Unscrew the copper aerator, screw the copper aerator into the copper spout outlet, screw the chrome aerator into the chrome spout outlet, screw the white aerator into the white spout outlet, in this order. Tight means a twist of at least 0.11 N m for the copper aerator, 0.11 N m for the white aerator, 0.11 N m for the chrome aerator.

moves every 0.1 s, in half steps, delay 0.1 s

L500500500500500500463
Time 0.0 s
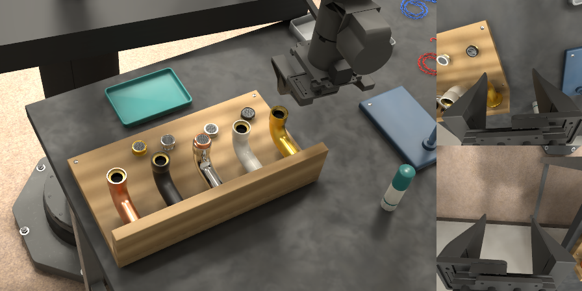C552 R408684367499600500593501536075 L548685420499600501594501535075

L496498496500508500500
L492492492500522500500
L481484481500548500500
L464476470498576504500
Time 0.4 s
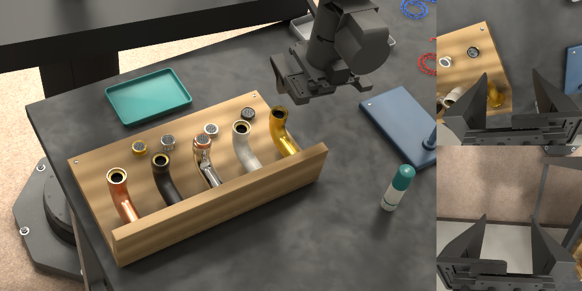C552 R408684367499600500593501536075 L547685420499600501595501531075

L448470454498600506500
L437466447496614506500
L429466437496620506500
L423466436496624506500
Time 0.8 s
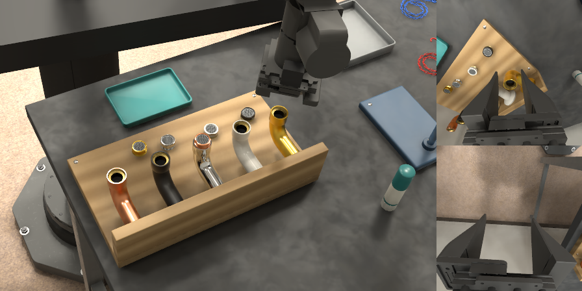C552 R408684367499600500593501536075 L539679412497600500595503470038

L419470434498624506500
L417476434498624508500
L417484436498624508500
L421494436500624510500
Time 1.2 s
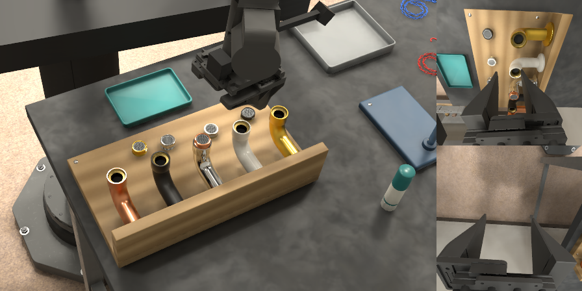C552 R408684367499600500593501536075 L525674400494600503550505414038

L425504442500622510500
L431514449500616510500
L442518463500598508500
L457518474500574506500
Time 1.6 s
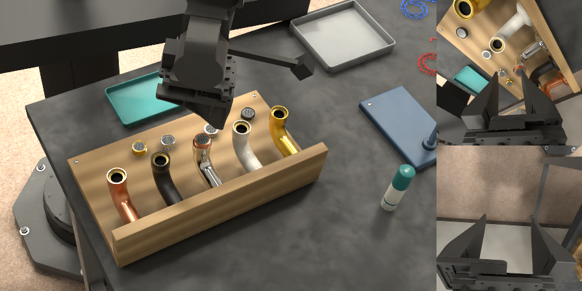C552 R408684367499600500593501536075 L514675391492599508482506402038

L473514483500546504500
L484510491
hold
L496502498
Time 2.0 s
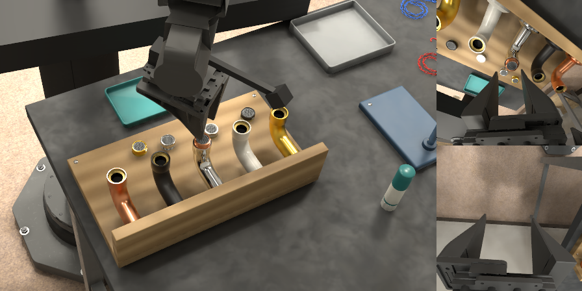C552 R408684367499600500593501536075 L509677388493599510457506410038

hold
L496510498500506500500
L496524496502512500500
L498534496502516500500
L500536496504516500500
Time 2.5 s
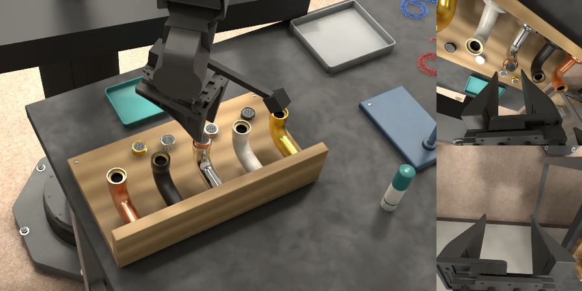C552 R408684367499600500593501536075 L509678388493599510454506412038

L500530498502514500500
L496526500502512500500
L496520502502510500500
L500514500
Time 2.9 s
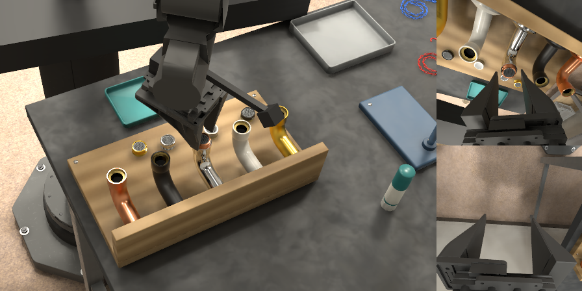C552 R408684367499600500593501536075 L509682387493599511447506415038

hold
hold
L500506500500500498476
hold
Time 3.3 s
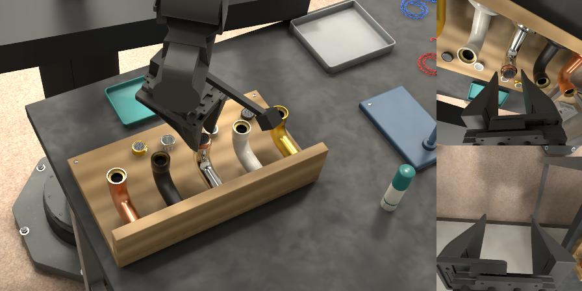C552 R408684367499600500593501536075 L509683387493599511446506416038

hold
hold
hold
L500504498500472498500
L498502496498426496500
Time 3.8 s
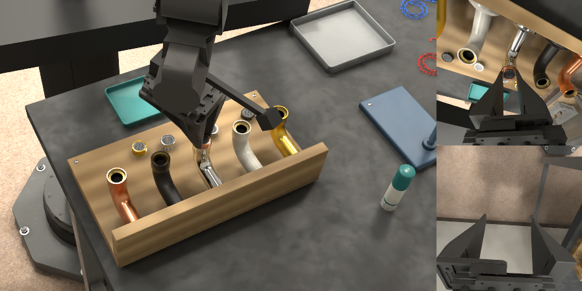C552 R408684367499600500593501536075 L509683387494599511446506416022

L502500496498384492500
L506498498498360490500
L504498498499352488500
L502500500500352490500
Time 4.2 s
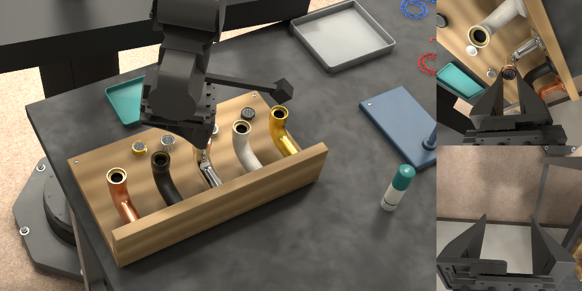C552 R408684367499600500593501536075 L510683387492600506508506401022

L502500500497352488500
L502500502498352490500
L502502502500352490500
L502502502502354490500
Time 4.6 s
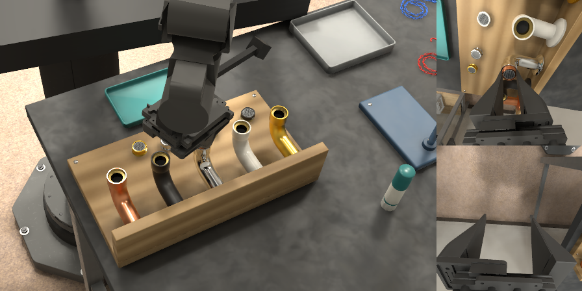C552 R408684367499600500593501536075 L510682387496600499582503443022

L502500502500352490500
L500496502498352490500
L500496504500352490500
L500496504500354490500
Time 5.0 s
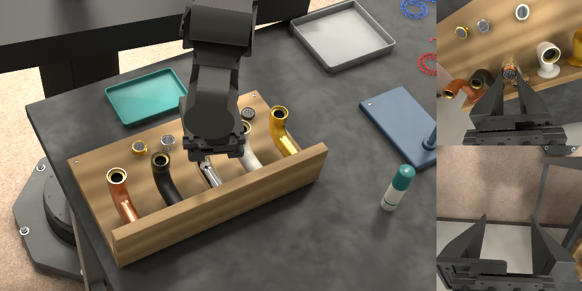C552 R408684367499600500593501536075 L510682387503600498596498526022

L500496504500354490500
L500496504500354490500
L500498504500354490500
L498496504500354490500
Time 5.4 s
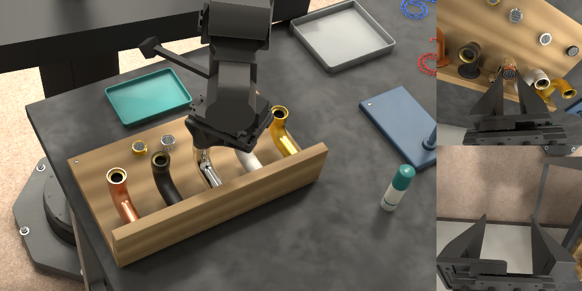C552 R408684367499600500593501536075 L510682387508600502552494585022

L498498504500368492500
L500496502500390494516
L500496502500426496500
L500496502500460498500
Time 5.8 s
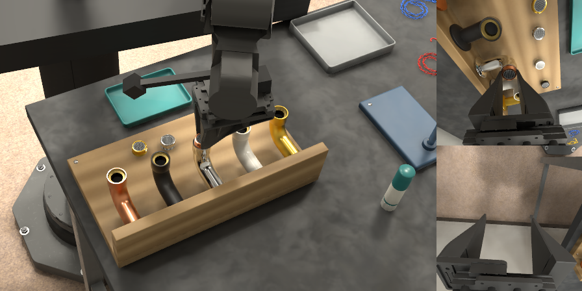C552 R408684367499600500593501536075 L509682388508599509471494595035

hold
hold
L500498502500528502500
L502502500500574504500
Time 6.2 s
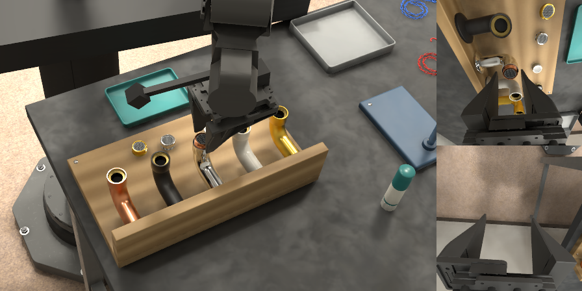C552 R408684367499600500593501536075 L510683388508599510461494592038

L498502498500616506500
L498504496500638508500
L502504498502644510500
L504504498502646510500
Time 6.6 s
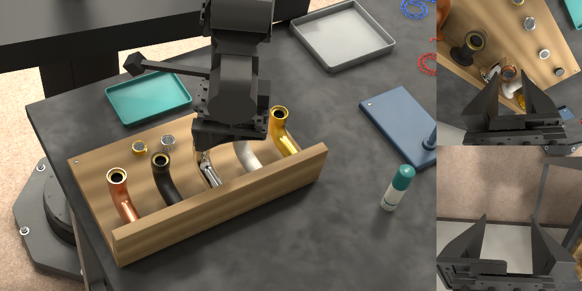C552 R408684367499600500593501536075 L509682388508600505525493597038

L502502496500648510500
L500502496500648510500
L500502494498646510500
L500502496498646510500
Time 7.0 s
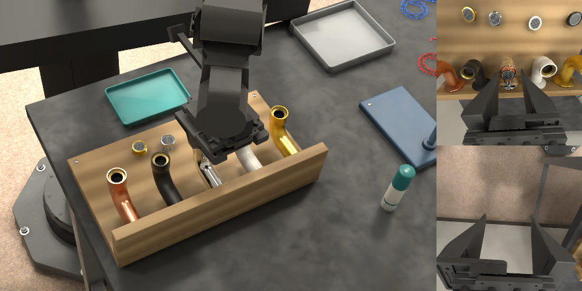C552 R408684367499600500593501536075 L510682388504600500591496542038

L500500496498646510500
L498498492498646510500
L496498492498646510500
L496498494498646510500
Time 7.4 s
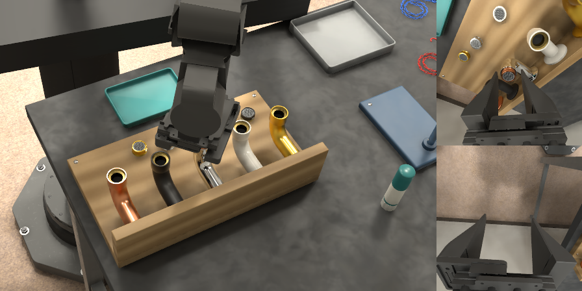C552 R408684367499600500593501536075 L510682388498600499595501468038

L496498498498646510500
L496494500498646510500
L496496500500646510500
L494496500500646510500
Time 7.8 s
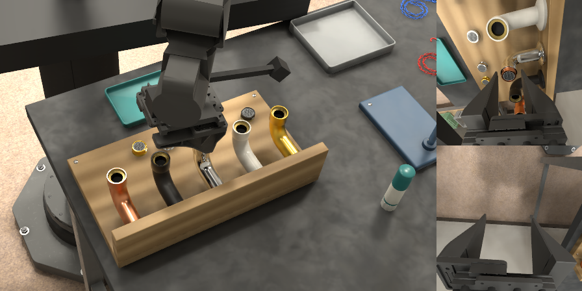C552 R408684367499600500593501536075 L510682387492600503526505404038

L496498502500630508500
L500498506502606506500
L500496506502572504500
L498496504502540502500
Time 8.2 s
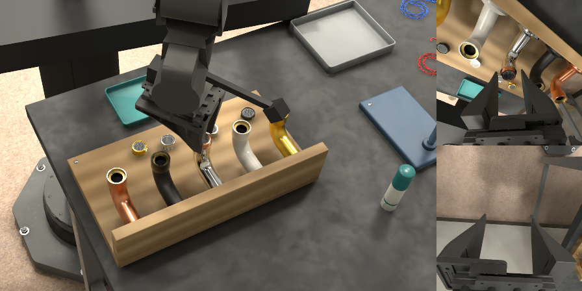C552 R408684367499600500593501536075 L510682387493599509455505411038

hold
hold
L504496502500500500476
hold
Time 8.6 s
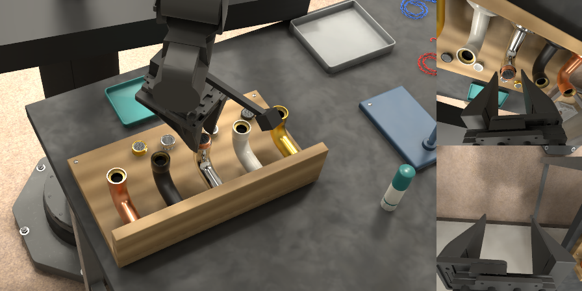C552 R408684367499600500593501536075 L509683387493599511446506416038

hold
hold
L502496500498500500500
L500498498498472498500
L498502496498426496490
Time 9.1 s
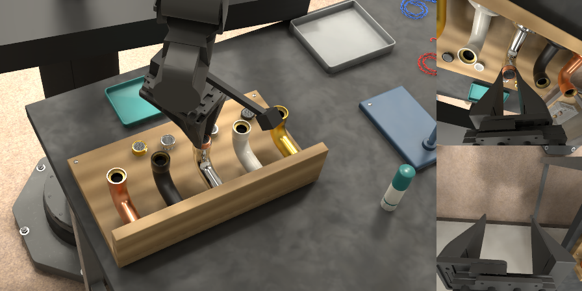C552 R408684367499600500593501536075 L509683387493599511446506416022

L502502496498384492500
L506502498500362490500
L508502500500354490500
L502502500500352490500
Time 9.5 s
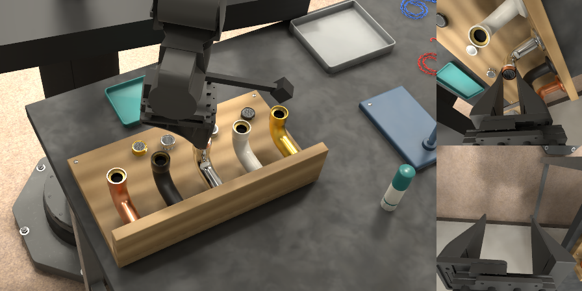C552 R408684367499600500593501536075 L510682387492600505509506401022

L502504502500352490500
L502502502500352490500
L502504504500352490500
L502504504502352490500
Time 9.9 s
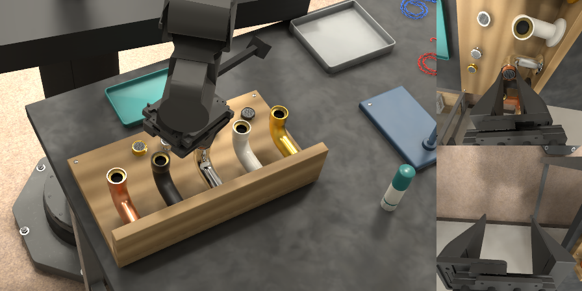C552 R408684367499600500593501536075 L510682387496600499582503443022

L500502504502352490500
L500498504500352490500
L498498502500354490500
L498498504500354492500
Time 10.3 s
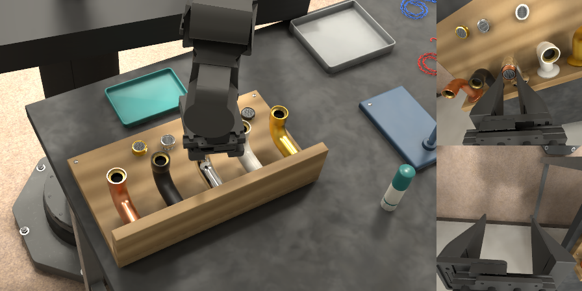C552 R408684367499600500593501536075 L510682387503600497596498526022

L498498502500354492500
L498500504500352492500
L498498502500354492500
L496498504500354492500
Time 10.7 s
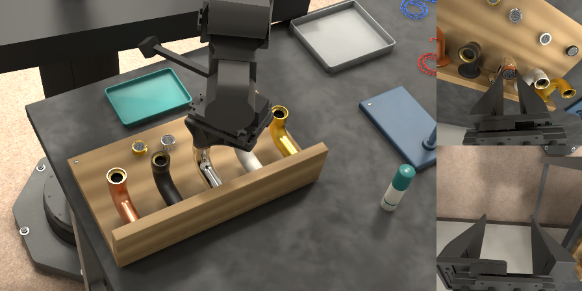C552 R408684367499600500593501536075 L510682387508600502542494591022

L496498502500370492500
L498498502500392494516
L498498502500428496500
L500496502500462498500
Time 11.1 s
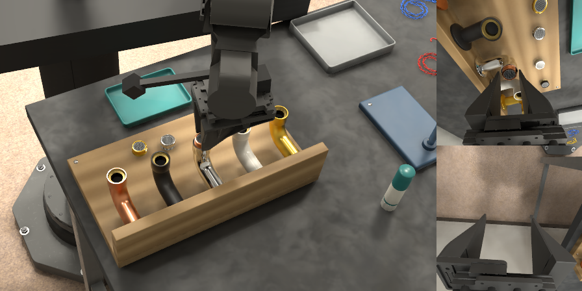C552 R408684367499600500593501536075 L509682388509599509471494595038

L498496504500484500500
L496496504
L500498502500528502500
L504500498500574504500
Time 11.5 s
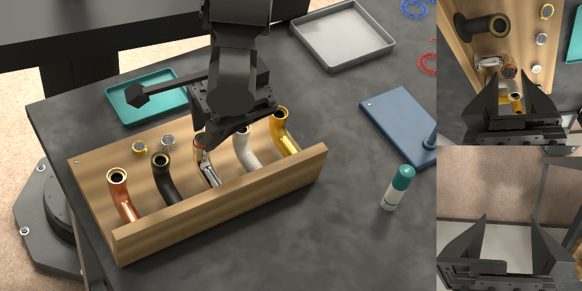C552 R408684367499600500593501536075 L510682388508599510461494592038

L500500498500616508500
L500504498500638510500
L502506500502644510500
L506504500502646510500
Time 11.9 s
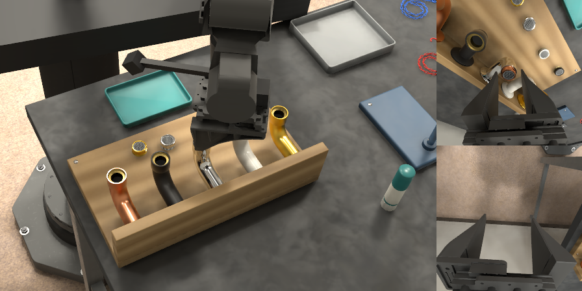C552 R408684367499600500593501536075 L509682388508600504526494596038

L506504498500646510500
L502502498500646510500
L498502498500646510500
L498502494498646510500
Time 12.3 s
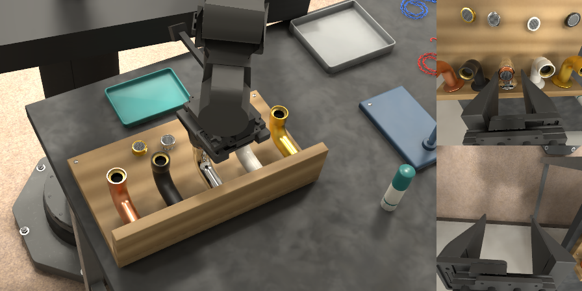C552 R408684367499600500593501536075 L510682388504600500590496543038

L498500494498648510500
L498496494496646510500
L498496492496646510500
L496498494498646510500
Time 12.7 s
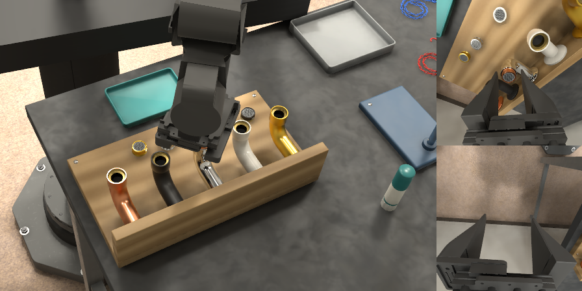C552 R408684367499600500593501536075 L510682388497600499591502458038

L496496496498646510500
L494496498500646510500
L494496502500646510500
L494496502500646508500
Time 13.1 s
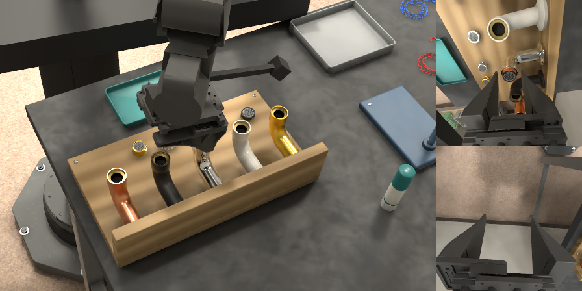C552 R408684367499600500593501536075 L510682387492600504526505404038

L498496504500630508500
L500496504502606506500
L498496506502572504500
L498496506502538502500
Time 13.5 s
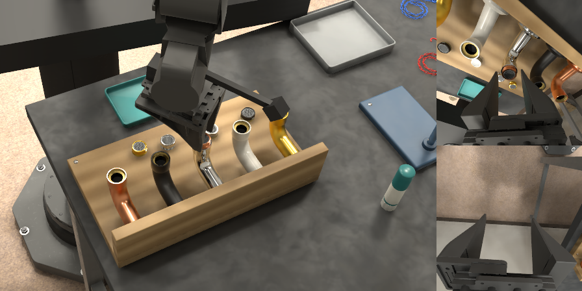C552 R408684367499600500593501536075 L510682387493599509455505411038

hold
L502496504500504500500
hold
L502496502500500500476
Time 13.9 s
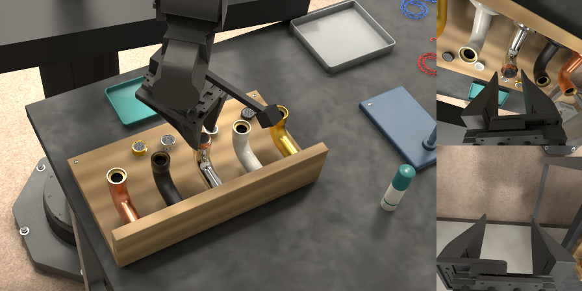C552 R408684367499600500593501536075 L510682388494599511446506416038

hold
L502496500
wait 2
L502498502500472498500
L498500500502426494500
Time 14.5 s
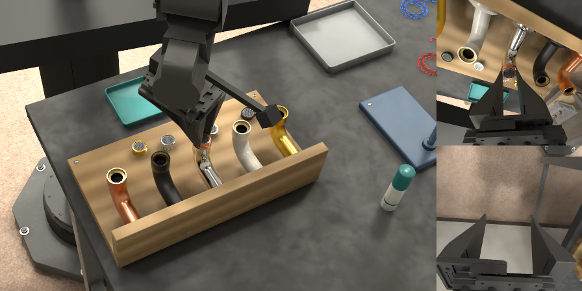C552 R408684367499600500593501536075 L509682387493599510446505416022

L504502500502384492500
L508502498502360490500
L504502500501354488500
L504502500500352490500
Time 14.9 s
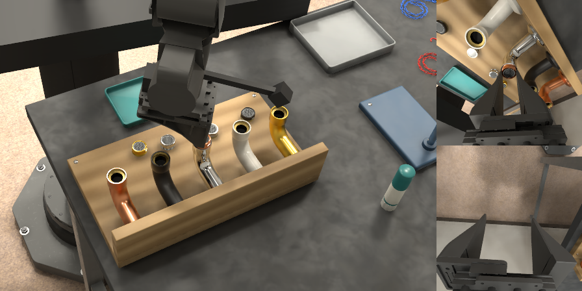C552 R408684367499600500593501536075 L509682387492600506498506400022

L502502502500352490500
L502502502500352490500
L502502504502352490500
L502502504502354490500
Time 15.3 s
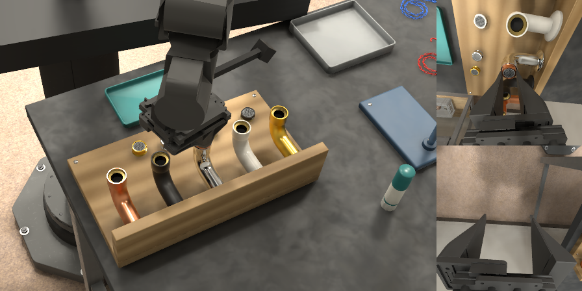C552 R408684367499600500593501536075 L510682387496600500576503435022

L502502504500352490500
L502498504500352492500
L502498504500352492500
L500498506500354492500
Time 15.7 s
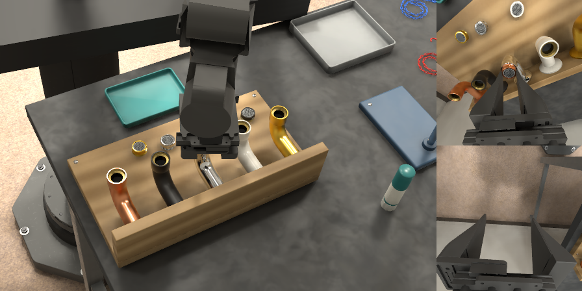C552 R408684367499600500593501536075 L510681387502600497599498516022

L500498506500354492500
L500498506500352492500
L498498506500354492500
L498498506500354492500
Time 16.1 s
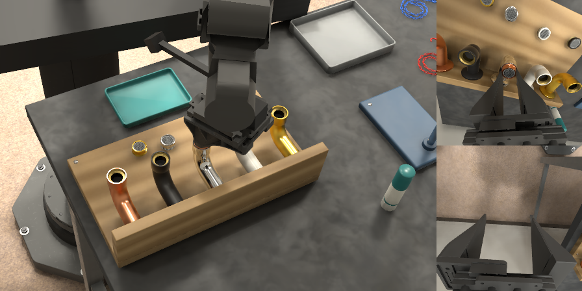C552 R408684367499600500593501536075 L510681387508600501551495586022

L498498504500370492500
L496496504502392494516
L498496504500426496500
L500496502500460498500
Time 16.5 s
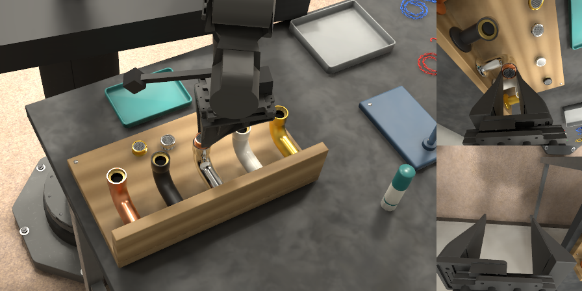C552 R408684367499600500593501536075 L509682388509599508476494597027

hold
hold
L498498502500530502500
L502502500500574504500
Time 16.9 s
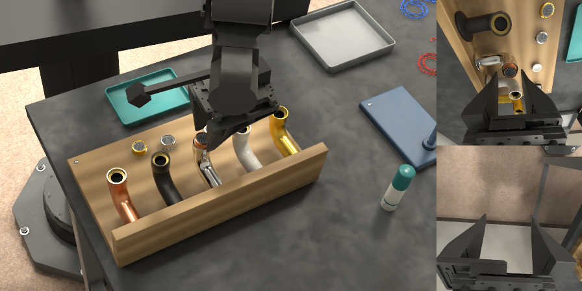C552 R408684367499600500593501536075 L510682388508599510460494591038

L498504498500616508500
L498506496500636510500
L500506498502644510500
L504504498500646510500
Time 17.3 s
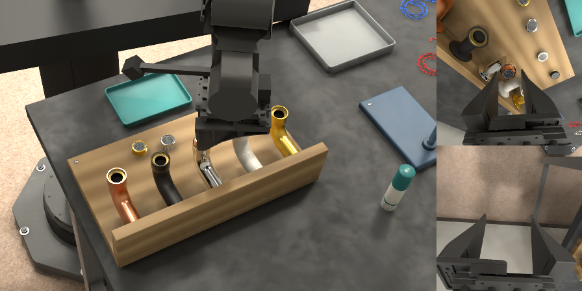C552 R408684367499600500593501536075 L509682388509599506515493599038

L504502498500646510500
L500502496500648510500
L498502494498648510500
L498502492498646510500
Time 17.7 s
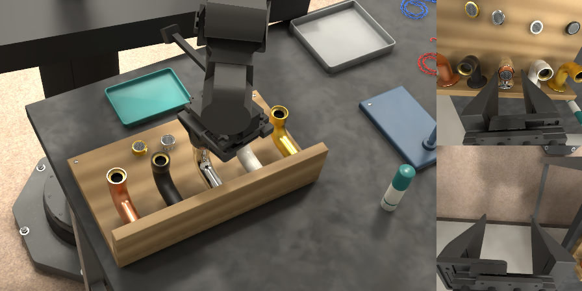C552 R408684367499600500593501536075 L510682388505600501585495553038

L498500494500646510500
L498496492498646510500
L498496496498646510500
L498498498498646510500
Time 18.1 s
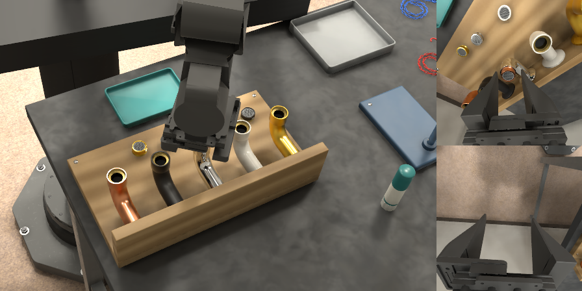C552 R408684367499600500593501536075 L510681387498600498595501469038

L496498498498648510500
L496496498500648510500
L494496498500646510500
L494496500500646510500
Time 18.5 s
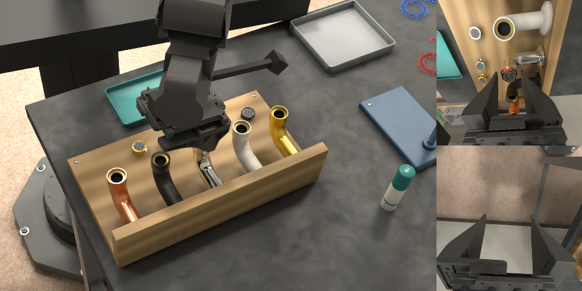C552 R408684367499600500593501536075 L510682387493600503537505407038

L496498506500630508500
L498498508502606506500
L496498508502572504500
L496498506502538502500
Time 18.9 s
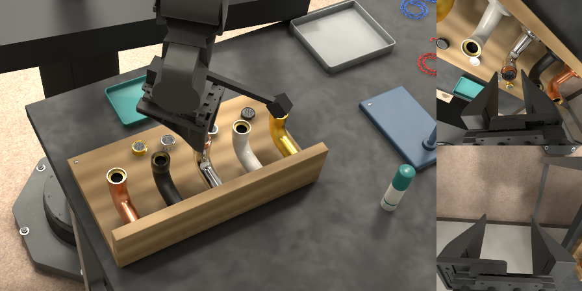C552 R408684367499600500593501536075 L510682387493599509461505408038

L498496506500516500500
L502496504
hold
L500496500500500500476
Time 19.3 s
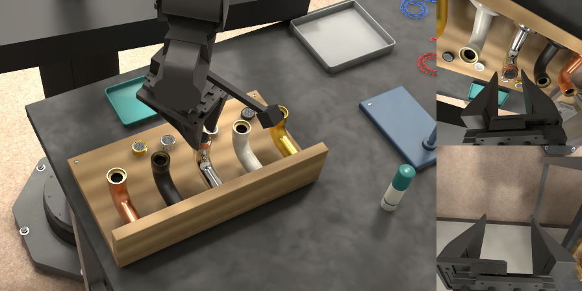C552 R408684367499600500593501536075 L510682388494599510446505416038

hold
hold
hold
hold
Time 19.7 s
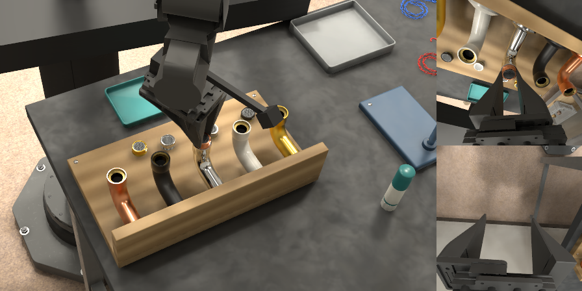C552 R408684367499600500593501536075 L509682387493599510446505416022

L502498502502472496500
L500502502502426494500
L504502500502384492500
L508502502502362490500
L504502502501356488500
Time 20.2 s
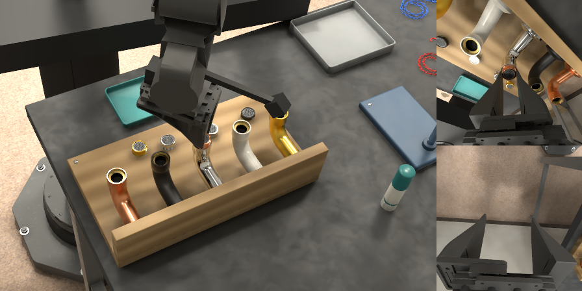C552 R408684367499600500593501536075 L509682387492599508478506403022

L504502502501352488500
L504502502502352490500
L502500502500352490500
L502502504500354490500
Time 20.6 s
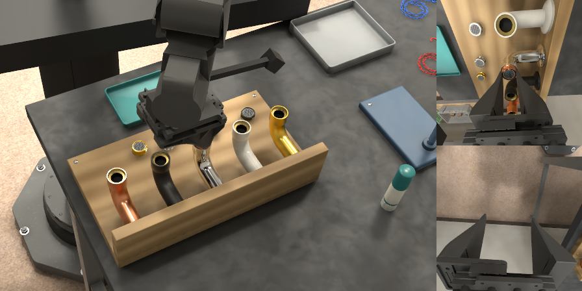C552 R408684367499600500593501536075 L510682387494600501560504420022

L502502504500352490500
L502500504502352490500
L502496504500352492500
L502496504500352492500
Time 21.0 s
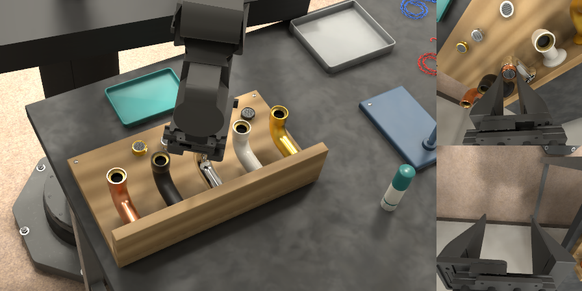C552 R408684367499600500593501536075 L510682387501600497600499494022

L502496504500352492500
L500496504500354492500
L500498504500354492500
L498498504500352492500
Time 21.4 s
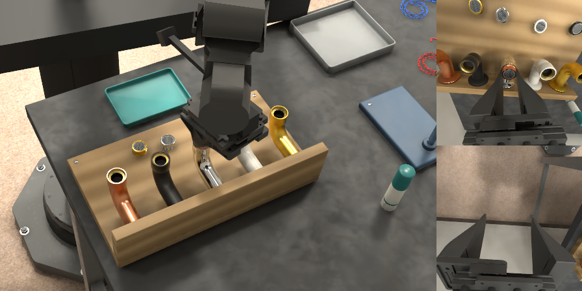C552 R408684367499600500593501536075 L510682387506600499576496564022

L498500504500352492500
L496498502500368492500
L494498502500392494516
L498496502500428496500
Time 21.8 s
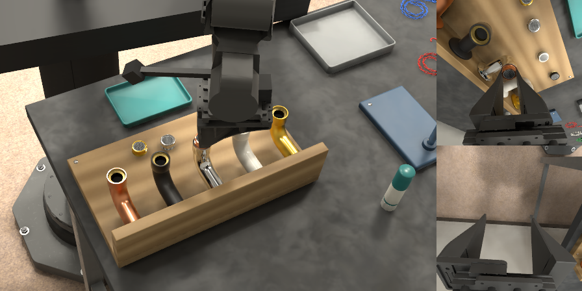C552 R408684367499600500593501536075 L509682388509599507491494599022

L498496502500460498500
hold
hold
L498498502500528502500
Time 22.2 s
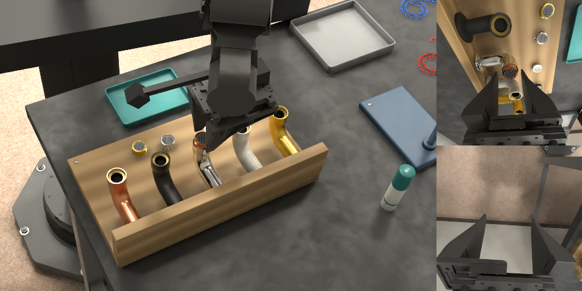C552 R408684367499600500593501536075 L509682388508599510461494592038

L502500500500574504500
L500502498500616508500
L498504496500640510500
L500504498502646510500
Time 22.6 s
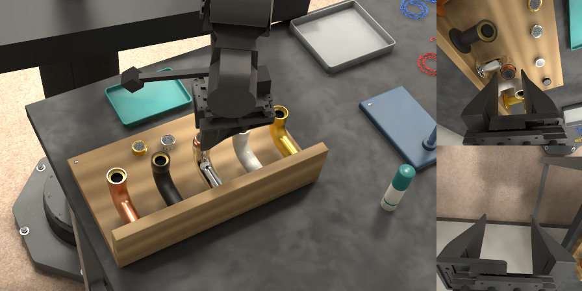C552 R408684367499600500593501536075 L509682388509599507493494600038

L506504498500646510500
L506502498500646510500
L502502498500646510500
L498502494500648510500
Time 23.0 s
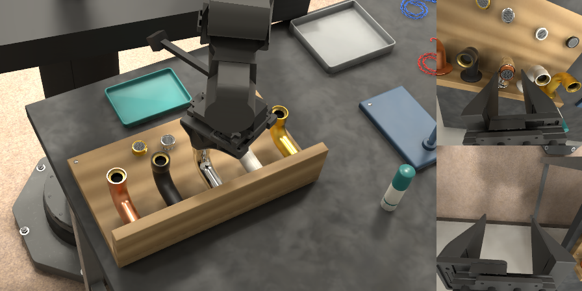C552 R408684367499600500593501536075 L510682388506600501572494570038

L496502494500646510500
L496500494498646510500
L498496494498646510500
L498496492496646510500
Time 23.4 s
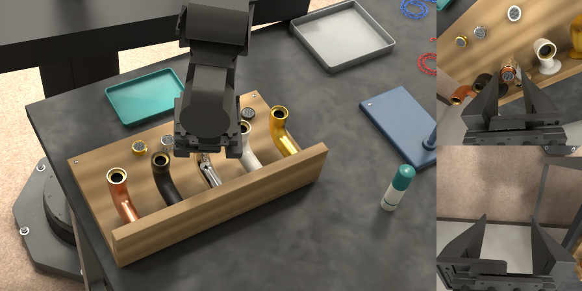C552 R408684367499600500593501536075 L510682388500600499599500490038

L496496494498646510500
L496496498498646510500
L494496498500646510500
L496496502500646510500
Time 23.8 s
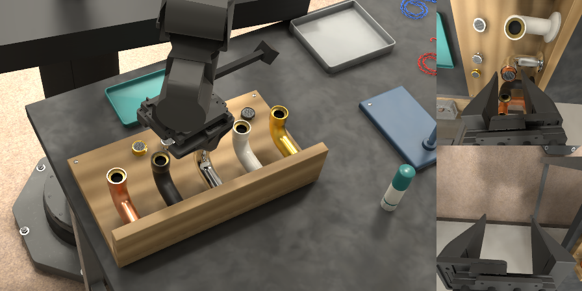C552 R408684367499600500593501536075 L510682387494600501556504417038

L496496502500646510500
L498498504500630508500
L500498504502606506500
L498498506502572504500
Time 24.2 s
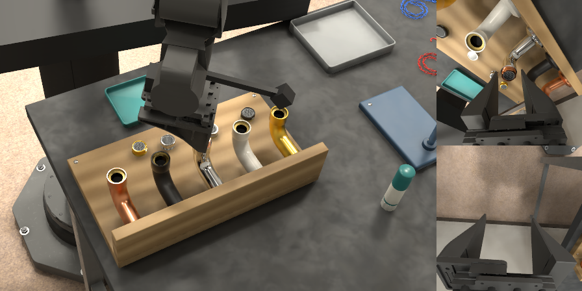C552 R408684367499600500593501536075 L510682387493599507476505403038

L498498506502540502500
hold
hold
L502494502500500500476
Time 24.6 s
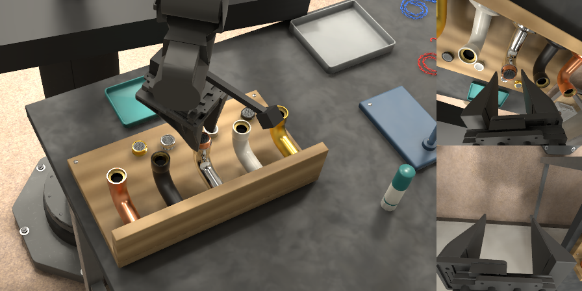C552 R408684367499600500593501536075 L509682387494599511446506416038

hold
hold
hold
hold
L502498500500472498500
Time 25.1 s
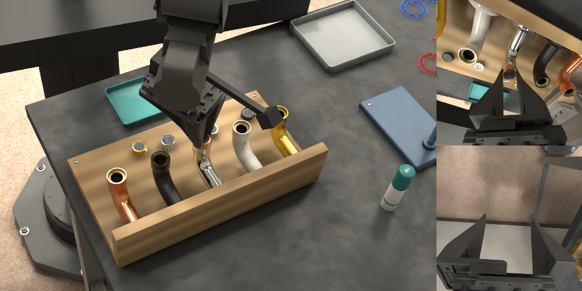C552 R408684367499600500593501536075 L509682387494599511446506416022

L500502500500426496490
L504502500500384492500
L508500500500360490500
L510500500501354488500
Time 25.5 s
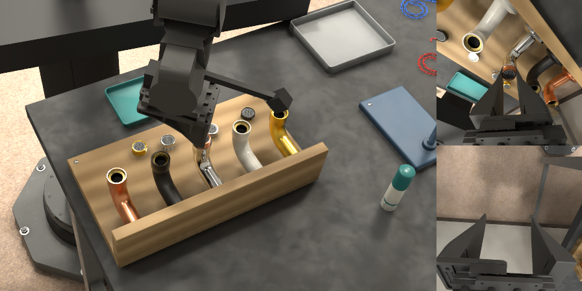C552 R408684367499600500593501536075 L509682387492599507487506401022

L506502500500352490500
L504500500500352490500
L504502502500352490500
L502502502500352490500
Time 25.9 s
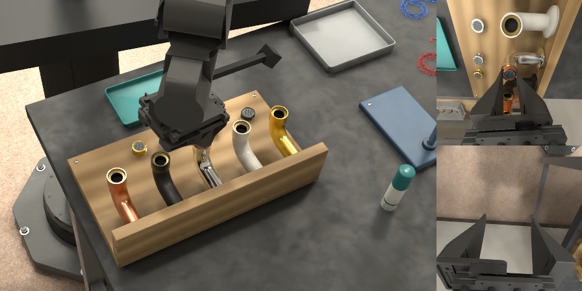C552 R408684367499600500593501536075 L510682387495600501568504426022

L502504504500352490500
L502502504500352490500
L502498504500352490500
L502496504500354492500
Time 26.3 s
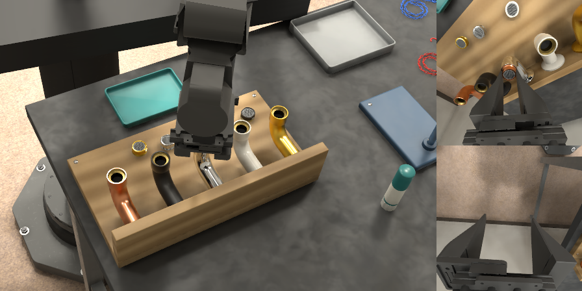C552 R408684367499600500593501536075 L510682387501600497600499505022

L502496504500354492500
L500498504500354492500
L500498504500352492500
L500498504500352492500
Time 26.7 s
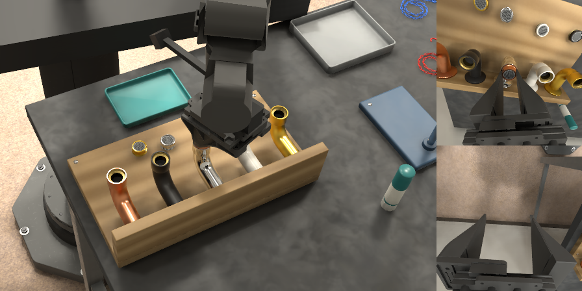C552 R408684367499600500593501536075 L510682387508600500561495579022

L500496504500354492500
L498496504500368492500
L496496504500392494516
L498496504500426496500
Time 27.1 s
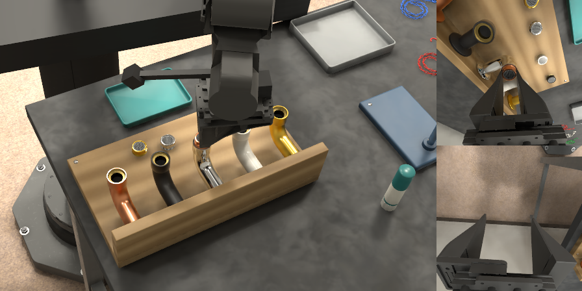C552 R408684367499600500593501536075 L509682388509599508484494598022

L500496504500460498500
hold
hold
L496498504504530498500
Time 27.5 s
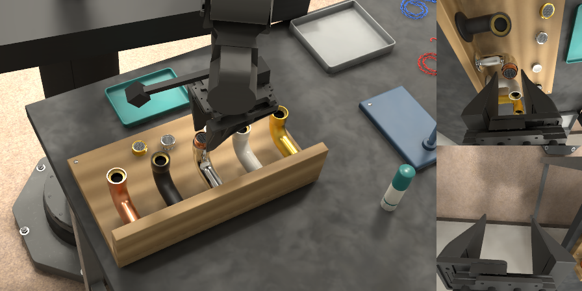C552 R408684367499600500593501536075 L510682388508599509460495591038

L500500504506576494500
L502500502505616488500
L506498498499636486500
L506498498495642484500
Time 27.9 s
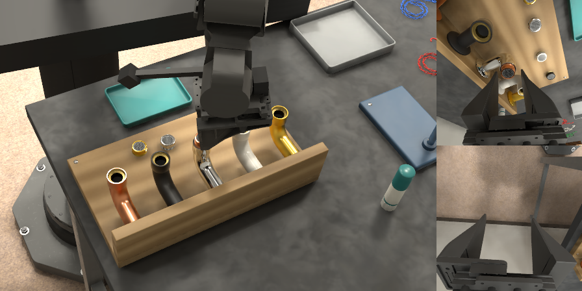C552 R408684367499600500593501536075 L510682388514599507494494600038

L504498494491644486500
L502498496487646489500
L498496496482646493500
L500498496478646497500
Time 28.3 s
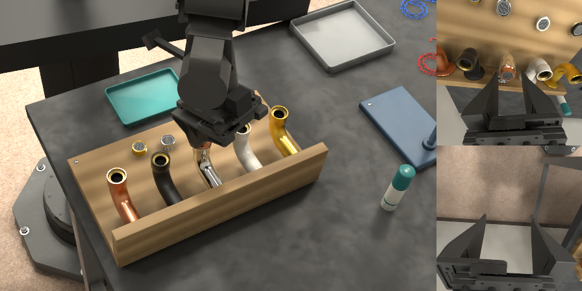C552 R408684367499600500593501536075 L510682388519597484578495563038

L502498496476644501500
L496498496476644505500
L496498498477644511500
L496500498479642517500
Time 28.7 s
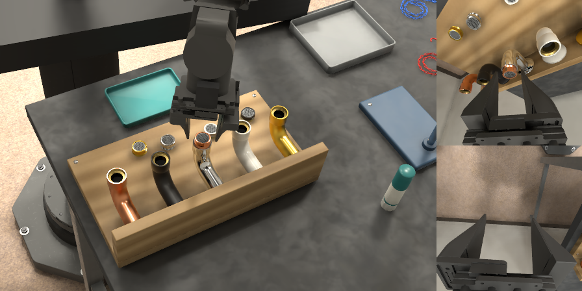C552 R408684367499600500593501536075 L510682387493593465598500482038

L496502498481642523500
L494502498483632525500
L494500500487618525500
L496498498491584520500
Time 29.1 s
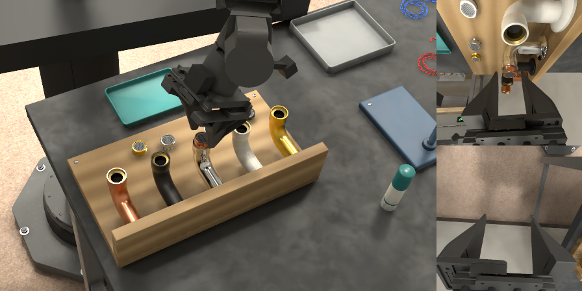C552 R408684367499600500593501536075 L509682387460588474561504421038

L498498498495548514500
hold
L500500498
L500500498500500500476
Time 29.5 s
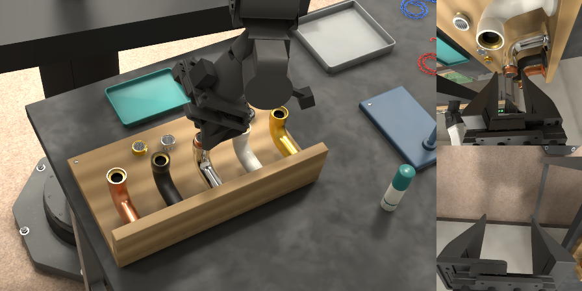C552 R408684367499600500593501536075 L509682387445583489527505404038

hold
hold
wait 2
L500498500500474500500
L502496502500434496500
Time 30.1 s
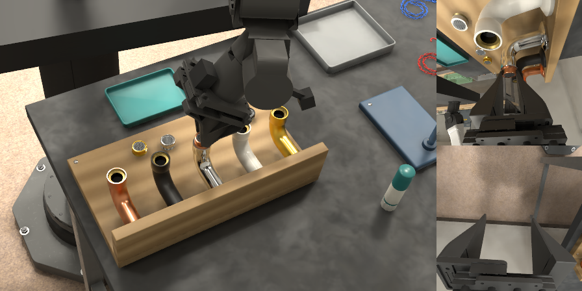C552 R408684367499600500593501536075 L509682387445583488527504404022

L506494500500394492500
L508490500500368490500
L510484500498356490500
L510480502496352490500
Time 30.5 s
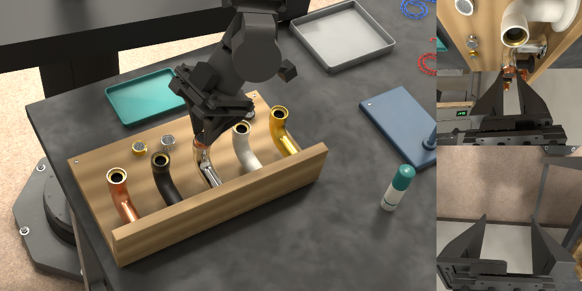C552 R408684367499600500593501536075 L508683387456584469562503421022

L508480502496350490500
L508480504497350488500
L506480504497352488500
L504478504497354488500
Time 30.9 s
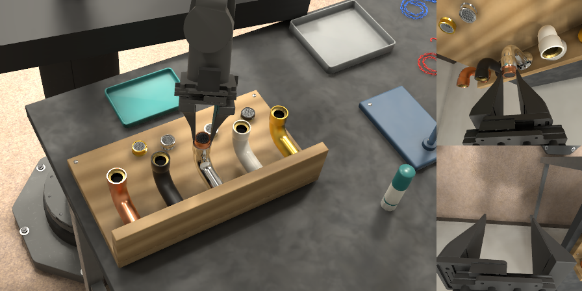C552 R408684367499600500593501536075 L509683386500586449600498496022

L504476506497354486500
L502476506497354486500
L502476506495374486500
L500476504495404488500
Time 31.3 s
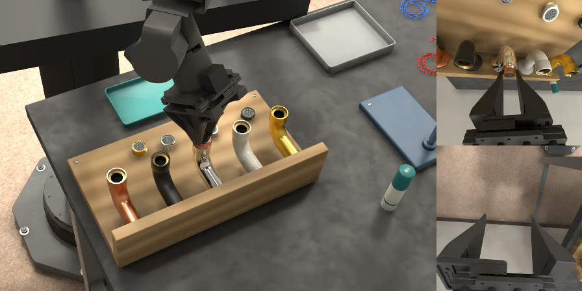C552 R408684367499600500593501536075 L510682387548584475557492582022

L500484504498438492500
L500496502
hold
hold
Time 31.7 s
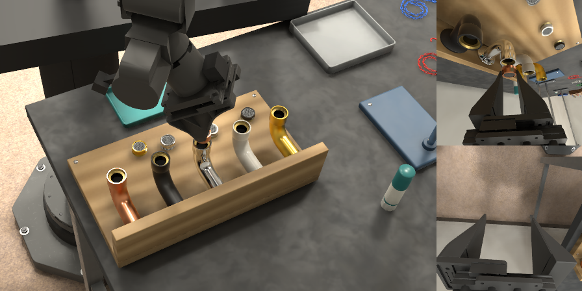C552 R408684367499600500593501536075 L510678388558582498515492599023

L498504496
L490498492498512500500
L477494485498528500500
L453496472500546502500
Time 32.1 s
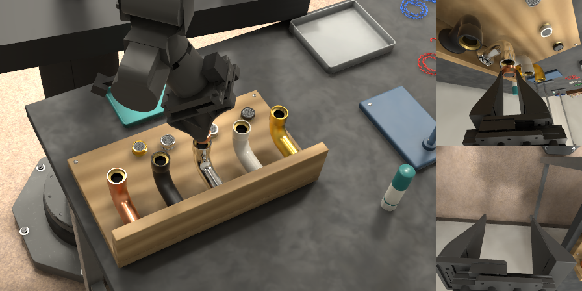C552 R408684367499600500593501536075 L510678387558581497516492598022

L430496459500560504500
L413498448500570504500
L407502438500572502500
L409508436500574502500
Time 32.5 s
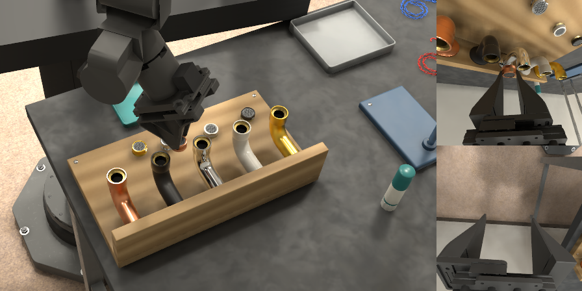C552 R408684367499600500593501536075 L500678382552583480546492589022

L413514440500572502500
L430516455502562502500
L448516468502548502500
L469512483502530500500
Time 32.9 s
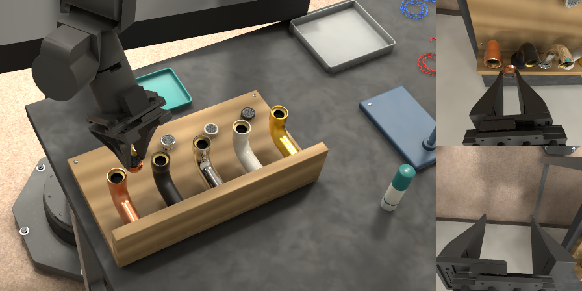C552 R408684367499600500593501536075 L486680372539584461578493563022

hold
hold
hold
L492504496498500502500
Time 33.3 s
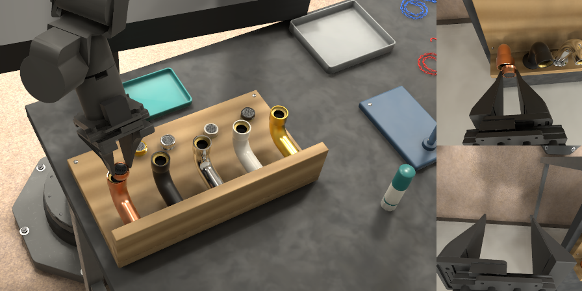C552 R408684367499600500593501536075 L482681370534584458585492553022

L488508495496500504500
L490516496
L494522500500500502500
L498518502
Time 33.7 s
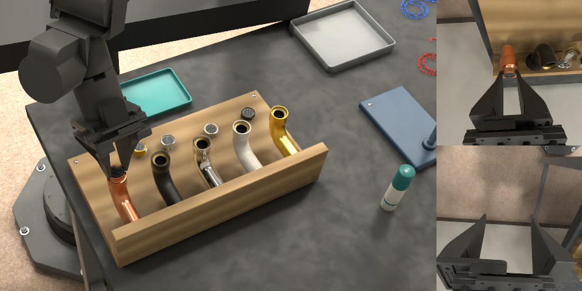C552 R408684367499600500593501536075 L481682370533584456585494553023

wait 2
L504516502502500498500
L510516502
L508514502
L508512500
L510510500
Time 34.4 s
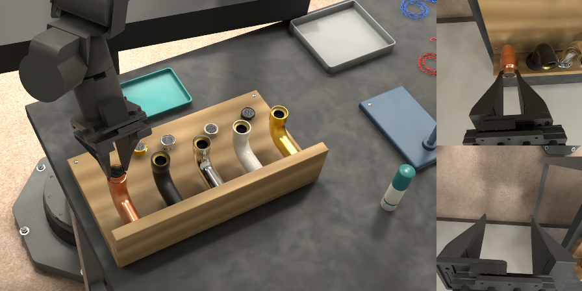C552 R408684367499600500593501536075 L482682369533583456585494553023

L512508499
L512508499502500500500
hold
hold
L510508500502498498500
L508510500
L510510500
L512512497
L514512497
L516512497
L516512497
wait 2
L512510497
L510510498502496498500
L512508499
L514508499502498498500
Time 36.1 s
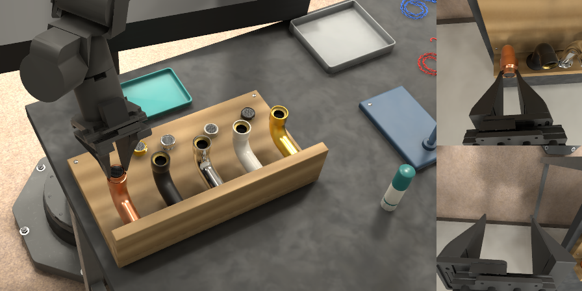C552 R408684367499600500593501536075 L482682369533584456585494552023

L516506499
L518506497
L518504497
L518504497
L518504497500498500500
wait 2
L514506497502496496500
L512508497
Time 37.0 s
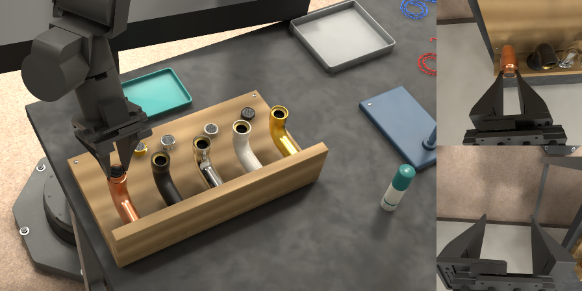C552 R408684367499600500593501536075 L482682369532584456586495551023

L514508497
L518510497502498498500
L518508497
L520508497
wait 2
L510508498500530500500
L502508500500566502500
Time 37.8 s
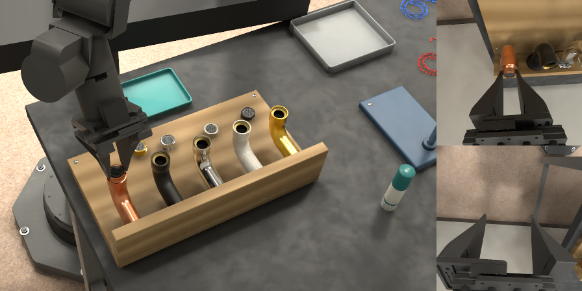C552 R408684367499600500593501536075 L482682369532584456586495551023

L500510500502604504500
L500512500502626504500
L500514500502640506500
L500514500502646506500
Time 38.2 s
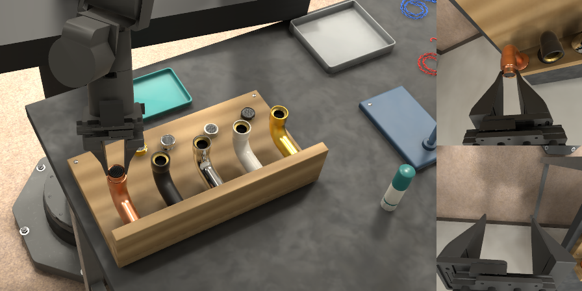C552 R408684367499600500593501536075 L481682369510585448599497513023

L500514500502648508500
L500510502502642508500
L502508502500616506500
L504508500500584504500
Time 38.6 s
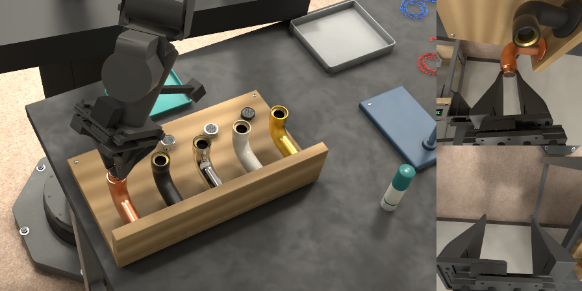C552 R408684367499600500593501536075 L480683369459585466567503426023

L504506498498550502500
hold
hold
L506508496500502500515
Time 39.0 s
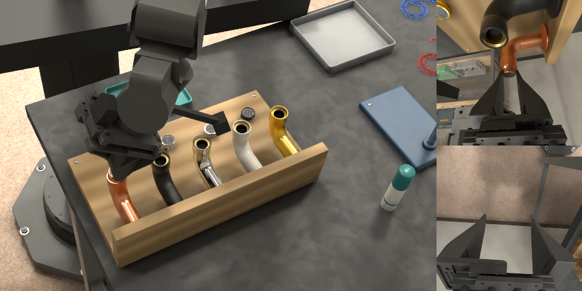C552 R408684367499600500593501536075 L480683370447583484535504406023

hold
hold
hold
L502504498498496498500
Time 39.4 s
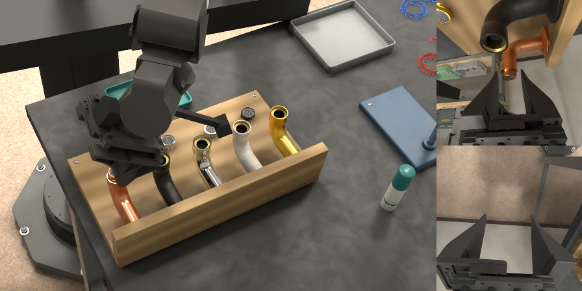C552 R408684367499600500593501536075 L480683370447583484535505406038

L500498498498466496500
L502490500498426494500
L500488502498390492500
L500492502498368492500
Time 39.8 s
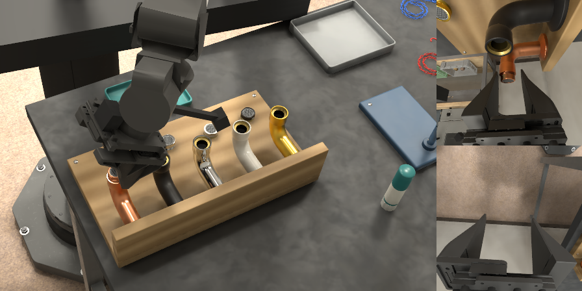C552 R408684367499600500593501536075 L480683369452584474551503414038

L500500502498358492500
L504502502498354492500
L506498500496354490500
L504490496494358490500
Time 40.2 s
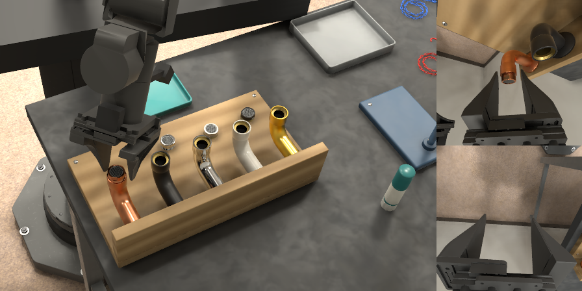C552 R408684367499600500593501536075 L481684370490586450597498477038

L502492496494382492500
L502502504496414494500
L502506508500452494500
L502506506502478496500
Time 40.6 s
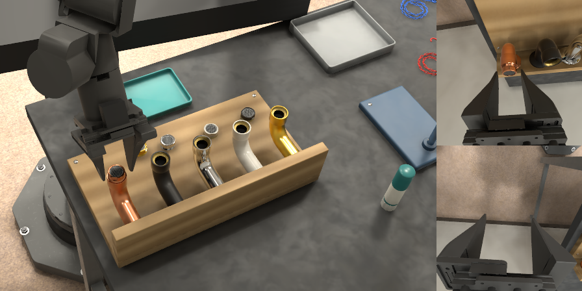C552 R408684367499600500593501536075 L481682369530584454588495548038

hold
hold
L496500498498500500476
hold
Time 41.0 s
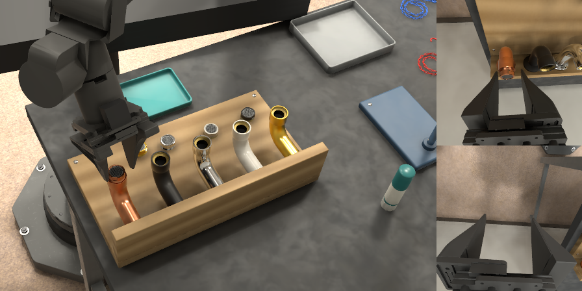C552 R408684367499600500593501536075 L482683370535584458583493556038

hold
hold
L502504500500504498500
L502504498500536500500
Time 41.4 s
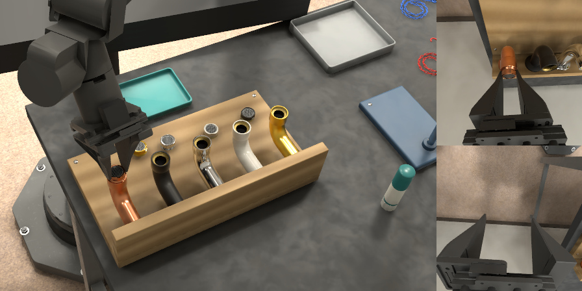C552 R408684367499600500593501536075 L481683370534584457583494556023

L500504498500574504500
L496508498502612506500
L496510500504632506500
L494510500504642508500
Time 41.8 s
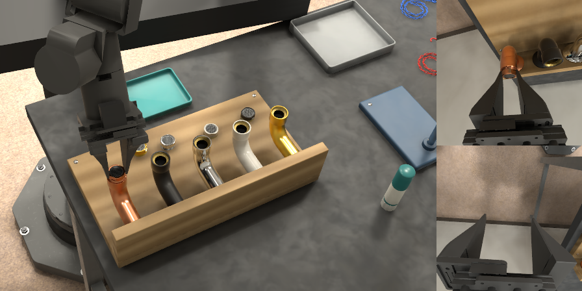C552 R408684367499600500593501536075 L481683369516584449597496524023

L492512500502648508500
L492510502502648508500
L494508502500644510500
L496506504500618508500
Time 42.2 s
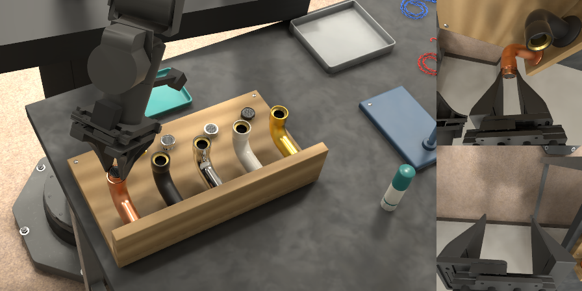C552 R408684367499600500593501536075 L480683369470585457582501443023

L498506504500588508515
L500504500498550504500
L500502498498524502500
hold
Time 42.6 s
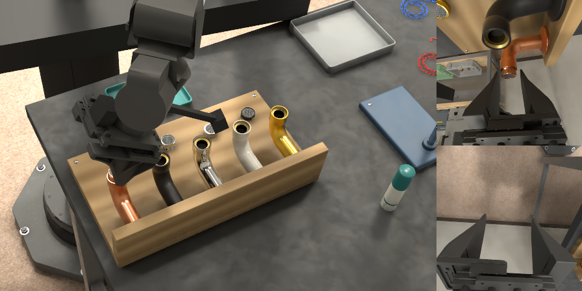C552 R408684367499600500593501536075 L480684370448584483537504407038

L502504498500496500500
L500496498500464498500
L500490496500424496500
L502486498498388494500
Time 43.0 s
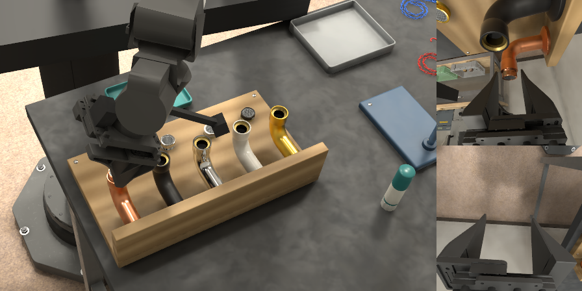C552 R408684367499600500593501536075 L479683369449584481539503408038

L500490500498368492500
L500496500498358492500
L502500500498354492500
L504494498496354490500
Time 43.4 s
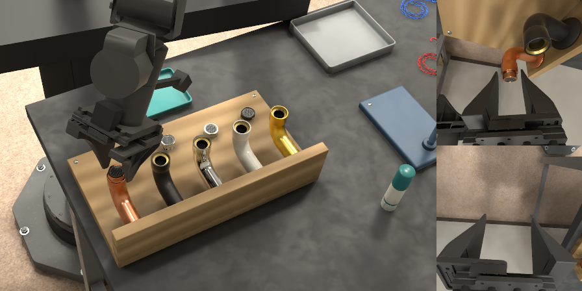C552 R408684367499600500593501536075 L480684369478586453590499457038

L504488496492358490500
L504492498494382492500
L506502506498414492500
L504506506500452494500
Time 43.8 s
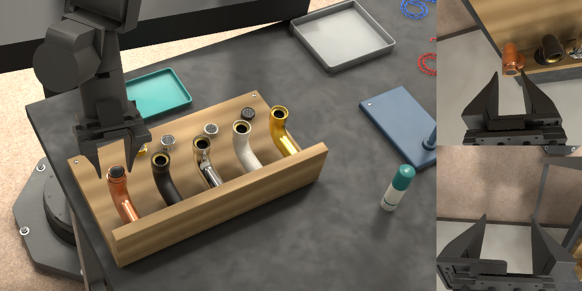C552 R408684367499600500593501536075 L480682369520584450595495530038

L502504504500478498500
hold
hold
L496502496498500498476
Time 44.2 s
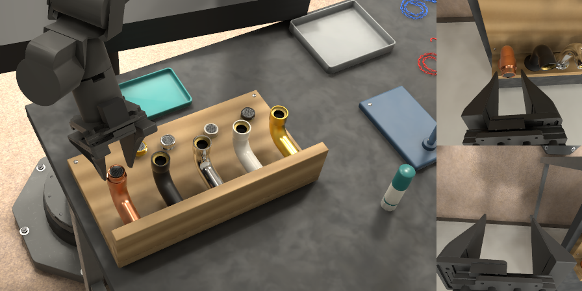C552 R408684367499600500593501536075 L481682370535584458583493556038

L498502496
hold
hold
L500504498500504500500
L502502498500536502500
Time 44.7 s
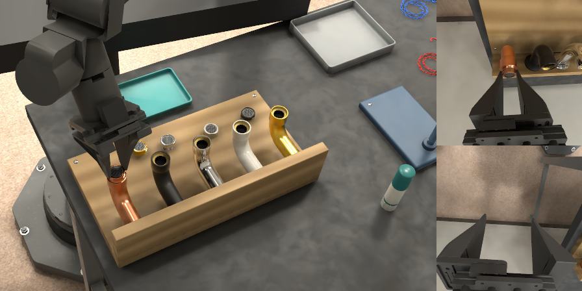C552 R408684367499600500593501536075 L481682370535584458583494556023

L498502500500576504500
L496506500502612506500
L496510502504634506500
L496512502504644508500
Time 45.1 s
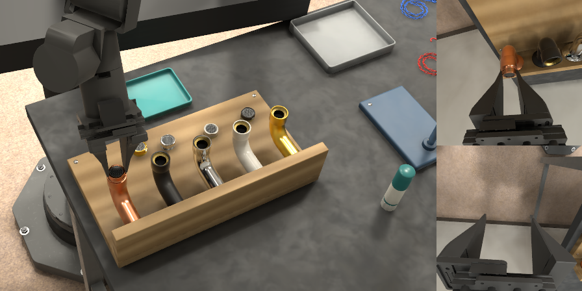C552 R408684367499600500593501536075 L481682369516584448597496524023

L494510500504648508500
L496508500502648510500
L496506502502642510500
L498504502500618510500
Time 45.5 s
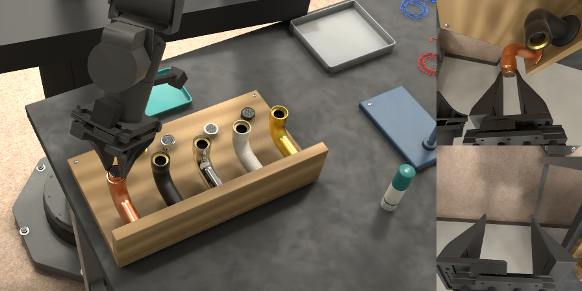C552 R408684367499600500593501536075 L480683369470586458582501442023

L500502502500586508515
L502500500498550506500
L502498496
hold
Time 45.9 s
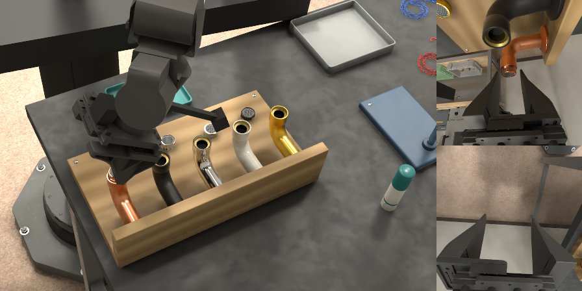C552 R408684367499600500593501536075 L480683370448584483537504407038

L500504498500496500500
L498502498500464498500
L500498496500424496500
L500494498498388492500
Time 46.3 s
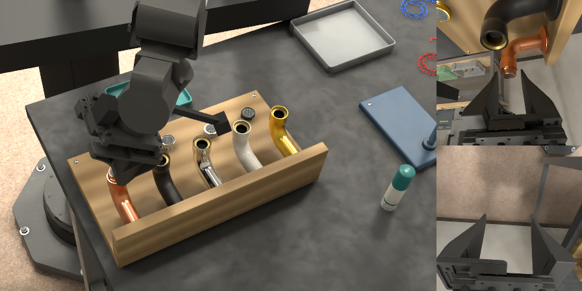C552 R408684367499600500593501536075 L480683369448584481539503408038

L498496498498368492500
L498500498498358492500
L502500498498354492500
L506492500496354490500
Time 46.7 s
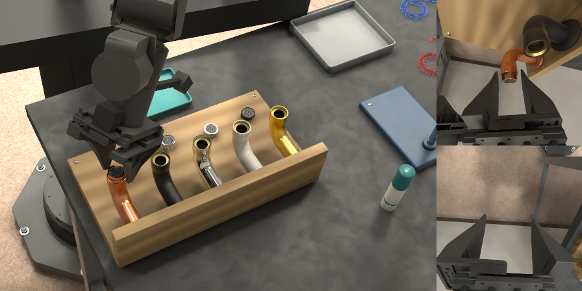C552 R408684367499600500593501536075 L480684369478586453590499457038

L506486496492358490500
L504490498492384492500
L504502504496414492500
L502508508500450494500
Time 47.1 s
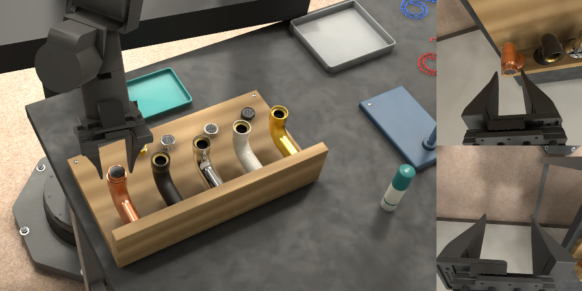C552 R408684367499600500593501536075 L481682368524584451593495537038

hold
hold
hold
L498500496500500500476
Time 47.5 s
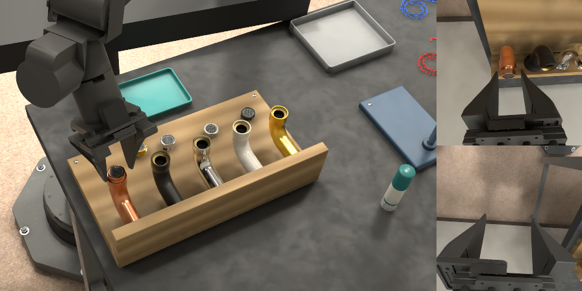C552 R408684367499600500593501536075 L481683370536583458583493556038

hold
hold
hold
L498500500500506500500
L500502498500540504500
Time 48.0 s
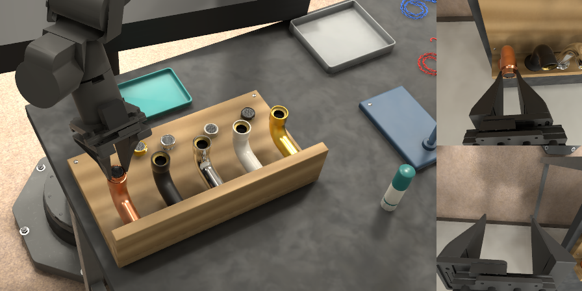C552 R408684367499600500593501536075 L481682369535584458583493556023

L498504498500582506500
L496508500502620508500
L496514504504638508500
L494514506506646508500
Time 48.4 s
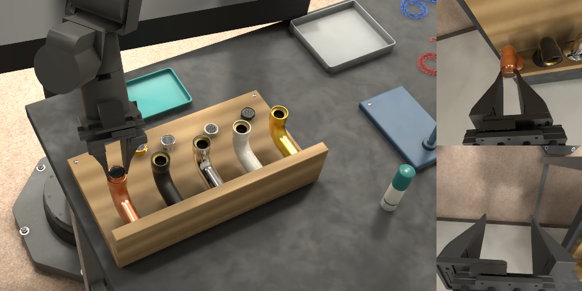C552 R408684367499600500593501536075 L481682368515584448598496522023

L492512504504646508500
L492506504502648510500
L494504504502642510500
L496504504502618510500
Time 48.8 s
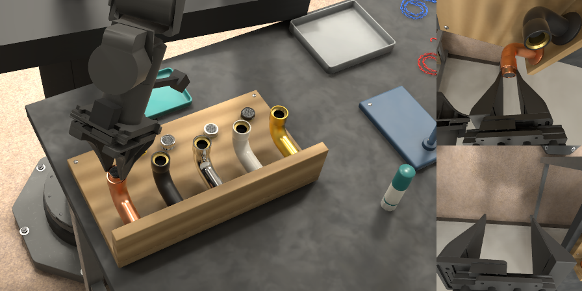C552 R408684367499600500593501536075 L480683369468585458580500440023

L496502502500586508515
L498498498498550506500
hold
hold
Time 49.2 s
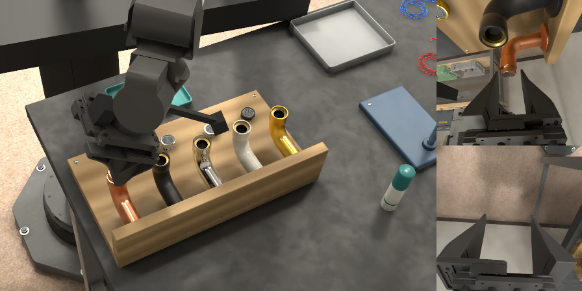C552 R408684367499600500593501536075 L479684370448584485534505406038

L500504496500494500500
L500504498502454498500
L504500500502410494500
L504490500498376492500
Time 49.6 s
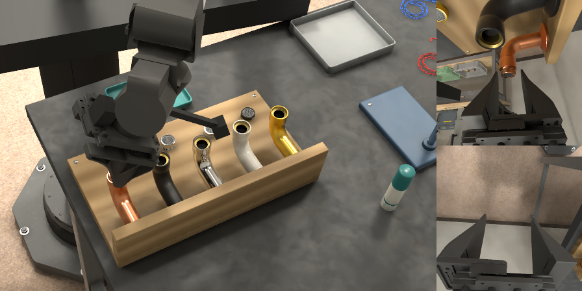C552 R408684367499600500593501536075 L479683369448584482537503407038

L500486498496362492500
L500494500496356492500
L504500502498354492500
L506496504496354490500
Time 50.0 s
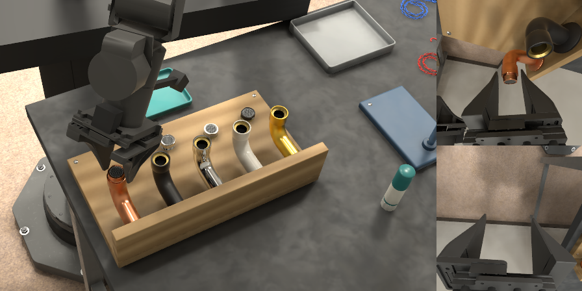C552 R408684367499600500593501536075 L480683369480585452592499460038

L504488498494358490500
L502488496492382492500
L504496502496414494500
L504506508500452494500
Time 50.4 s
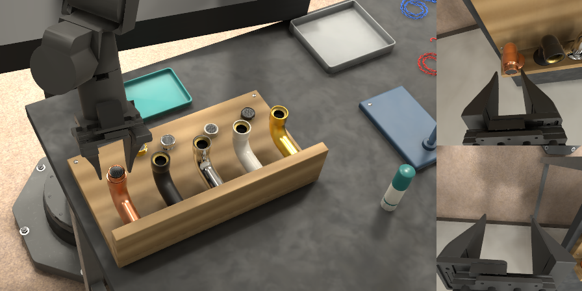C552 R408684367499600500593501536075 L480681368526584452591495540038

L502506504
hold
L500508502502498500500
hold
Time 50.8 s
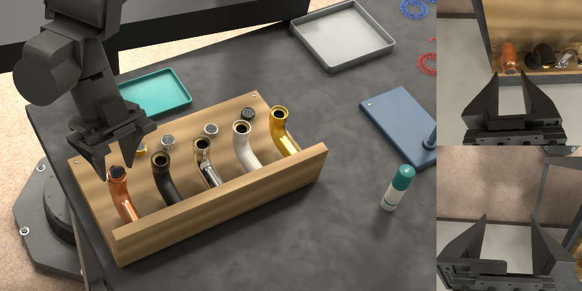C552 R408684367499600500593501536075 L481681369537583458581494558038

hold
L496504502500500500476
hold
hold
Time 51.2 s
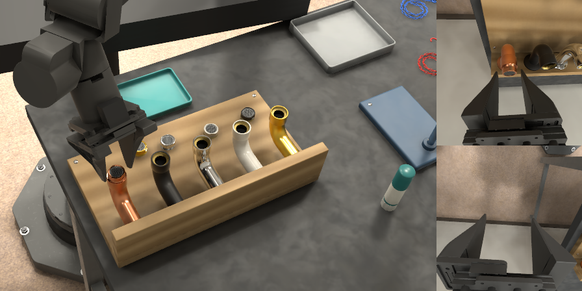C552 R408684367499600500593501536075 L481682369537583459581494559031

L498506500
L498504498500506500500
L498502498500540504500
L496500496502582506500
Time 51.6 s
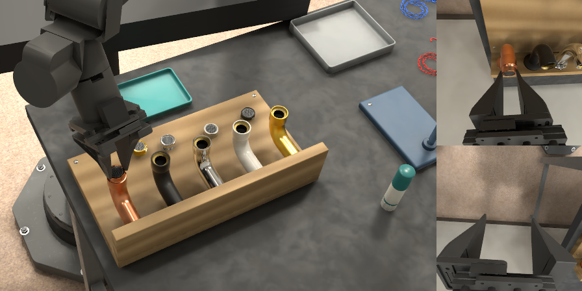C552 R408684367499600500593501536075 L482682369537583459581493559023

L494506498504620508500
L494512504506638506500
L494514504506646508500
L492512504504648508500
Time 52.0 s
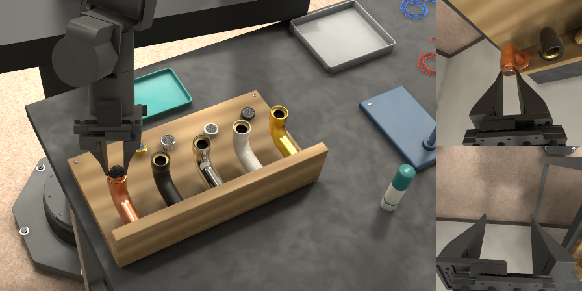C552 R408684367499600500593501536075 L481682369499585448600497494023

L492506500502648510500
L492504502501644512500
L494502502500618510500
L496502502500586510515
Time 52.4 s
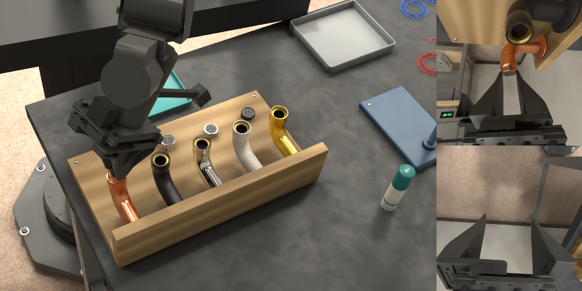C552 R408684367499600500593501536075 L480683369457585470560503420023

L498498498498550506500
hold
hold
L502504498500494502500
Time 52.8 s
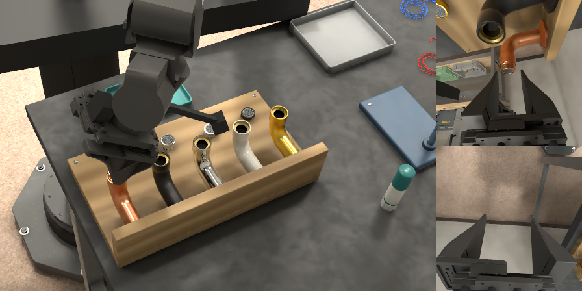C552 R408684367499600500593501536075 L479682370448584484534503406038

L502508500500458500500
L504504500500418496500
L506496498498382492500
L502492498498364492500
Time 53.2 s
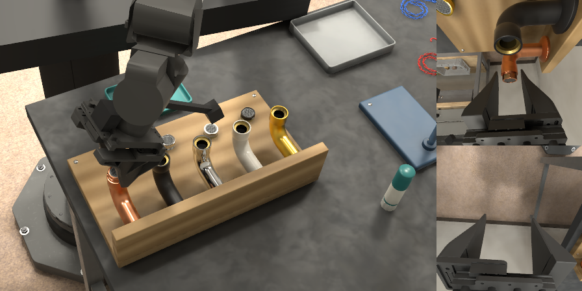C552 R408684367499600500593501536075 L480683369456585470560502420038

L502498502498356492500
L504498504498354492500
L506496502496354490500
L506488496492358490500
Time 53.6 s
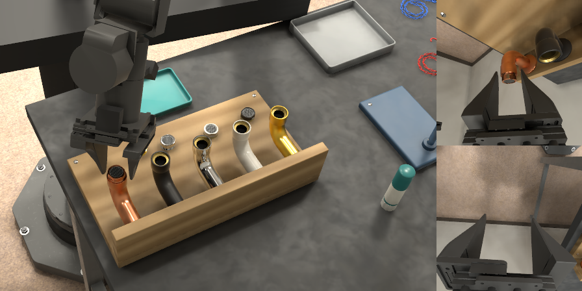C552 R408684367499600500593501536075 L481684370498586450600497491038

L504488496492384492500
L504498504496414494500
L502504508500450496500
hold
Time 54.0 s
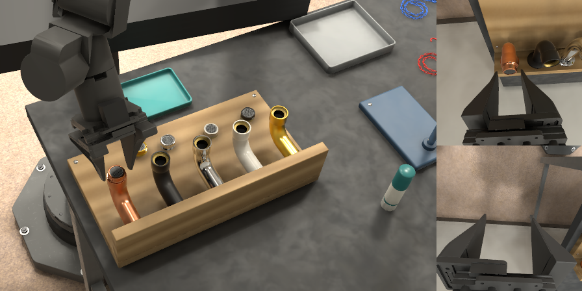C552 R408684367499600500593501536075 L481682369534584457584494554038

hold
hold
L498504498500500498476
hold
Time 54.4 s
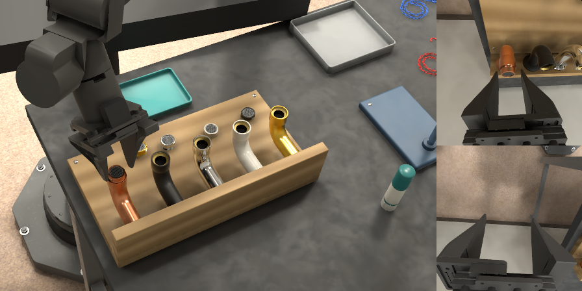C552 R408684367499600500593501536075 L482682370537583459581494559038

hold
hold
L500502500500506500500
L500504500502544502500
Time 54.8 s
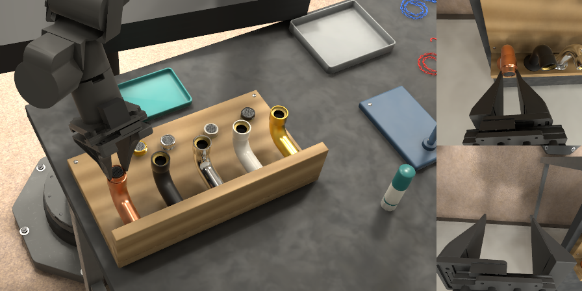C552 R408684367499600500593501536075 L482682369537583459581494559022

L498504500502590506500
L496508502504626508500
L496514506506642506500
L494514508506646506500
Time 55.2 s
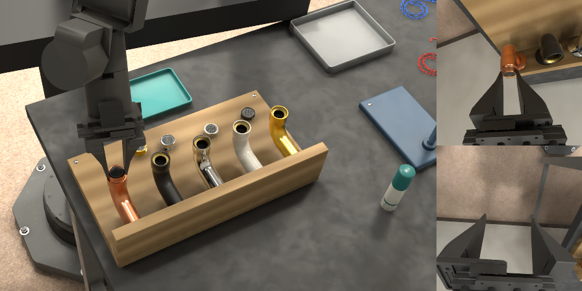C552 R408684367499600500593501536075 L481682368509584447599497512022

L494512504504648508500
L494506502502648510500
L494504502502644510500
L496502504502618508500
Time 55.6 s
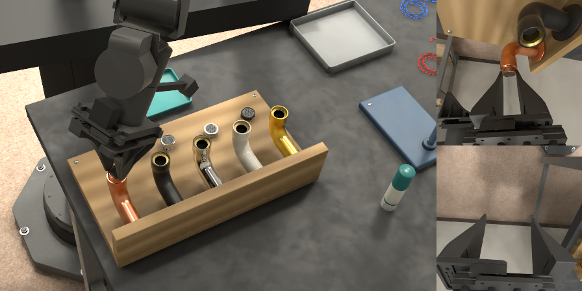C552 R408684367499600500593501536075 L480683369468585458580501440022

L496500502500586508516
L498496498496550506500
hold
hold
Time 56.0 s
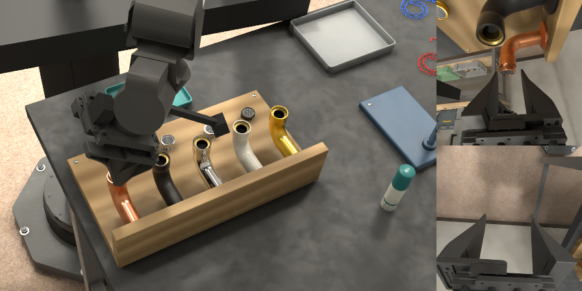C552 R408684367499600500593501536075 L479683370447584486532505405038

L500504496500494500500
L500504498502454498500
L502502500502410494500
L502492498498376492500
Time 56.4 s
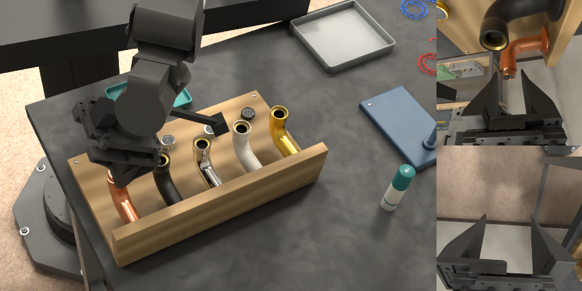C552 R408684367499600500593501536075 L479683369450584479544503410038

L500490496496362492500
L502496496496356492500
L504504502498354492500
L506496504496354490500
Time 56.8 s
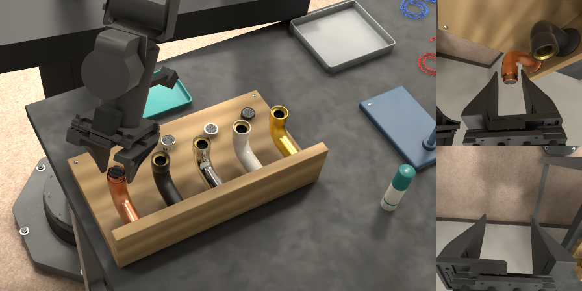C552 R408684367499600500593501536075 L480684369486586451595499470038

L504490500494358490500
L502488496492384492500
L502496504496414494500
L502506510500450494500
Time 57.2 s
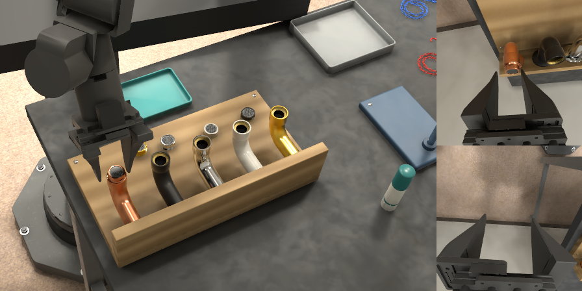C552 R408684367499600500593501536075 L480682368529584453589495546038

hold
hold
L500504500
hold
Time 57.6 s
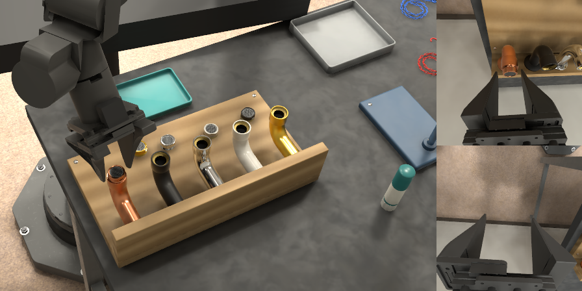C552 R408684367499600500593501536075 L481682369537583459581493559038

L496504500500500500476
L498504500
hold
hold
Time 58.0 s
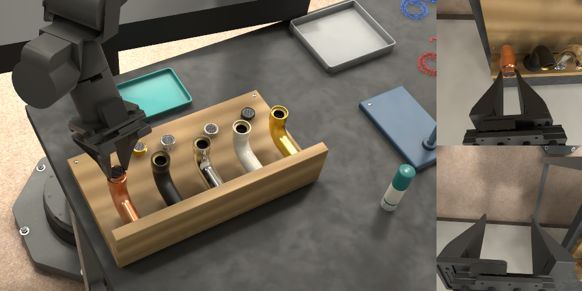C552 R408684367499600500593501536075 L481682370537583459580493559022

L496504496500508502500
L498504496500544504500
L496504498500590508500
L496508500502626510500
L496516506506642506500
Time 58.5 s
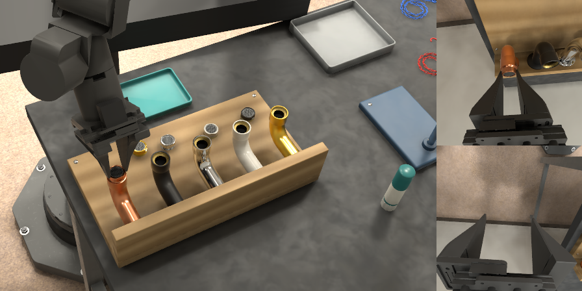C552 R408684367499600500593501536075 L481681368526583451591495541022

L496518508508646506500
L494514506506648508500
L492506502502648510500
L494502502503642512500
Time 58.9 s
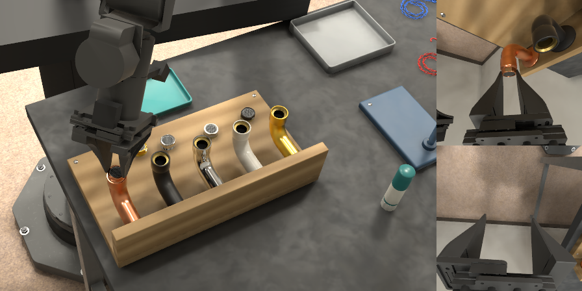C552 R408684367499600500593501536075 L481683369480586453591499459022

L494502504502618510500
L496500502500586510516
L498496498498550508500
hold
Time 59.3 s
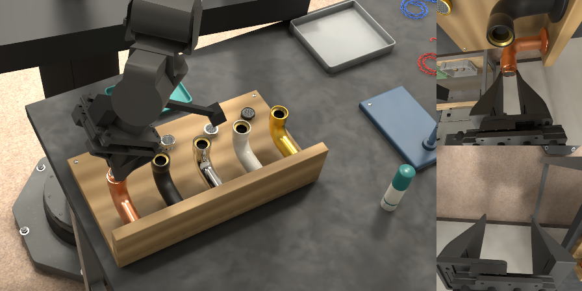C552 R408684367499600500593501536075 L480684371450585482540505409031

L498496494496508502500
L500502496498494500500
L502508498500454498500
L500504500502410494500
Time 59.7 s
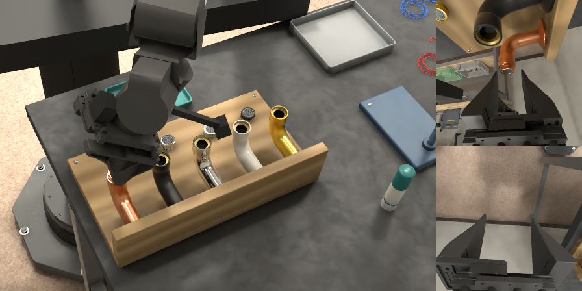C552 R408684367499600500593501536075 L479682369447583484531502405038

L500492498498376492500
L500488496496360492500
L502496498496356492500
L506502502498354492500
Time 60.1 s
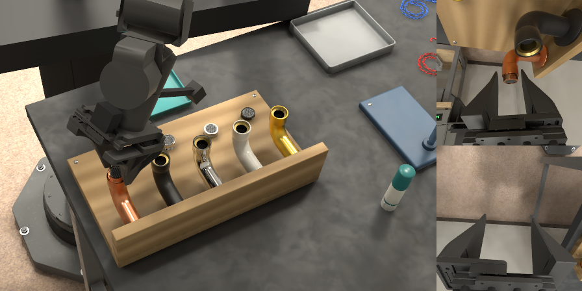C552 R408684367499600500593501536075 L479683369469585458581500441038

L506496504498354490500
L506490498494358490500
L502488494492382492500
L504498504496414494500
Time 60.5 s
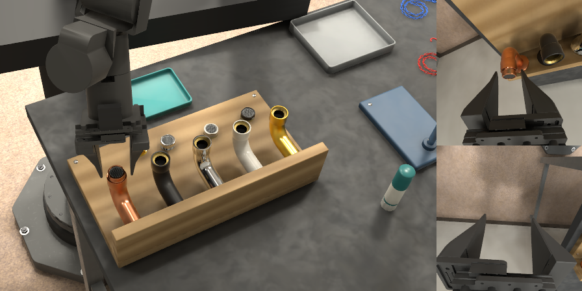C552 R408684367499600500593501536075 L481683369517585450597495523038

L504508508500452496500
hold
L500506502500492498500
hold
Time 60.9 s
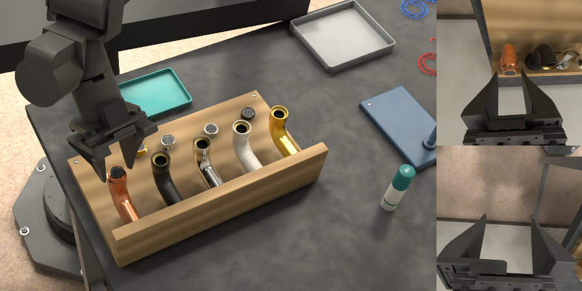C552 R408684367499600500593501536075 L481682369536583458582494557038

hold
L498500498500500500476
hold
L496502500
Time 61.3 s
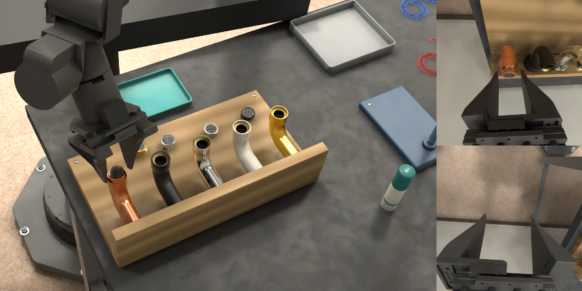C552 R408684367499600500593501536075 L481682369537583459580493559027

hold
L498502500500506500500
L498504498500542502500
L496504496502582506490
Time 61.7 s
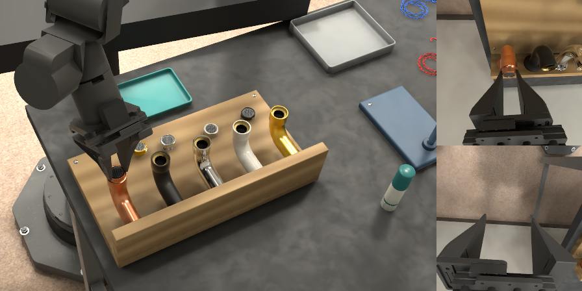C552 R408684367499600500593501536075 L482682369536583458582494557022

L494508498502620508500
L494514504506638506500
L492516504504646508500
L492514502504648508500
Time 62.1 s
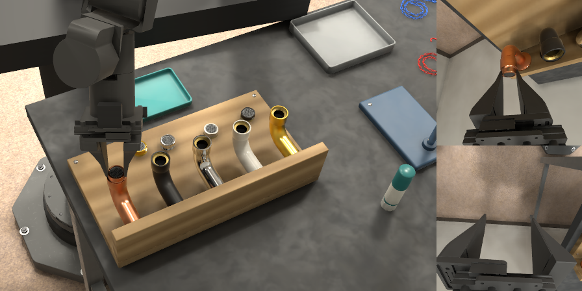C552 R408684367499600500593501536075 L481683369499585447600497494022

L492508502502648510500
L494506502500644510500
L494504504500618510500
L496502502500586508516
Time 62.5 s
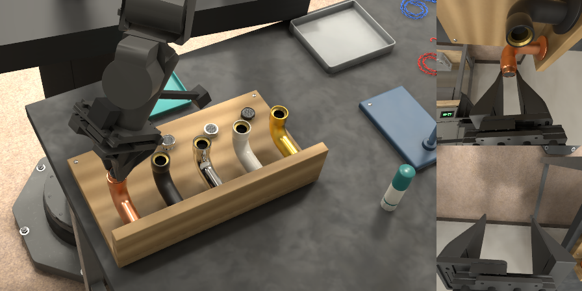C552 R408684367499600500593501536075 L480683369457585470560503420022

L498502500500550506500
hold
hold
L502502498498494500500
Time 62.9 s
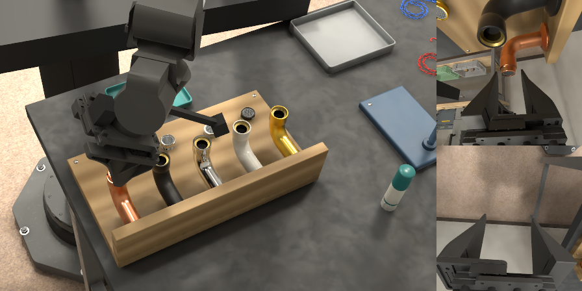C552 R408684367499600500593501536075 L479683370447584484535504406038

L500502500500460496500
L502496498500418494500
L504490498498382492500
L502492498496364492500
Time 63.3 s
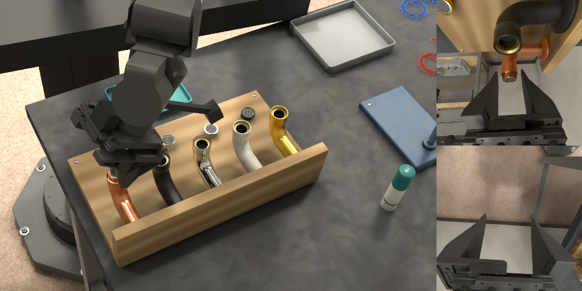C552 R408684367499600500593501536075 L480683369456585470560502420038

L502496500498356492500
L502500500498354492500
L504494500494354492500
L504486496492360490500
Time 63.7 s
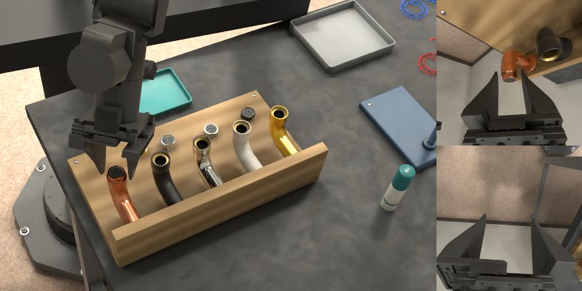C552 R408684367499600500593501536075 L480684370499586450600497492038

L504492498494384492500
L502500504496414492500
L502506508500450494500
hold
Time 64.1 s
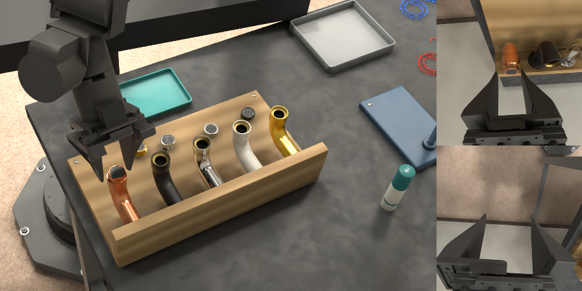C552 R408684367499600500593501536075 L481682369534584457584494554038

hold
hold
L498506500500500500476
hold
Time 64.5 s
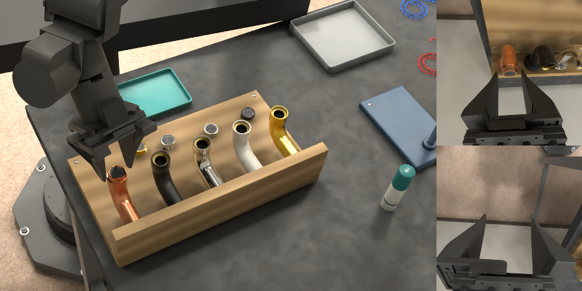C552 R408684367499600500593501536075 L481682369537583459581493559038

hold
hold
L496506498500506500500
L498504498500540504500
L498504498500582506500
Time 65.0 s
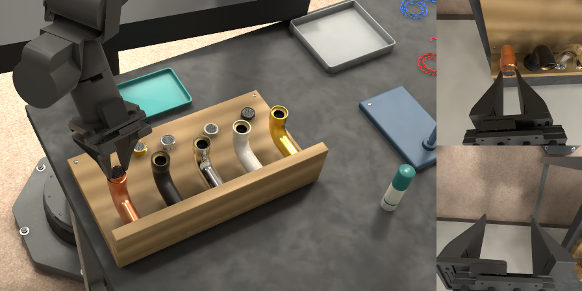C552 R408684367499600500593501536075 L481682370537583459581493558023

L496508502502618508500
L496516506506636506500
L494518508508646506500
L494516508506648508500
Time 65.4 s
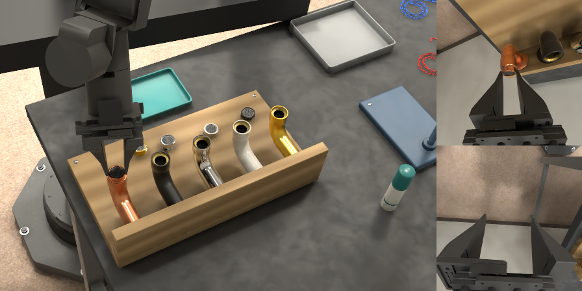C552 R408684367499600500593501536075 L481682368505584446600497505023

L492508504504648510500
L494504504502642510500
L496502504502616510500
L498502504500586508515
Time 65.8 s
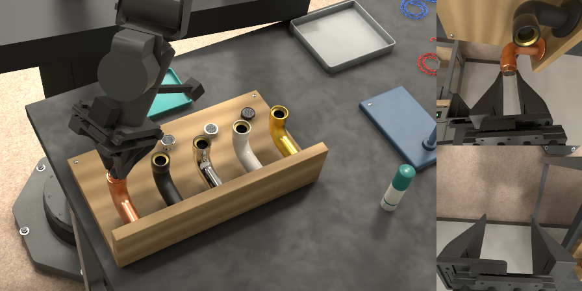C552 R408684367499600500593501536075 L480683369461585465568501426023

L498500500500550506500
hold
L500498496
L502502498500494500500
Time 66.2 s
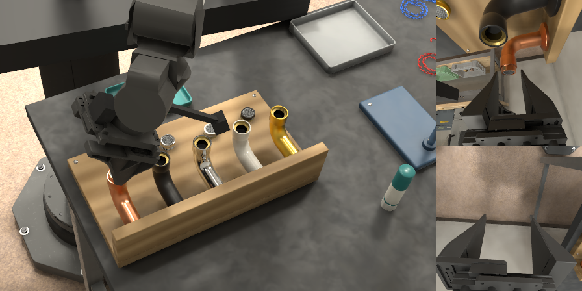C552 R408684367499600500593501536075 L479683370448584484535504406038

L502506500500460498500
L504502498498418496500
L504494498498382494500
L500494498498364492500
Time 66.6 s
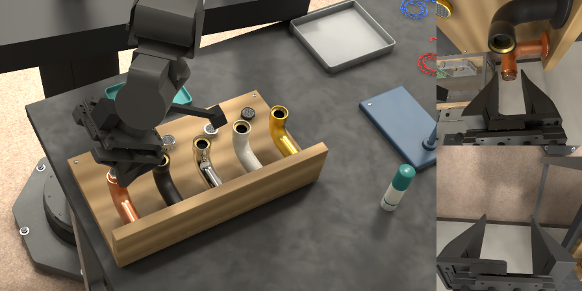C552 R408684367499600500593501536075 L480683369453584474552502415038

L500500498498358492500
L504500500498356490500
L506494500496354490500
L504488496492358490500
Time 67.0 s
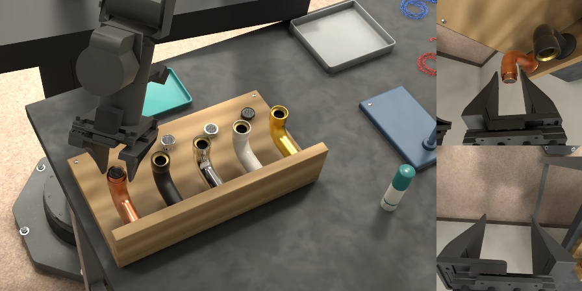C552 R408684367499600500593501536075 L480685370492586450598498480038

L502490498492382492500
L504502506498414494500
L504506508500450496500
L500506506
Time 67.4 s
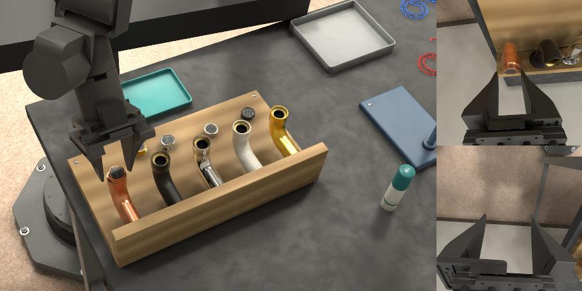C552 R408684367499600500593501536075 L481682369532584455586494550038

hold
hold
L500504498500498498476
hold
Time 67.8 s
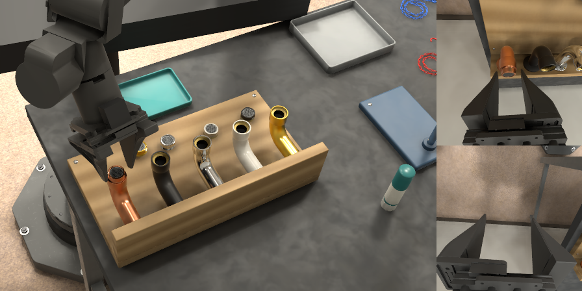C552 R408684367499600500593501536075 L481682370536583459581494559038

hold
hold
L500504500500508500500
L500504498502542502500
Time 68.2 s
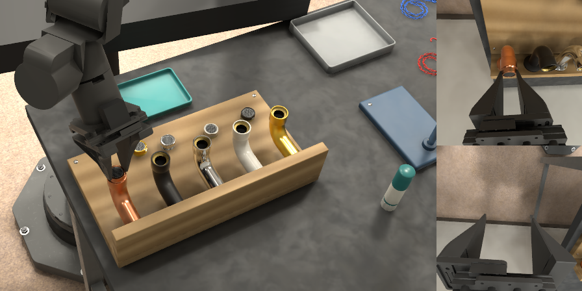C552 R408684367499600500593501536075 L481682369537583459580494559023

L496504500502584504500
L494508500502618506500
L494512504504638506500
L494514506506646506500
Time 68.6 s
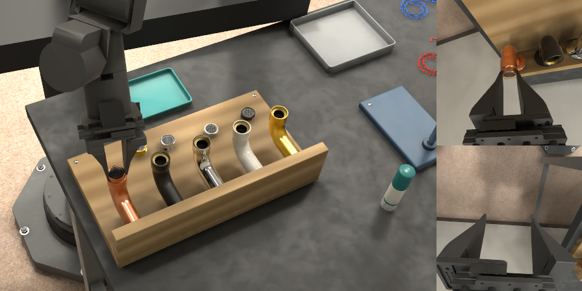C552 R408684367499600500593501536075 L481682368511584447599497515023

L492512506504648508500
L492508504502650508500
L494504506502644510500
L498504506502620508500
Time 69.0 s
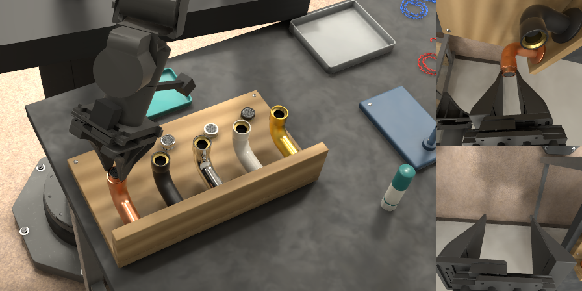C552 R408684367499600500593501536075 L480683369465585461575501434023

L500502504500588506515
L500500502498550504500
hold
L502500498
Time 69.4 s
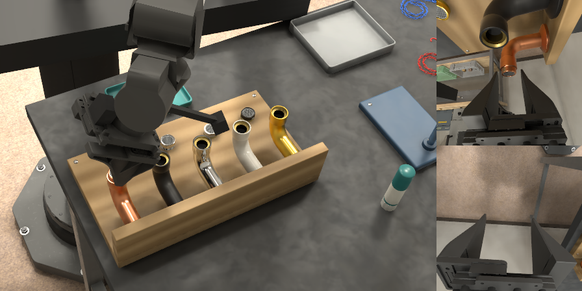C552 R408684367499600500593501536075 L479683370448584483535503407038

L502506498502496500500
L500502498502464498500
L498498496500424496500
L502498498498388494500
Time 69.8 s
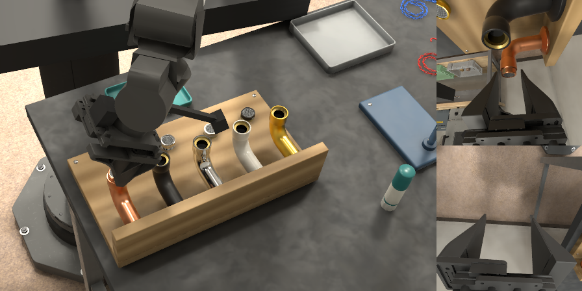C552 R408684367499600500593501536075 L479683369450584478544503410038

L500498500498368492500
L502500500498358492500
L504500500498354492500
L506494500496354490500
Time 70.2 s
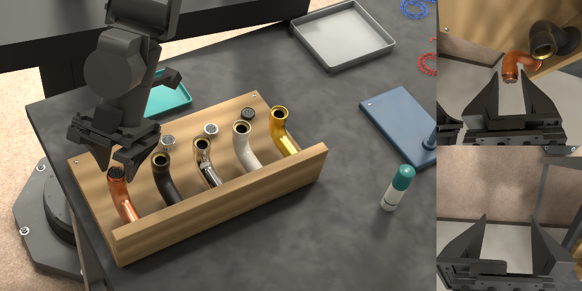C552 R408684367499600500593501536075 L480684369478586453590499457038

L506488496492358490500
L504490496492382492500
L502500504496414494500
L502508508500452496500
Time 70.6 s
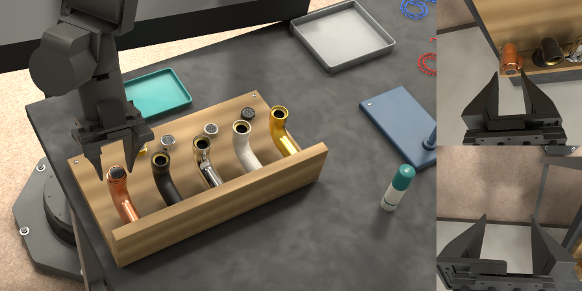C552 R408684367499600500593501536075 L481682369527584453590495543038

hold
L500504502502492498500
hold
hold
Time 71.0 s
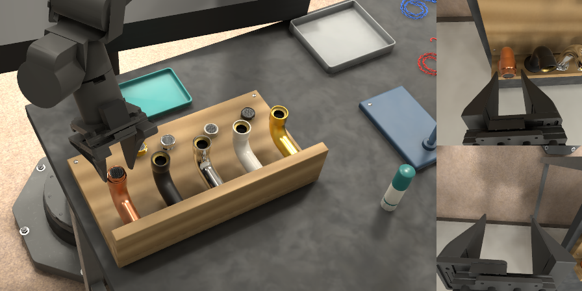C552 R408684367499600500593501536075 L481683370535584458583493556038

L498502500500500500476
hold
L498504500
hold
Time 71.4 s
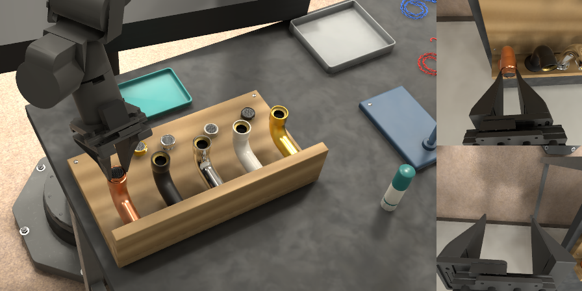C552 R408684367499600500593501536075 L481683369535584458582493556023

L496504500500506500500
L498504500500538502500
L498504498500576506500
L496508500502614506500
L496512504504634506500
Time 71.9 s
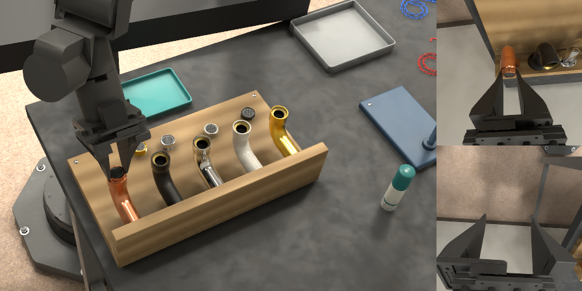C552 R408684367499600500593501536075 L481682369526584452591495541023

L494512504504644508500
L492510502504648508500
L492508502504648508500
L494506504502644510500
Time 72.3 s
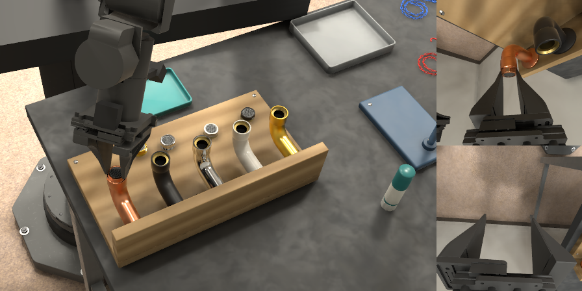C552 R408684367499600500593501536075 L481684369481585452592499462023

L496504504500618508500
L498502504500586508515
L500502502500550504500
hold
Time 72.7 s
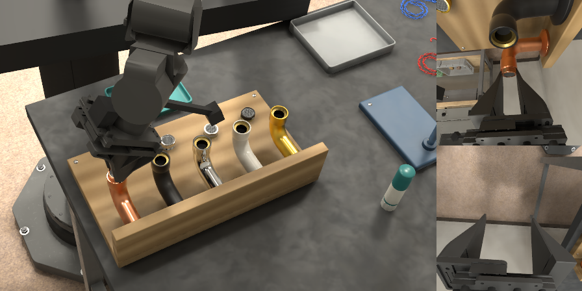C552 R408684367499600500593501536075 L480684370450584479544504410032

L500500498498508502500
L502502498500496502500
L500502500500464498500
L500492498498424496500
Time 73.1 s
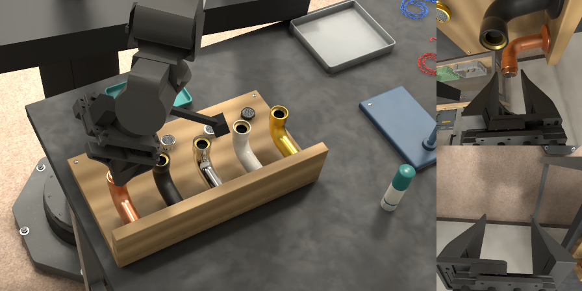C552 R408684367499600500593501536075 L479683370448584484535503406038

L506488498498388492500
L502490498498368492500
L500496498498358492500
L502500500498356492500
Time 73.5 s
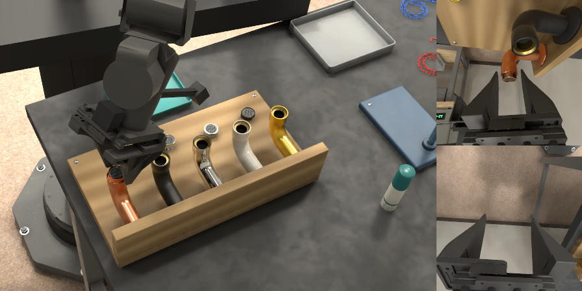C552 R408684367499600500593501536075 L480683369468585459579500439038

L504496498496354490500
L504488496492358490500
L504490498492382492500
L504500506496414494500
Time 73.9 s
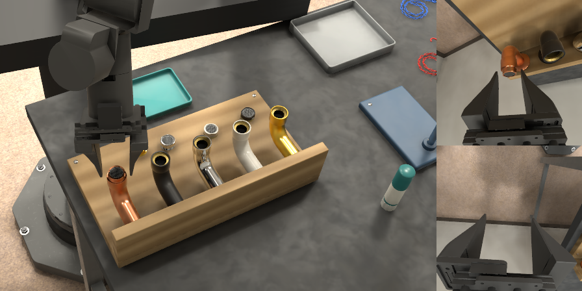C552 R408684367499600500593501536075 L480683369514585449598495520038

L502506506500450496500
hold
L500504502
hold
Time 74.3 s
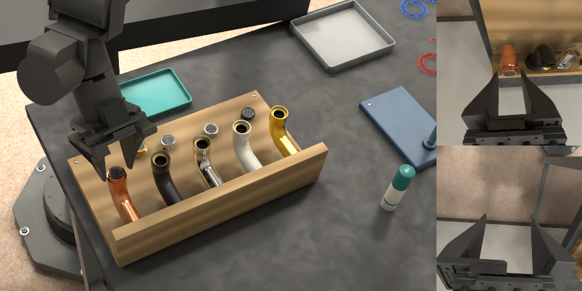C552 R408684367499600500593501536075 L481682370535584458583494556038

hold
L498502498500500498476
hold
hold
hold
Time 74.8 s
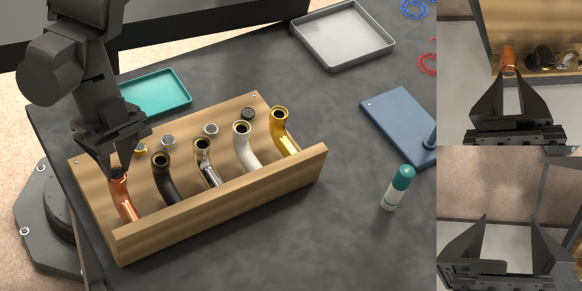C552 R408684367499600500593501536075 L481682370535583458583493556023

L498502500500506500500
L500502500500538502500
L498502500500576506500
L494506502502612506500
L494512504504634506500
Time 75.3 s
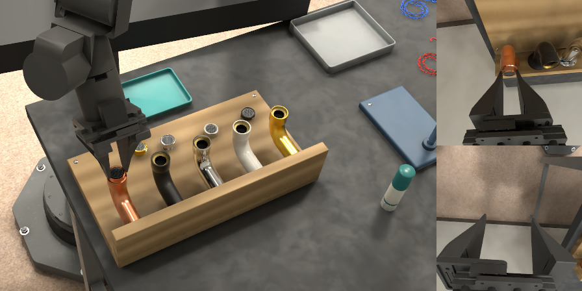C552 R408684367499600500593501536075 L481682369526583451591496541023

L494512504506644508500
L492508502504648508500
L494506504502648510500
L494504506502644510500
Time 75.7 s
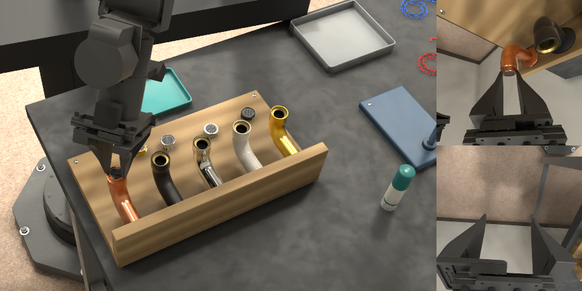C552 R408684367499600500593501536075 L481683369481586452593499462023

L496502506502620508500
L498500504500588508515
L500498502498550506500
hold
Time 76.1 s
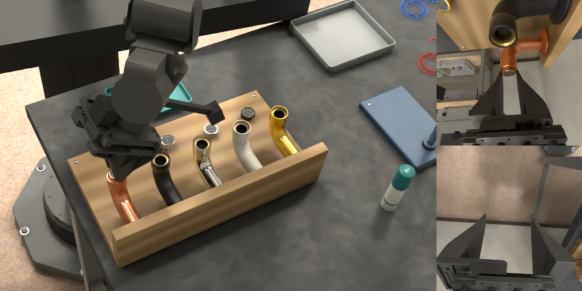C552 R408684367499600500593501536075 L480684370450584480543504410023

hold
L500504498500496500500
L500504498502464498500
L504500494500424494500
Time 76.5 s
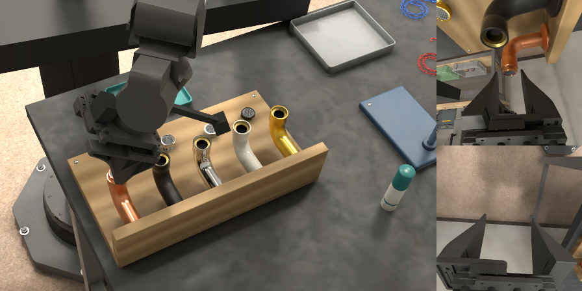C552 R408684367499600500593501536075 L479682370447583483534503406038

L504496496500388492500
L500496498498368492500
L500498500498358492500
L502500502498354492500
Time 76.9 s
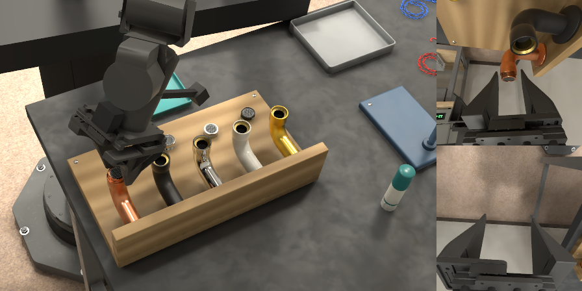C552 R408684367499600500593501536075 L480683369467585459579501439038

L504496500496354490500
L504488496492360490500
L502492498492384490500
L502502504496414492500
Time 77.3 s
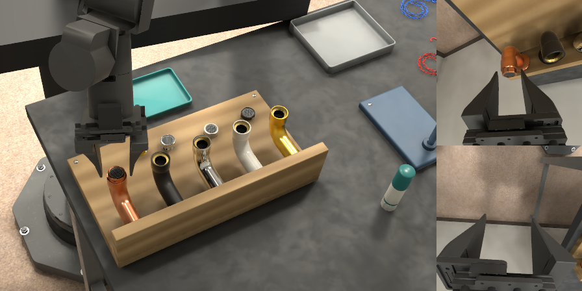C552 R408684367499600500593501536075 L481683369514585449598496520038

L502506506500450496500
L500506504
hold
hold
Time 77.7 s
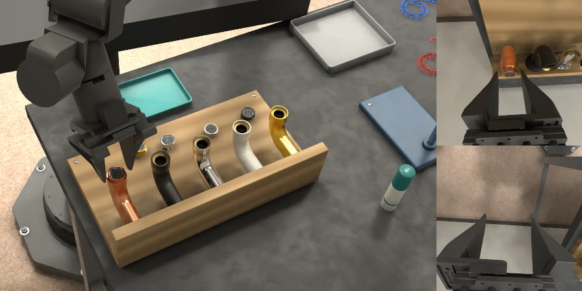C552 R408684367499600500593501536075 L481683370535584458583494555038

L498502498500500498476
hold
hold
L498502500
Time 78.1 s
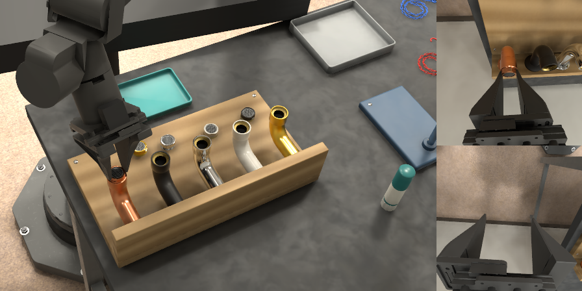C552 R408684367499600500593501536075 L481683370535583458583493556023

L498502500500504500500
L500502498500528502500
L498502498500560504500
L496506500502598506500
L494508500502624508500
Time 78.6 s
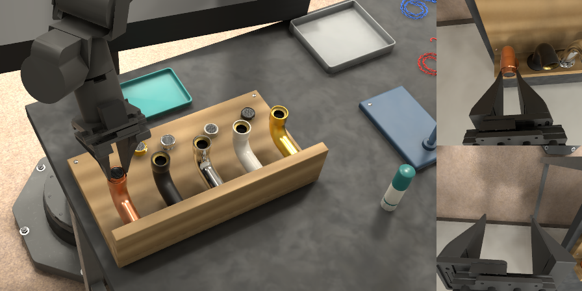C552 R408684367499600500593501536075 L482682369529584453589494545023

L494506502502640508500
L494502500502642508500
L494504500502620508500
L496508502500588506515
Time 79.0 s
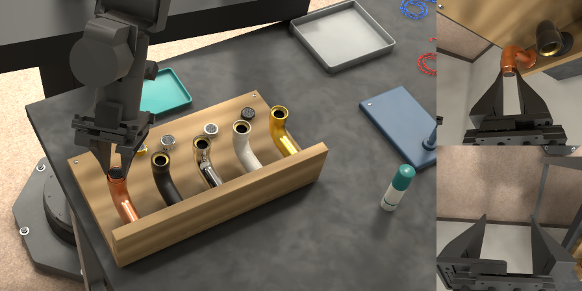C552 R408684367499600500593501536075 L481684369486585450595499470023

L500508502500552504500
hold
hold
L500504498502494500500
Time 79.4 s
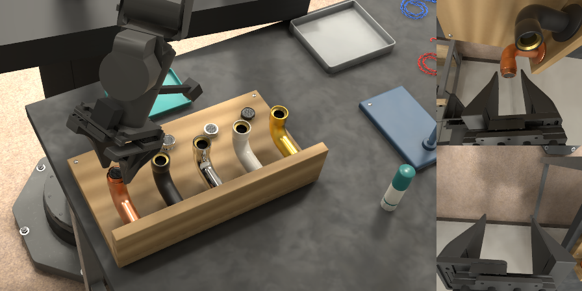C552 R408684367499600500593501536075 L480684369465585459577501436038

L500498498500454498500
L502492498500408494500
L500496500498374492500
L498498500498364490500
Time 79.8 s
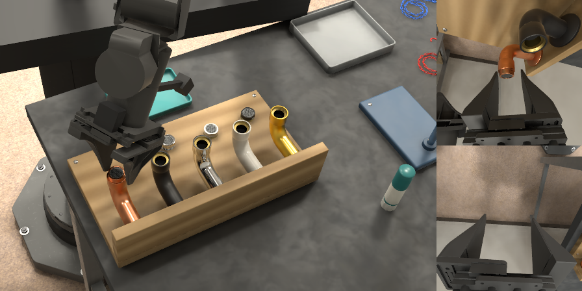C552 R408684367499600500593501536075 L481684369476585453589500454038

L500496500496380492500
L502496496496406494500
L502498500496442496500
hold
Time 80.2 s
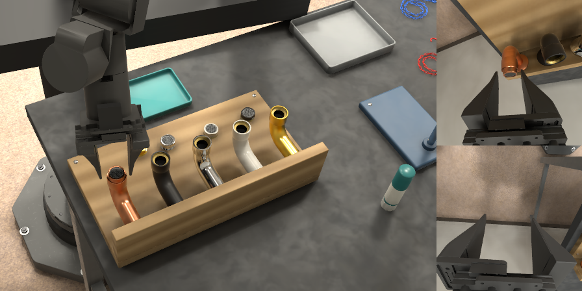C552 R408684367499600500593501536075 L481683369517585450597495524038

L502504502500490498500
hold
L496504500502500500476
hold
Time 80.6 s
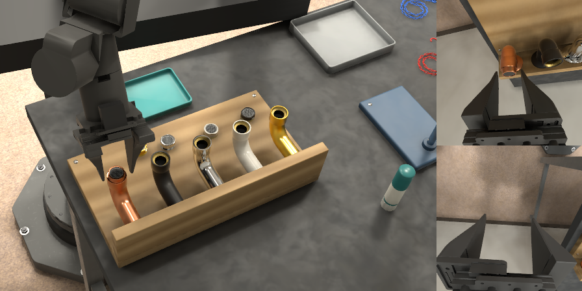C552 R408684367499600500593501536075 L481683369524584451593495536038

L494502500500500500500
hold
L498504500500504500500
L500502500500524502500
L498500500500550504500
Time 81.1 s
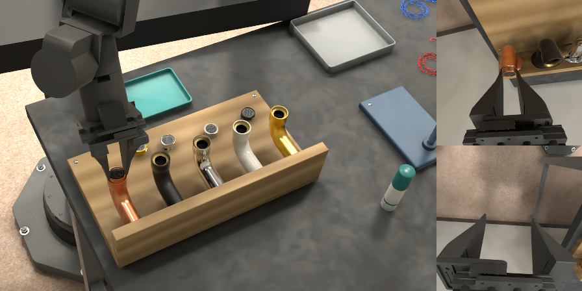C552 R408684367499600500593501536075 L481683369524584451593494536022

L494502500500584506500
L494502500502608506500
L492504502502624506500
L492508500502626506500
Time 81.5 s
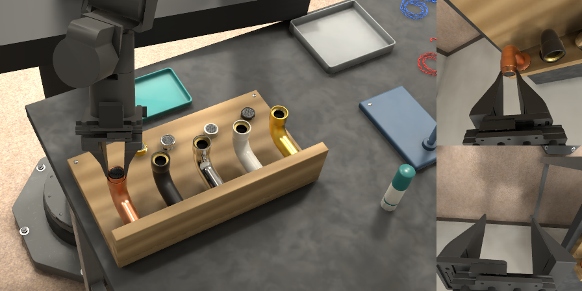C552 R408684367499600500593501536075 L481683369501585447600498499022

L494508500500608504500
L496506502500584504500
L498506500500552502500
L498506500
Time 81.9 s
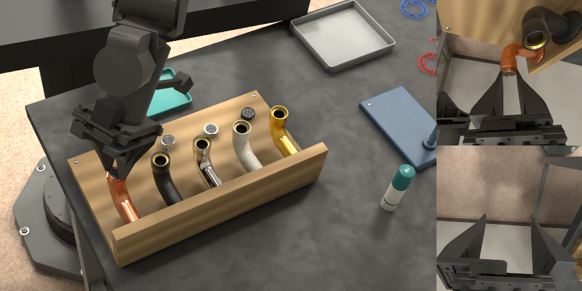C552 R408684367499600500593501536075 L480683369468585458581501442023

hold
hold
L500508500500510500516
hold
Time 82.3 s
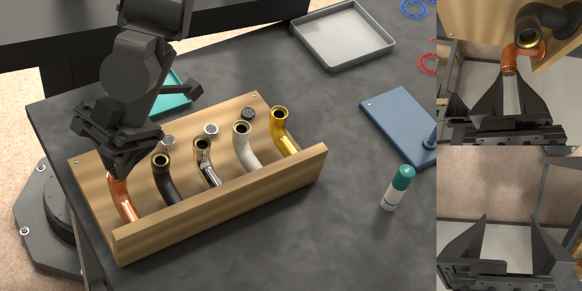C552 R408684367499600500593501536075 L480683369464585461576502435022

hold
L500506500500504498500
hold
hold
L501488512502506496500
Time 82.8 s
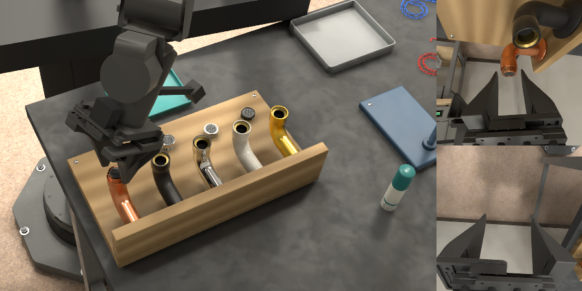C552 R408684367499600500593501536075 L480683369463585461574501433038

L499468528506512492500
L511458556513518485500
L518456579517526481500
L527478595521530477500
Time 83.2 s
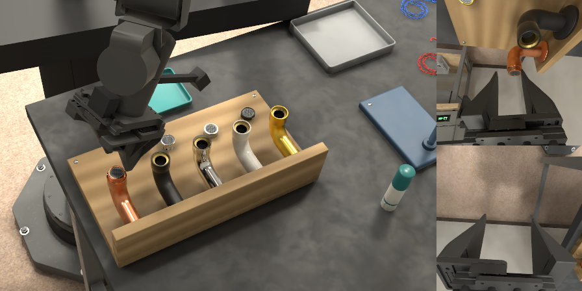C552 R408684367499600500593501536075 L481680376466589469569501428038

L535506598523532475500
L545540594525534471500
L552564584525534471500
L557578569523534469500
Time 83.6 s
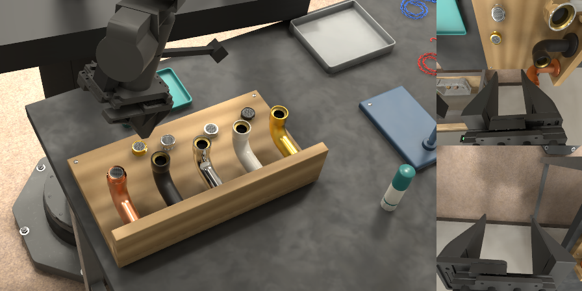C552 R408684367499600500593501536075 L487682391476596487554502416038

L555580557521532471500
L546570540517526475500
L531554525513520481500
L519534513
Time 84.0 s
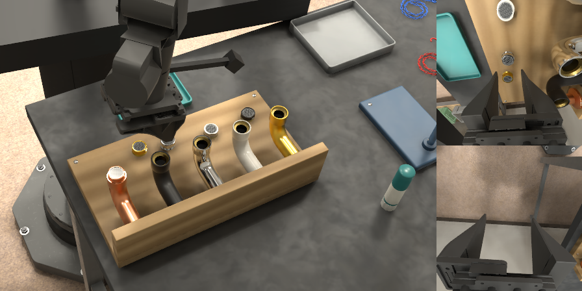C552 R408684367499600500593501536075 L496694400490600500540504408038

L508518508504506494500
hold
hold
L500516502
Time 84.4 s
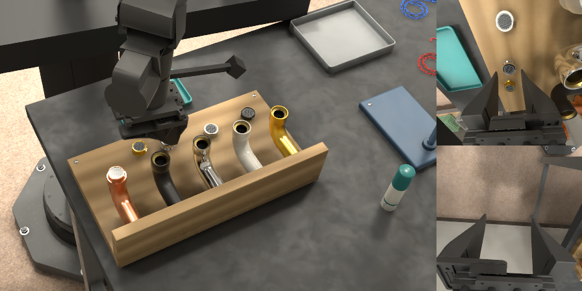C552 R408684367499600500593501536075 L497697400494600502537504407038

L498524502502500498500
L498526502
L498524502
L498518500
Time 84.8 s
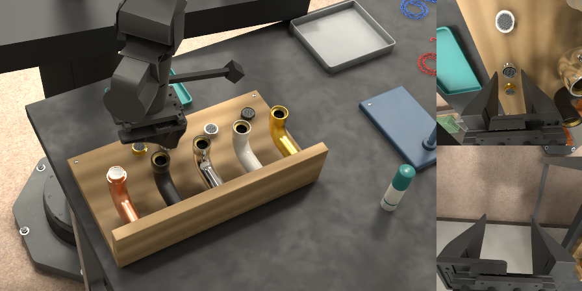C552 R408684367499600500593501536075 L497700401494600503537505407038

L500516500
hold
hold
hold
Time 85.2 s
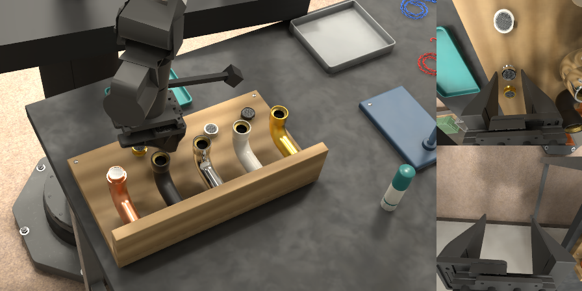C552 R408684367499600500593501536075 L497701400494600502537504407038

L500506504502498498476
hold
hold
L500506502
hold
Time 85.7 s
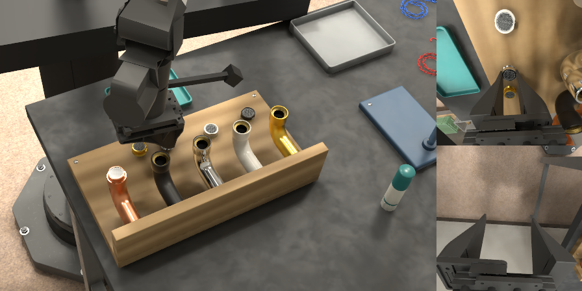C552 R408684367499600500593501536075 L497701400494600502538504407022

hold
L504496498498490498490
L506488496498476498500
L504480496498456498500
L506470494498434496500
L510460492496412496500
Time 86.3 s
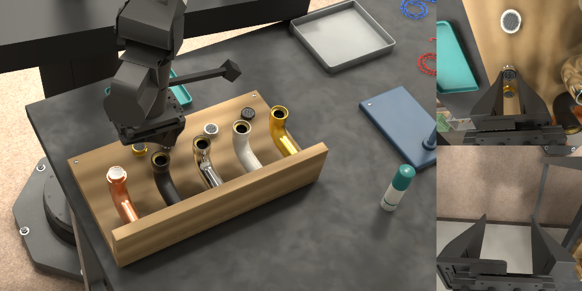C552 R408684367499600500593501536075 L497700400495600502548504413022

L510452490496394494500
L512448493496384494500
L512444493496380494500
L516444493496380494500
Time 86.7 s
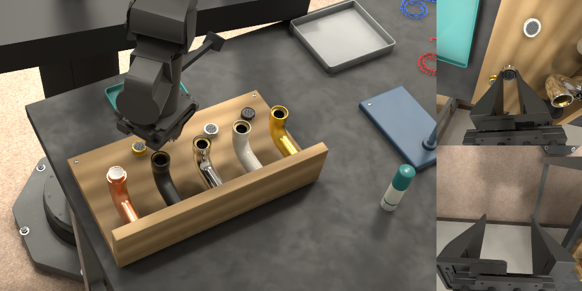C552 R408684367499600500593501536075 L499694399498600498588501453022

L517446487496380494500
L521448483496380494500
L523452479496380494500
L525460475498380494500
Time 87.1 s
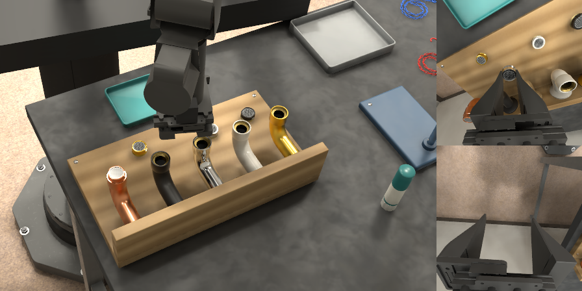C552 R408684367499600500593501536075 L501686398504600497597497523022

L527466471500378494500
L527472469500380492500
L527482469500380492500
L525494473500380492500
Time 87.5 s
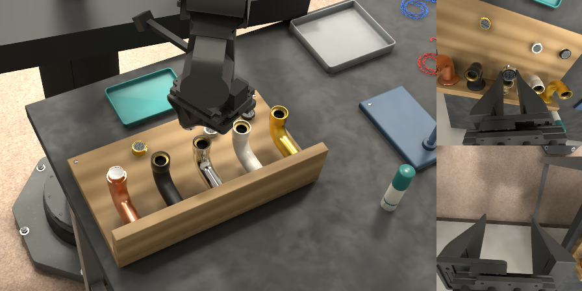C552 R408684367499600500593501536075 L505679394508600501558495581022

L523502475500382492500
L517506479500392494500
L511506483500408496500
L506508490500432496500
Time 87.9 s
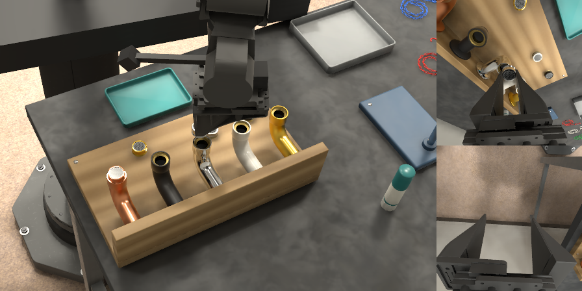C552 R408684367499600500593501536075 L509678390509599507493494600022

L502506496500452498500
hold
L500498500500488500500
hold
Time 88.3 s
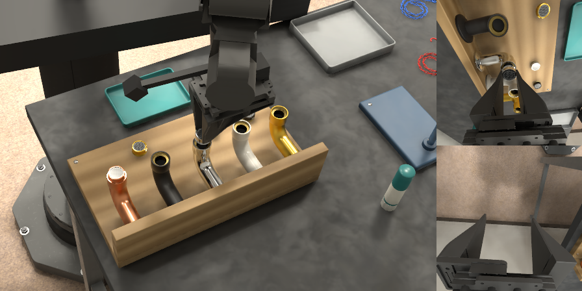C552 R408684367499600500593501536075 L509680388508599510461494592022

hold
L500498498
L500502496496498500500
L498510498
L498516500
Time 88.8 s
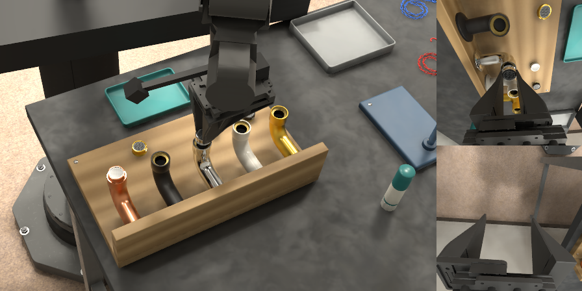C552 R408684367499600500593501536075 L509680388508599510460495591022

L500512500500500502500
hold
hold
L500506498500548502500
L500510496500596504500
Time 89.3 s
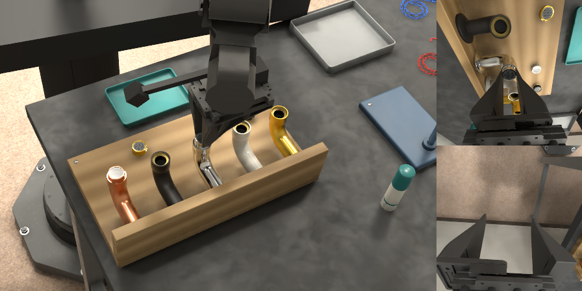C552 R408684367499600500593501536075 L509682388508599509459495591022

L498508498500632506500
L498508498500644508500
L500506500502646508500
L502506502502648508500
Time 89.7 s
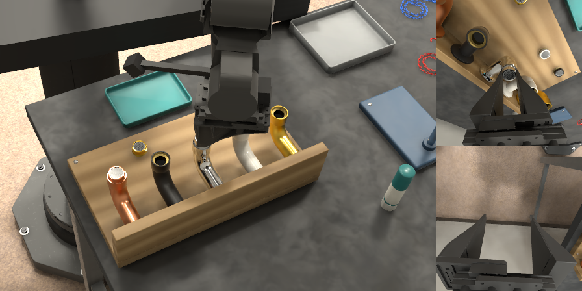C552 R408684367499600500593501536075 L509682388509600503522495597022

L502508502502648508500
L502508504502648508500
L502508504502650506500
L502508504502650506500
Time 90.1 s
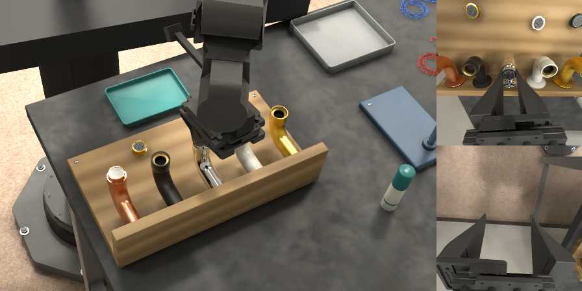C552 R408684367499600500593501536075 L509682387505600498583497555022

L500504504504648506500
L500502504502648504500
L500502502502648504500
L500504502502648504500
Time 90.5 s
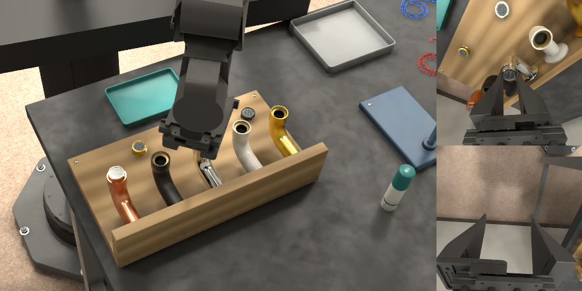C552 R408684367499600500593501536075 L509681387496600496592502461022

L500504500502648504500
L498506500502648504500
L498504502502648504500
L498504502500644504500
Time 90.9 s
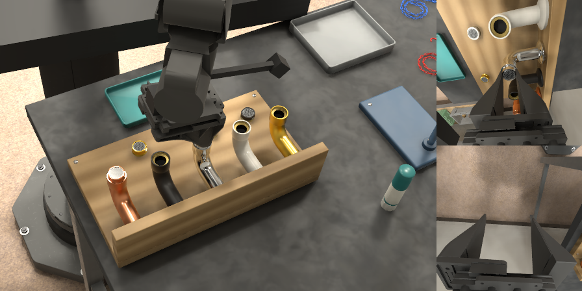C552 R408684367499600500593501536075 L509682387491600502530504405022

L502504504502624504500
L504504504502596502500
L500504504502560500500
hold
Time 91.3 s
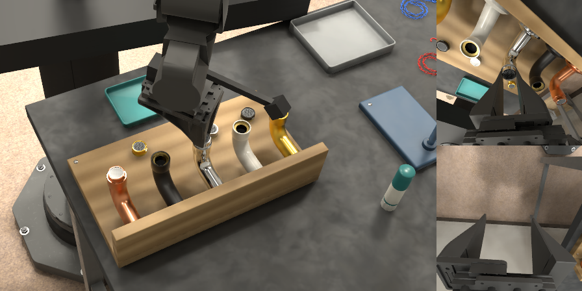C552 R408684367499600500593501536075 L510682387493599508457505410022

hold
L504504504502502500516
hold
hold
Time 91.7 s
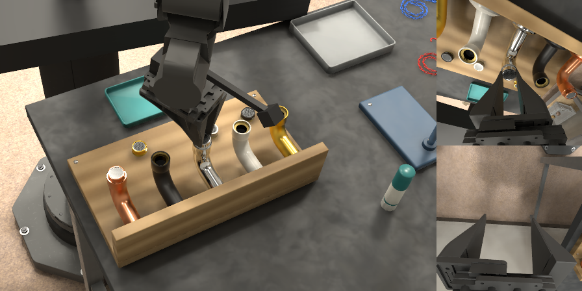C552 R408684367499600500593501536075 L510682387493599510447505415022

hold
L502502504500494498500
L498502502502454496500
L498502500502408496500
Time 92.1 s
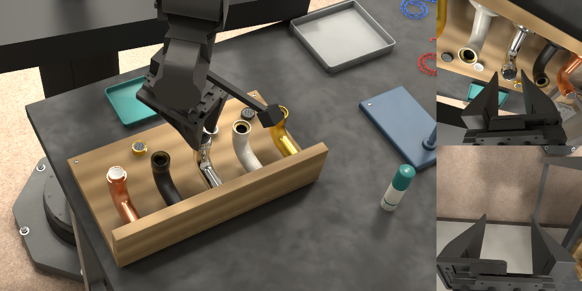C552 R408684367499600500593501536075 L509682387494599510447505415038

L500500496500374492500
L502502496498360490500
L498502498498356490500
L498502498498354492500
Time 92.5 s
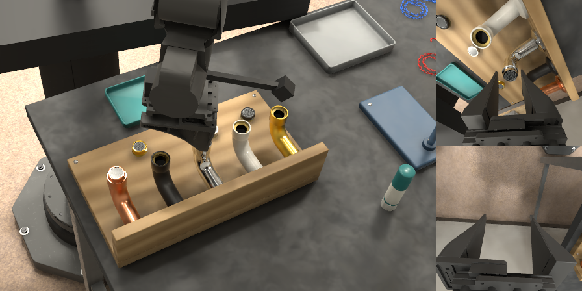C552 R408684367499600500593501536075 L510682387493600505508506400038

L500502498498352492500
L504502496498352492500
L504502498498352490500
L504502498498352490500
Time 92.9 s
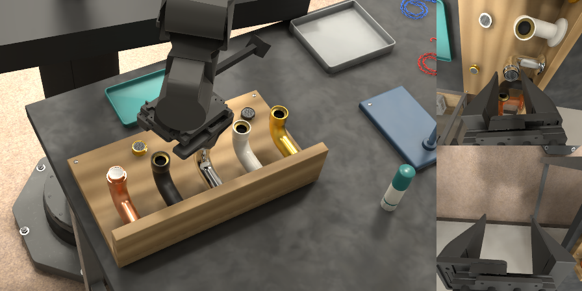C552 R408684367499600500593501536075 L510682388496600500581503441038

L502498498496354490500
L502496496496354492500
L502496496496354492500
L502494498496352492500
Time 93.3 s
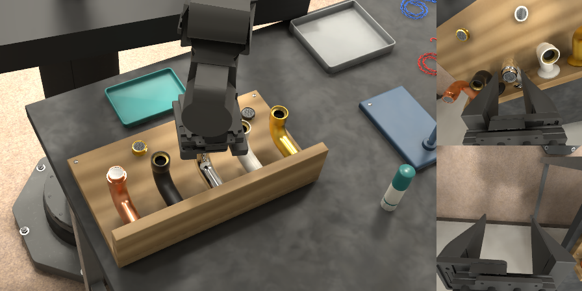C552 R408684367499600500593501536075 L510682388503600498597498524038

L502494500498352492500
L502494500498354492500
L502496500498354492500
L500498504500358492500
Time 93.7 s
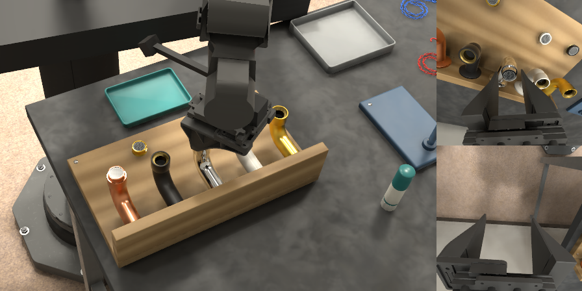C552 R408684367499600500593501536075 L510682387508600501544495590038

L498498506500378494500
L500498506502404496500
L500498506502442498500
hold
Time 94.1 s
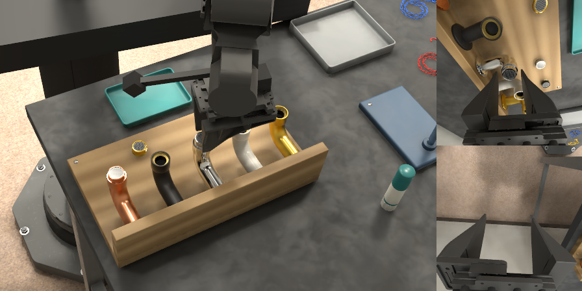C552 R408684367499600500593501536075 L509682388509599507477495597038

hold
L496496504500498500500
L496494504
L496496504500500500476
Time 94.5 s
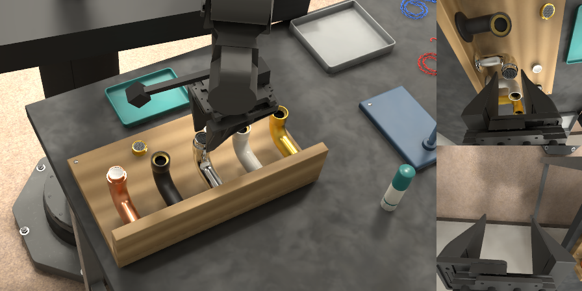C552 R408684367499600500593501536075 L509682388508599509460495591038

L496496502
hold
hold
L498496502500508502500
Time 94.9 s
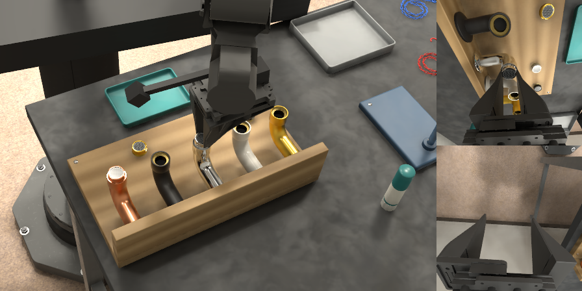C552 R408684367499600500593501536075 L509682388508599509460495591023

L502498500500546502500
L502500500502592504500
L500502500502628508500
L498502500502644510500
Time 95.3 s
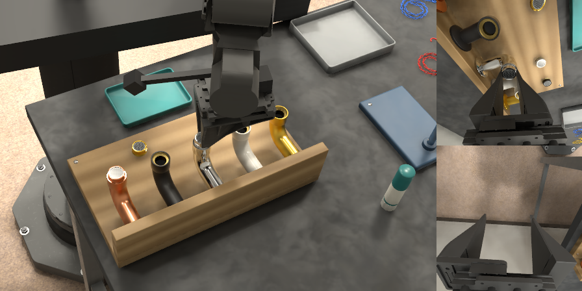C552 R408684367499600500593501536075 L510682388509599507490494599023

L498502500502650510500
L502504500502648508500
L500504500500648508500
L500504500500648508500
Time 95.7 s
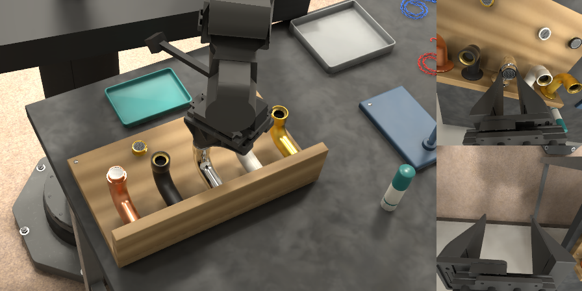C552 R408684367499600500593501536075 L509682387506600500570496572023

L500504500502648506500
L500504502502648506500
L500502502502648506500
L498500502500648506500
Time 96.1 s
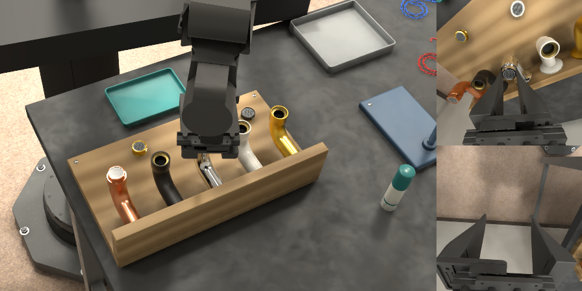C552 R408684367499600500593501536075 L509682387499600496600500493023

L498500502500648504500
L498500502500648504500
L498500502500648504500
L498500502502648504500
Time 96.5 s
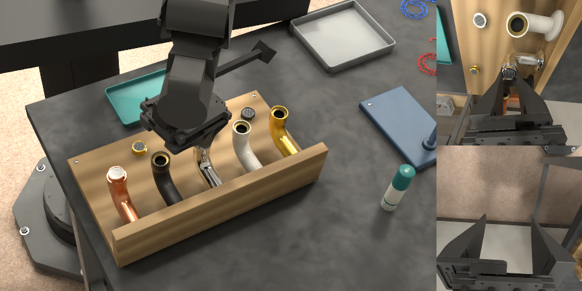C552 R408684367499600500593501536075 L509682387493600499559504419023

L498500502500650504500
L498500502500644504500
L502500504500624504500
L504498502500596502515
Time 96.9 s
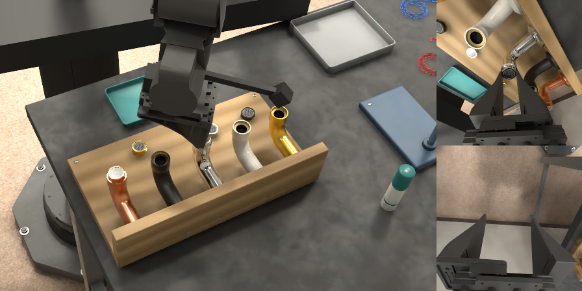C552 R408684367499600500593501536075 L509682387491599507478505403023

L502498502500558500500
hold
L500496502500510500500
L500496502500496500500
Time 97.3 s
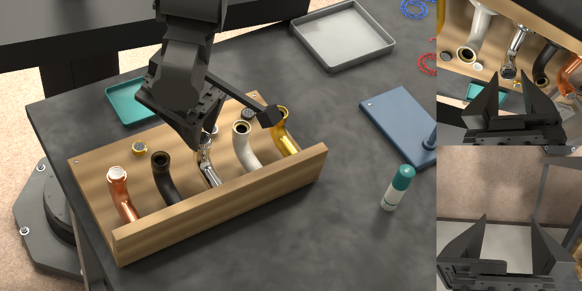C552 R408684367499600500593501536075 L509682387493599510447505415038

L500500500500456496500
L502500498500408494500
L504502498500374492500
L504504500500360492500
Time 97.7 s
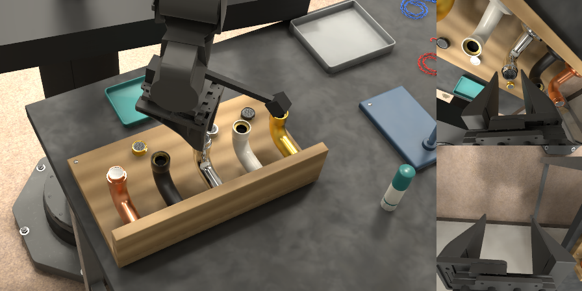C552 R408684367499600500593501536075 L510682387493599507476505403038

L500504502500354492500
L498504498498352490500
L500502496498354490500
L502502496498354490500
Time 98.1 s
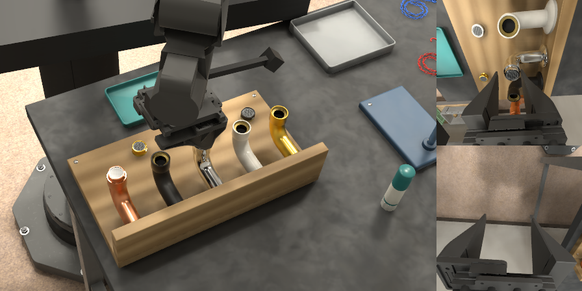C552 R408684367499600500593501536075 L509682388495600502558504419038

L504502496498354492500
L504502496498354492500
L502498496496354492500
L502494498496354490500
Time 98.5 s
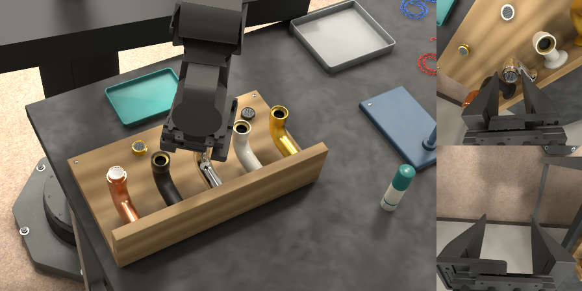C552 R408684367499600500593501536075 L510682388500600498600500492038

L502494498496354490500
L502494498496354492500
L502494498496354492500
L502496500498354492500
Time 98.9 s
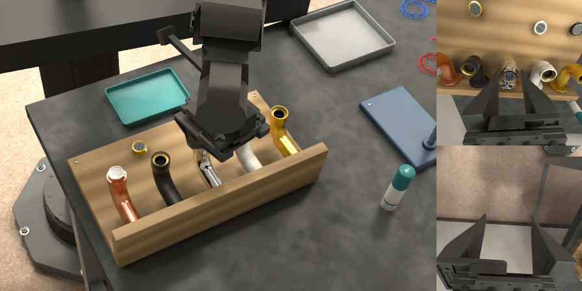C552 R408684367499600500593501536075 L510682388506600499577496563038

L502496500500352492500
L500496502500356492500
L498498504500378494500
L502498506500406496500
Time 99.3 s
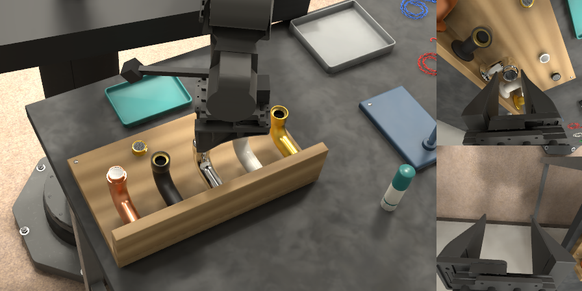C552 R408684367499600500593501536075 L509682387509599506492495600038

L502498506502442498500
hold
hold
L498496504500498500500
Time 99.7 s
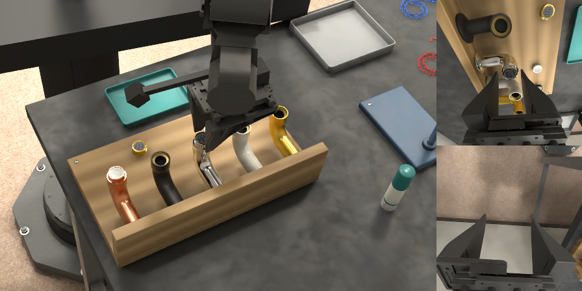C552 R408684367499600500593501536075 L509682388508599509460495591038

hold
L496496502500500500476
hold
hold
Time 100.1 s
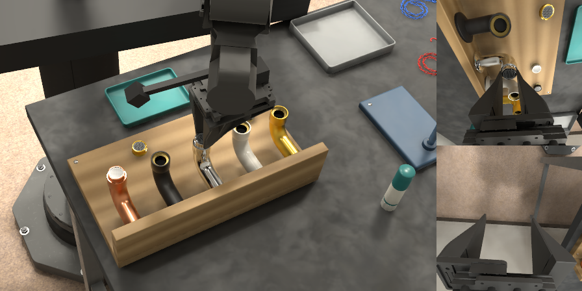C552 R408684367499600500593501536075 L509682388508599509460495591023

hold
L498496500500508502500
L502500500500546502500
L502502498500592504500
L498502498502628508500
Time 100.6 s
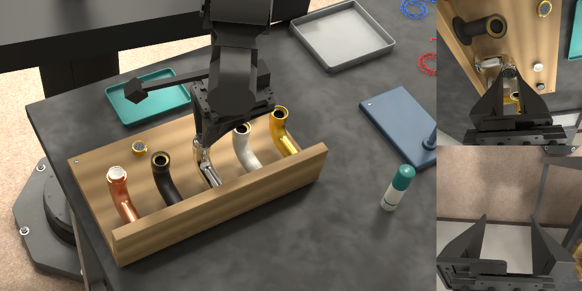C552 R408684367499600500593501536075 L510682388509599508472495596023

L496502500502644510500
L498502500502648510500
L500504500500648508500
L500504500500648508500
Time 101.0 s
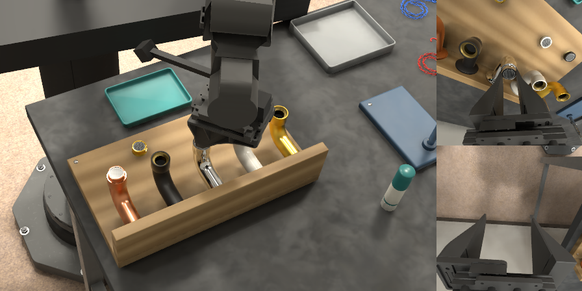C552 R408684367499600500593501536075 L509682387507600501552495585023

L500504502502648508500
L500504502502648508500
L500504502502648508500
L500502502502648506500
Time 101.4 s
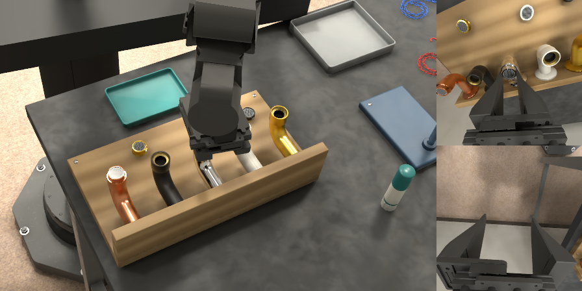C552 R408684367499600500593501536075 L509682387501600496599499514023

L500498504500648506500
L498498504500648506500
L498500504502648504500
L498498502502646504500
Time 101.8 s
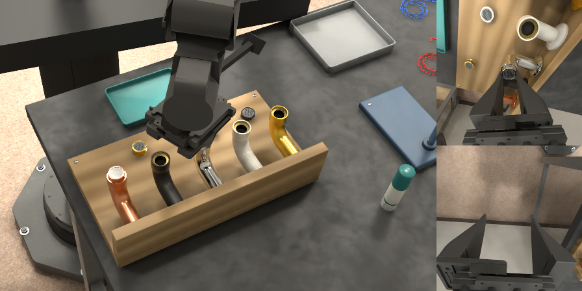C552 R408684367499600500593501536075 L509682387494600498574503433023

L498498502500648504500
L498498502500648504500
L500500502500644504500
L502498502500622504500
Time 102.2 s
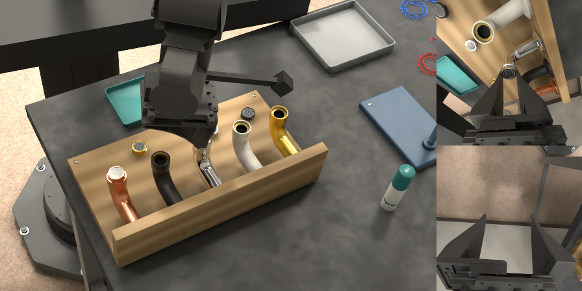C552 R408684367499600500593501536075 L509682387491599505497505400023

L504496502500596502515
L502496502500558500500
hold
L500496502500510500500
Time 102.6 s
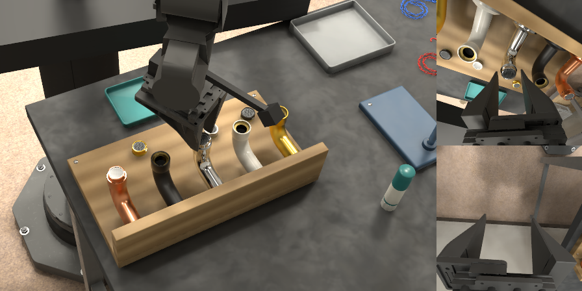C552 R408684367499600500593501536075 L509682387493599510448505415038

L500496502500496498500
L500500500500454496500
L500500498500408494500
L500502496498374492500
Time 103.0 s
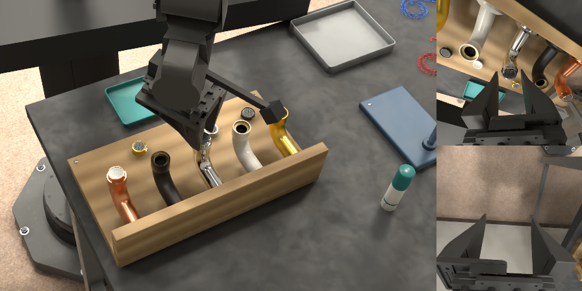C552 R408684367499600500593501536075 L509682387493599509459505409038

L502504498498358492500
L502506502500354492500
L498504502500356492500
L502504500500354492500
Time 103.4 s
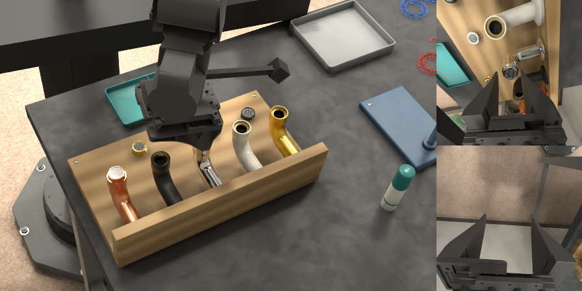C552 R408684367499600500593501536075 L509682387493600502539505408038

L504502498498352492500
L504502498498352490500
L502502498498354490500
L500498496498354492500
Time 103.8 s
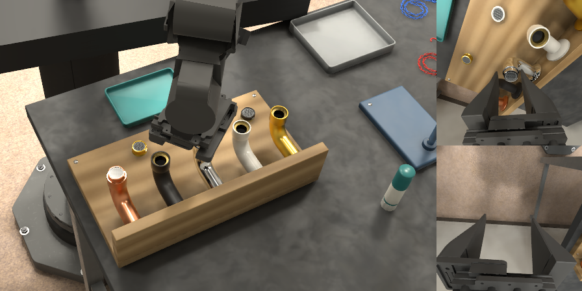C552 R408684367499600500593501536075 L510682388499600498596501471038

L500496498496354492500
L502496498496354492500
L502498500498354492500
L502496500498352492500
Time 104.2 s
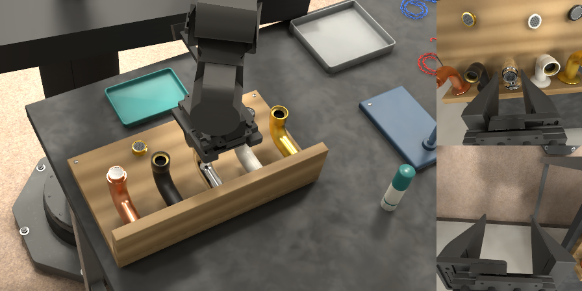C552 R408684367499600500593501536075 L509682388505600499584496554038

L502496500498352492500
L500496502498354492500
L500496502500358492500
L500498502500380494500
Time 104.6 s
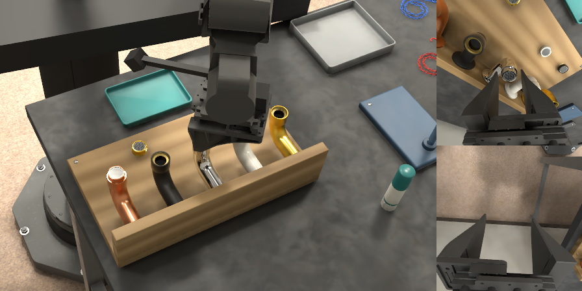C552 R408684367499600500593501536075 L509682388509600504512495599038

L502498504502406494500
L500498506502442496500
hold
hold
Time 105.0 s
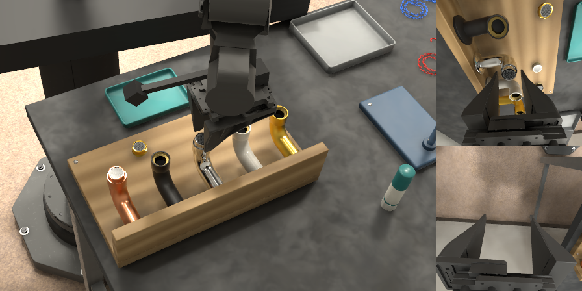C552 R408684367499600500593501536075 L509682388508599509461495592038

hold
L496496504500500502476
hold
hold
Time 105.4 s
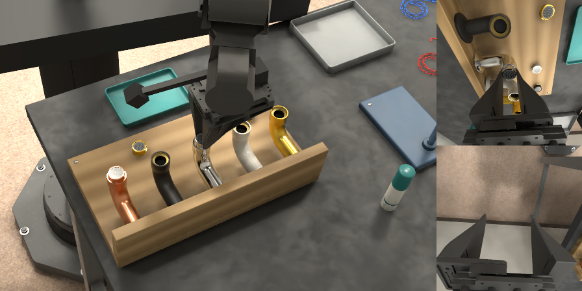C552 R408684367499600500593501536075 L509682388508599509460495591023

hold
L498498502500524502500
L502500500502570504500
L500502498502614508500
L496502498502638510500
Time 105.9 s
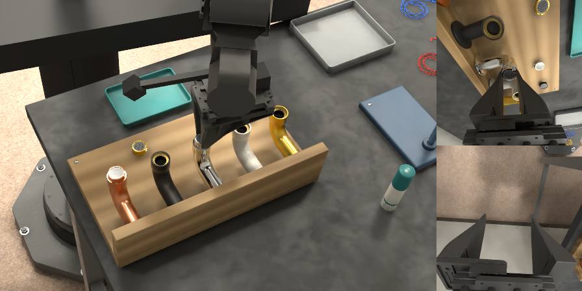C552 R408684367499600500593501536075 L510683388509599508481494598023

L496502500500646510500
L500502500500646510500
L500504502502648508500
L500504502502648508500
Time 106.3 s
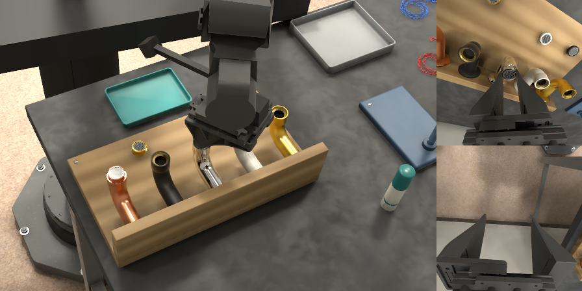C552 R408684367499600500593501536075 L509682387507600501552495585023

L500504502502648508500
L500504502502648508500
L498504502502648508500
L498500502500648506500
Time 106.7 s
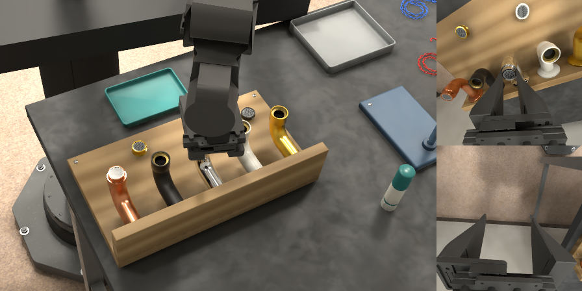C552 R408684367499600500593501536075 L509682387500600496600500504023

L498498502500648506500
L498500502500648506500
L498500500500648506500
L498500500500648504500
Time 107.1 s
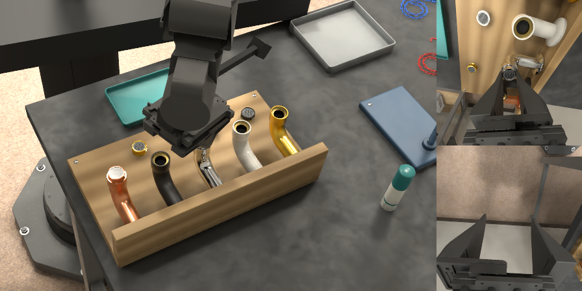C552 R408684367499600500593501536075 L509682387493600499567503426023

L498500502500648504500
L498500502500648504500
L500500502500636504500
L502498504502610504500
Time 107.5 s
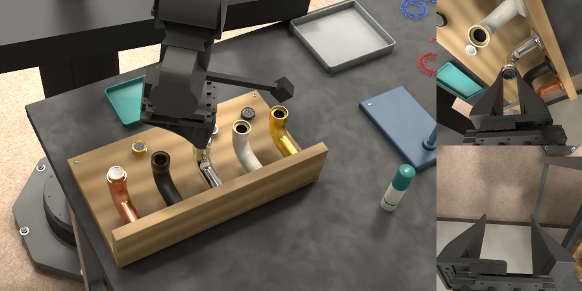C552 R408684367499600500593501536075 L509682387491600505497505400023

L500498504502576502515
L500498502500542500500
L500498502
hold
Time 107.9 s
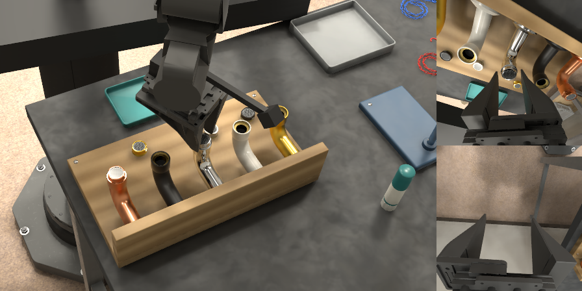C552 R408684367499600500593501536075 L509683387493599510447505415038

L500498500500476498500
L496500496500432496500
L498502494498390494500
L502502494498366492500
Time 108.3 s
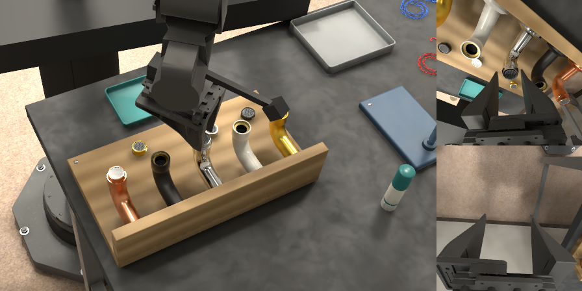C552 R408684367499600500593501536075 L509682387493599508467505406038

L504502500500356490500
L500500500500354490500
L500502502500354492500
L504502502498354492500
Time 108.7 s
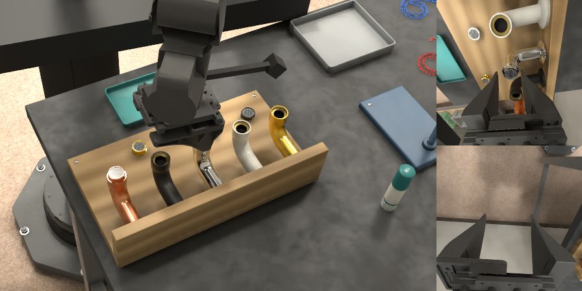C552 R408684367499600500593501536075 L509682387494600502549504413038

L504504500498352492500
L504504498498354490500
L502502496498354490500
L500498496496354492500
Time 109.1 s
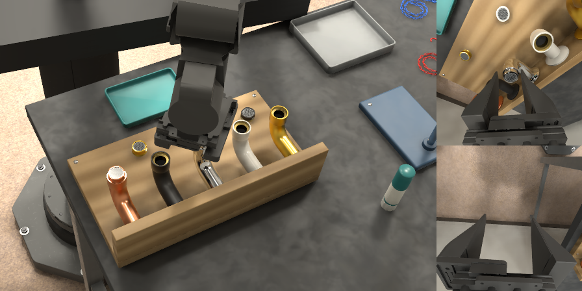C552 R408684367499600500593501536075 L510682388500600498598500482038

L500496496496354492500
L500496496496354492500
L502496498498354492500
L502496500498354492500
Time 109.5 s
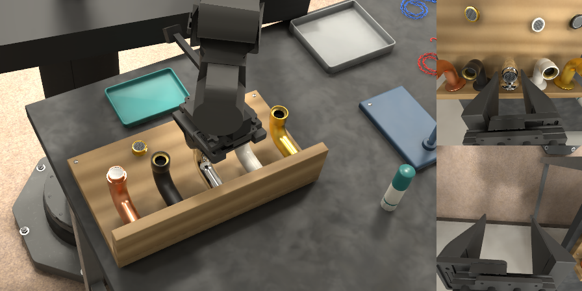C552 R408684367499600500593501536075 L509683388506600499577496563038

L502496502498354492500
L500496502500354492500
L498498502500366492500
L500498502500390494500
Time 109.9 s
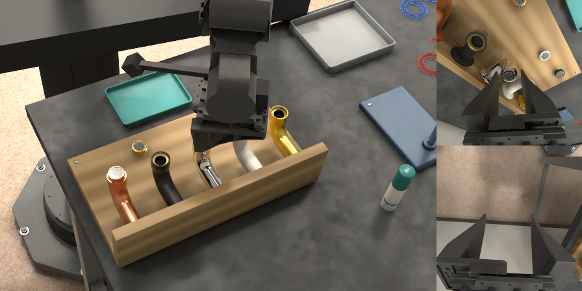C552 R408684367499600500593501536075 L509682388509600505502495600038

L502498504502424496500
L500496504502458498500
hold
hold
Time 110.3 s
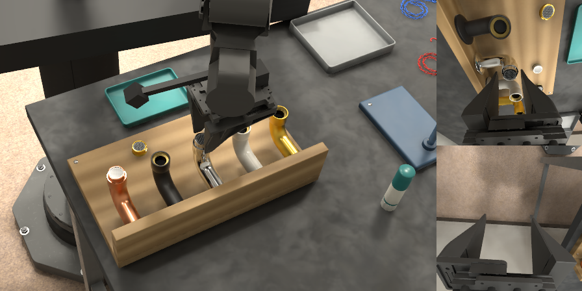C552 R408684367499600500593501536075 L509683388508599509460495592038

hold
L496496504500500500476
hold
hold
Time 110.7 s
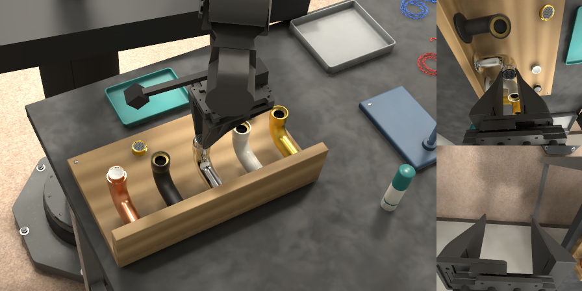C552 R408684367499600500593501536075 L509683388508599509459495591022

hold
L498498500500526502500
L502502496500570504500
L498502494500614506500
L496502496500638508500
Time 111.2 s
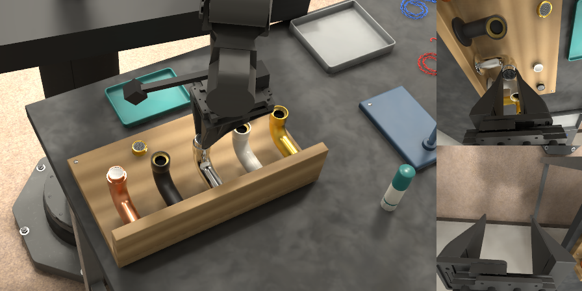C552 R408684367499600500593501536075 L510683388509599508473494596022

L498502498500644510500
L498502500500646510500
L500504500500646510500
L500504502502648508500
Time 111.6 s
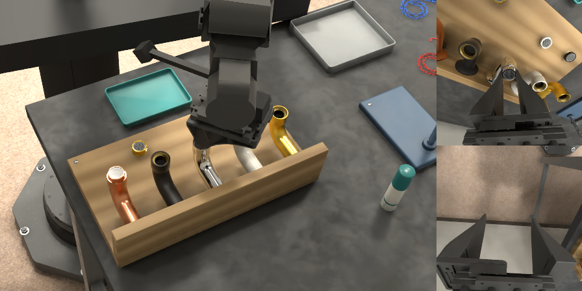C552 R408684367499600500593501536075 L509683387508600502543494590022

L500504504502648508500
L500504504502648508500
L500502504502648508500
L500498506502648506500
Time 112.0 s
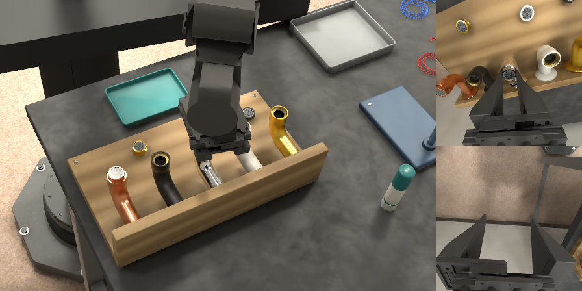C552 R408684367499600500593501536075 L509682387502600496599499515022

L500496506502648506500
L500496504502648506500
L500496504502648504500
L500498504502648504500
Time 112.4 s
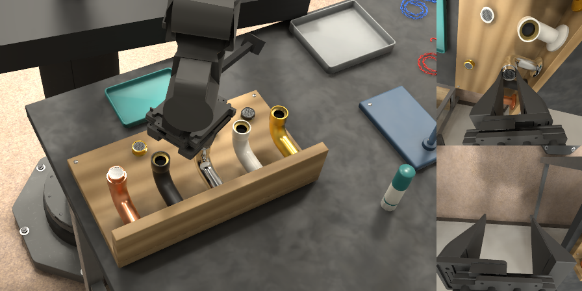C552 R408684367499600500593501536075 L509682387494600498575503434022

L500498504502648504500
L498498504500650504500
L500498504500634504500
L504496504502610502500
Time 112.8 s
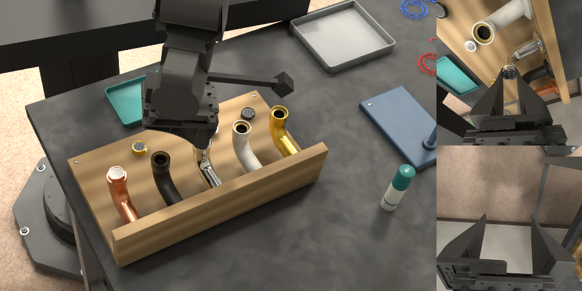C552 R408684367499600500593501536075 L509683387491599504508505400022

L504496504502576500516
hold
L500496504500518500500
hold
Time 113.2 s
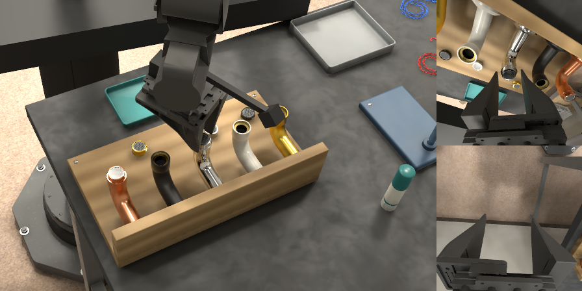C552 R408684367499600500593501536075 L509683387493599510448505415038

L500498502500478498500
L496502498500432494500
L500502496500388492500
L502502496498364492500
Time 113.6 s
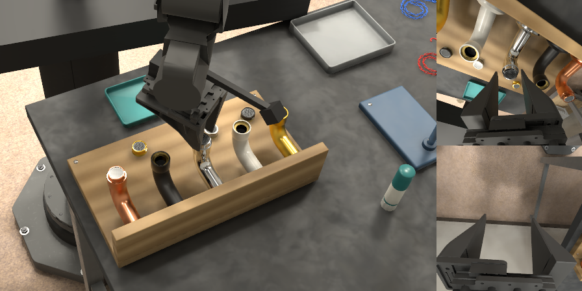C552 R408684367499600500593501536075 L509683388493599509459505409038

L504502500500356490500
L498502500500354492500
L500502498498354492500
L504502500498352490500
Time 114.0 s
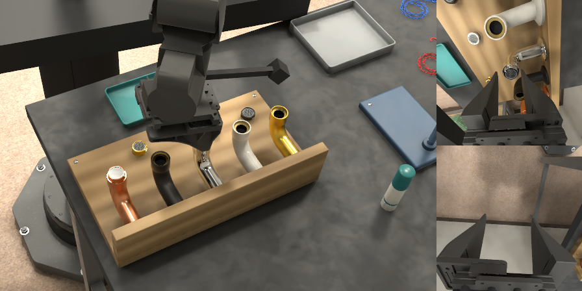C552 R408684367499600500593501536075 L509682387493600503539505408038

L506502498498352490500
L504502496498354490500
L502502498498354492500
L500498498496354492500
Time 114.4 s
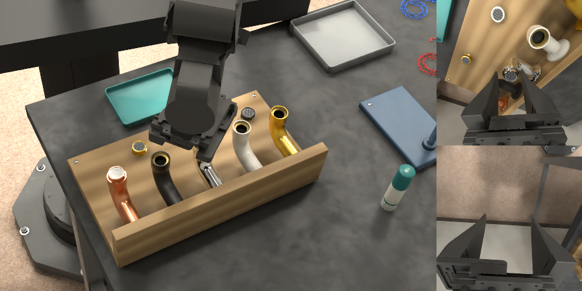C552 R408684367499600500593501536075 L510682388499600498596500471038

L502496498496356492500
L502496500496364492500
L504494500498392494500
L502494498498436496500
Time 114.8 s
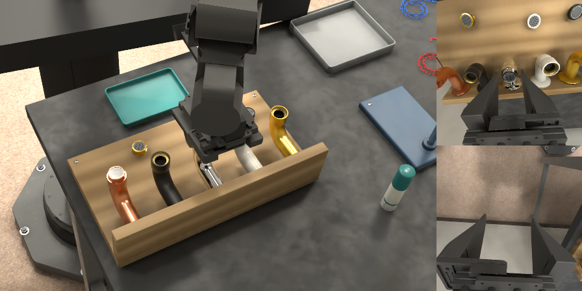C552 R408684367499600500593501536075 L510683388505600498585496553038

L502494498
hold
hold
L504496502500498500476
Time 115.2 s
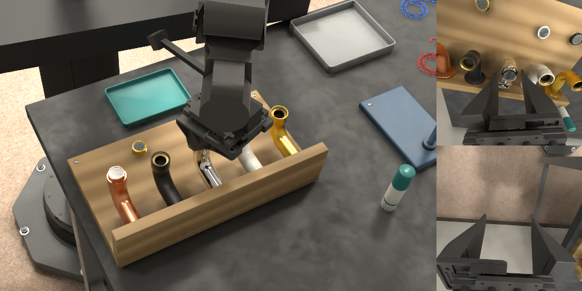C552 R408684367499600500593501536075 L510682388507600499568496574038

hold
hold
hold
hold
hold
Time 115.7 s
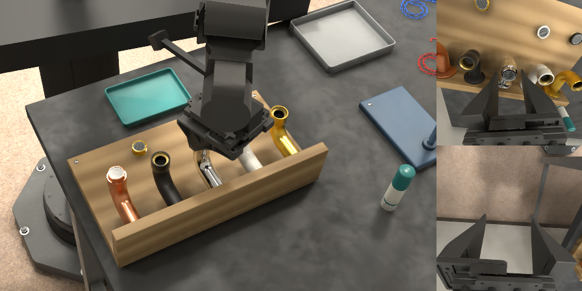C552 R408684367499600500593501536075 L510682388507600500567496574029

hold
hold
L500498504500512500500
L498502504502538502490
L500504506502572504500
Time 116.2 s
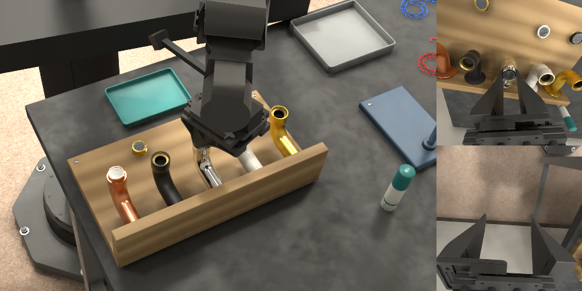C552 R408684367499600500593501536075 L509682388506600499570496571022

L502504504504604506500
L502504504504624506500
L502504502504634506500
L502504504502638506500
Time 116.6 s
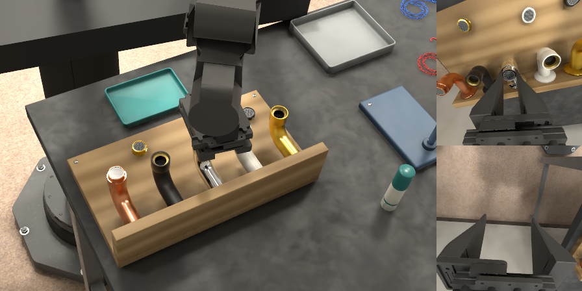C552 R408684367499600500593501536075 L509682387502600497598499520022

L502500504502640506500
L502498504500640506500
L502500502500638504500
L502500500500638504500
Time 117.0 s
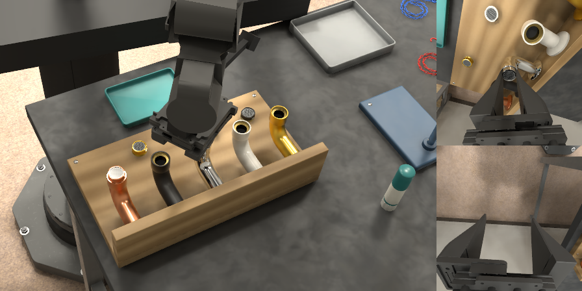C552 R408684367499600500593501536075 L509682387495600497581503442022

L500500500502638504500
L500500500502626504500
L500498500500602502500
L500498500500572502500
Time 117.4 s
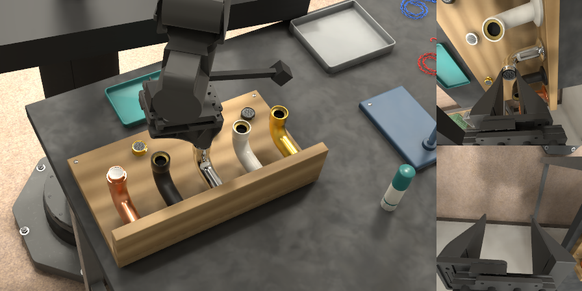C552 R408684367499600500593501536075 L509682387491600503521505402022

hold
L498498500500524500500
hold
hold
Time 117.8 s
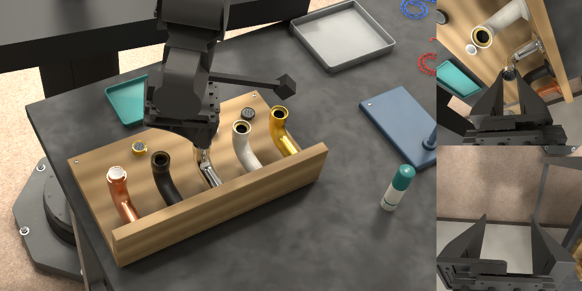C552 R408684367499600500593501536075 L510682387491600505503505400022

L498498500500512500516
hold
hold
hold
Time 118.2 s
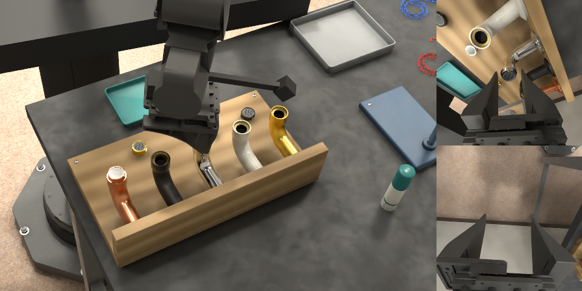C552 R408684367499600500593501536075 L510683387491600505500505400038

hold
hold
L498482506500500498500
L501470512500496498500
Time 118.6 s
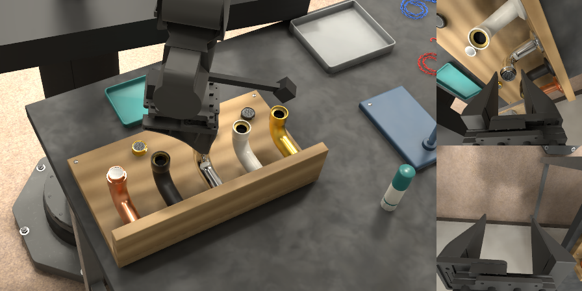C552 R408684367499600500593501536075 L510682387491600505499505400038

L505464524500492496500
L508468534500490494500
L508486548500488492500
L509510556500488492500
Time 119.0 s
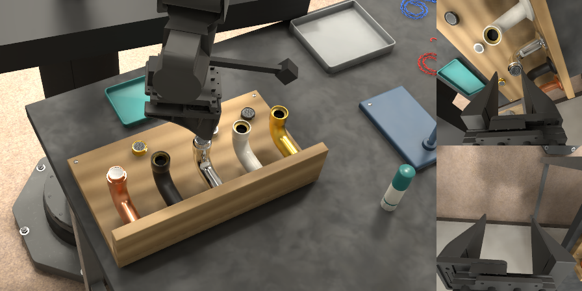C552 R408684367499600500593501536075 L511678391494600505503505400038

L511540562502488492500
L515560559502488492500
L515574557502488492500
L511574552500490492500
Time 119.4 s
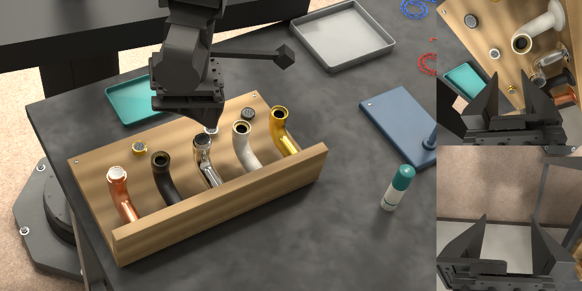C552 R408684367499600500593501536075 L513685401498600505511505401038

L506564540500492494500
L503550528502494494500
L503528514
hold
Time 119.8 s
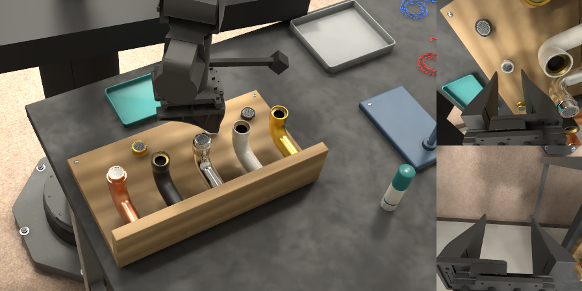C552 R408684367499600500593501536075 L514696407501600505515505401038

hold
L500508506
L500510506
L500518506
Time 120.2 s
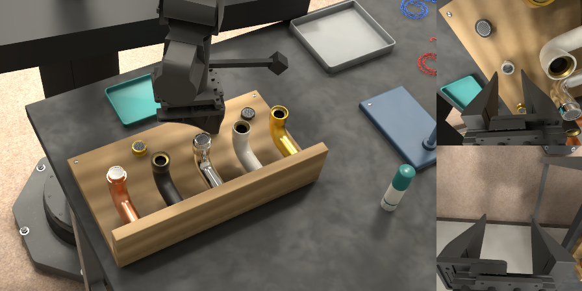C552 R408684367499600500593501536075 L514696407501600505516505401038

L500524506502498500500
L500526506
L498524506502500498500
L498520506
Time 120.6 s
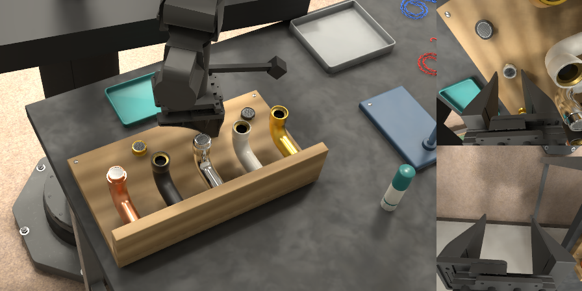C552 R408684367499600500593501536075 L514700408501600506516506401038

L498516504
hold
L500506502
hold
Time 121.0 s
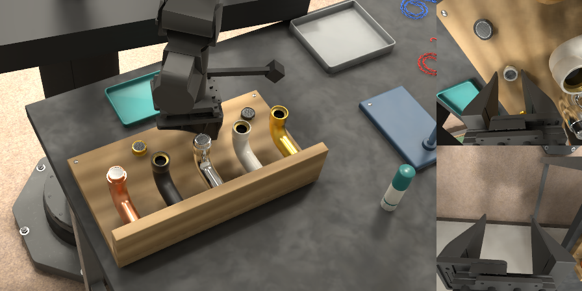C552 R408684367499600500593501536075 L514701408502600506516506401038

hold
L500506504502500500476
hold
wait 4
L502500502500490498490
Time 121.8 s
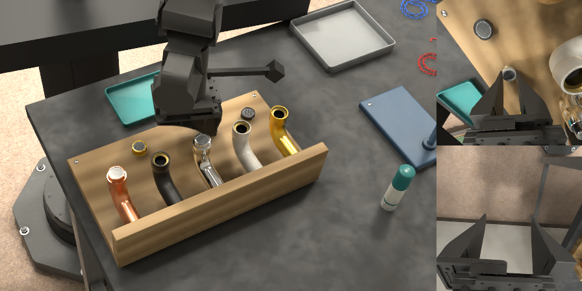C552 R408684367499600500593501536075 L514701408502600506516506401022

L502496502500478498500
L502488500500458498500
L502480498500440496500
L504470496498416494500
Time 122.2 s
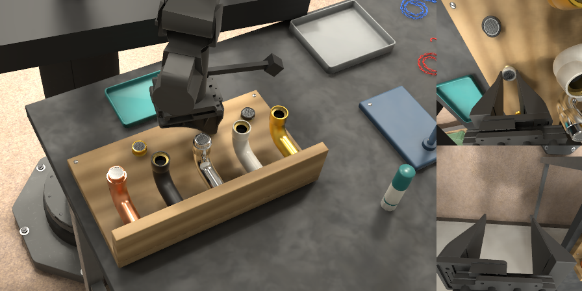C552 R408684367499600500593501536075 L514700408502600507531506405022

L502464498498396494500
L502460498498384494500
L504458498500378494500
L506458498500378494500
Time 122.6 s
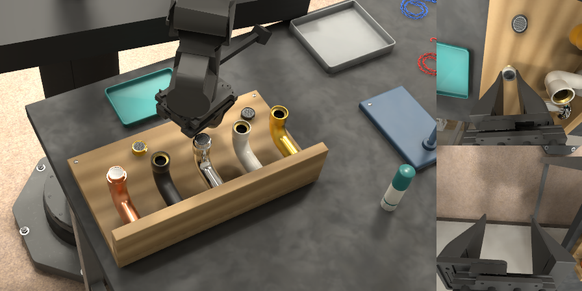C552 R408684367499600500593501536075 L514694408501600506580503440022

L508456496500376494500
L510456490498376494500
L511452483498376494500
L513448479496376494500
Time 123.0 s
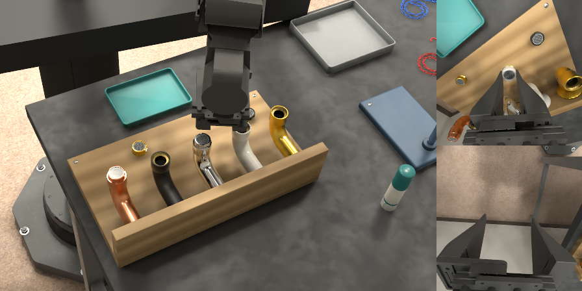C552 R408684367499600500593501536075 L516687407501600506600499509022

L515446477496376494500
L517454477496378494500
L519464475498378494500
L519478477500378494500
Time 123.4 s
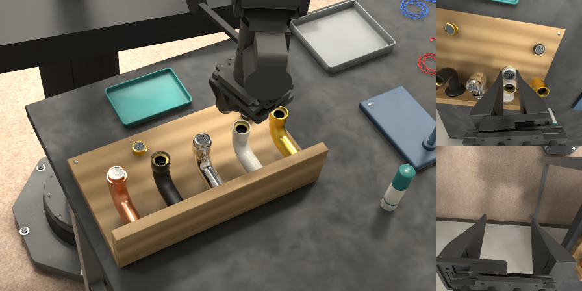C552 R408684367499600500593501536075 L518680404500600505568496573022

L521486477502376494500
L519494473500376494500
L519502473498380494500
L517506475500394494500
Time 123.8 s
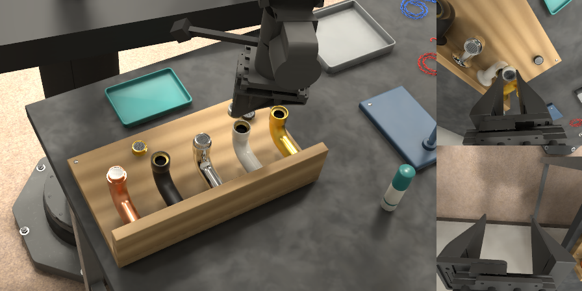C552 R408684367499600500593501536075 L521678399500600506502494600022

L515506479500412496500
L509504484498434496500
L506502492500456498500
hold
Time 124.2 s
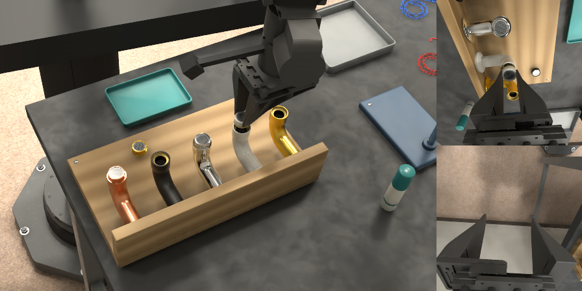C552 R408684367499600500593501536075 L523680396500600506454495589022

L500498498498490500500
L500498500498496500500
L502498500
hold
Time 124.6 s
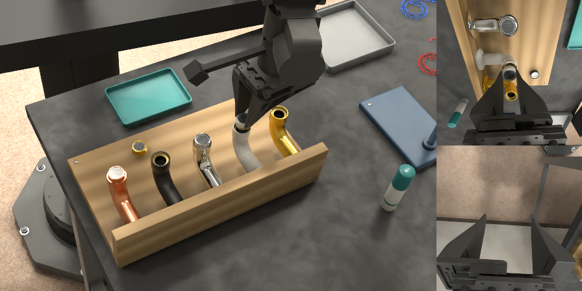C552 R408684367499600500593501536075 L523680396500600505448495585022

L498504498500500500500
L498514498
L498524500502500500500
L498530500
L498524500504498502500
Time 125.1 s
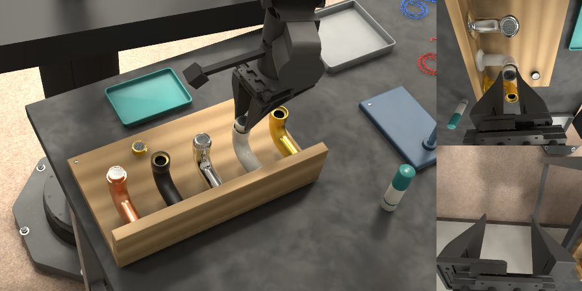C552 R408684367499600500593501536075 L523682395500600505448495585022

L498518500
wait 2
L496512502502500500500
L494504504500500500500
L494504506
L494504508500500500500
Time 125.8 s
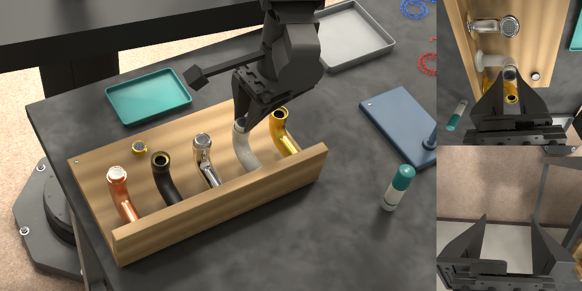C552 R408684367499600500593501536075 L523682395500600505448496585022

hold
L492506510
hold
hold
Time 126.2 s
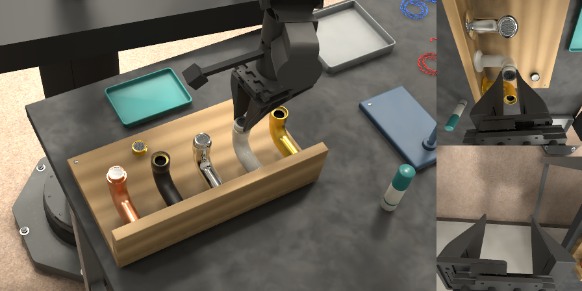C552 R408684367499600500593501536075 L523682396500600504448496585022

L500508504504548502500
L504510500504594506500
L502510500504632508500
L500510500502646508500
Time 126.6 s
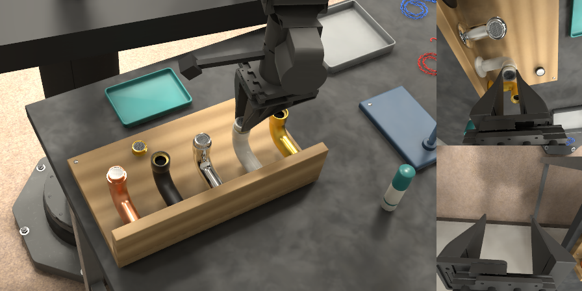C552 R408684367499600500593501536075 L523682396500600505477495597022

L504510502502646508500
L504510502502648508500
L504510500502646508500
L504512500502646508500
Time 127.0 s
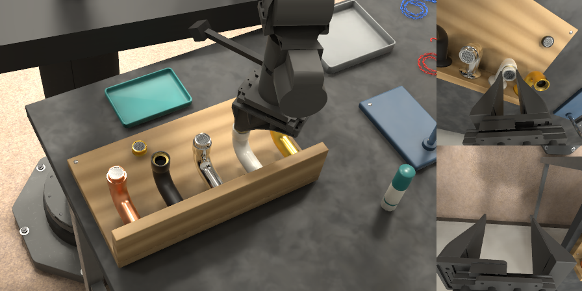C552 R408684367499600500593501536075 L523682396500600506560496580022

L504512498502646508500
L504512498502646506500
L504510498500648506500
L504508498498648506500
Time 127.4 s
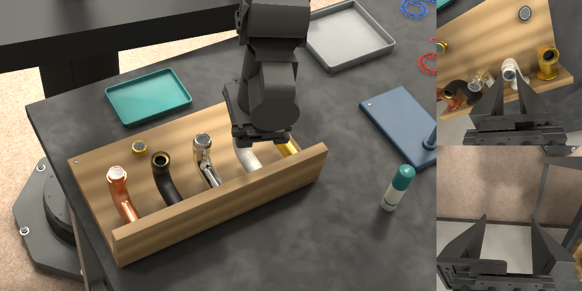C552 R408684367499600500593501536075 L524681396499600505600500507022

L504508498500648504500
L504508498500646504500
L502508498500648504500
L500510500500648504500
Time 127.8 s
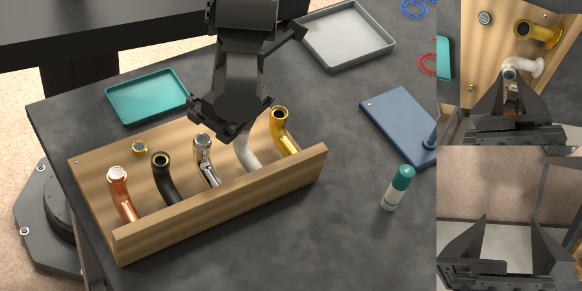C552 R408684367499600500593501536075 L524681396500600505576503436022

L500510500502648504500
L498508500502642504500
L500508500502622504500
L500508500502596502500
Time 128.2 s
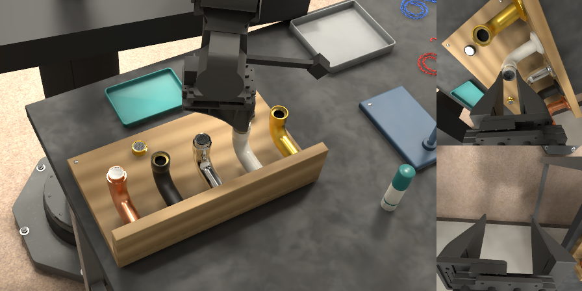C552 R408684367499600500593501536075 L524682395500600505491505401022

L500506500500558500500
L498506500500530500500
hold
hold
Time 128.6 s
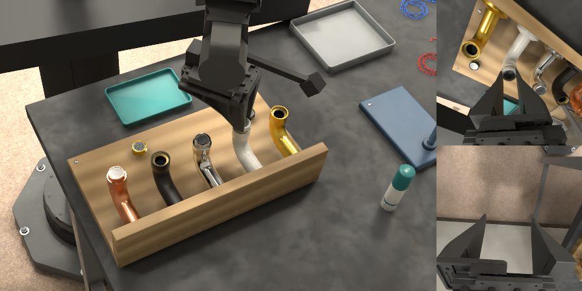C552 R408684367499600500593501536075 L524682395501600505459505409022

L502504500500502500516
hold
hold
hold
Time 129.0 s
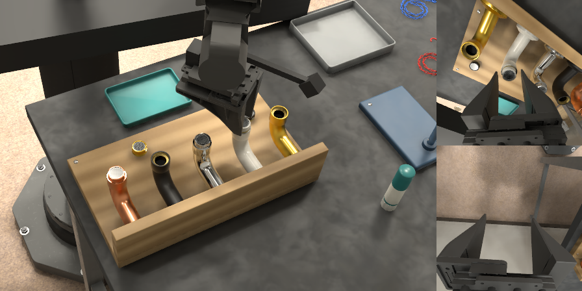C552 R408684367499600500593501536075 L524682395501600505458505409038

L500504500500494500500
L498504502502454498500
L500504502502408494500
L500502498502374492500
L500500498500360492500
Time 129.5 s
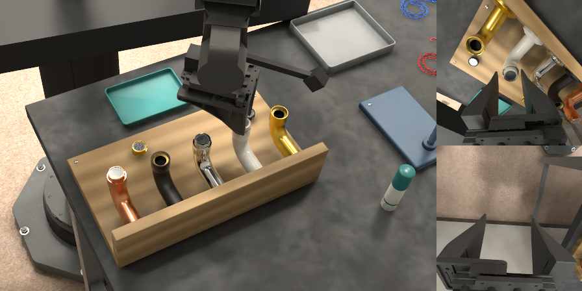C552 R408684367499600500593501536075 L524682396501600506471506404038

L498498498500354492500
L498498500500354492500
L502500500500352492500
L502502498500354490500
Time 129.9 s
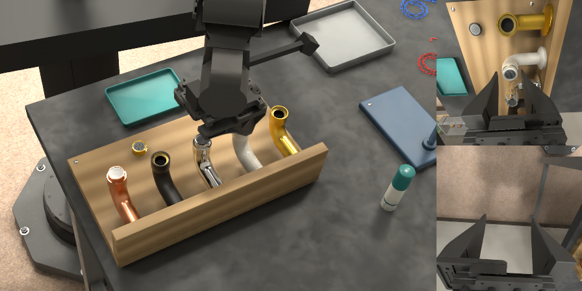C552 R408684367499600500593501536075 L524682396500600507560505420038

L500502498500354490500
L498502498500354492500
L498498498498354492500
L500496498498354492500
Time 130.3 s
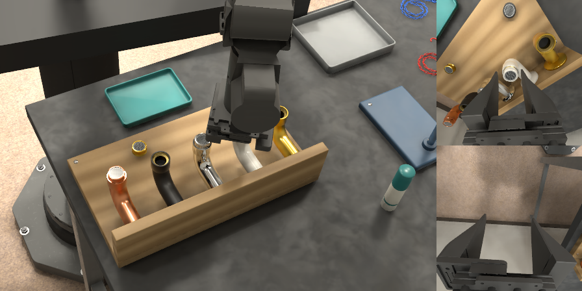C552 R408684367499600500593501536075 L524682396500600507600500495038

L500496500498354492500
L500496502498354492500
L500496500500354492500
L500496500500354494500
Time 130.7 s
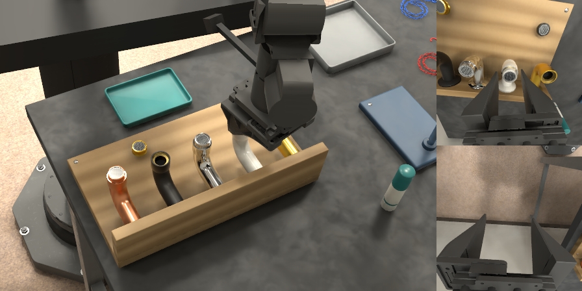C552 R408684367499600500593501536075 L524682396500600506568496573038

L500498500500352492500
L500500502500358492500
L500500502500378494500
L502500502500406496500
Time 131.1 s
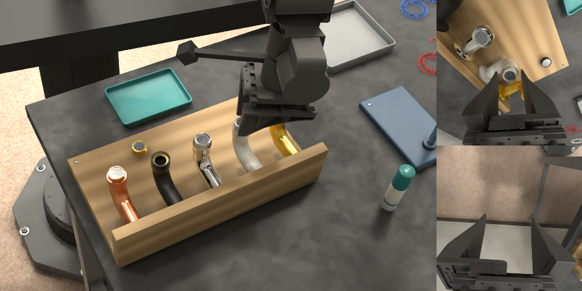C552 R408684367499600500593501536075 L523682396500600505489495599038

L502500502502442498500
hold
hold
hold
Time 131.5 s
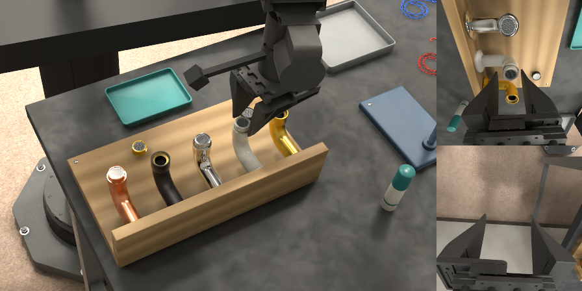C552 R408684367499600500593501536075 L523682396499600505449495586038

L496498504500500500476
hold
hold
hold
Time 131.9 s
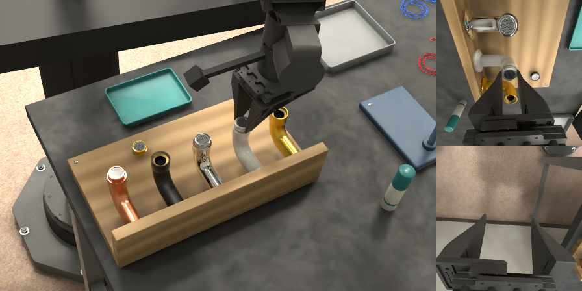C552 R408684367499600500593501536075 L523683396499600506448495585023

L498496498498506500500
L500498498500546502500
L500500498500592506500
L498500498500630508500
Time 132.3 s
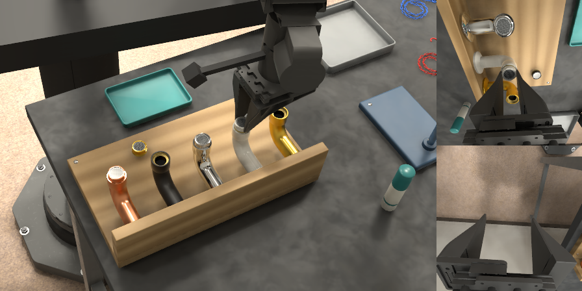C552 R408684367499600500593501536075 L524683396499600506460494591023

L496500500500644508500
L500500500500646510500
L500500500500648510500
L500500500500648508500
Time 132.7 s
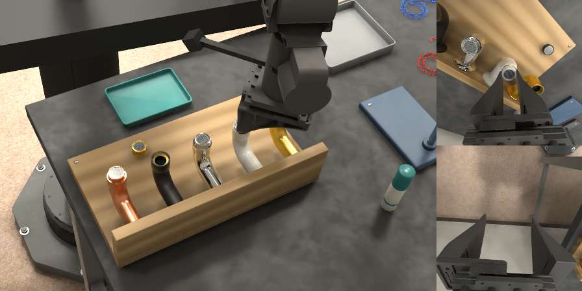C552 R408684367499600500593501536075 L523682396499600506541494591023

L502502500500646508500
L502502500500648508500
L502502500500648508500
L504500500500648508500
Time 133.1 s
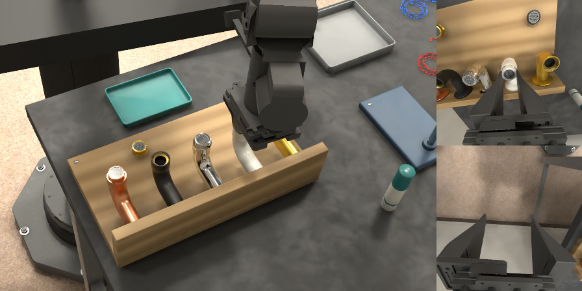C552 R408684367499600500593501536075 L524682396500600506596499527023

L504496498500646506500
L504496500500648506500
L504498500500648506500
L502498500500646504500
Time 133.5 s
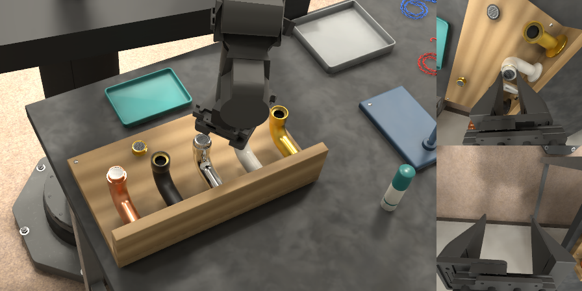C552 R408684367499600500593501536075 L524682395500600505583503444023

L502498500500646504500
L502500500500646506500
L502498500500642506500
L504498500500622504500
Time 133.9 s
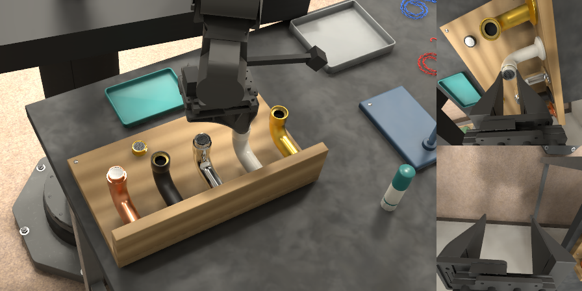C552 R408684367499600500593501536075 L524682395500600506511506401023

L504498500498594502515
L502496500498558500500
hold
L504496500500510498500
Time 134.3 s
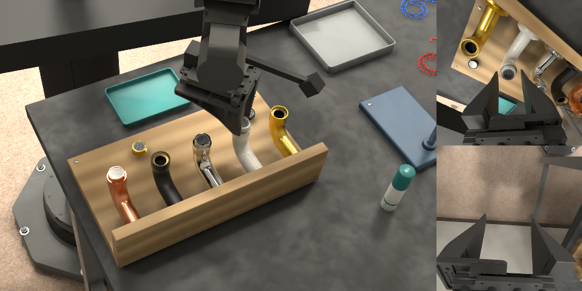C552 R408684367499600500593501536075 L524682395500600505460505409038

L504498500500496498500
L502500502500454496500
L500502504500408494500
L502502502500374492500
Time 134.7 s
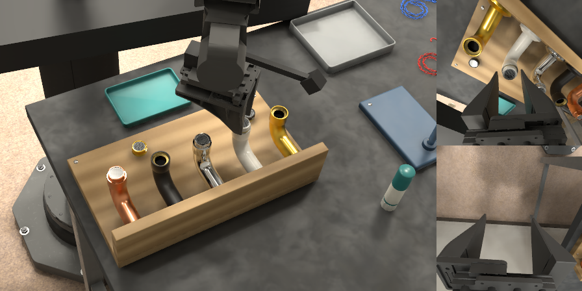C552 R408684367499600500593501536075 L524682396501600506471506404038

L500502502502358490500
L498502502502354490500
L498502500500354492500
L502502500500354490500
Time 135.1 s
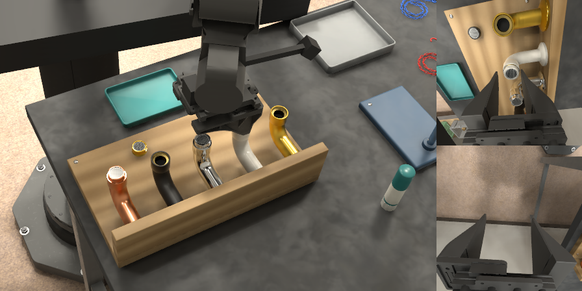C552 R408684367499600500593501536075 L524682396501600507551505414038

L504500498500352490500
L502500498500352490500
L502500498498352492500
L500498498498354492500
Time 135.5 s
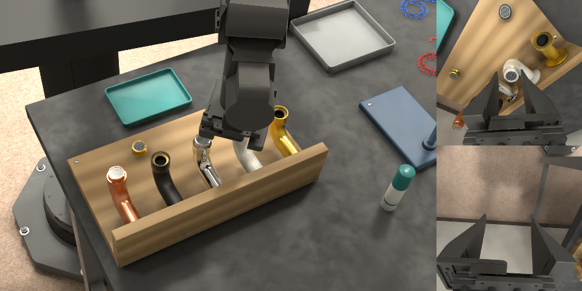C552 R408684367499600500593501536075 L524682396500600507599501484038

L502498496498354492500
L500498498498354492500
L500496500498354492500
L500496500498354492500
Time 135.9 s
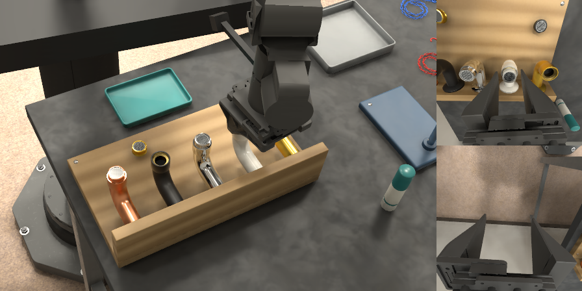C552 R408684367499600500593501536075 L524682396500600506576496565038

L500498498500354492500
L500500500500354494500
L500500502500356494500
L500500504502378494500
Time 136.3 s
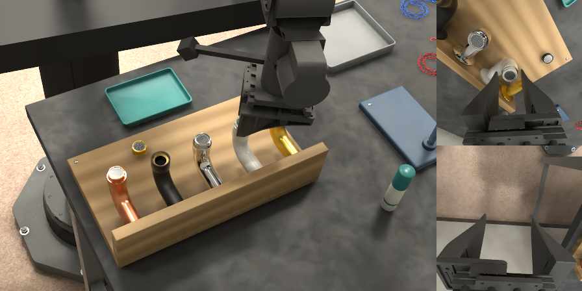C552 R408684367499600500593501536075 L523682396500600505499495600038

L500500502502406494500
L500500502500442496500
hold
hold
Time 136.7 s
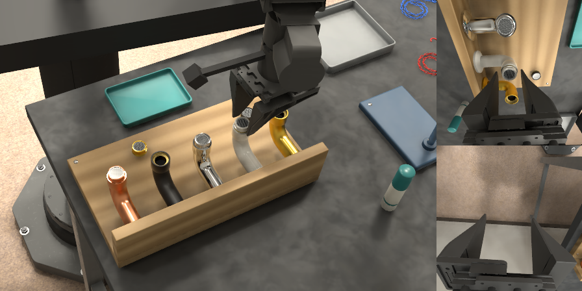C552 R408684367499600500593501536075 L523683396500600505451495587038

hold
L498496500500500500476
hold
hold
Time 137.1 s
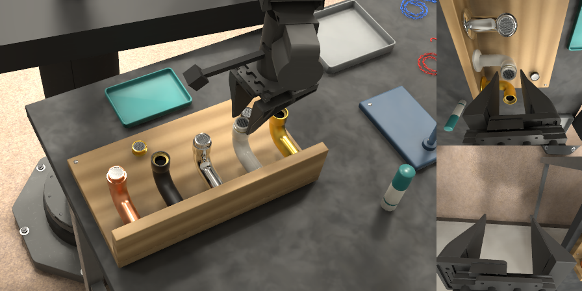C552 R408684367499600500593501536075 L523683396500600505448495585025

hold
L498496500500508500500
L500498498500546504500
L500500496502592508500
L498500496500628510500
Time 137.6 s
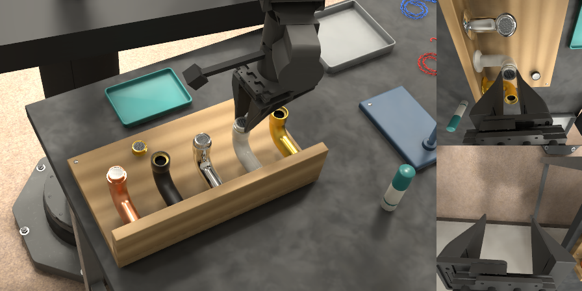C552 R408684367499600500593501536075 L524683396500600505454495588023

L496502496500644510500
L500502498498648510500
L500502498498646510500
L500504498500646510500
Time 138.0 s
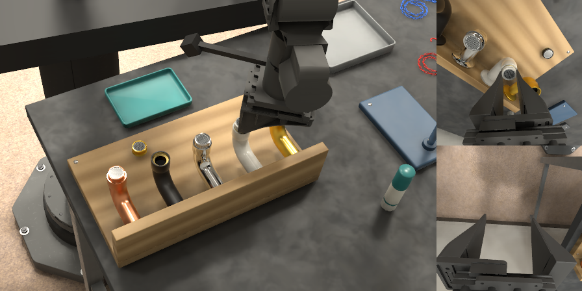C552 R408684367499600500593501536075 L524682396500600506531494595023

L500504498500646510500
L500504498500648510500
L500504498500648508500
L500502498498648508500
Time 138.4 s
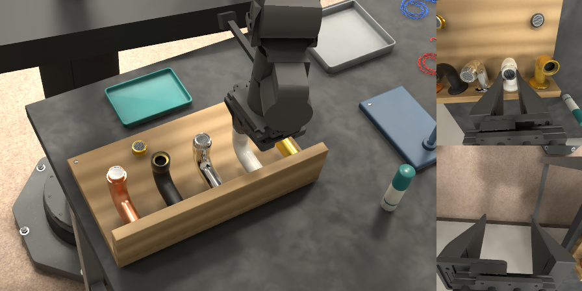C552 R408684367499600500593501536075 L524682395499600506593498538023

L500500498498646508500
L500500500498646506500
L500500500500646506500
L498502500500648506500
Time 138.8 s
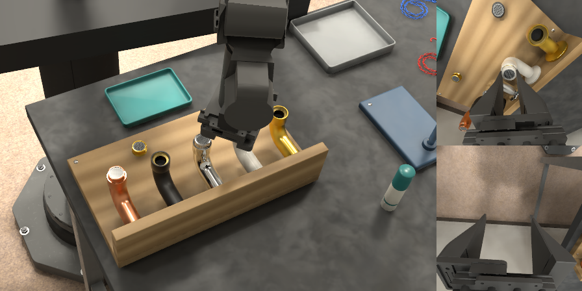C552 R408684367499600500593501536075 L524682395500600505593502463023

L498502500500648506500
L498502500500648506500
L498500500500642506500
L500500500500622506500
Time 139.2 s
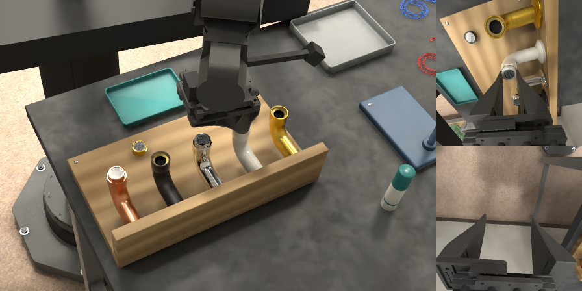C552 R408684367499600500593501536075 L524682395500600505521505402023

L500500500500594504515
L498498500498558502500
L500498498498530500500
hold
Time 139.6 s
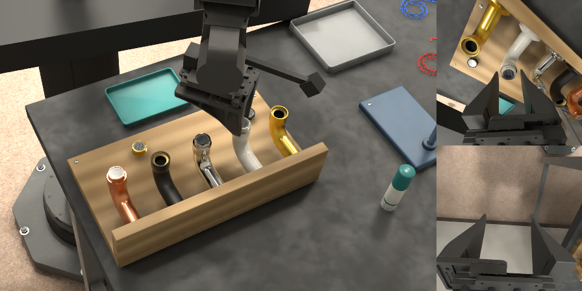C552 R408684367499600500593501536075 L524683395500600506462505408038

L500496500500496498500
L500498502500454496500
L502498502502406494500
L504500498502374492500
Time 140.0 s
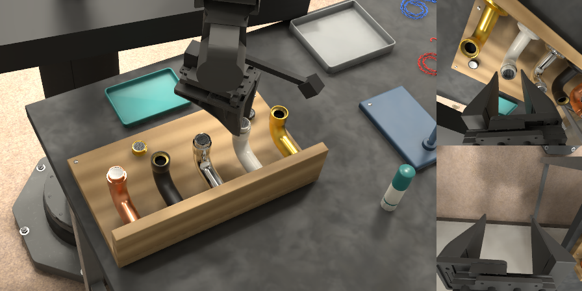C552 R408684367499600500593501536075 L523683396500600506465506407038

L504502498502360490500
L500502502502356490500
L500500502500354490500
L502500502500352490500
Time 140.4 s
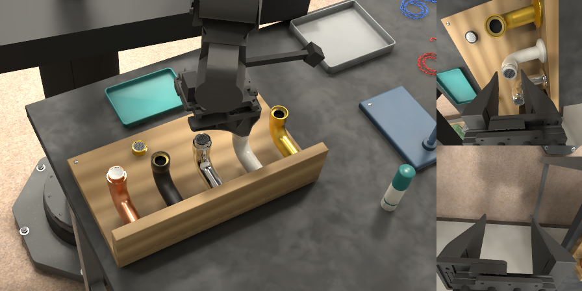C552 R408684367499600500593501536075 L524682396500600507541506409038

L502500500500352490500
L500502500500354490500
L500502500500354490500
L498498498498354492500
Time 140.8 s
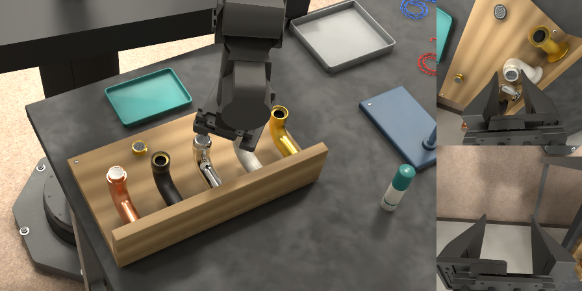C552 R408684367499600500593501536075 L524682396500600507593503463038

L500496498498354492500
L500496498498354492500
L500496500500354492500
L500496500500354492500
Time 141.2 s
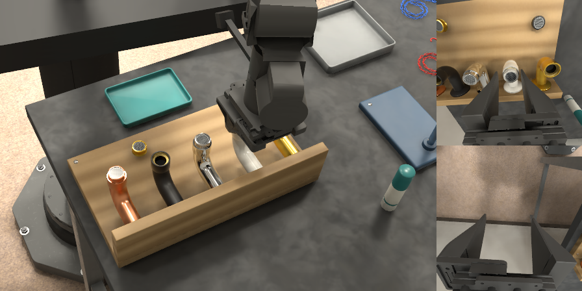C552 R408684367499600500593501536075 L523682396499600506583497556038

L502496500500354494500
L502498500500354494500
L502500502502356492500
L500500502502378494500
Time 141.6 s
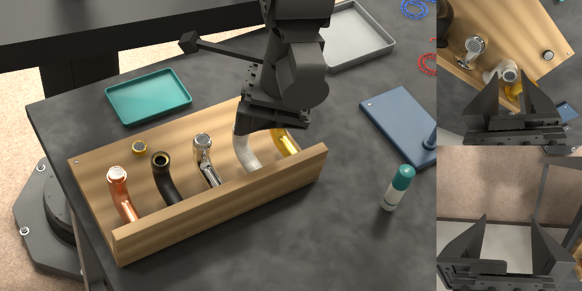C552 R408684367499600500593501536075 L523682396499600505510495599038

L502500502502406496500
L502500502500444496500
L500500502500472498500
hold
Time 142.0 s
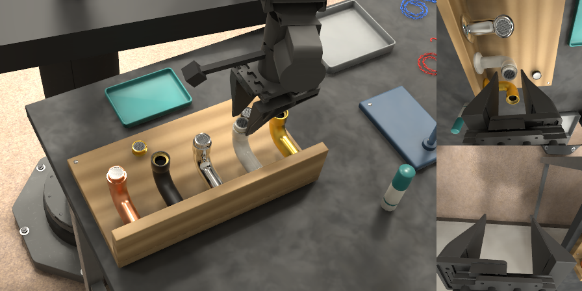C552 R408684367499600500593501536075 L523682396499600505451495587038

hold
L496496500500500500476
hold
L498496500
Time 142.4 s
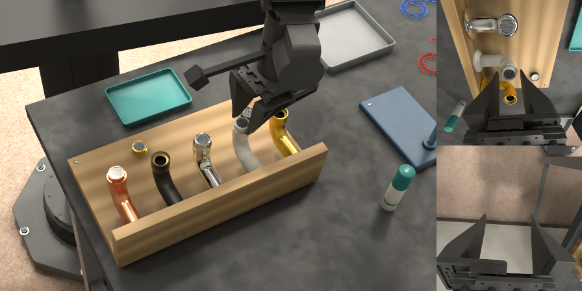C552 R408684367499600500593501536075 L523683396499600505448495585024

hold
L496496500500508500500
L500500500500548502500
L502502498502594506500
L500502498502630508500
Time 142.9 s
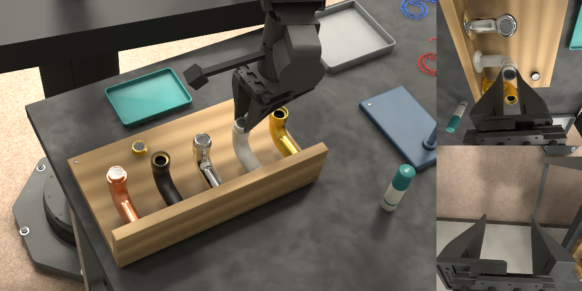C552 R408684367499600500593501536075 L524683396499600505453495588022

L498502498500642508500
L502502500500646508500
L502502500500646508500
L502502498500648508500
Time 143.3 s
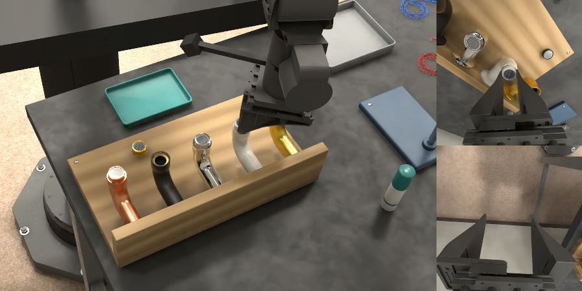C552 R408684367499600500593501536075 L524682396500600506530494595022

L502502498500648508500
L502504498500650508500
L502504500500648508500
L502502500500648506500
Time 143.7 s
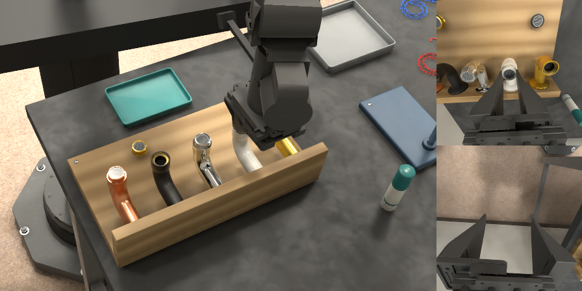C552 R408684367499600500593501536075 L524682396500600506593498538022

L502500498498648506500
L500500500500648506500
L500500500500648506500
L500502500502646506500
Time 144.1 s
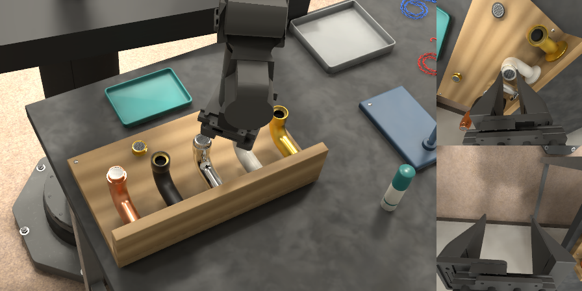C552 R408684367499600500593501536075 L524682395500600505588502453022

L500502500500646506500
L500502500500648504500
L500502500500644504500
L502502502500622504500
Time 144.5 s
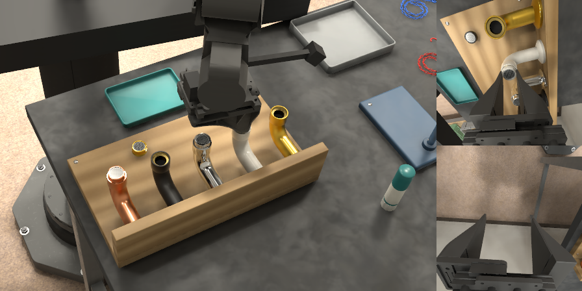C552 R408684367499600500593501536075 L524682395500600505531505405022

L504500502500594504516
L500500502500558500500
hold
hold
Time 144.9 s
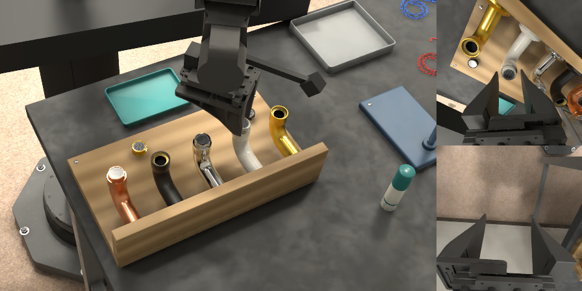C552 R408684367499600500593501536075 L524683396500600506461505408038

L504496500498494498500
L502498500500454496500
L502498502500408494500
L502500500500374492500
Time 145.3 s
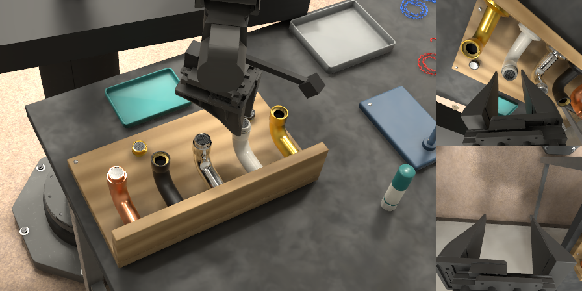C552 R408684367499600500593501536075 L524683396501600506465506407038

L504500500500360490500
L500502500502356490500
L500502500500354492500
L502502500500352490500
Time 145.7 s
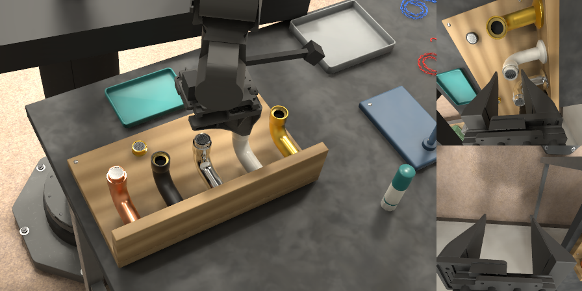C552 R408684367499600500593501536075 L524682396501600506541506409038

L502502500500352490500
L500502498500352492500
L500502498500354492500
L500500498498354492500
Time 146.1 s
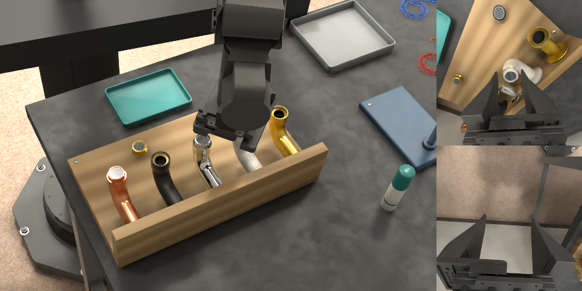C552 R408684367499600500593501536075 L524682396500600507596502473038

L500496496498352492500
L500496496498354492500
L498496498498354492500
L496496500500354492500
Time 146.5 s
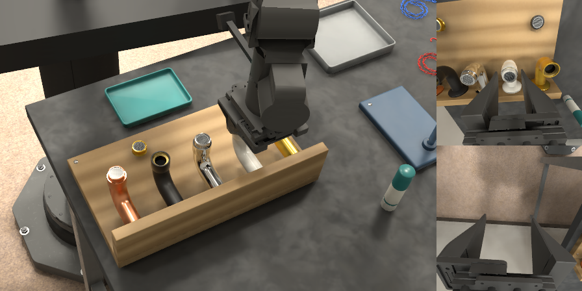C552 R408684367499600500593501536075 L524683396500600506588497548038

L496498502500354492500
L498498502500354492500
L500500504500358492500
L500500502500378494500
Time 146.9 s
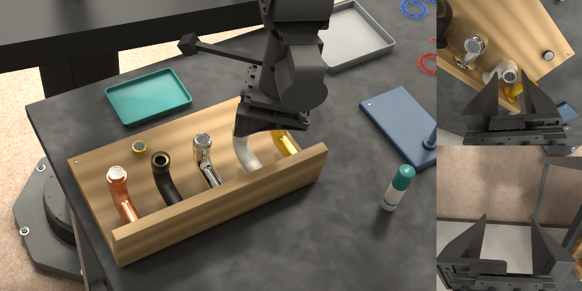C552 R408684367499600500593501536075 L523683396500600505510495599038

L502500502500406496500
L504498502500442496500
hold
L498498502500490500500
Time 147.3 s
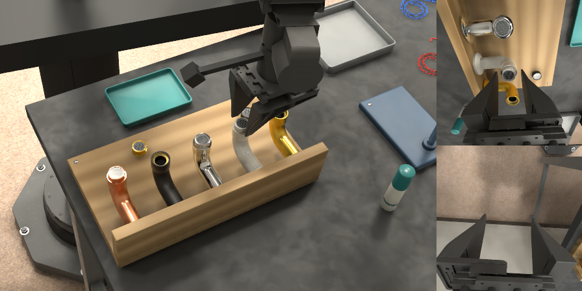C552 R408684367499600500593501536075 L523683396500600505452495587038

hold
hold
L498496500500500500476
hold
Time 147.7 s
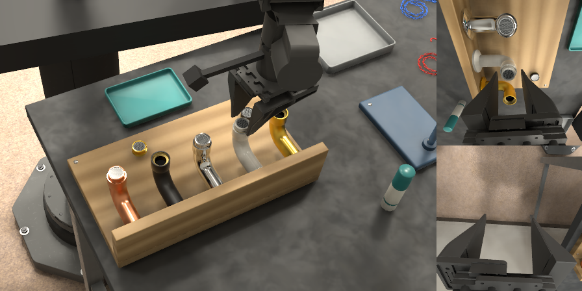C552 R408684367499600500593501536075 L523683396499600505448495585038

hold
hold
L496496502500508500500
L498500500500548504500
L502502500502592506500
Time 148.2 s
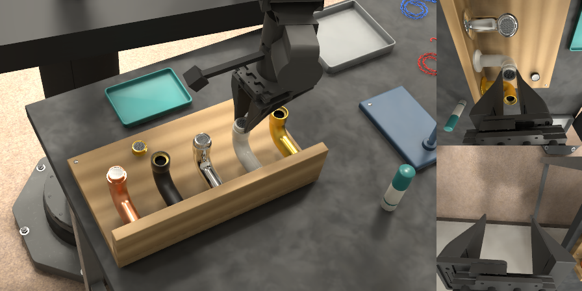C552 R408684367499600500593501536075 L523683396500600505448496585022

L500502500502628508500
L498502500502642510500
L500502500502648510500
L500502500500648508500
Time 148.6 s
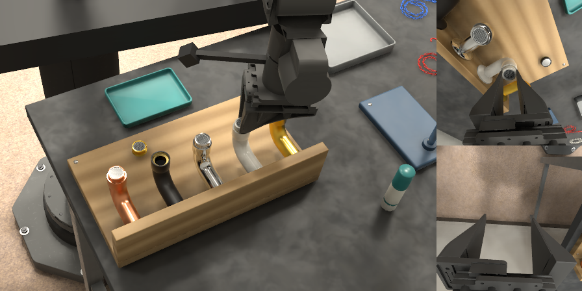C552 R408684367499600500593501536075 L523683396500600506509494599022

L500504500500646508500
L500504500500646508500
L500504500502648508500
L502504500502648508500
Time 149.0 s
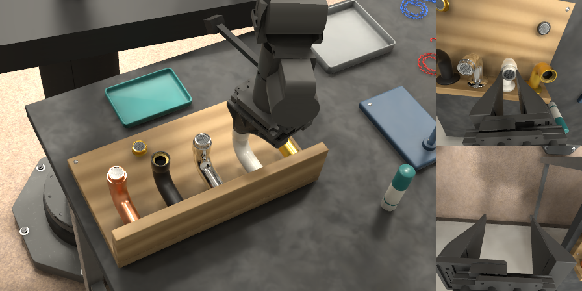C552 R408684367499600500593501536075 L524682396500600505582497557022

L502502500502648508500
L502500498500648506500
L502502500500648506500
L502502500500648506500
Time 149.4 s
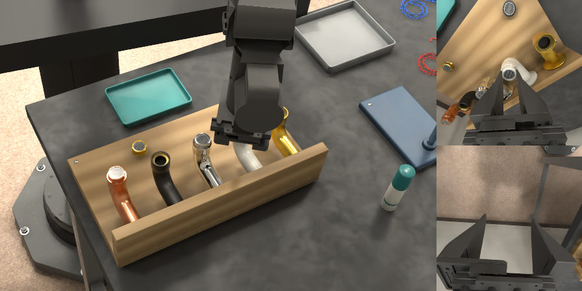C552 R408684367499600500593501536075 L524682395500600505596502474022

L502502500500648504500
L500502500500648504500
L500502500500646504500
L500502500500642504500
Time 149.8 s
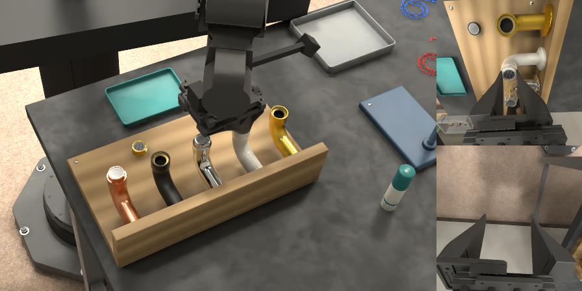C552 R408684367499600500593501536075 L524683395500600505542505409022

L502500500500622504500
L502500500500596502516
L500498500500558500500
hold
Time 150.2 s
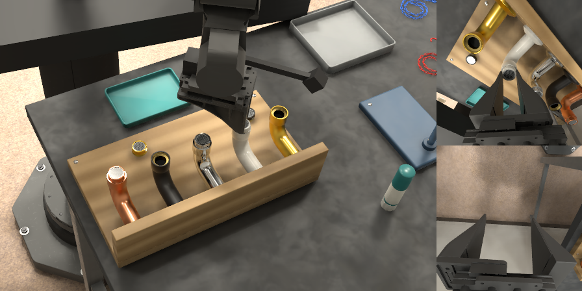C552 R408684367499600500593501536075 L524683396500600506469505405024

L502496500498510500500
L502496500498496498500
L502498500500456496500
L502498500502408492500
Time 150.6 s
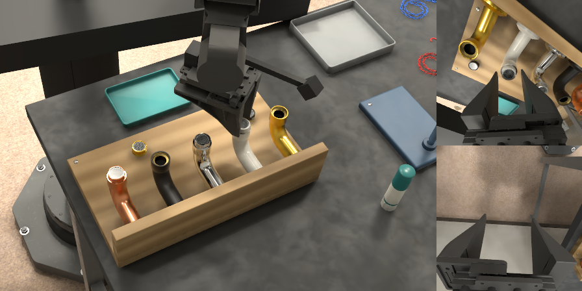C552 R408684367499600500593501536075 L523683396500600506459505409038

L504498498500374490500
L502500500500358490500
L500502502500354492500
L498502502500354492500
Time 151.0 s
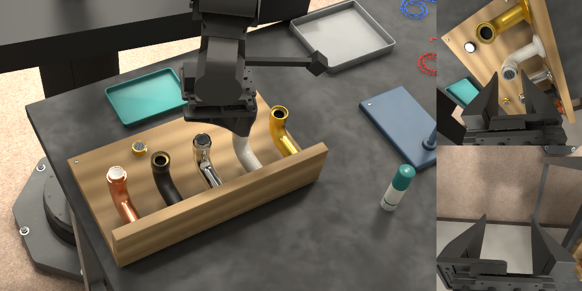C552 R408684367499600500593501536075 L524682396501600506521506402038

L502502500500352490500
L502502500500352490500
L500502498500352492500
L500502498500354492500
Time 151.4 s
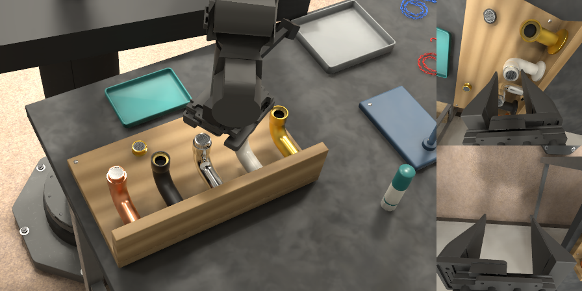C552 R408684367499600500593501536075 L524682396501600507583503444038

L500498498498354492500
L500496496498354492500
L500496498498358492500
L500494498498372492500
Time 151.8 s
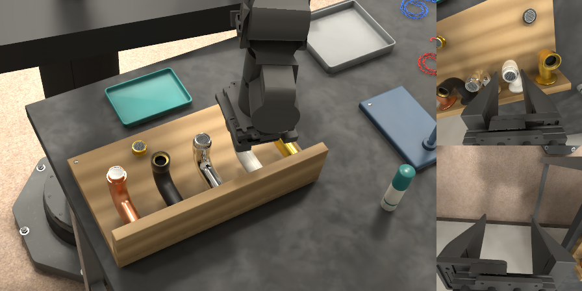C552 R408684367499600500593501536075 L524682396500600506593498537038

L500494500498412496500
L500494498498454498500
hold
hold
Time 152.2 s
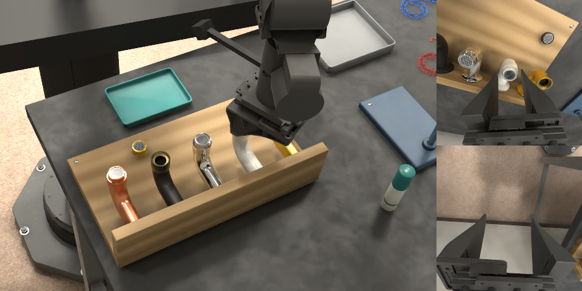C552 R408684367499600500593501536075 L523682396500600505557496582038

L504496502500498500476
hold
hold
hold
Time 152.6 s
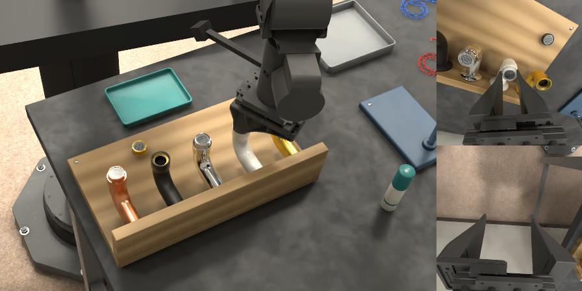C552 R408684367499600500593501536075 L524682396500600506555495583022

L500498500498502500500
L498500500500526502500
L498502500502556504490
L500502500502592506500
L502504500500618508500
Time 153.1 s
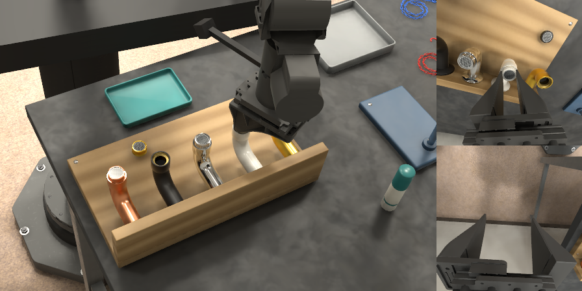C552 R408684367499600500593501536075 L523682396500600506566496575022

L502504500500632508500
L502504498500638508500
L502502498500640506500
L502500498498642506500
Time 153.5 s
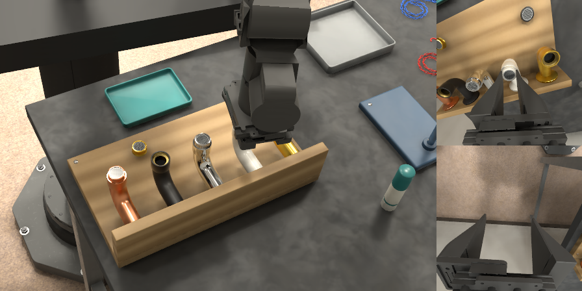C552 R408684367499600500593501536075 L524682396500600506599499512022

L502500498500642506500
L500500498500640506500
L500500498500640506500
L500500498500638506500
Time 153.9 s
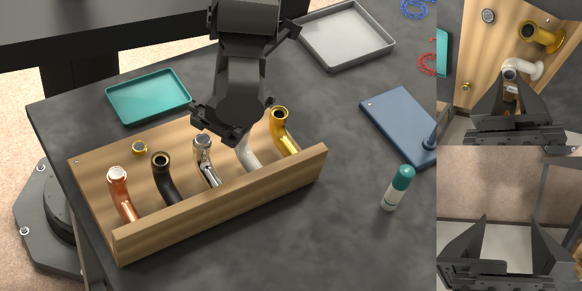C552 R408684367499600500593501536075 L524682396500600505576503435022

L500500500500616504500
L498500500500588502500
L496500500500556502500
hold
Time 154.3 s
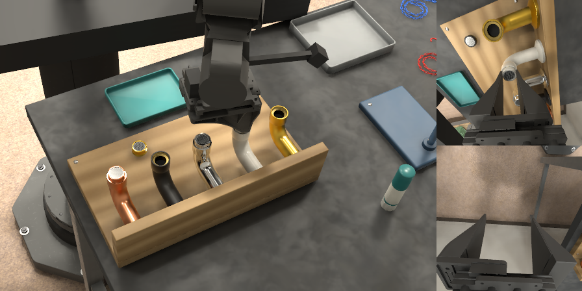C552 R408684367499600500593501536075 L524682395500600504521504402022

L496500500502520500500
hold
hold
L496498500500514500516
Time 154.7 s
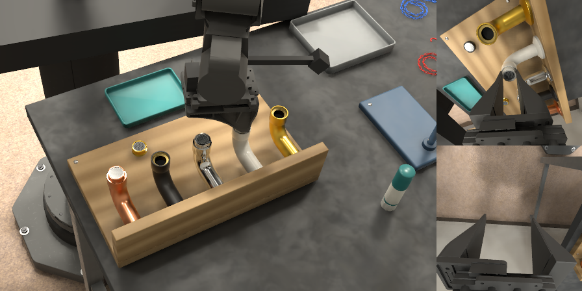C552 R408684367499600500593501536075 L524682396500600505512505401022

hold
hold
hold
L496498498500504498500
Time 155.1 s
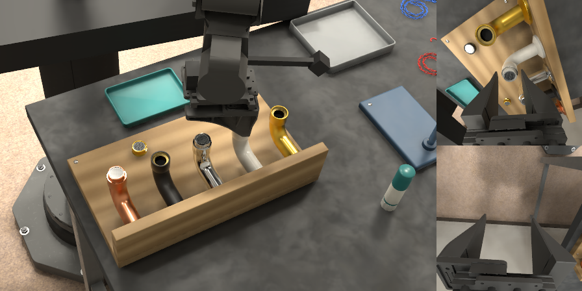C552 R408684367499600500593501536075 L524683396500600505508505400038

hold
hold
L500498500500502500500
hold
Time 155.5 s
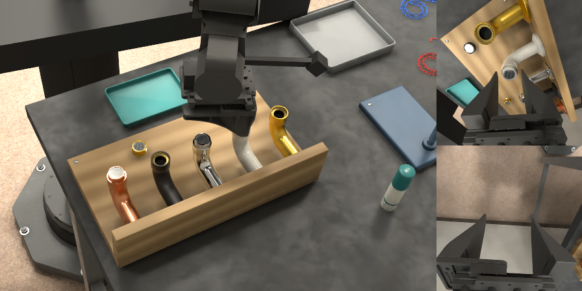C552 R408684367499600500593501536075 L524683396501600505507505400038

L498496500
L496480500
L494462506
L489446525500500500500
L482438545500498500500
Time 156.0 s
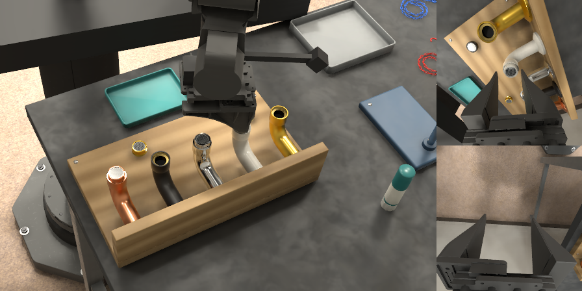C552 R408684367499600500593501536075 L523680397501600506507506400038

L473448557
L467466564498498498500
L465482566
L469490560
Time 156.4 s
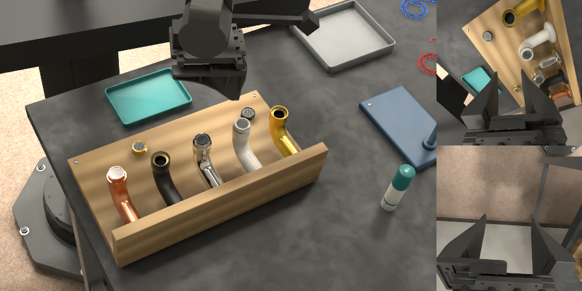C552 R408684367499600500593501536075 L519672405501600505508505400038

L478494541500500500500
L487496523
L494498510
hold
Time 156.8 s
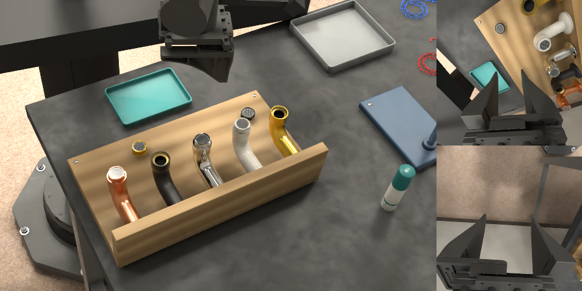C552 R408684367499600500593501536075 L516671412501600505508505400038

hold
hold
hold
hold
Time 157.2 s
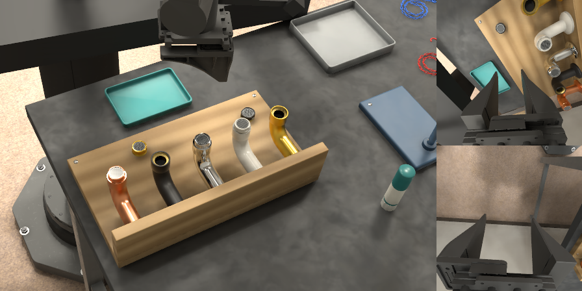C552 R408684367499600500593501536075 L516671412501600505508505400038

hold
hold
hold
hold
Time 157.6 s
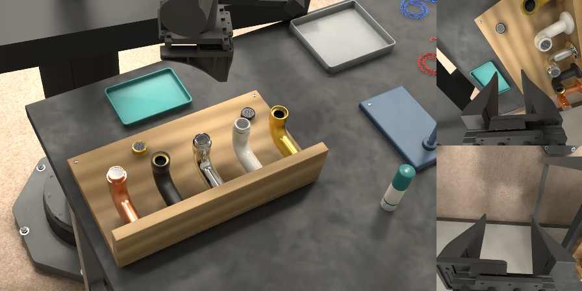C552 R408684367499600500593501536075 L516671412501600505508505400038

done
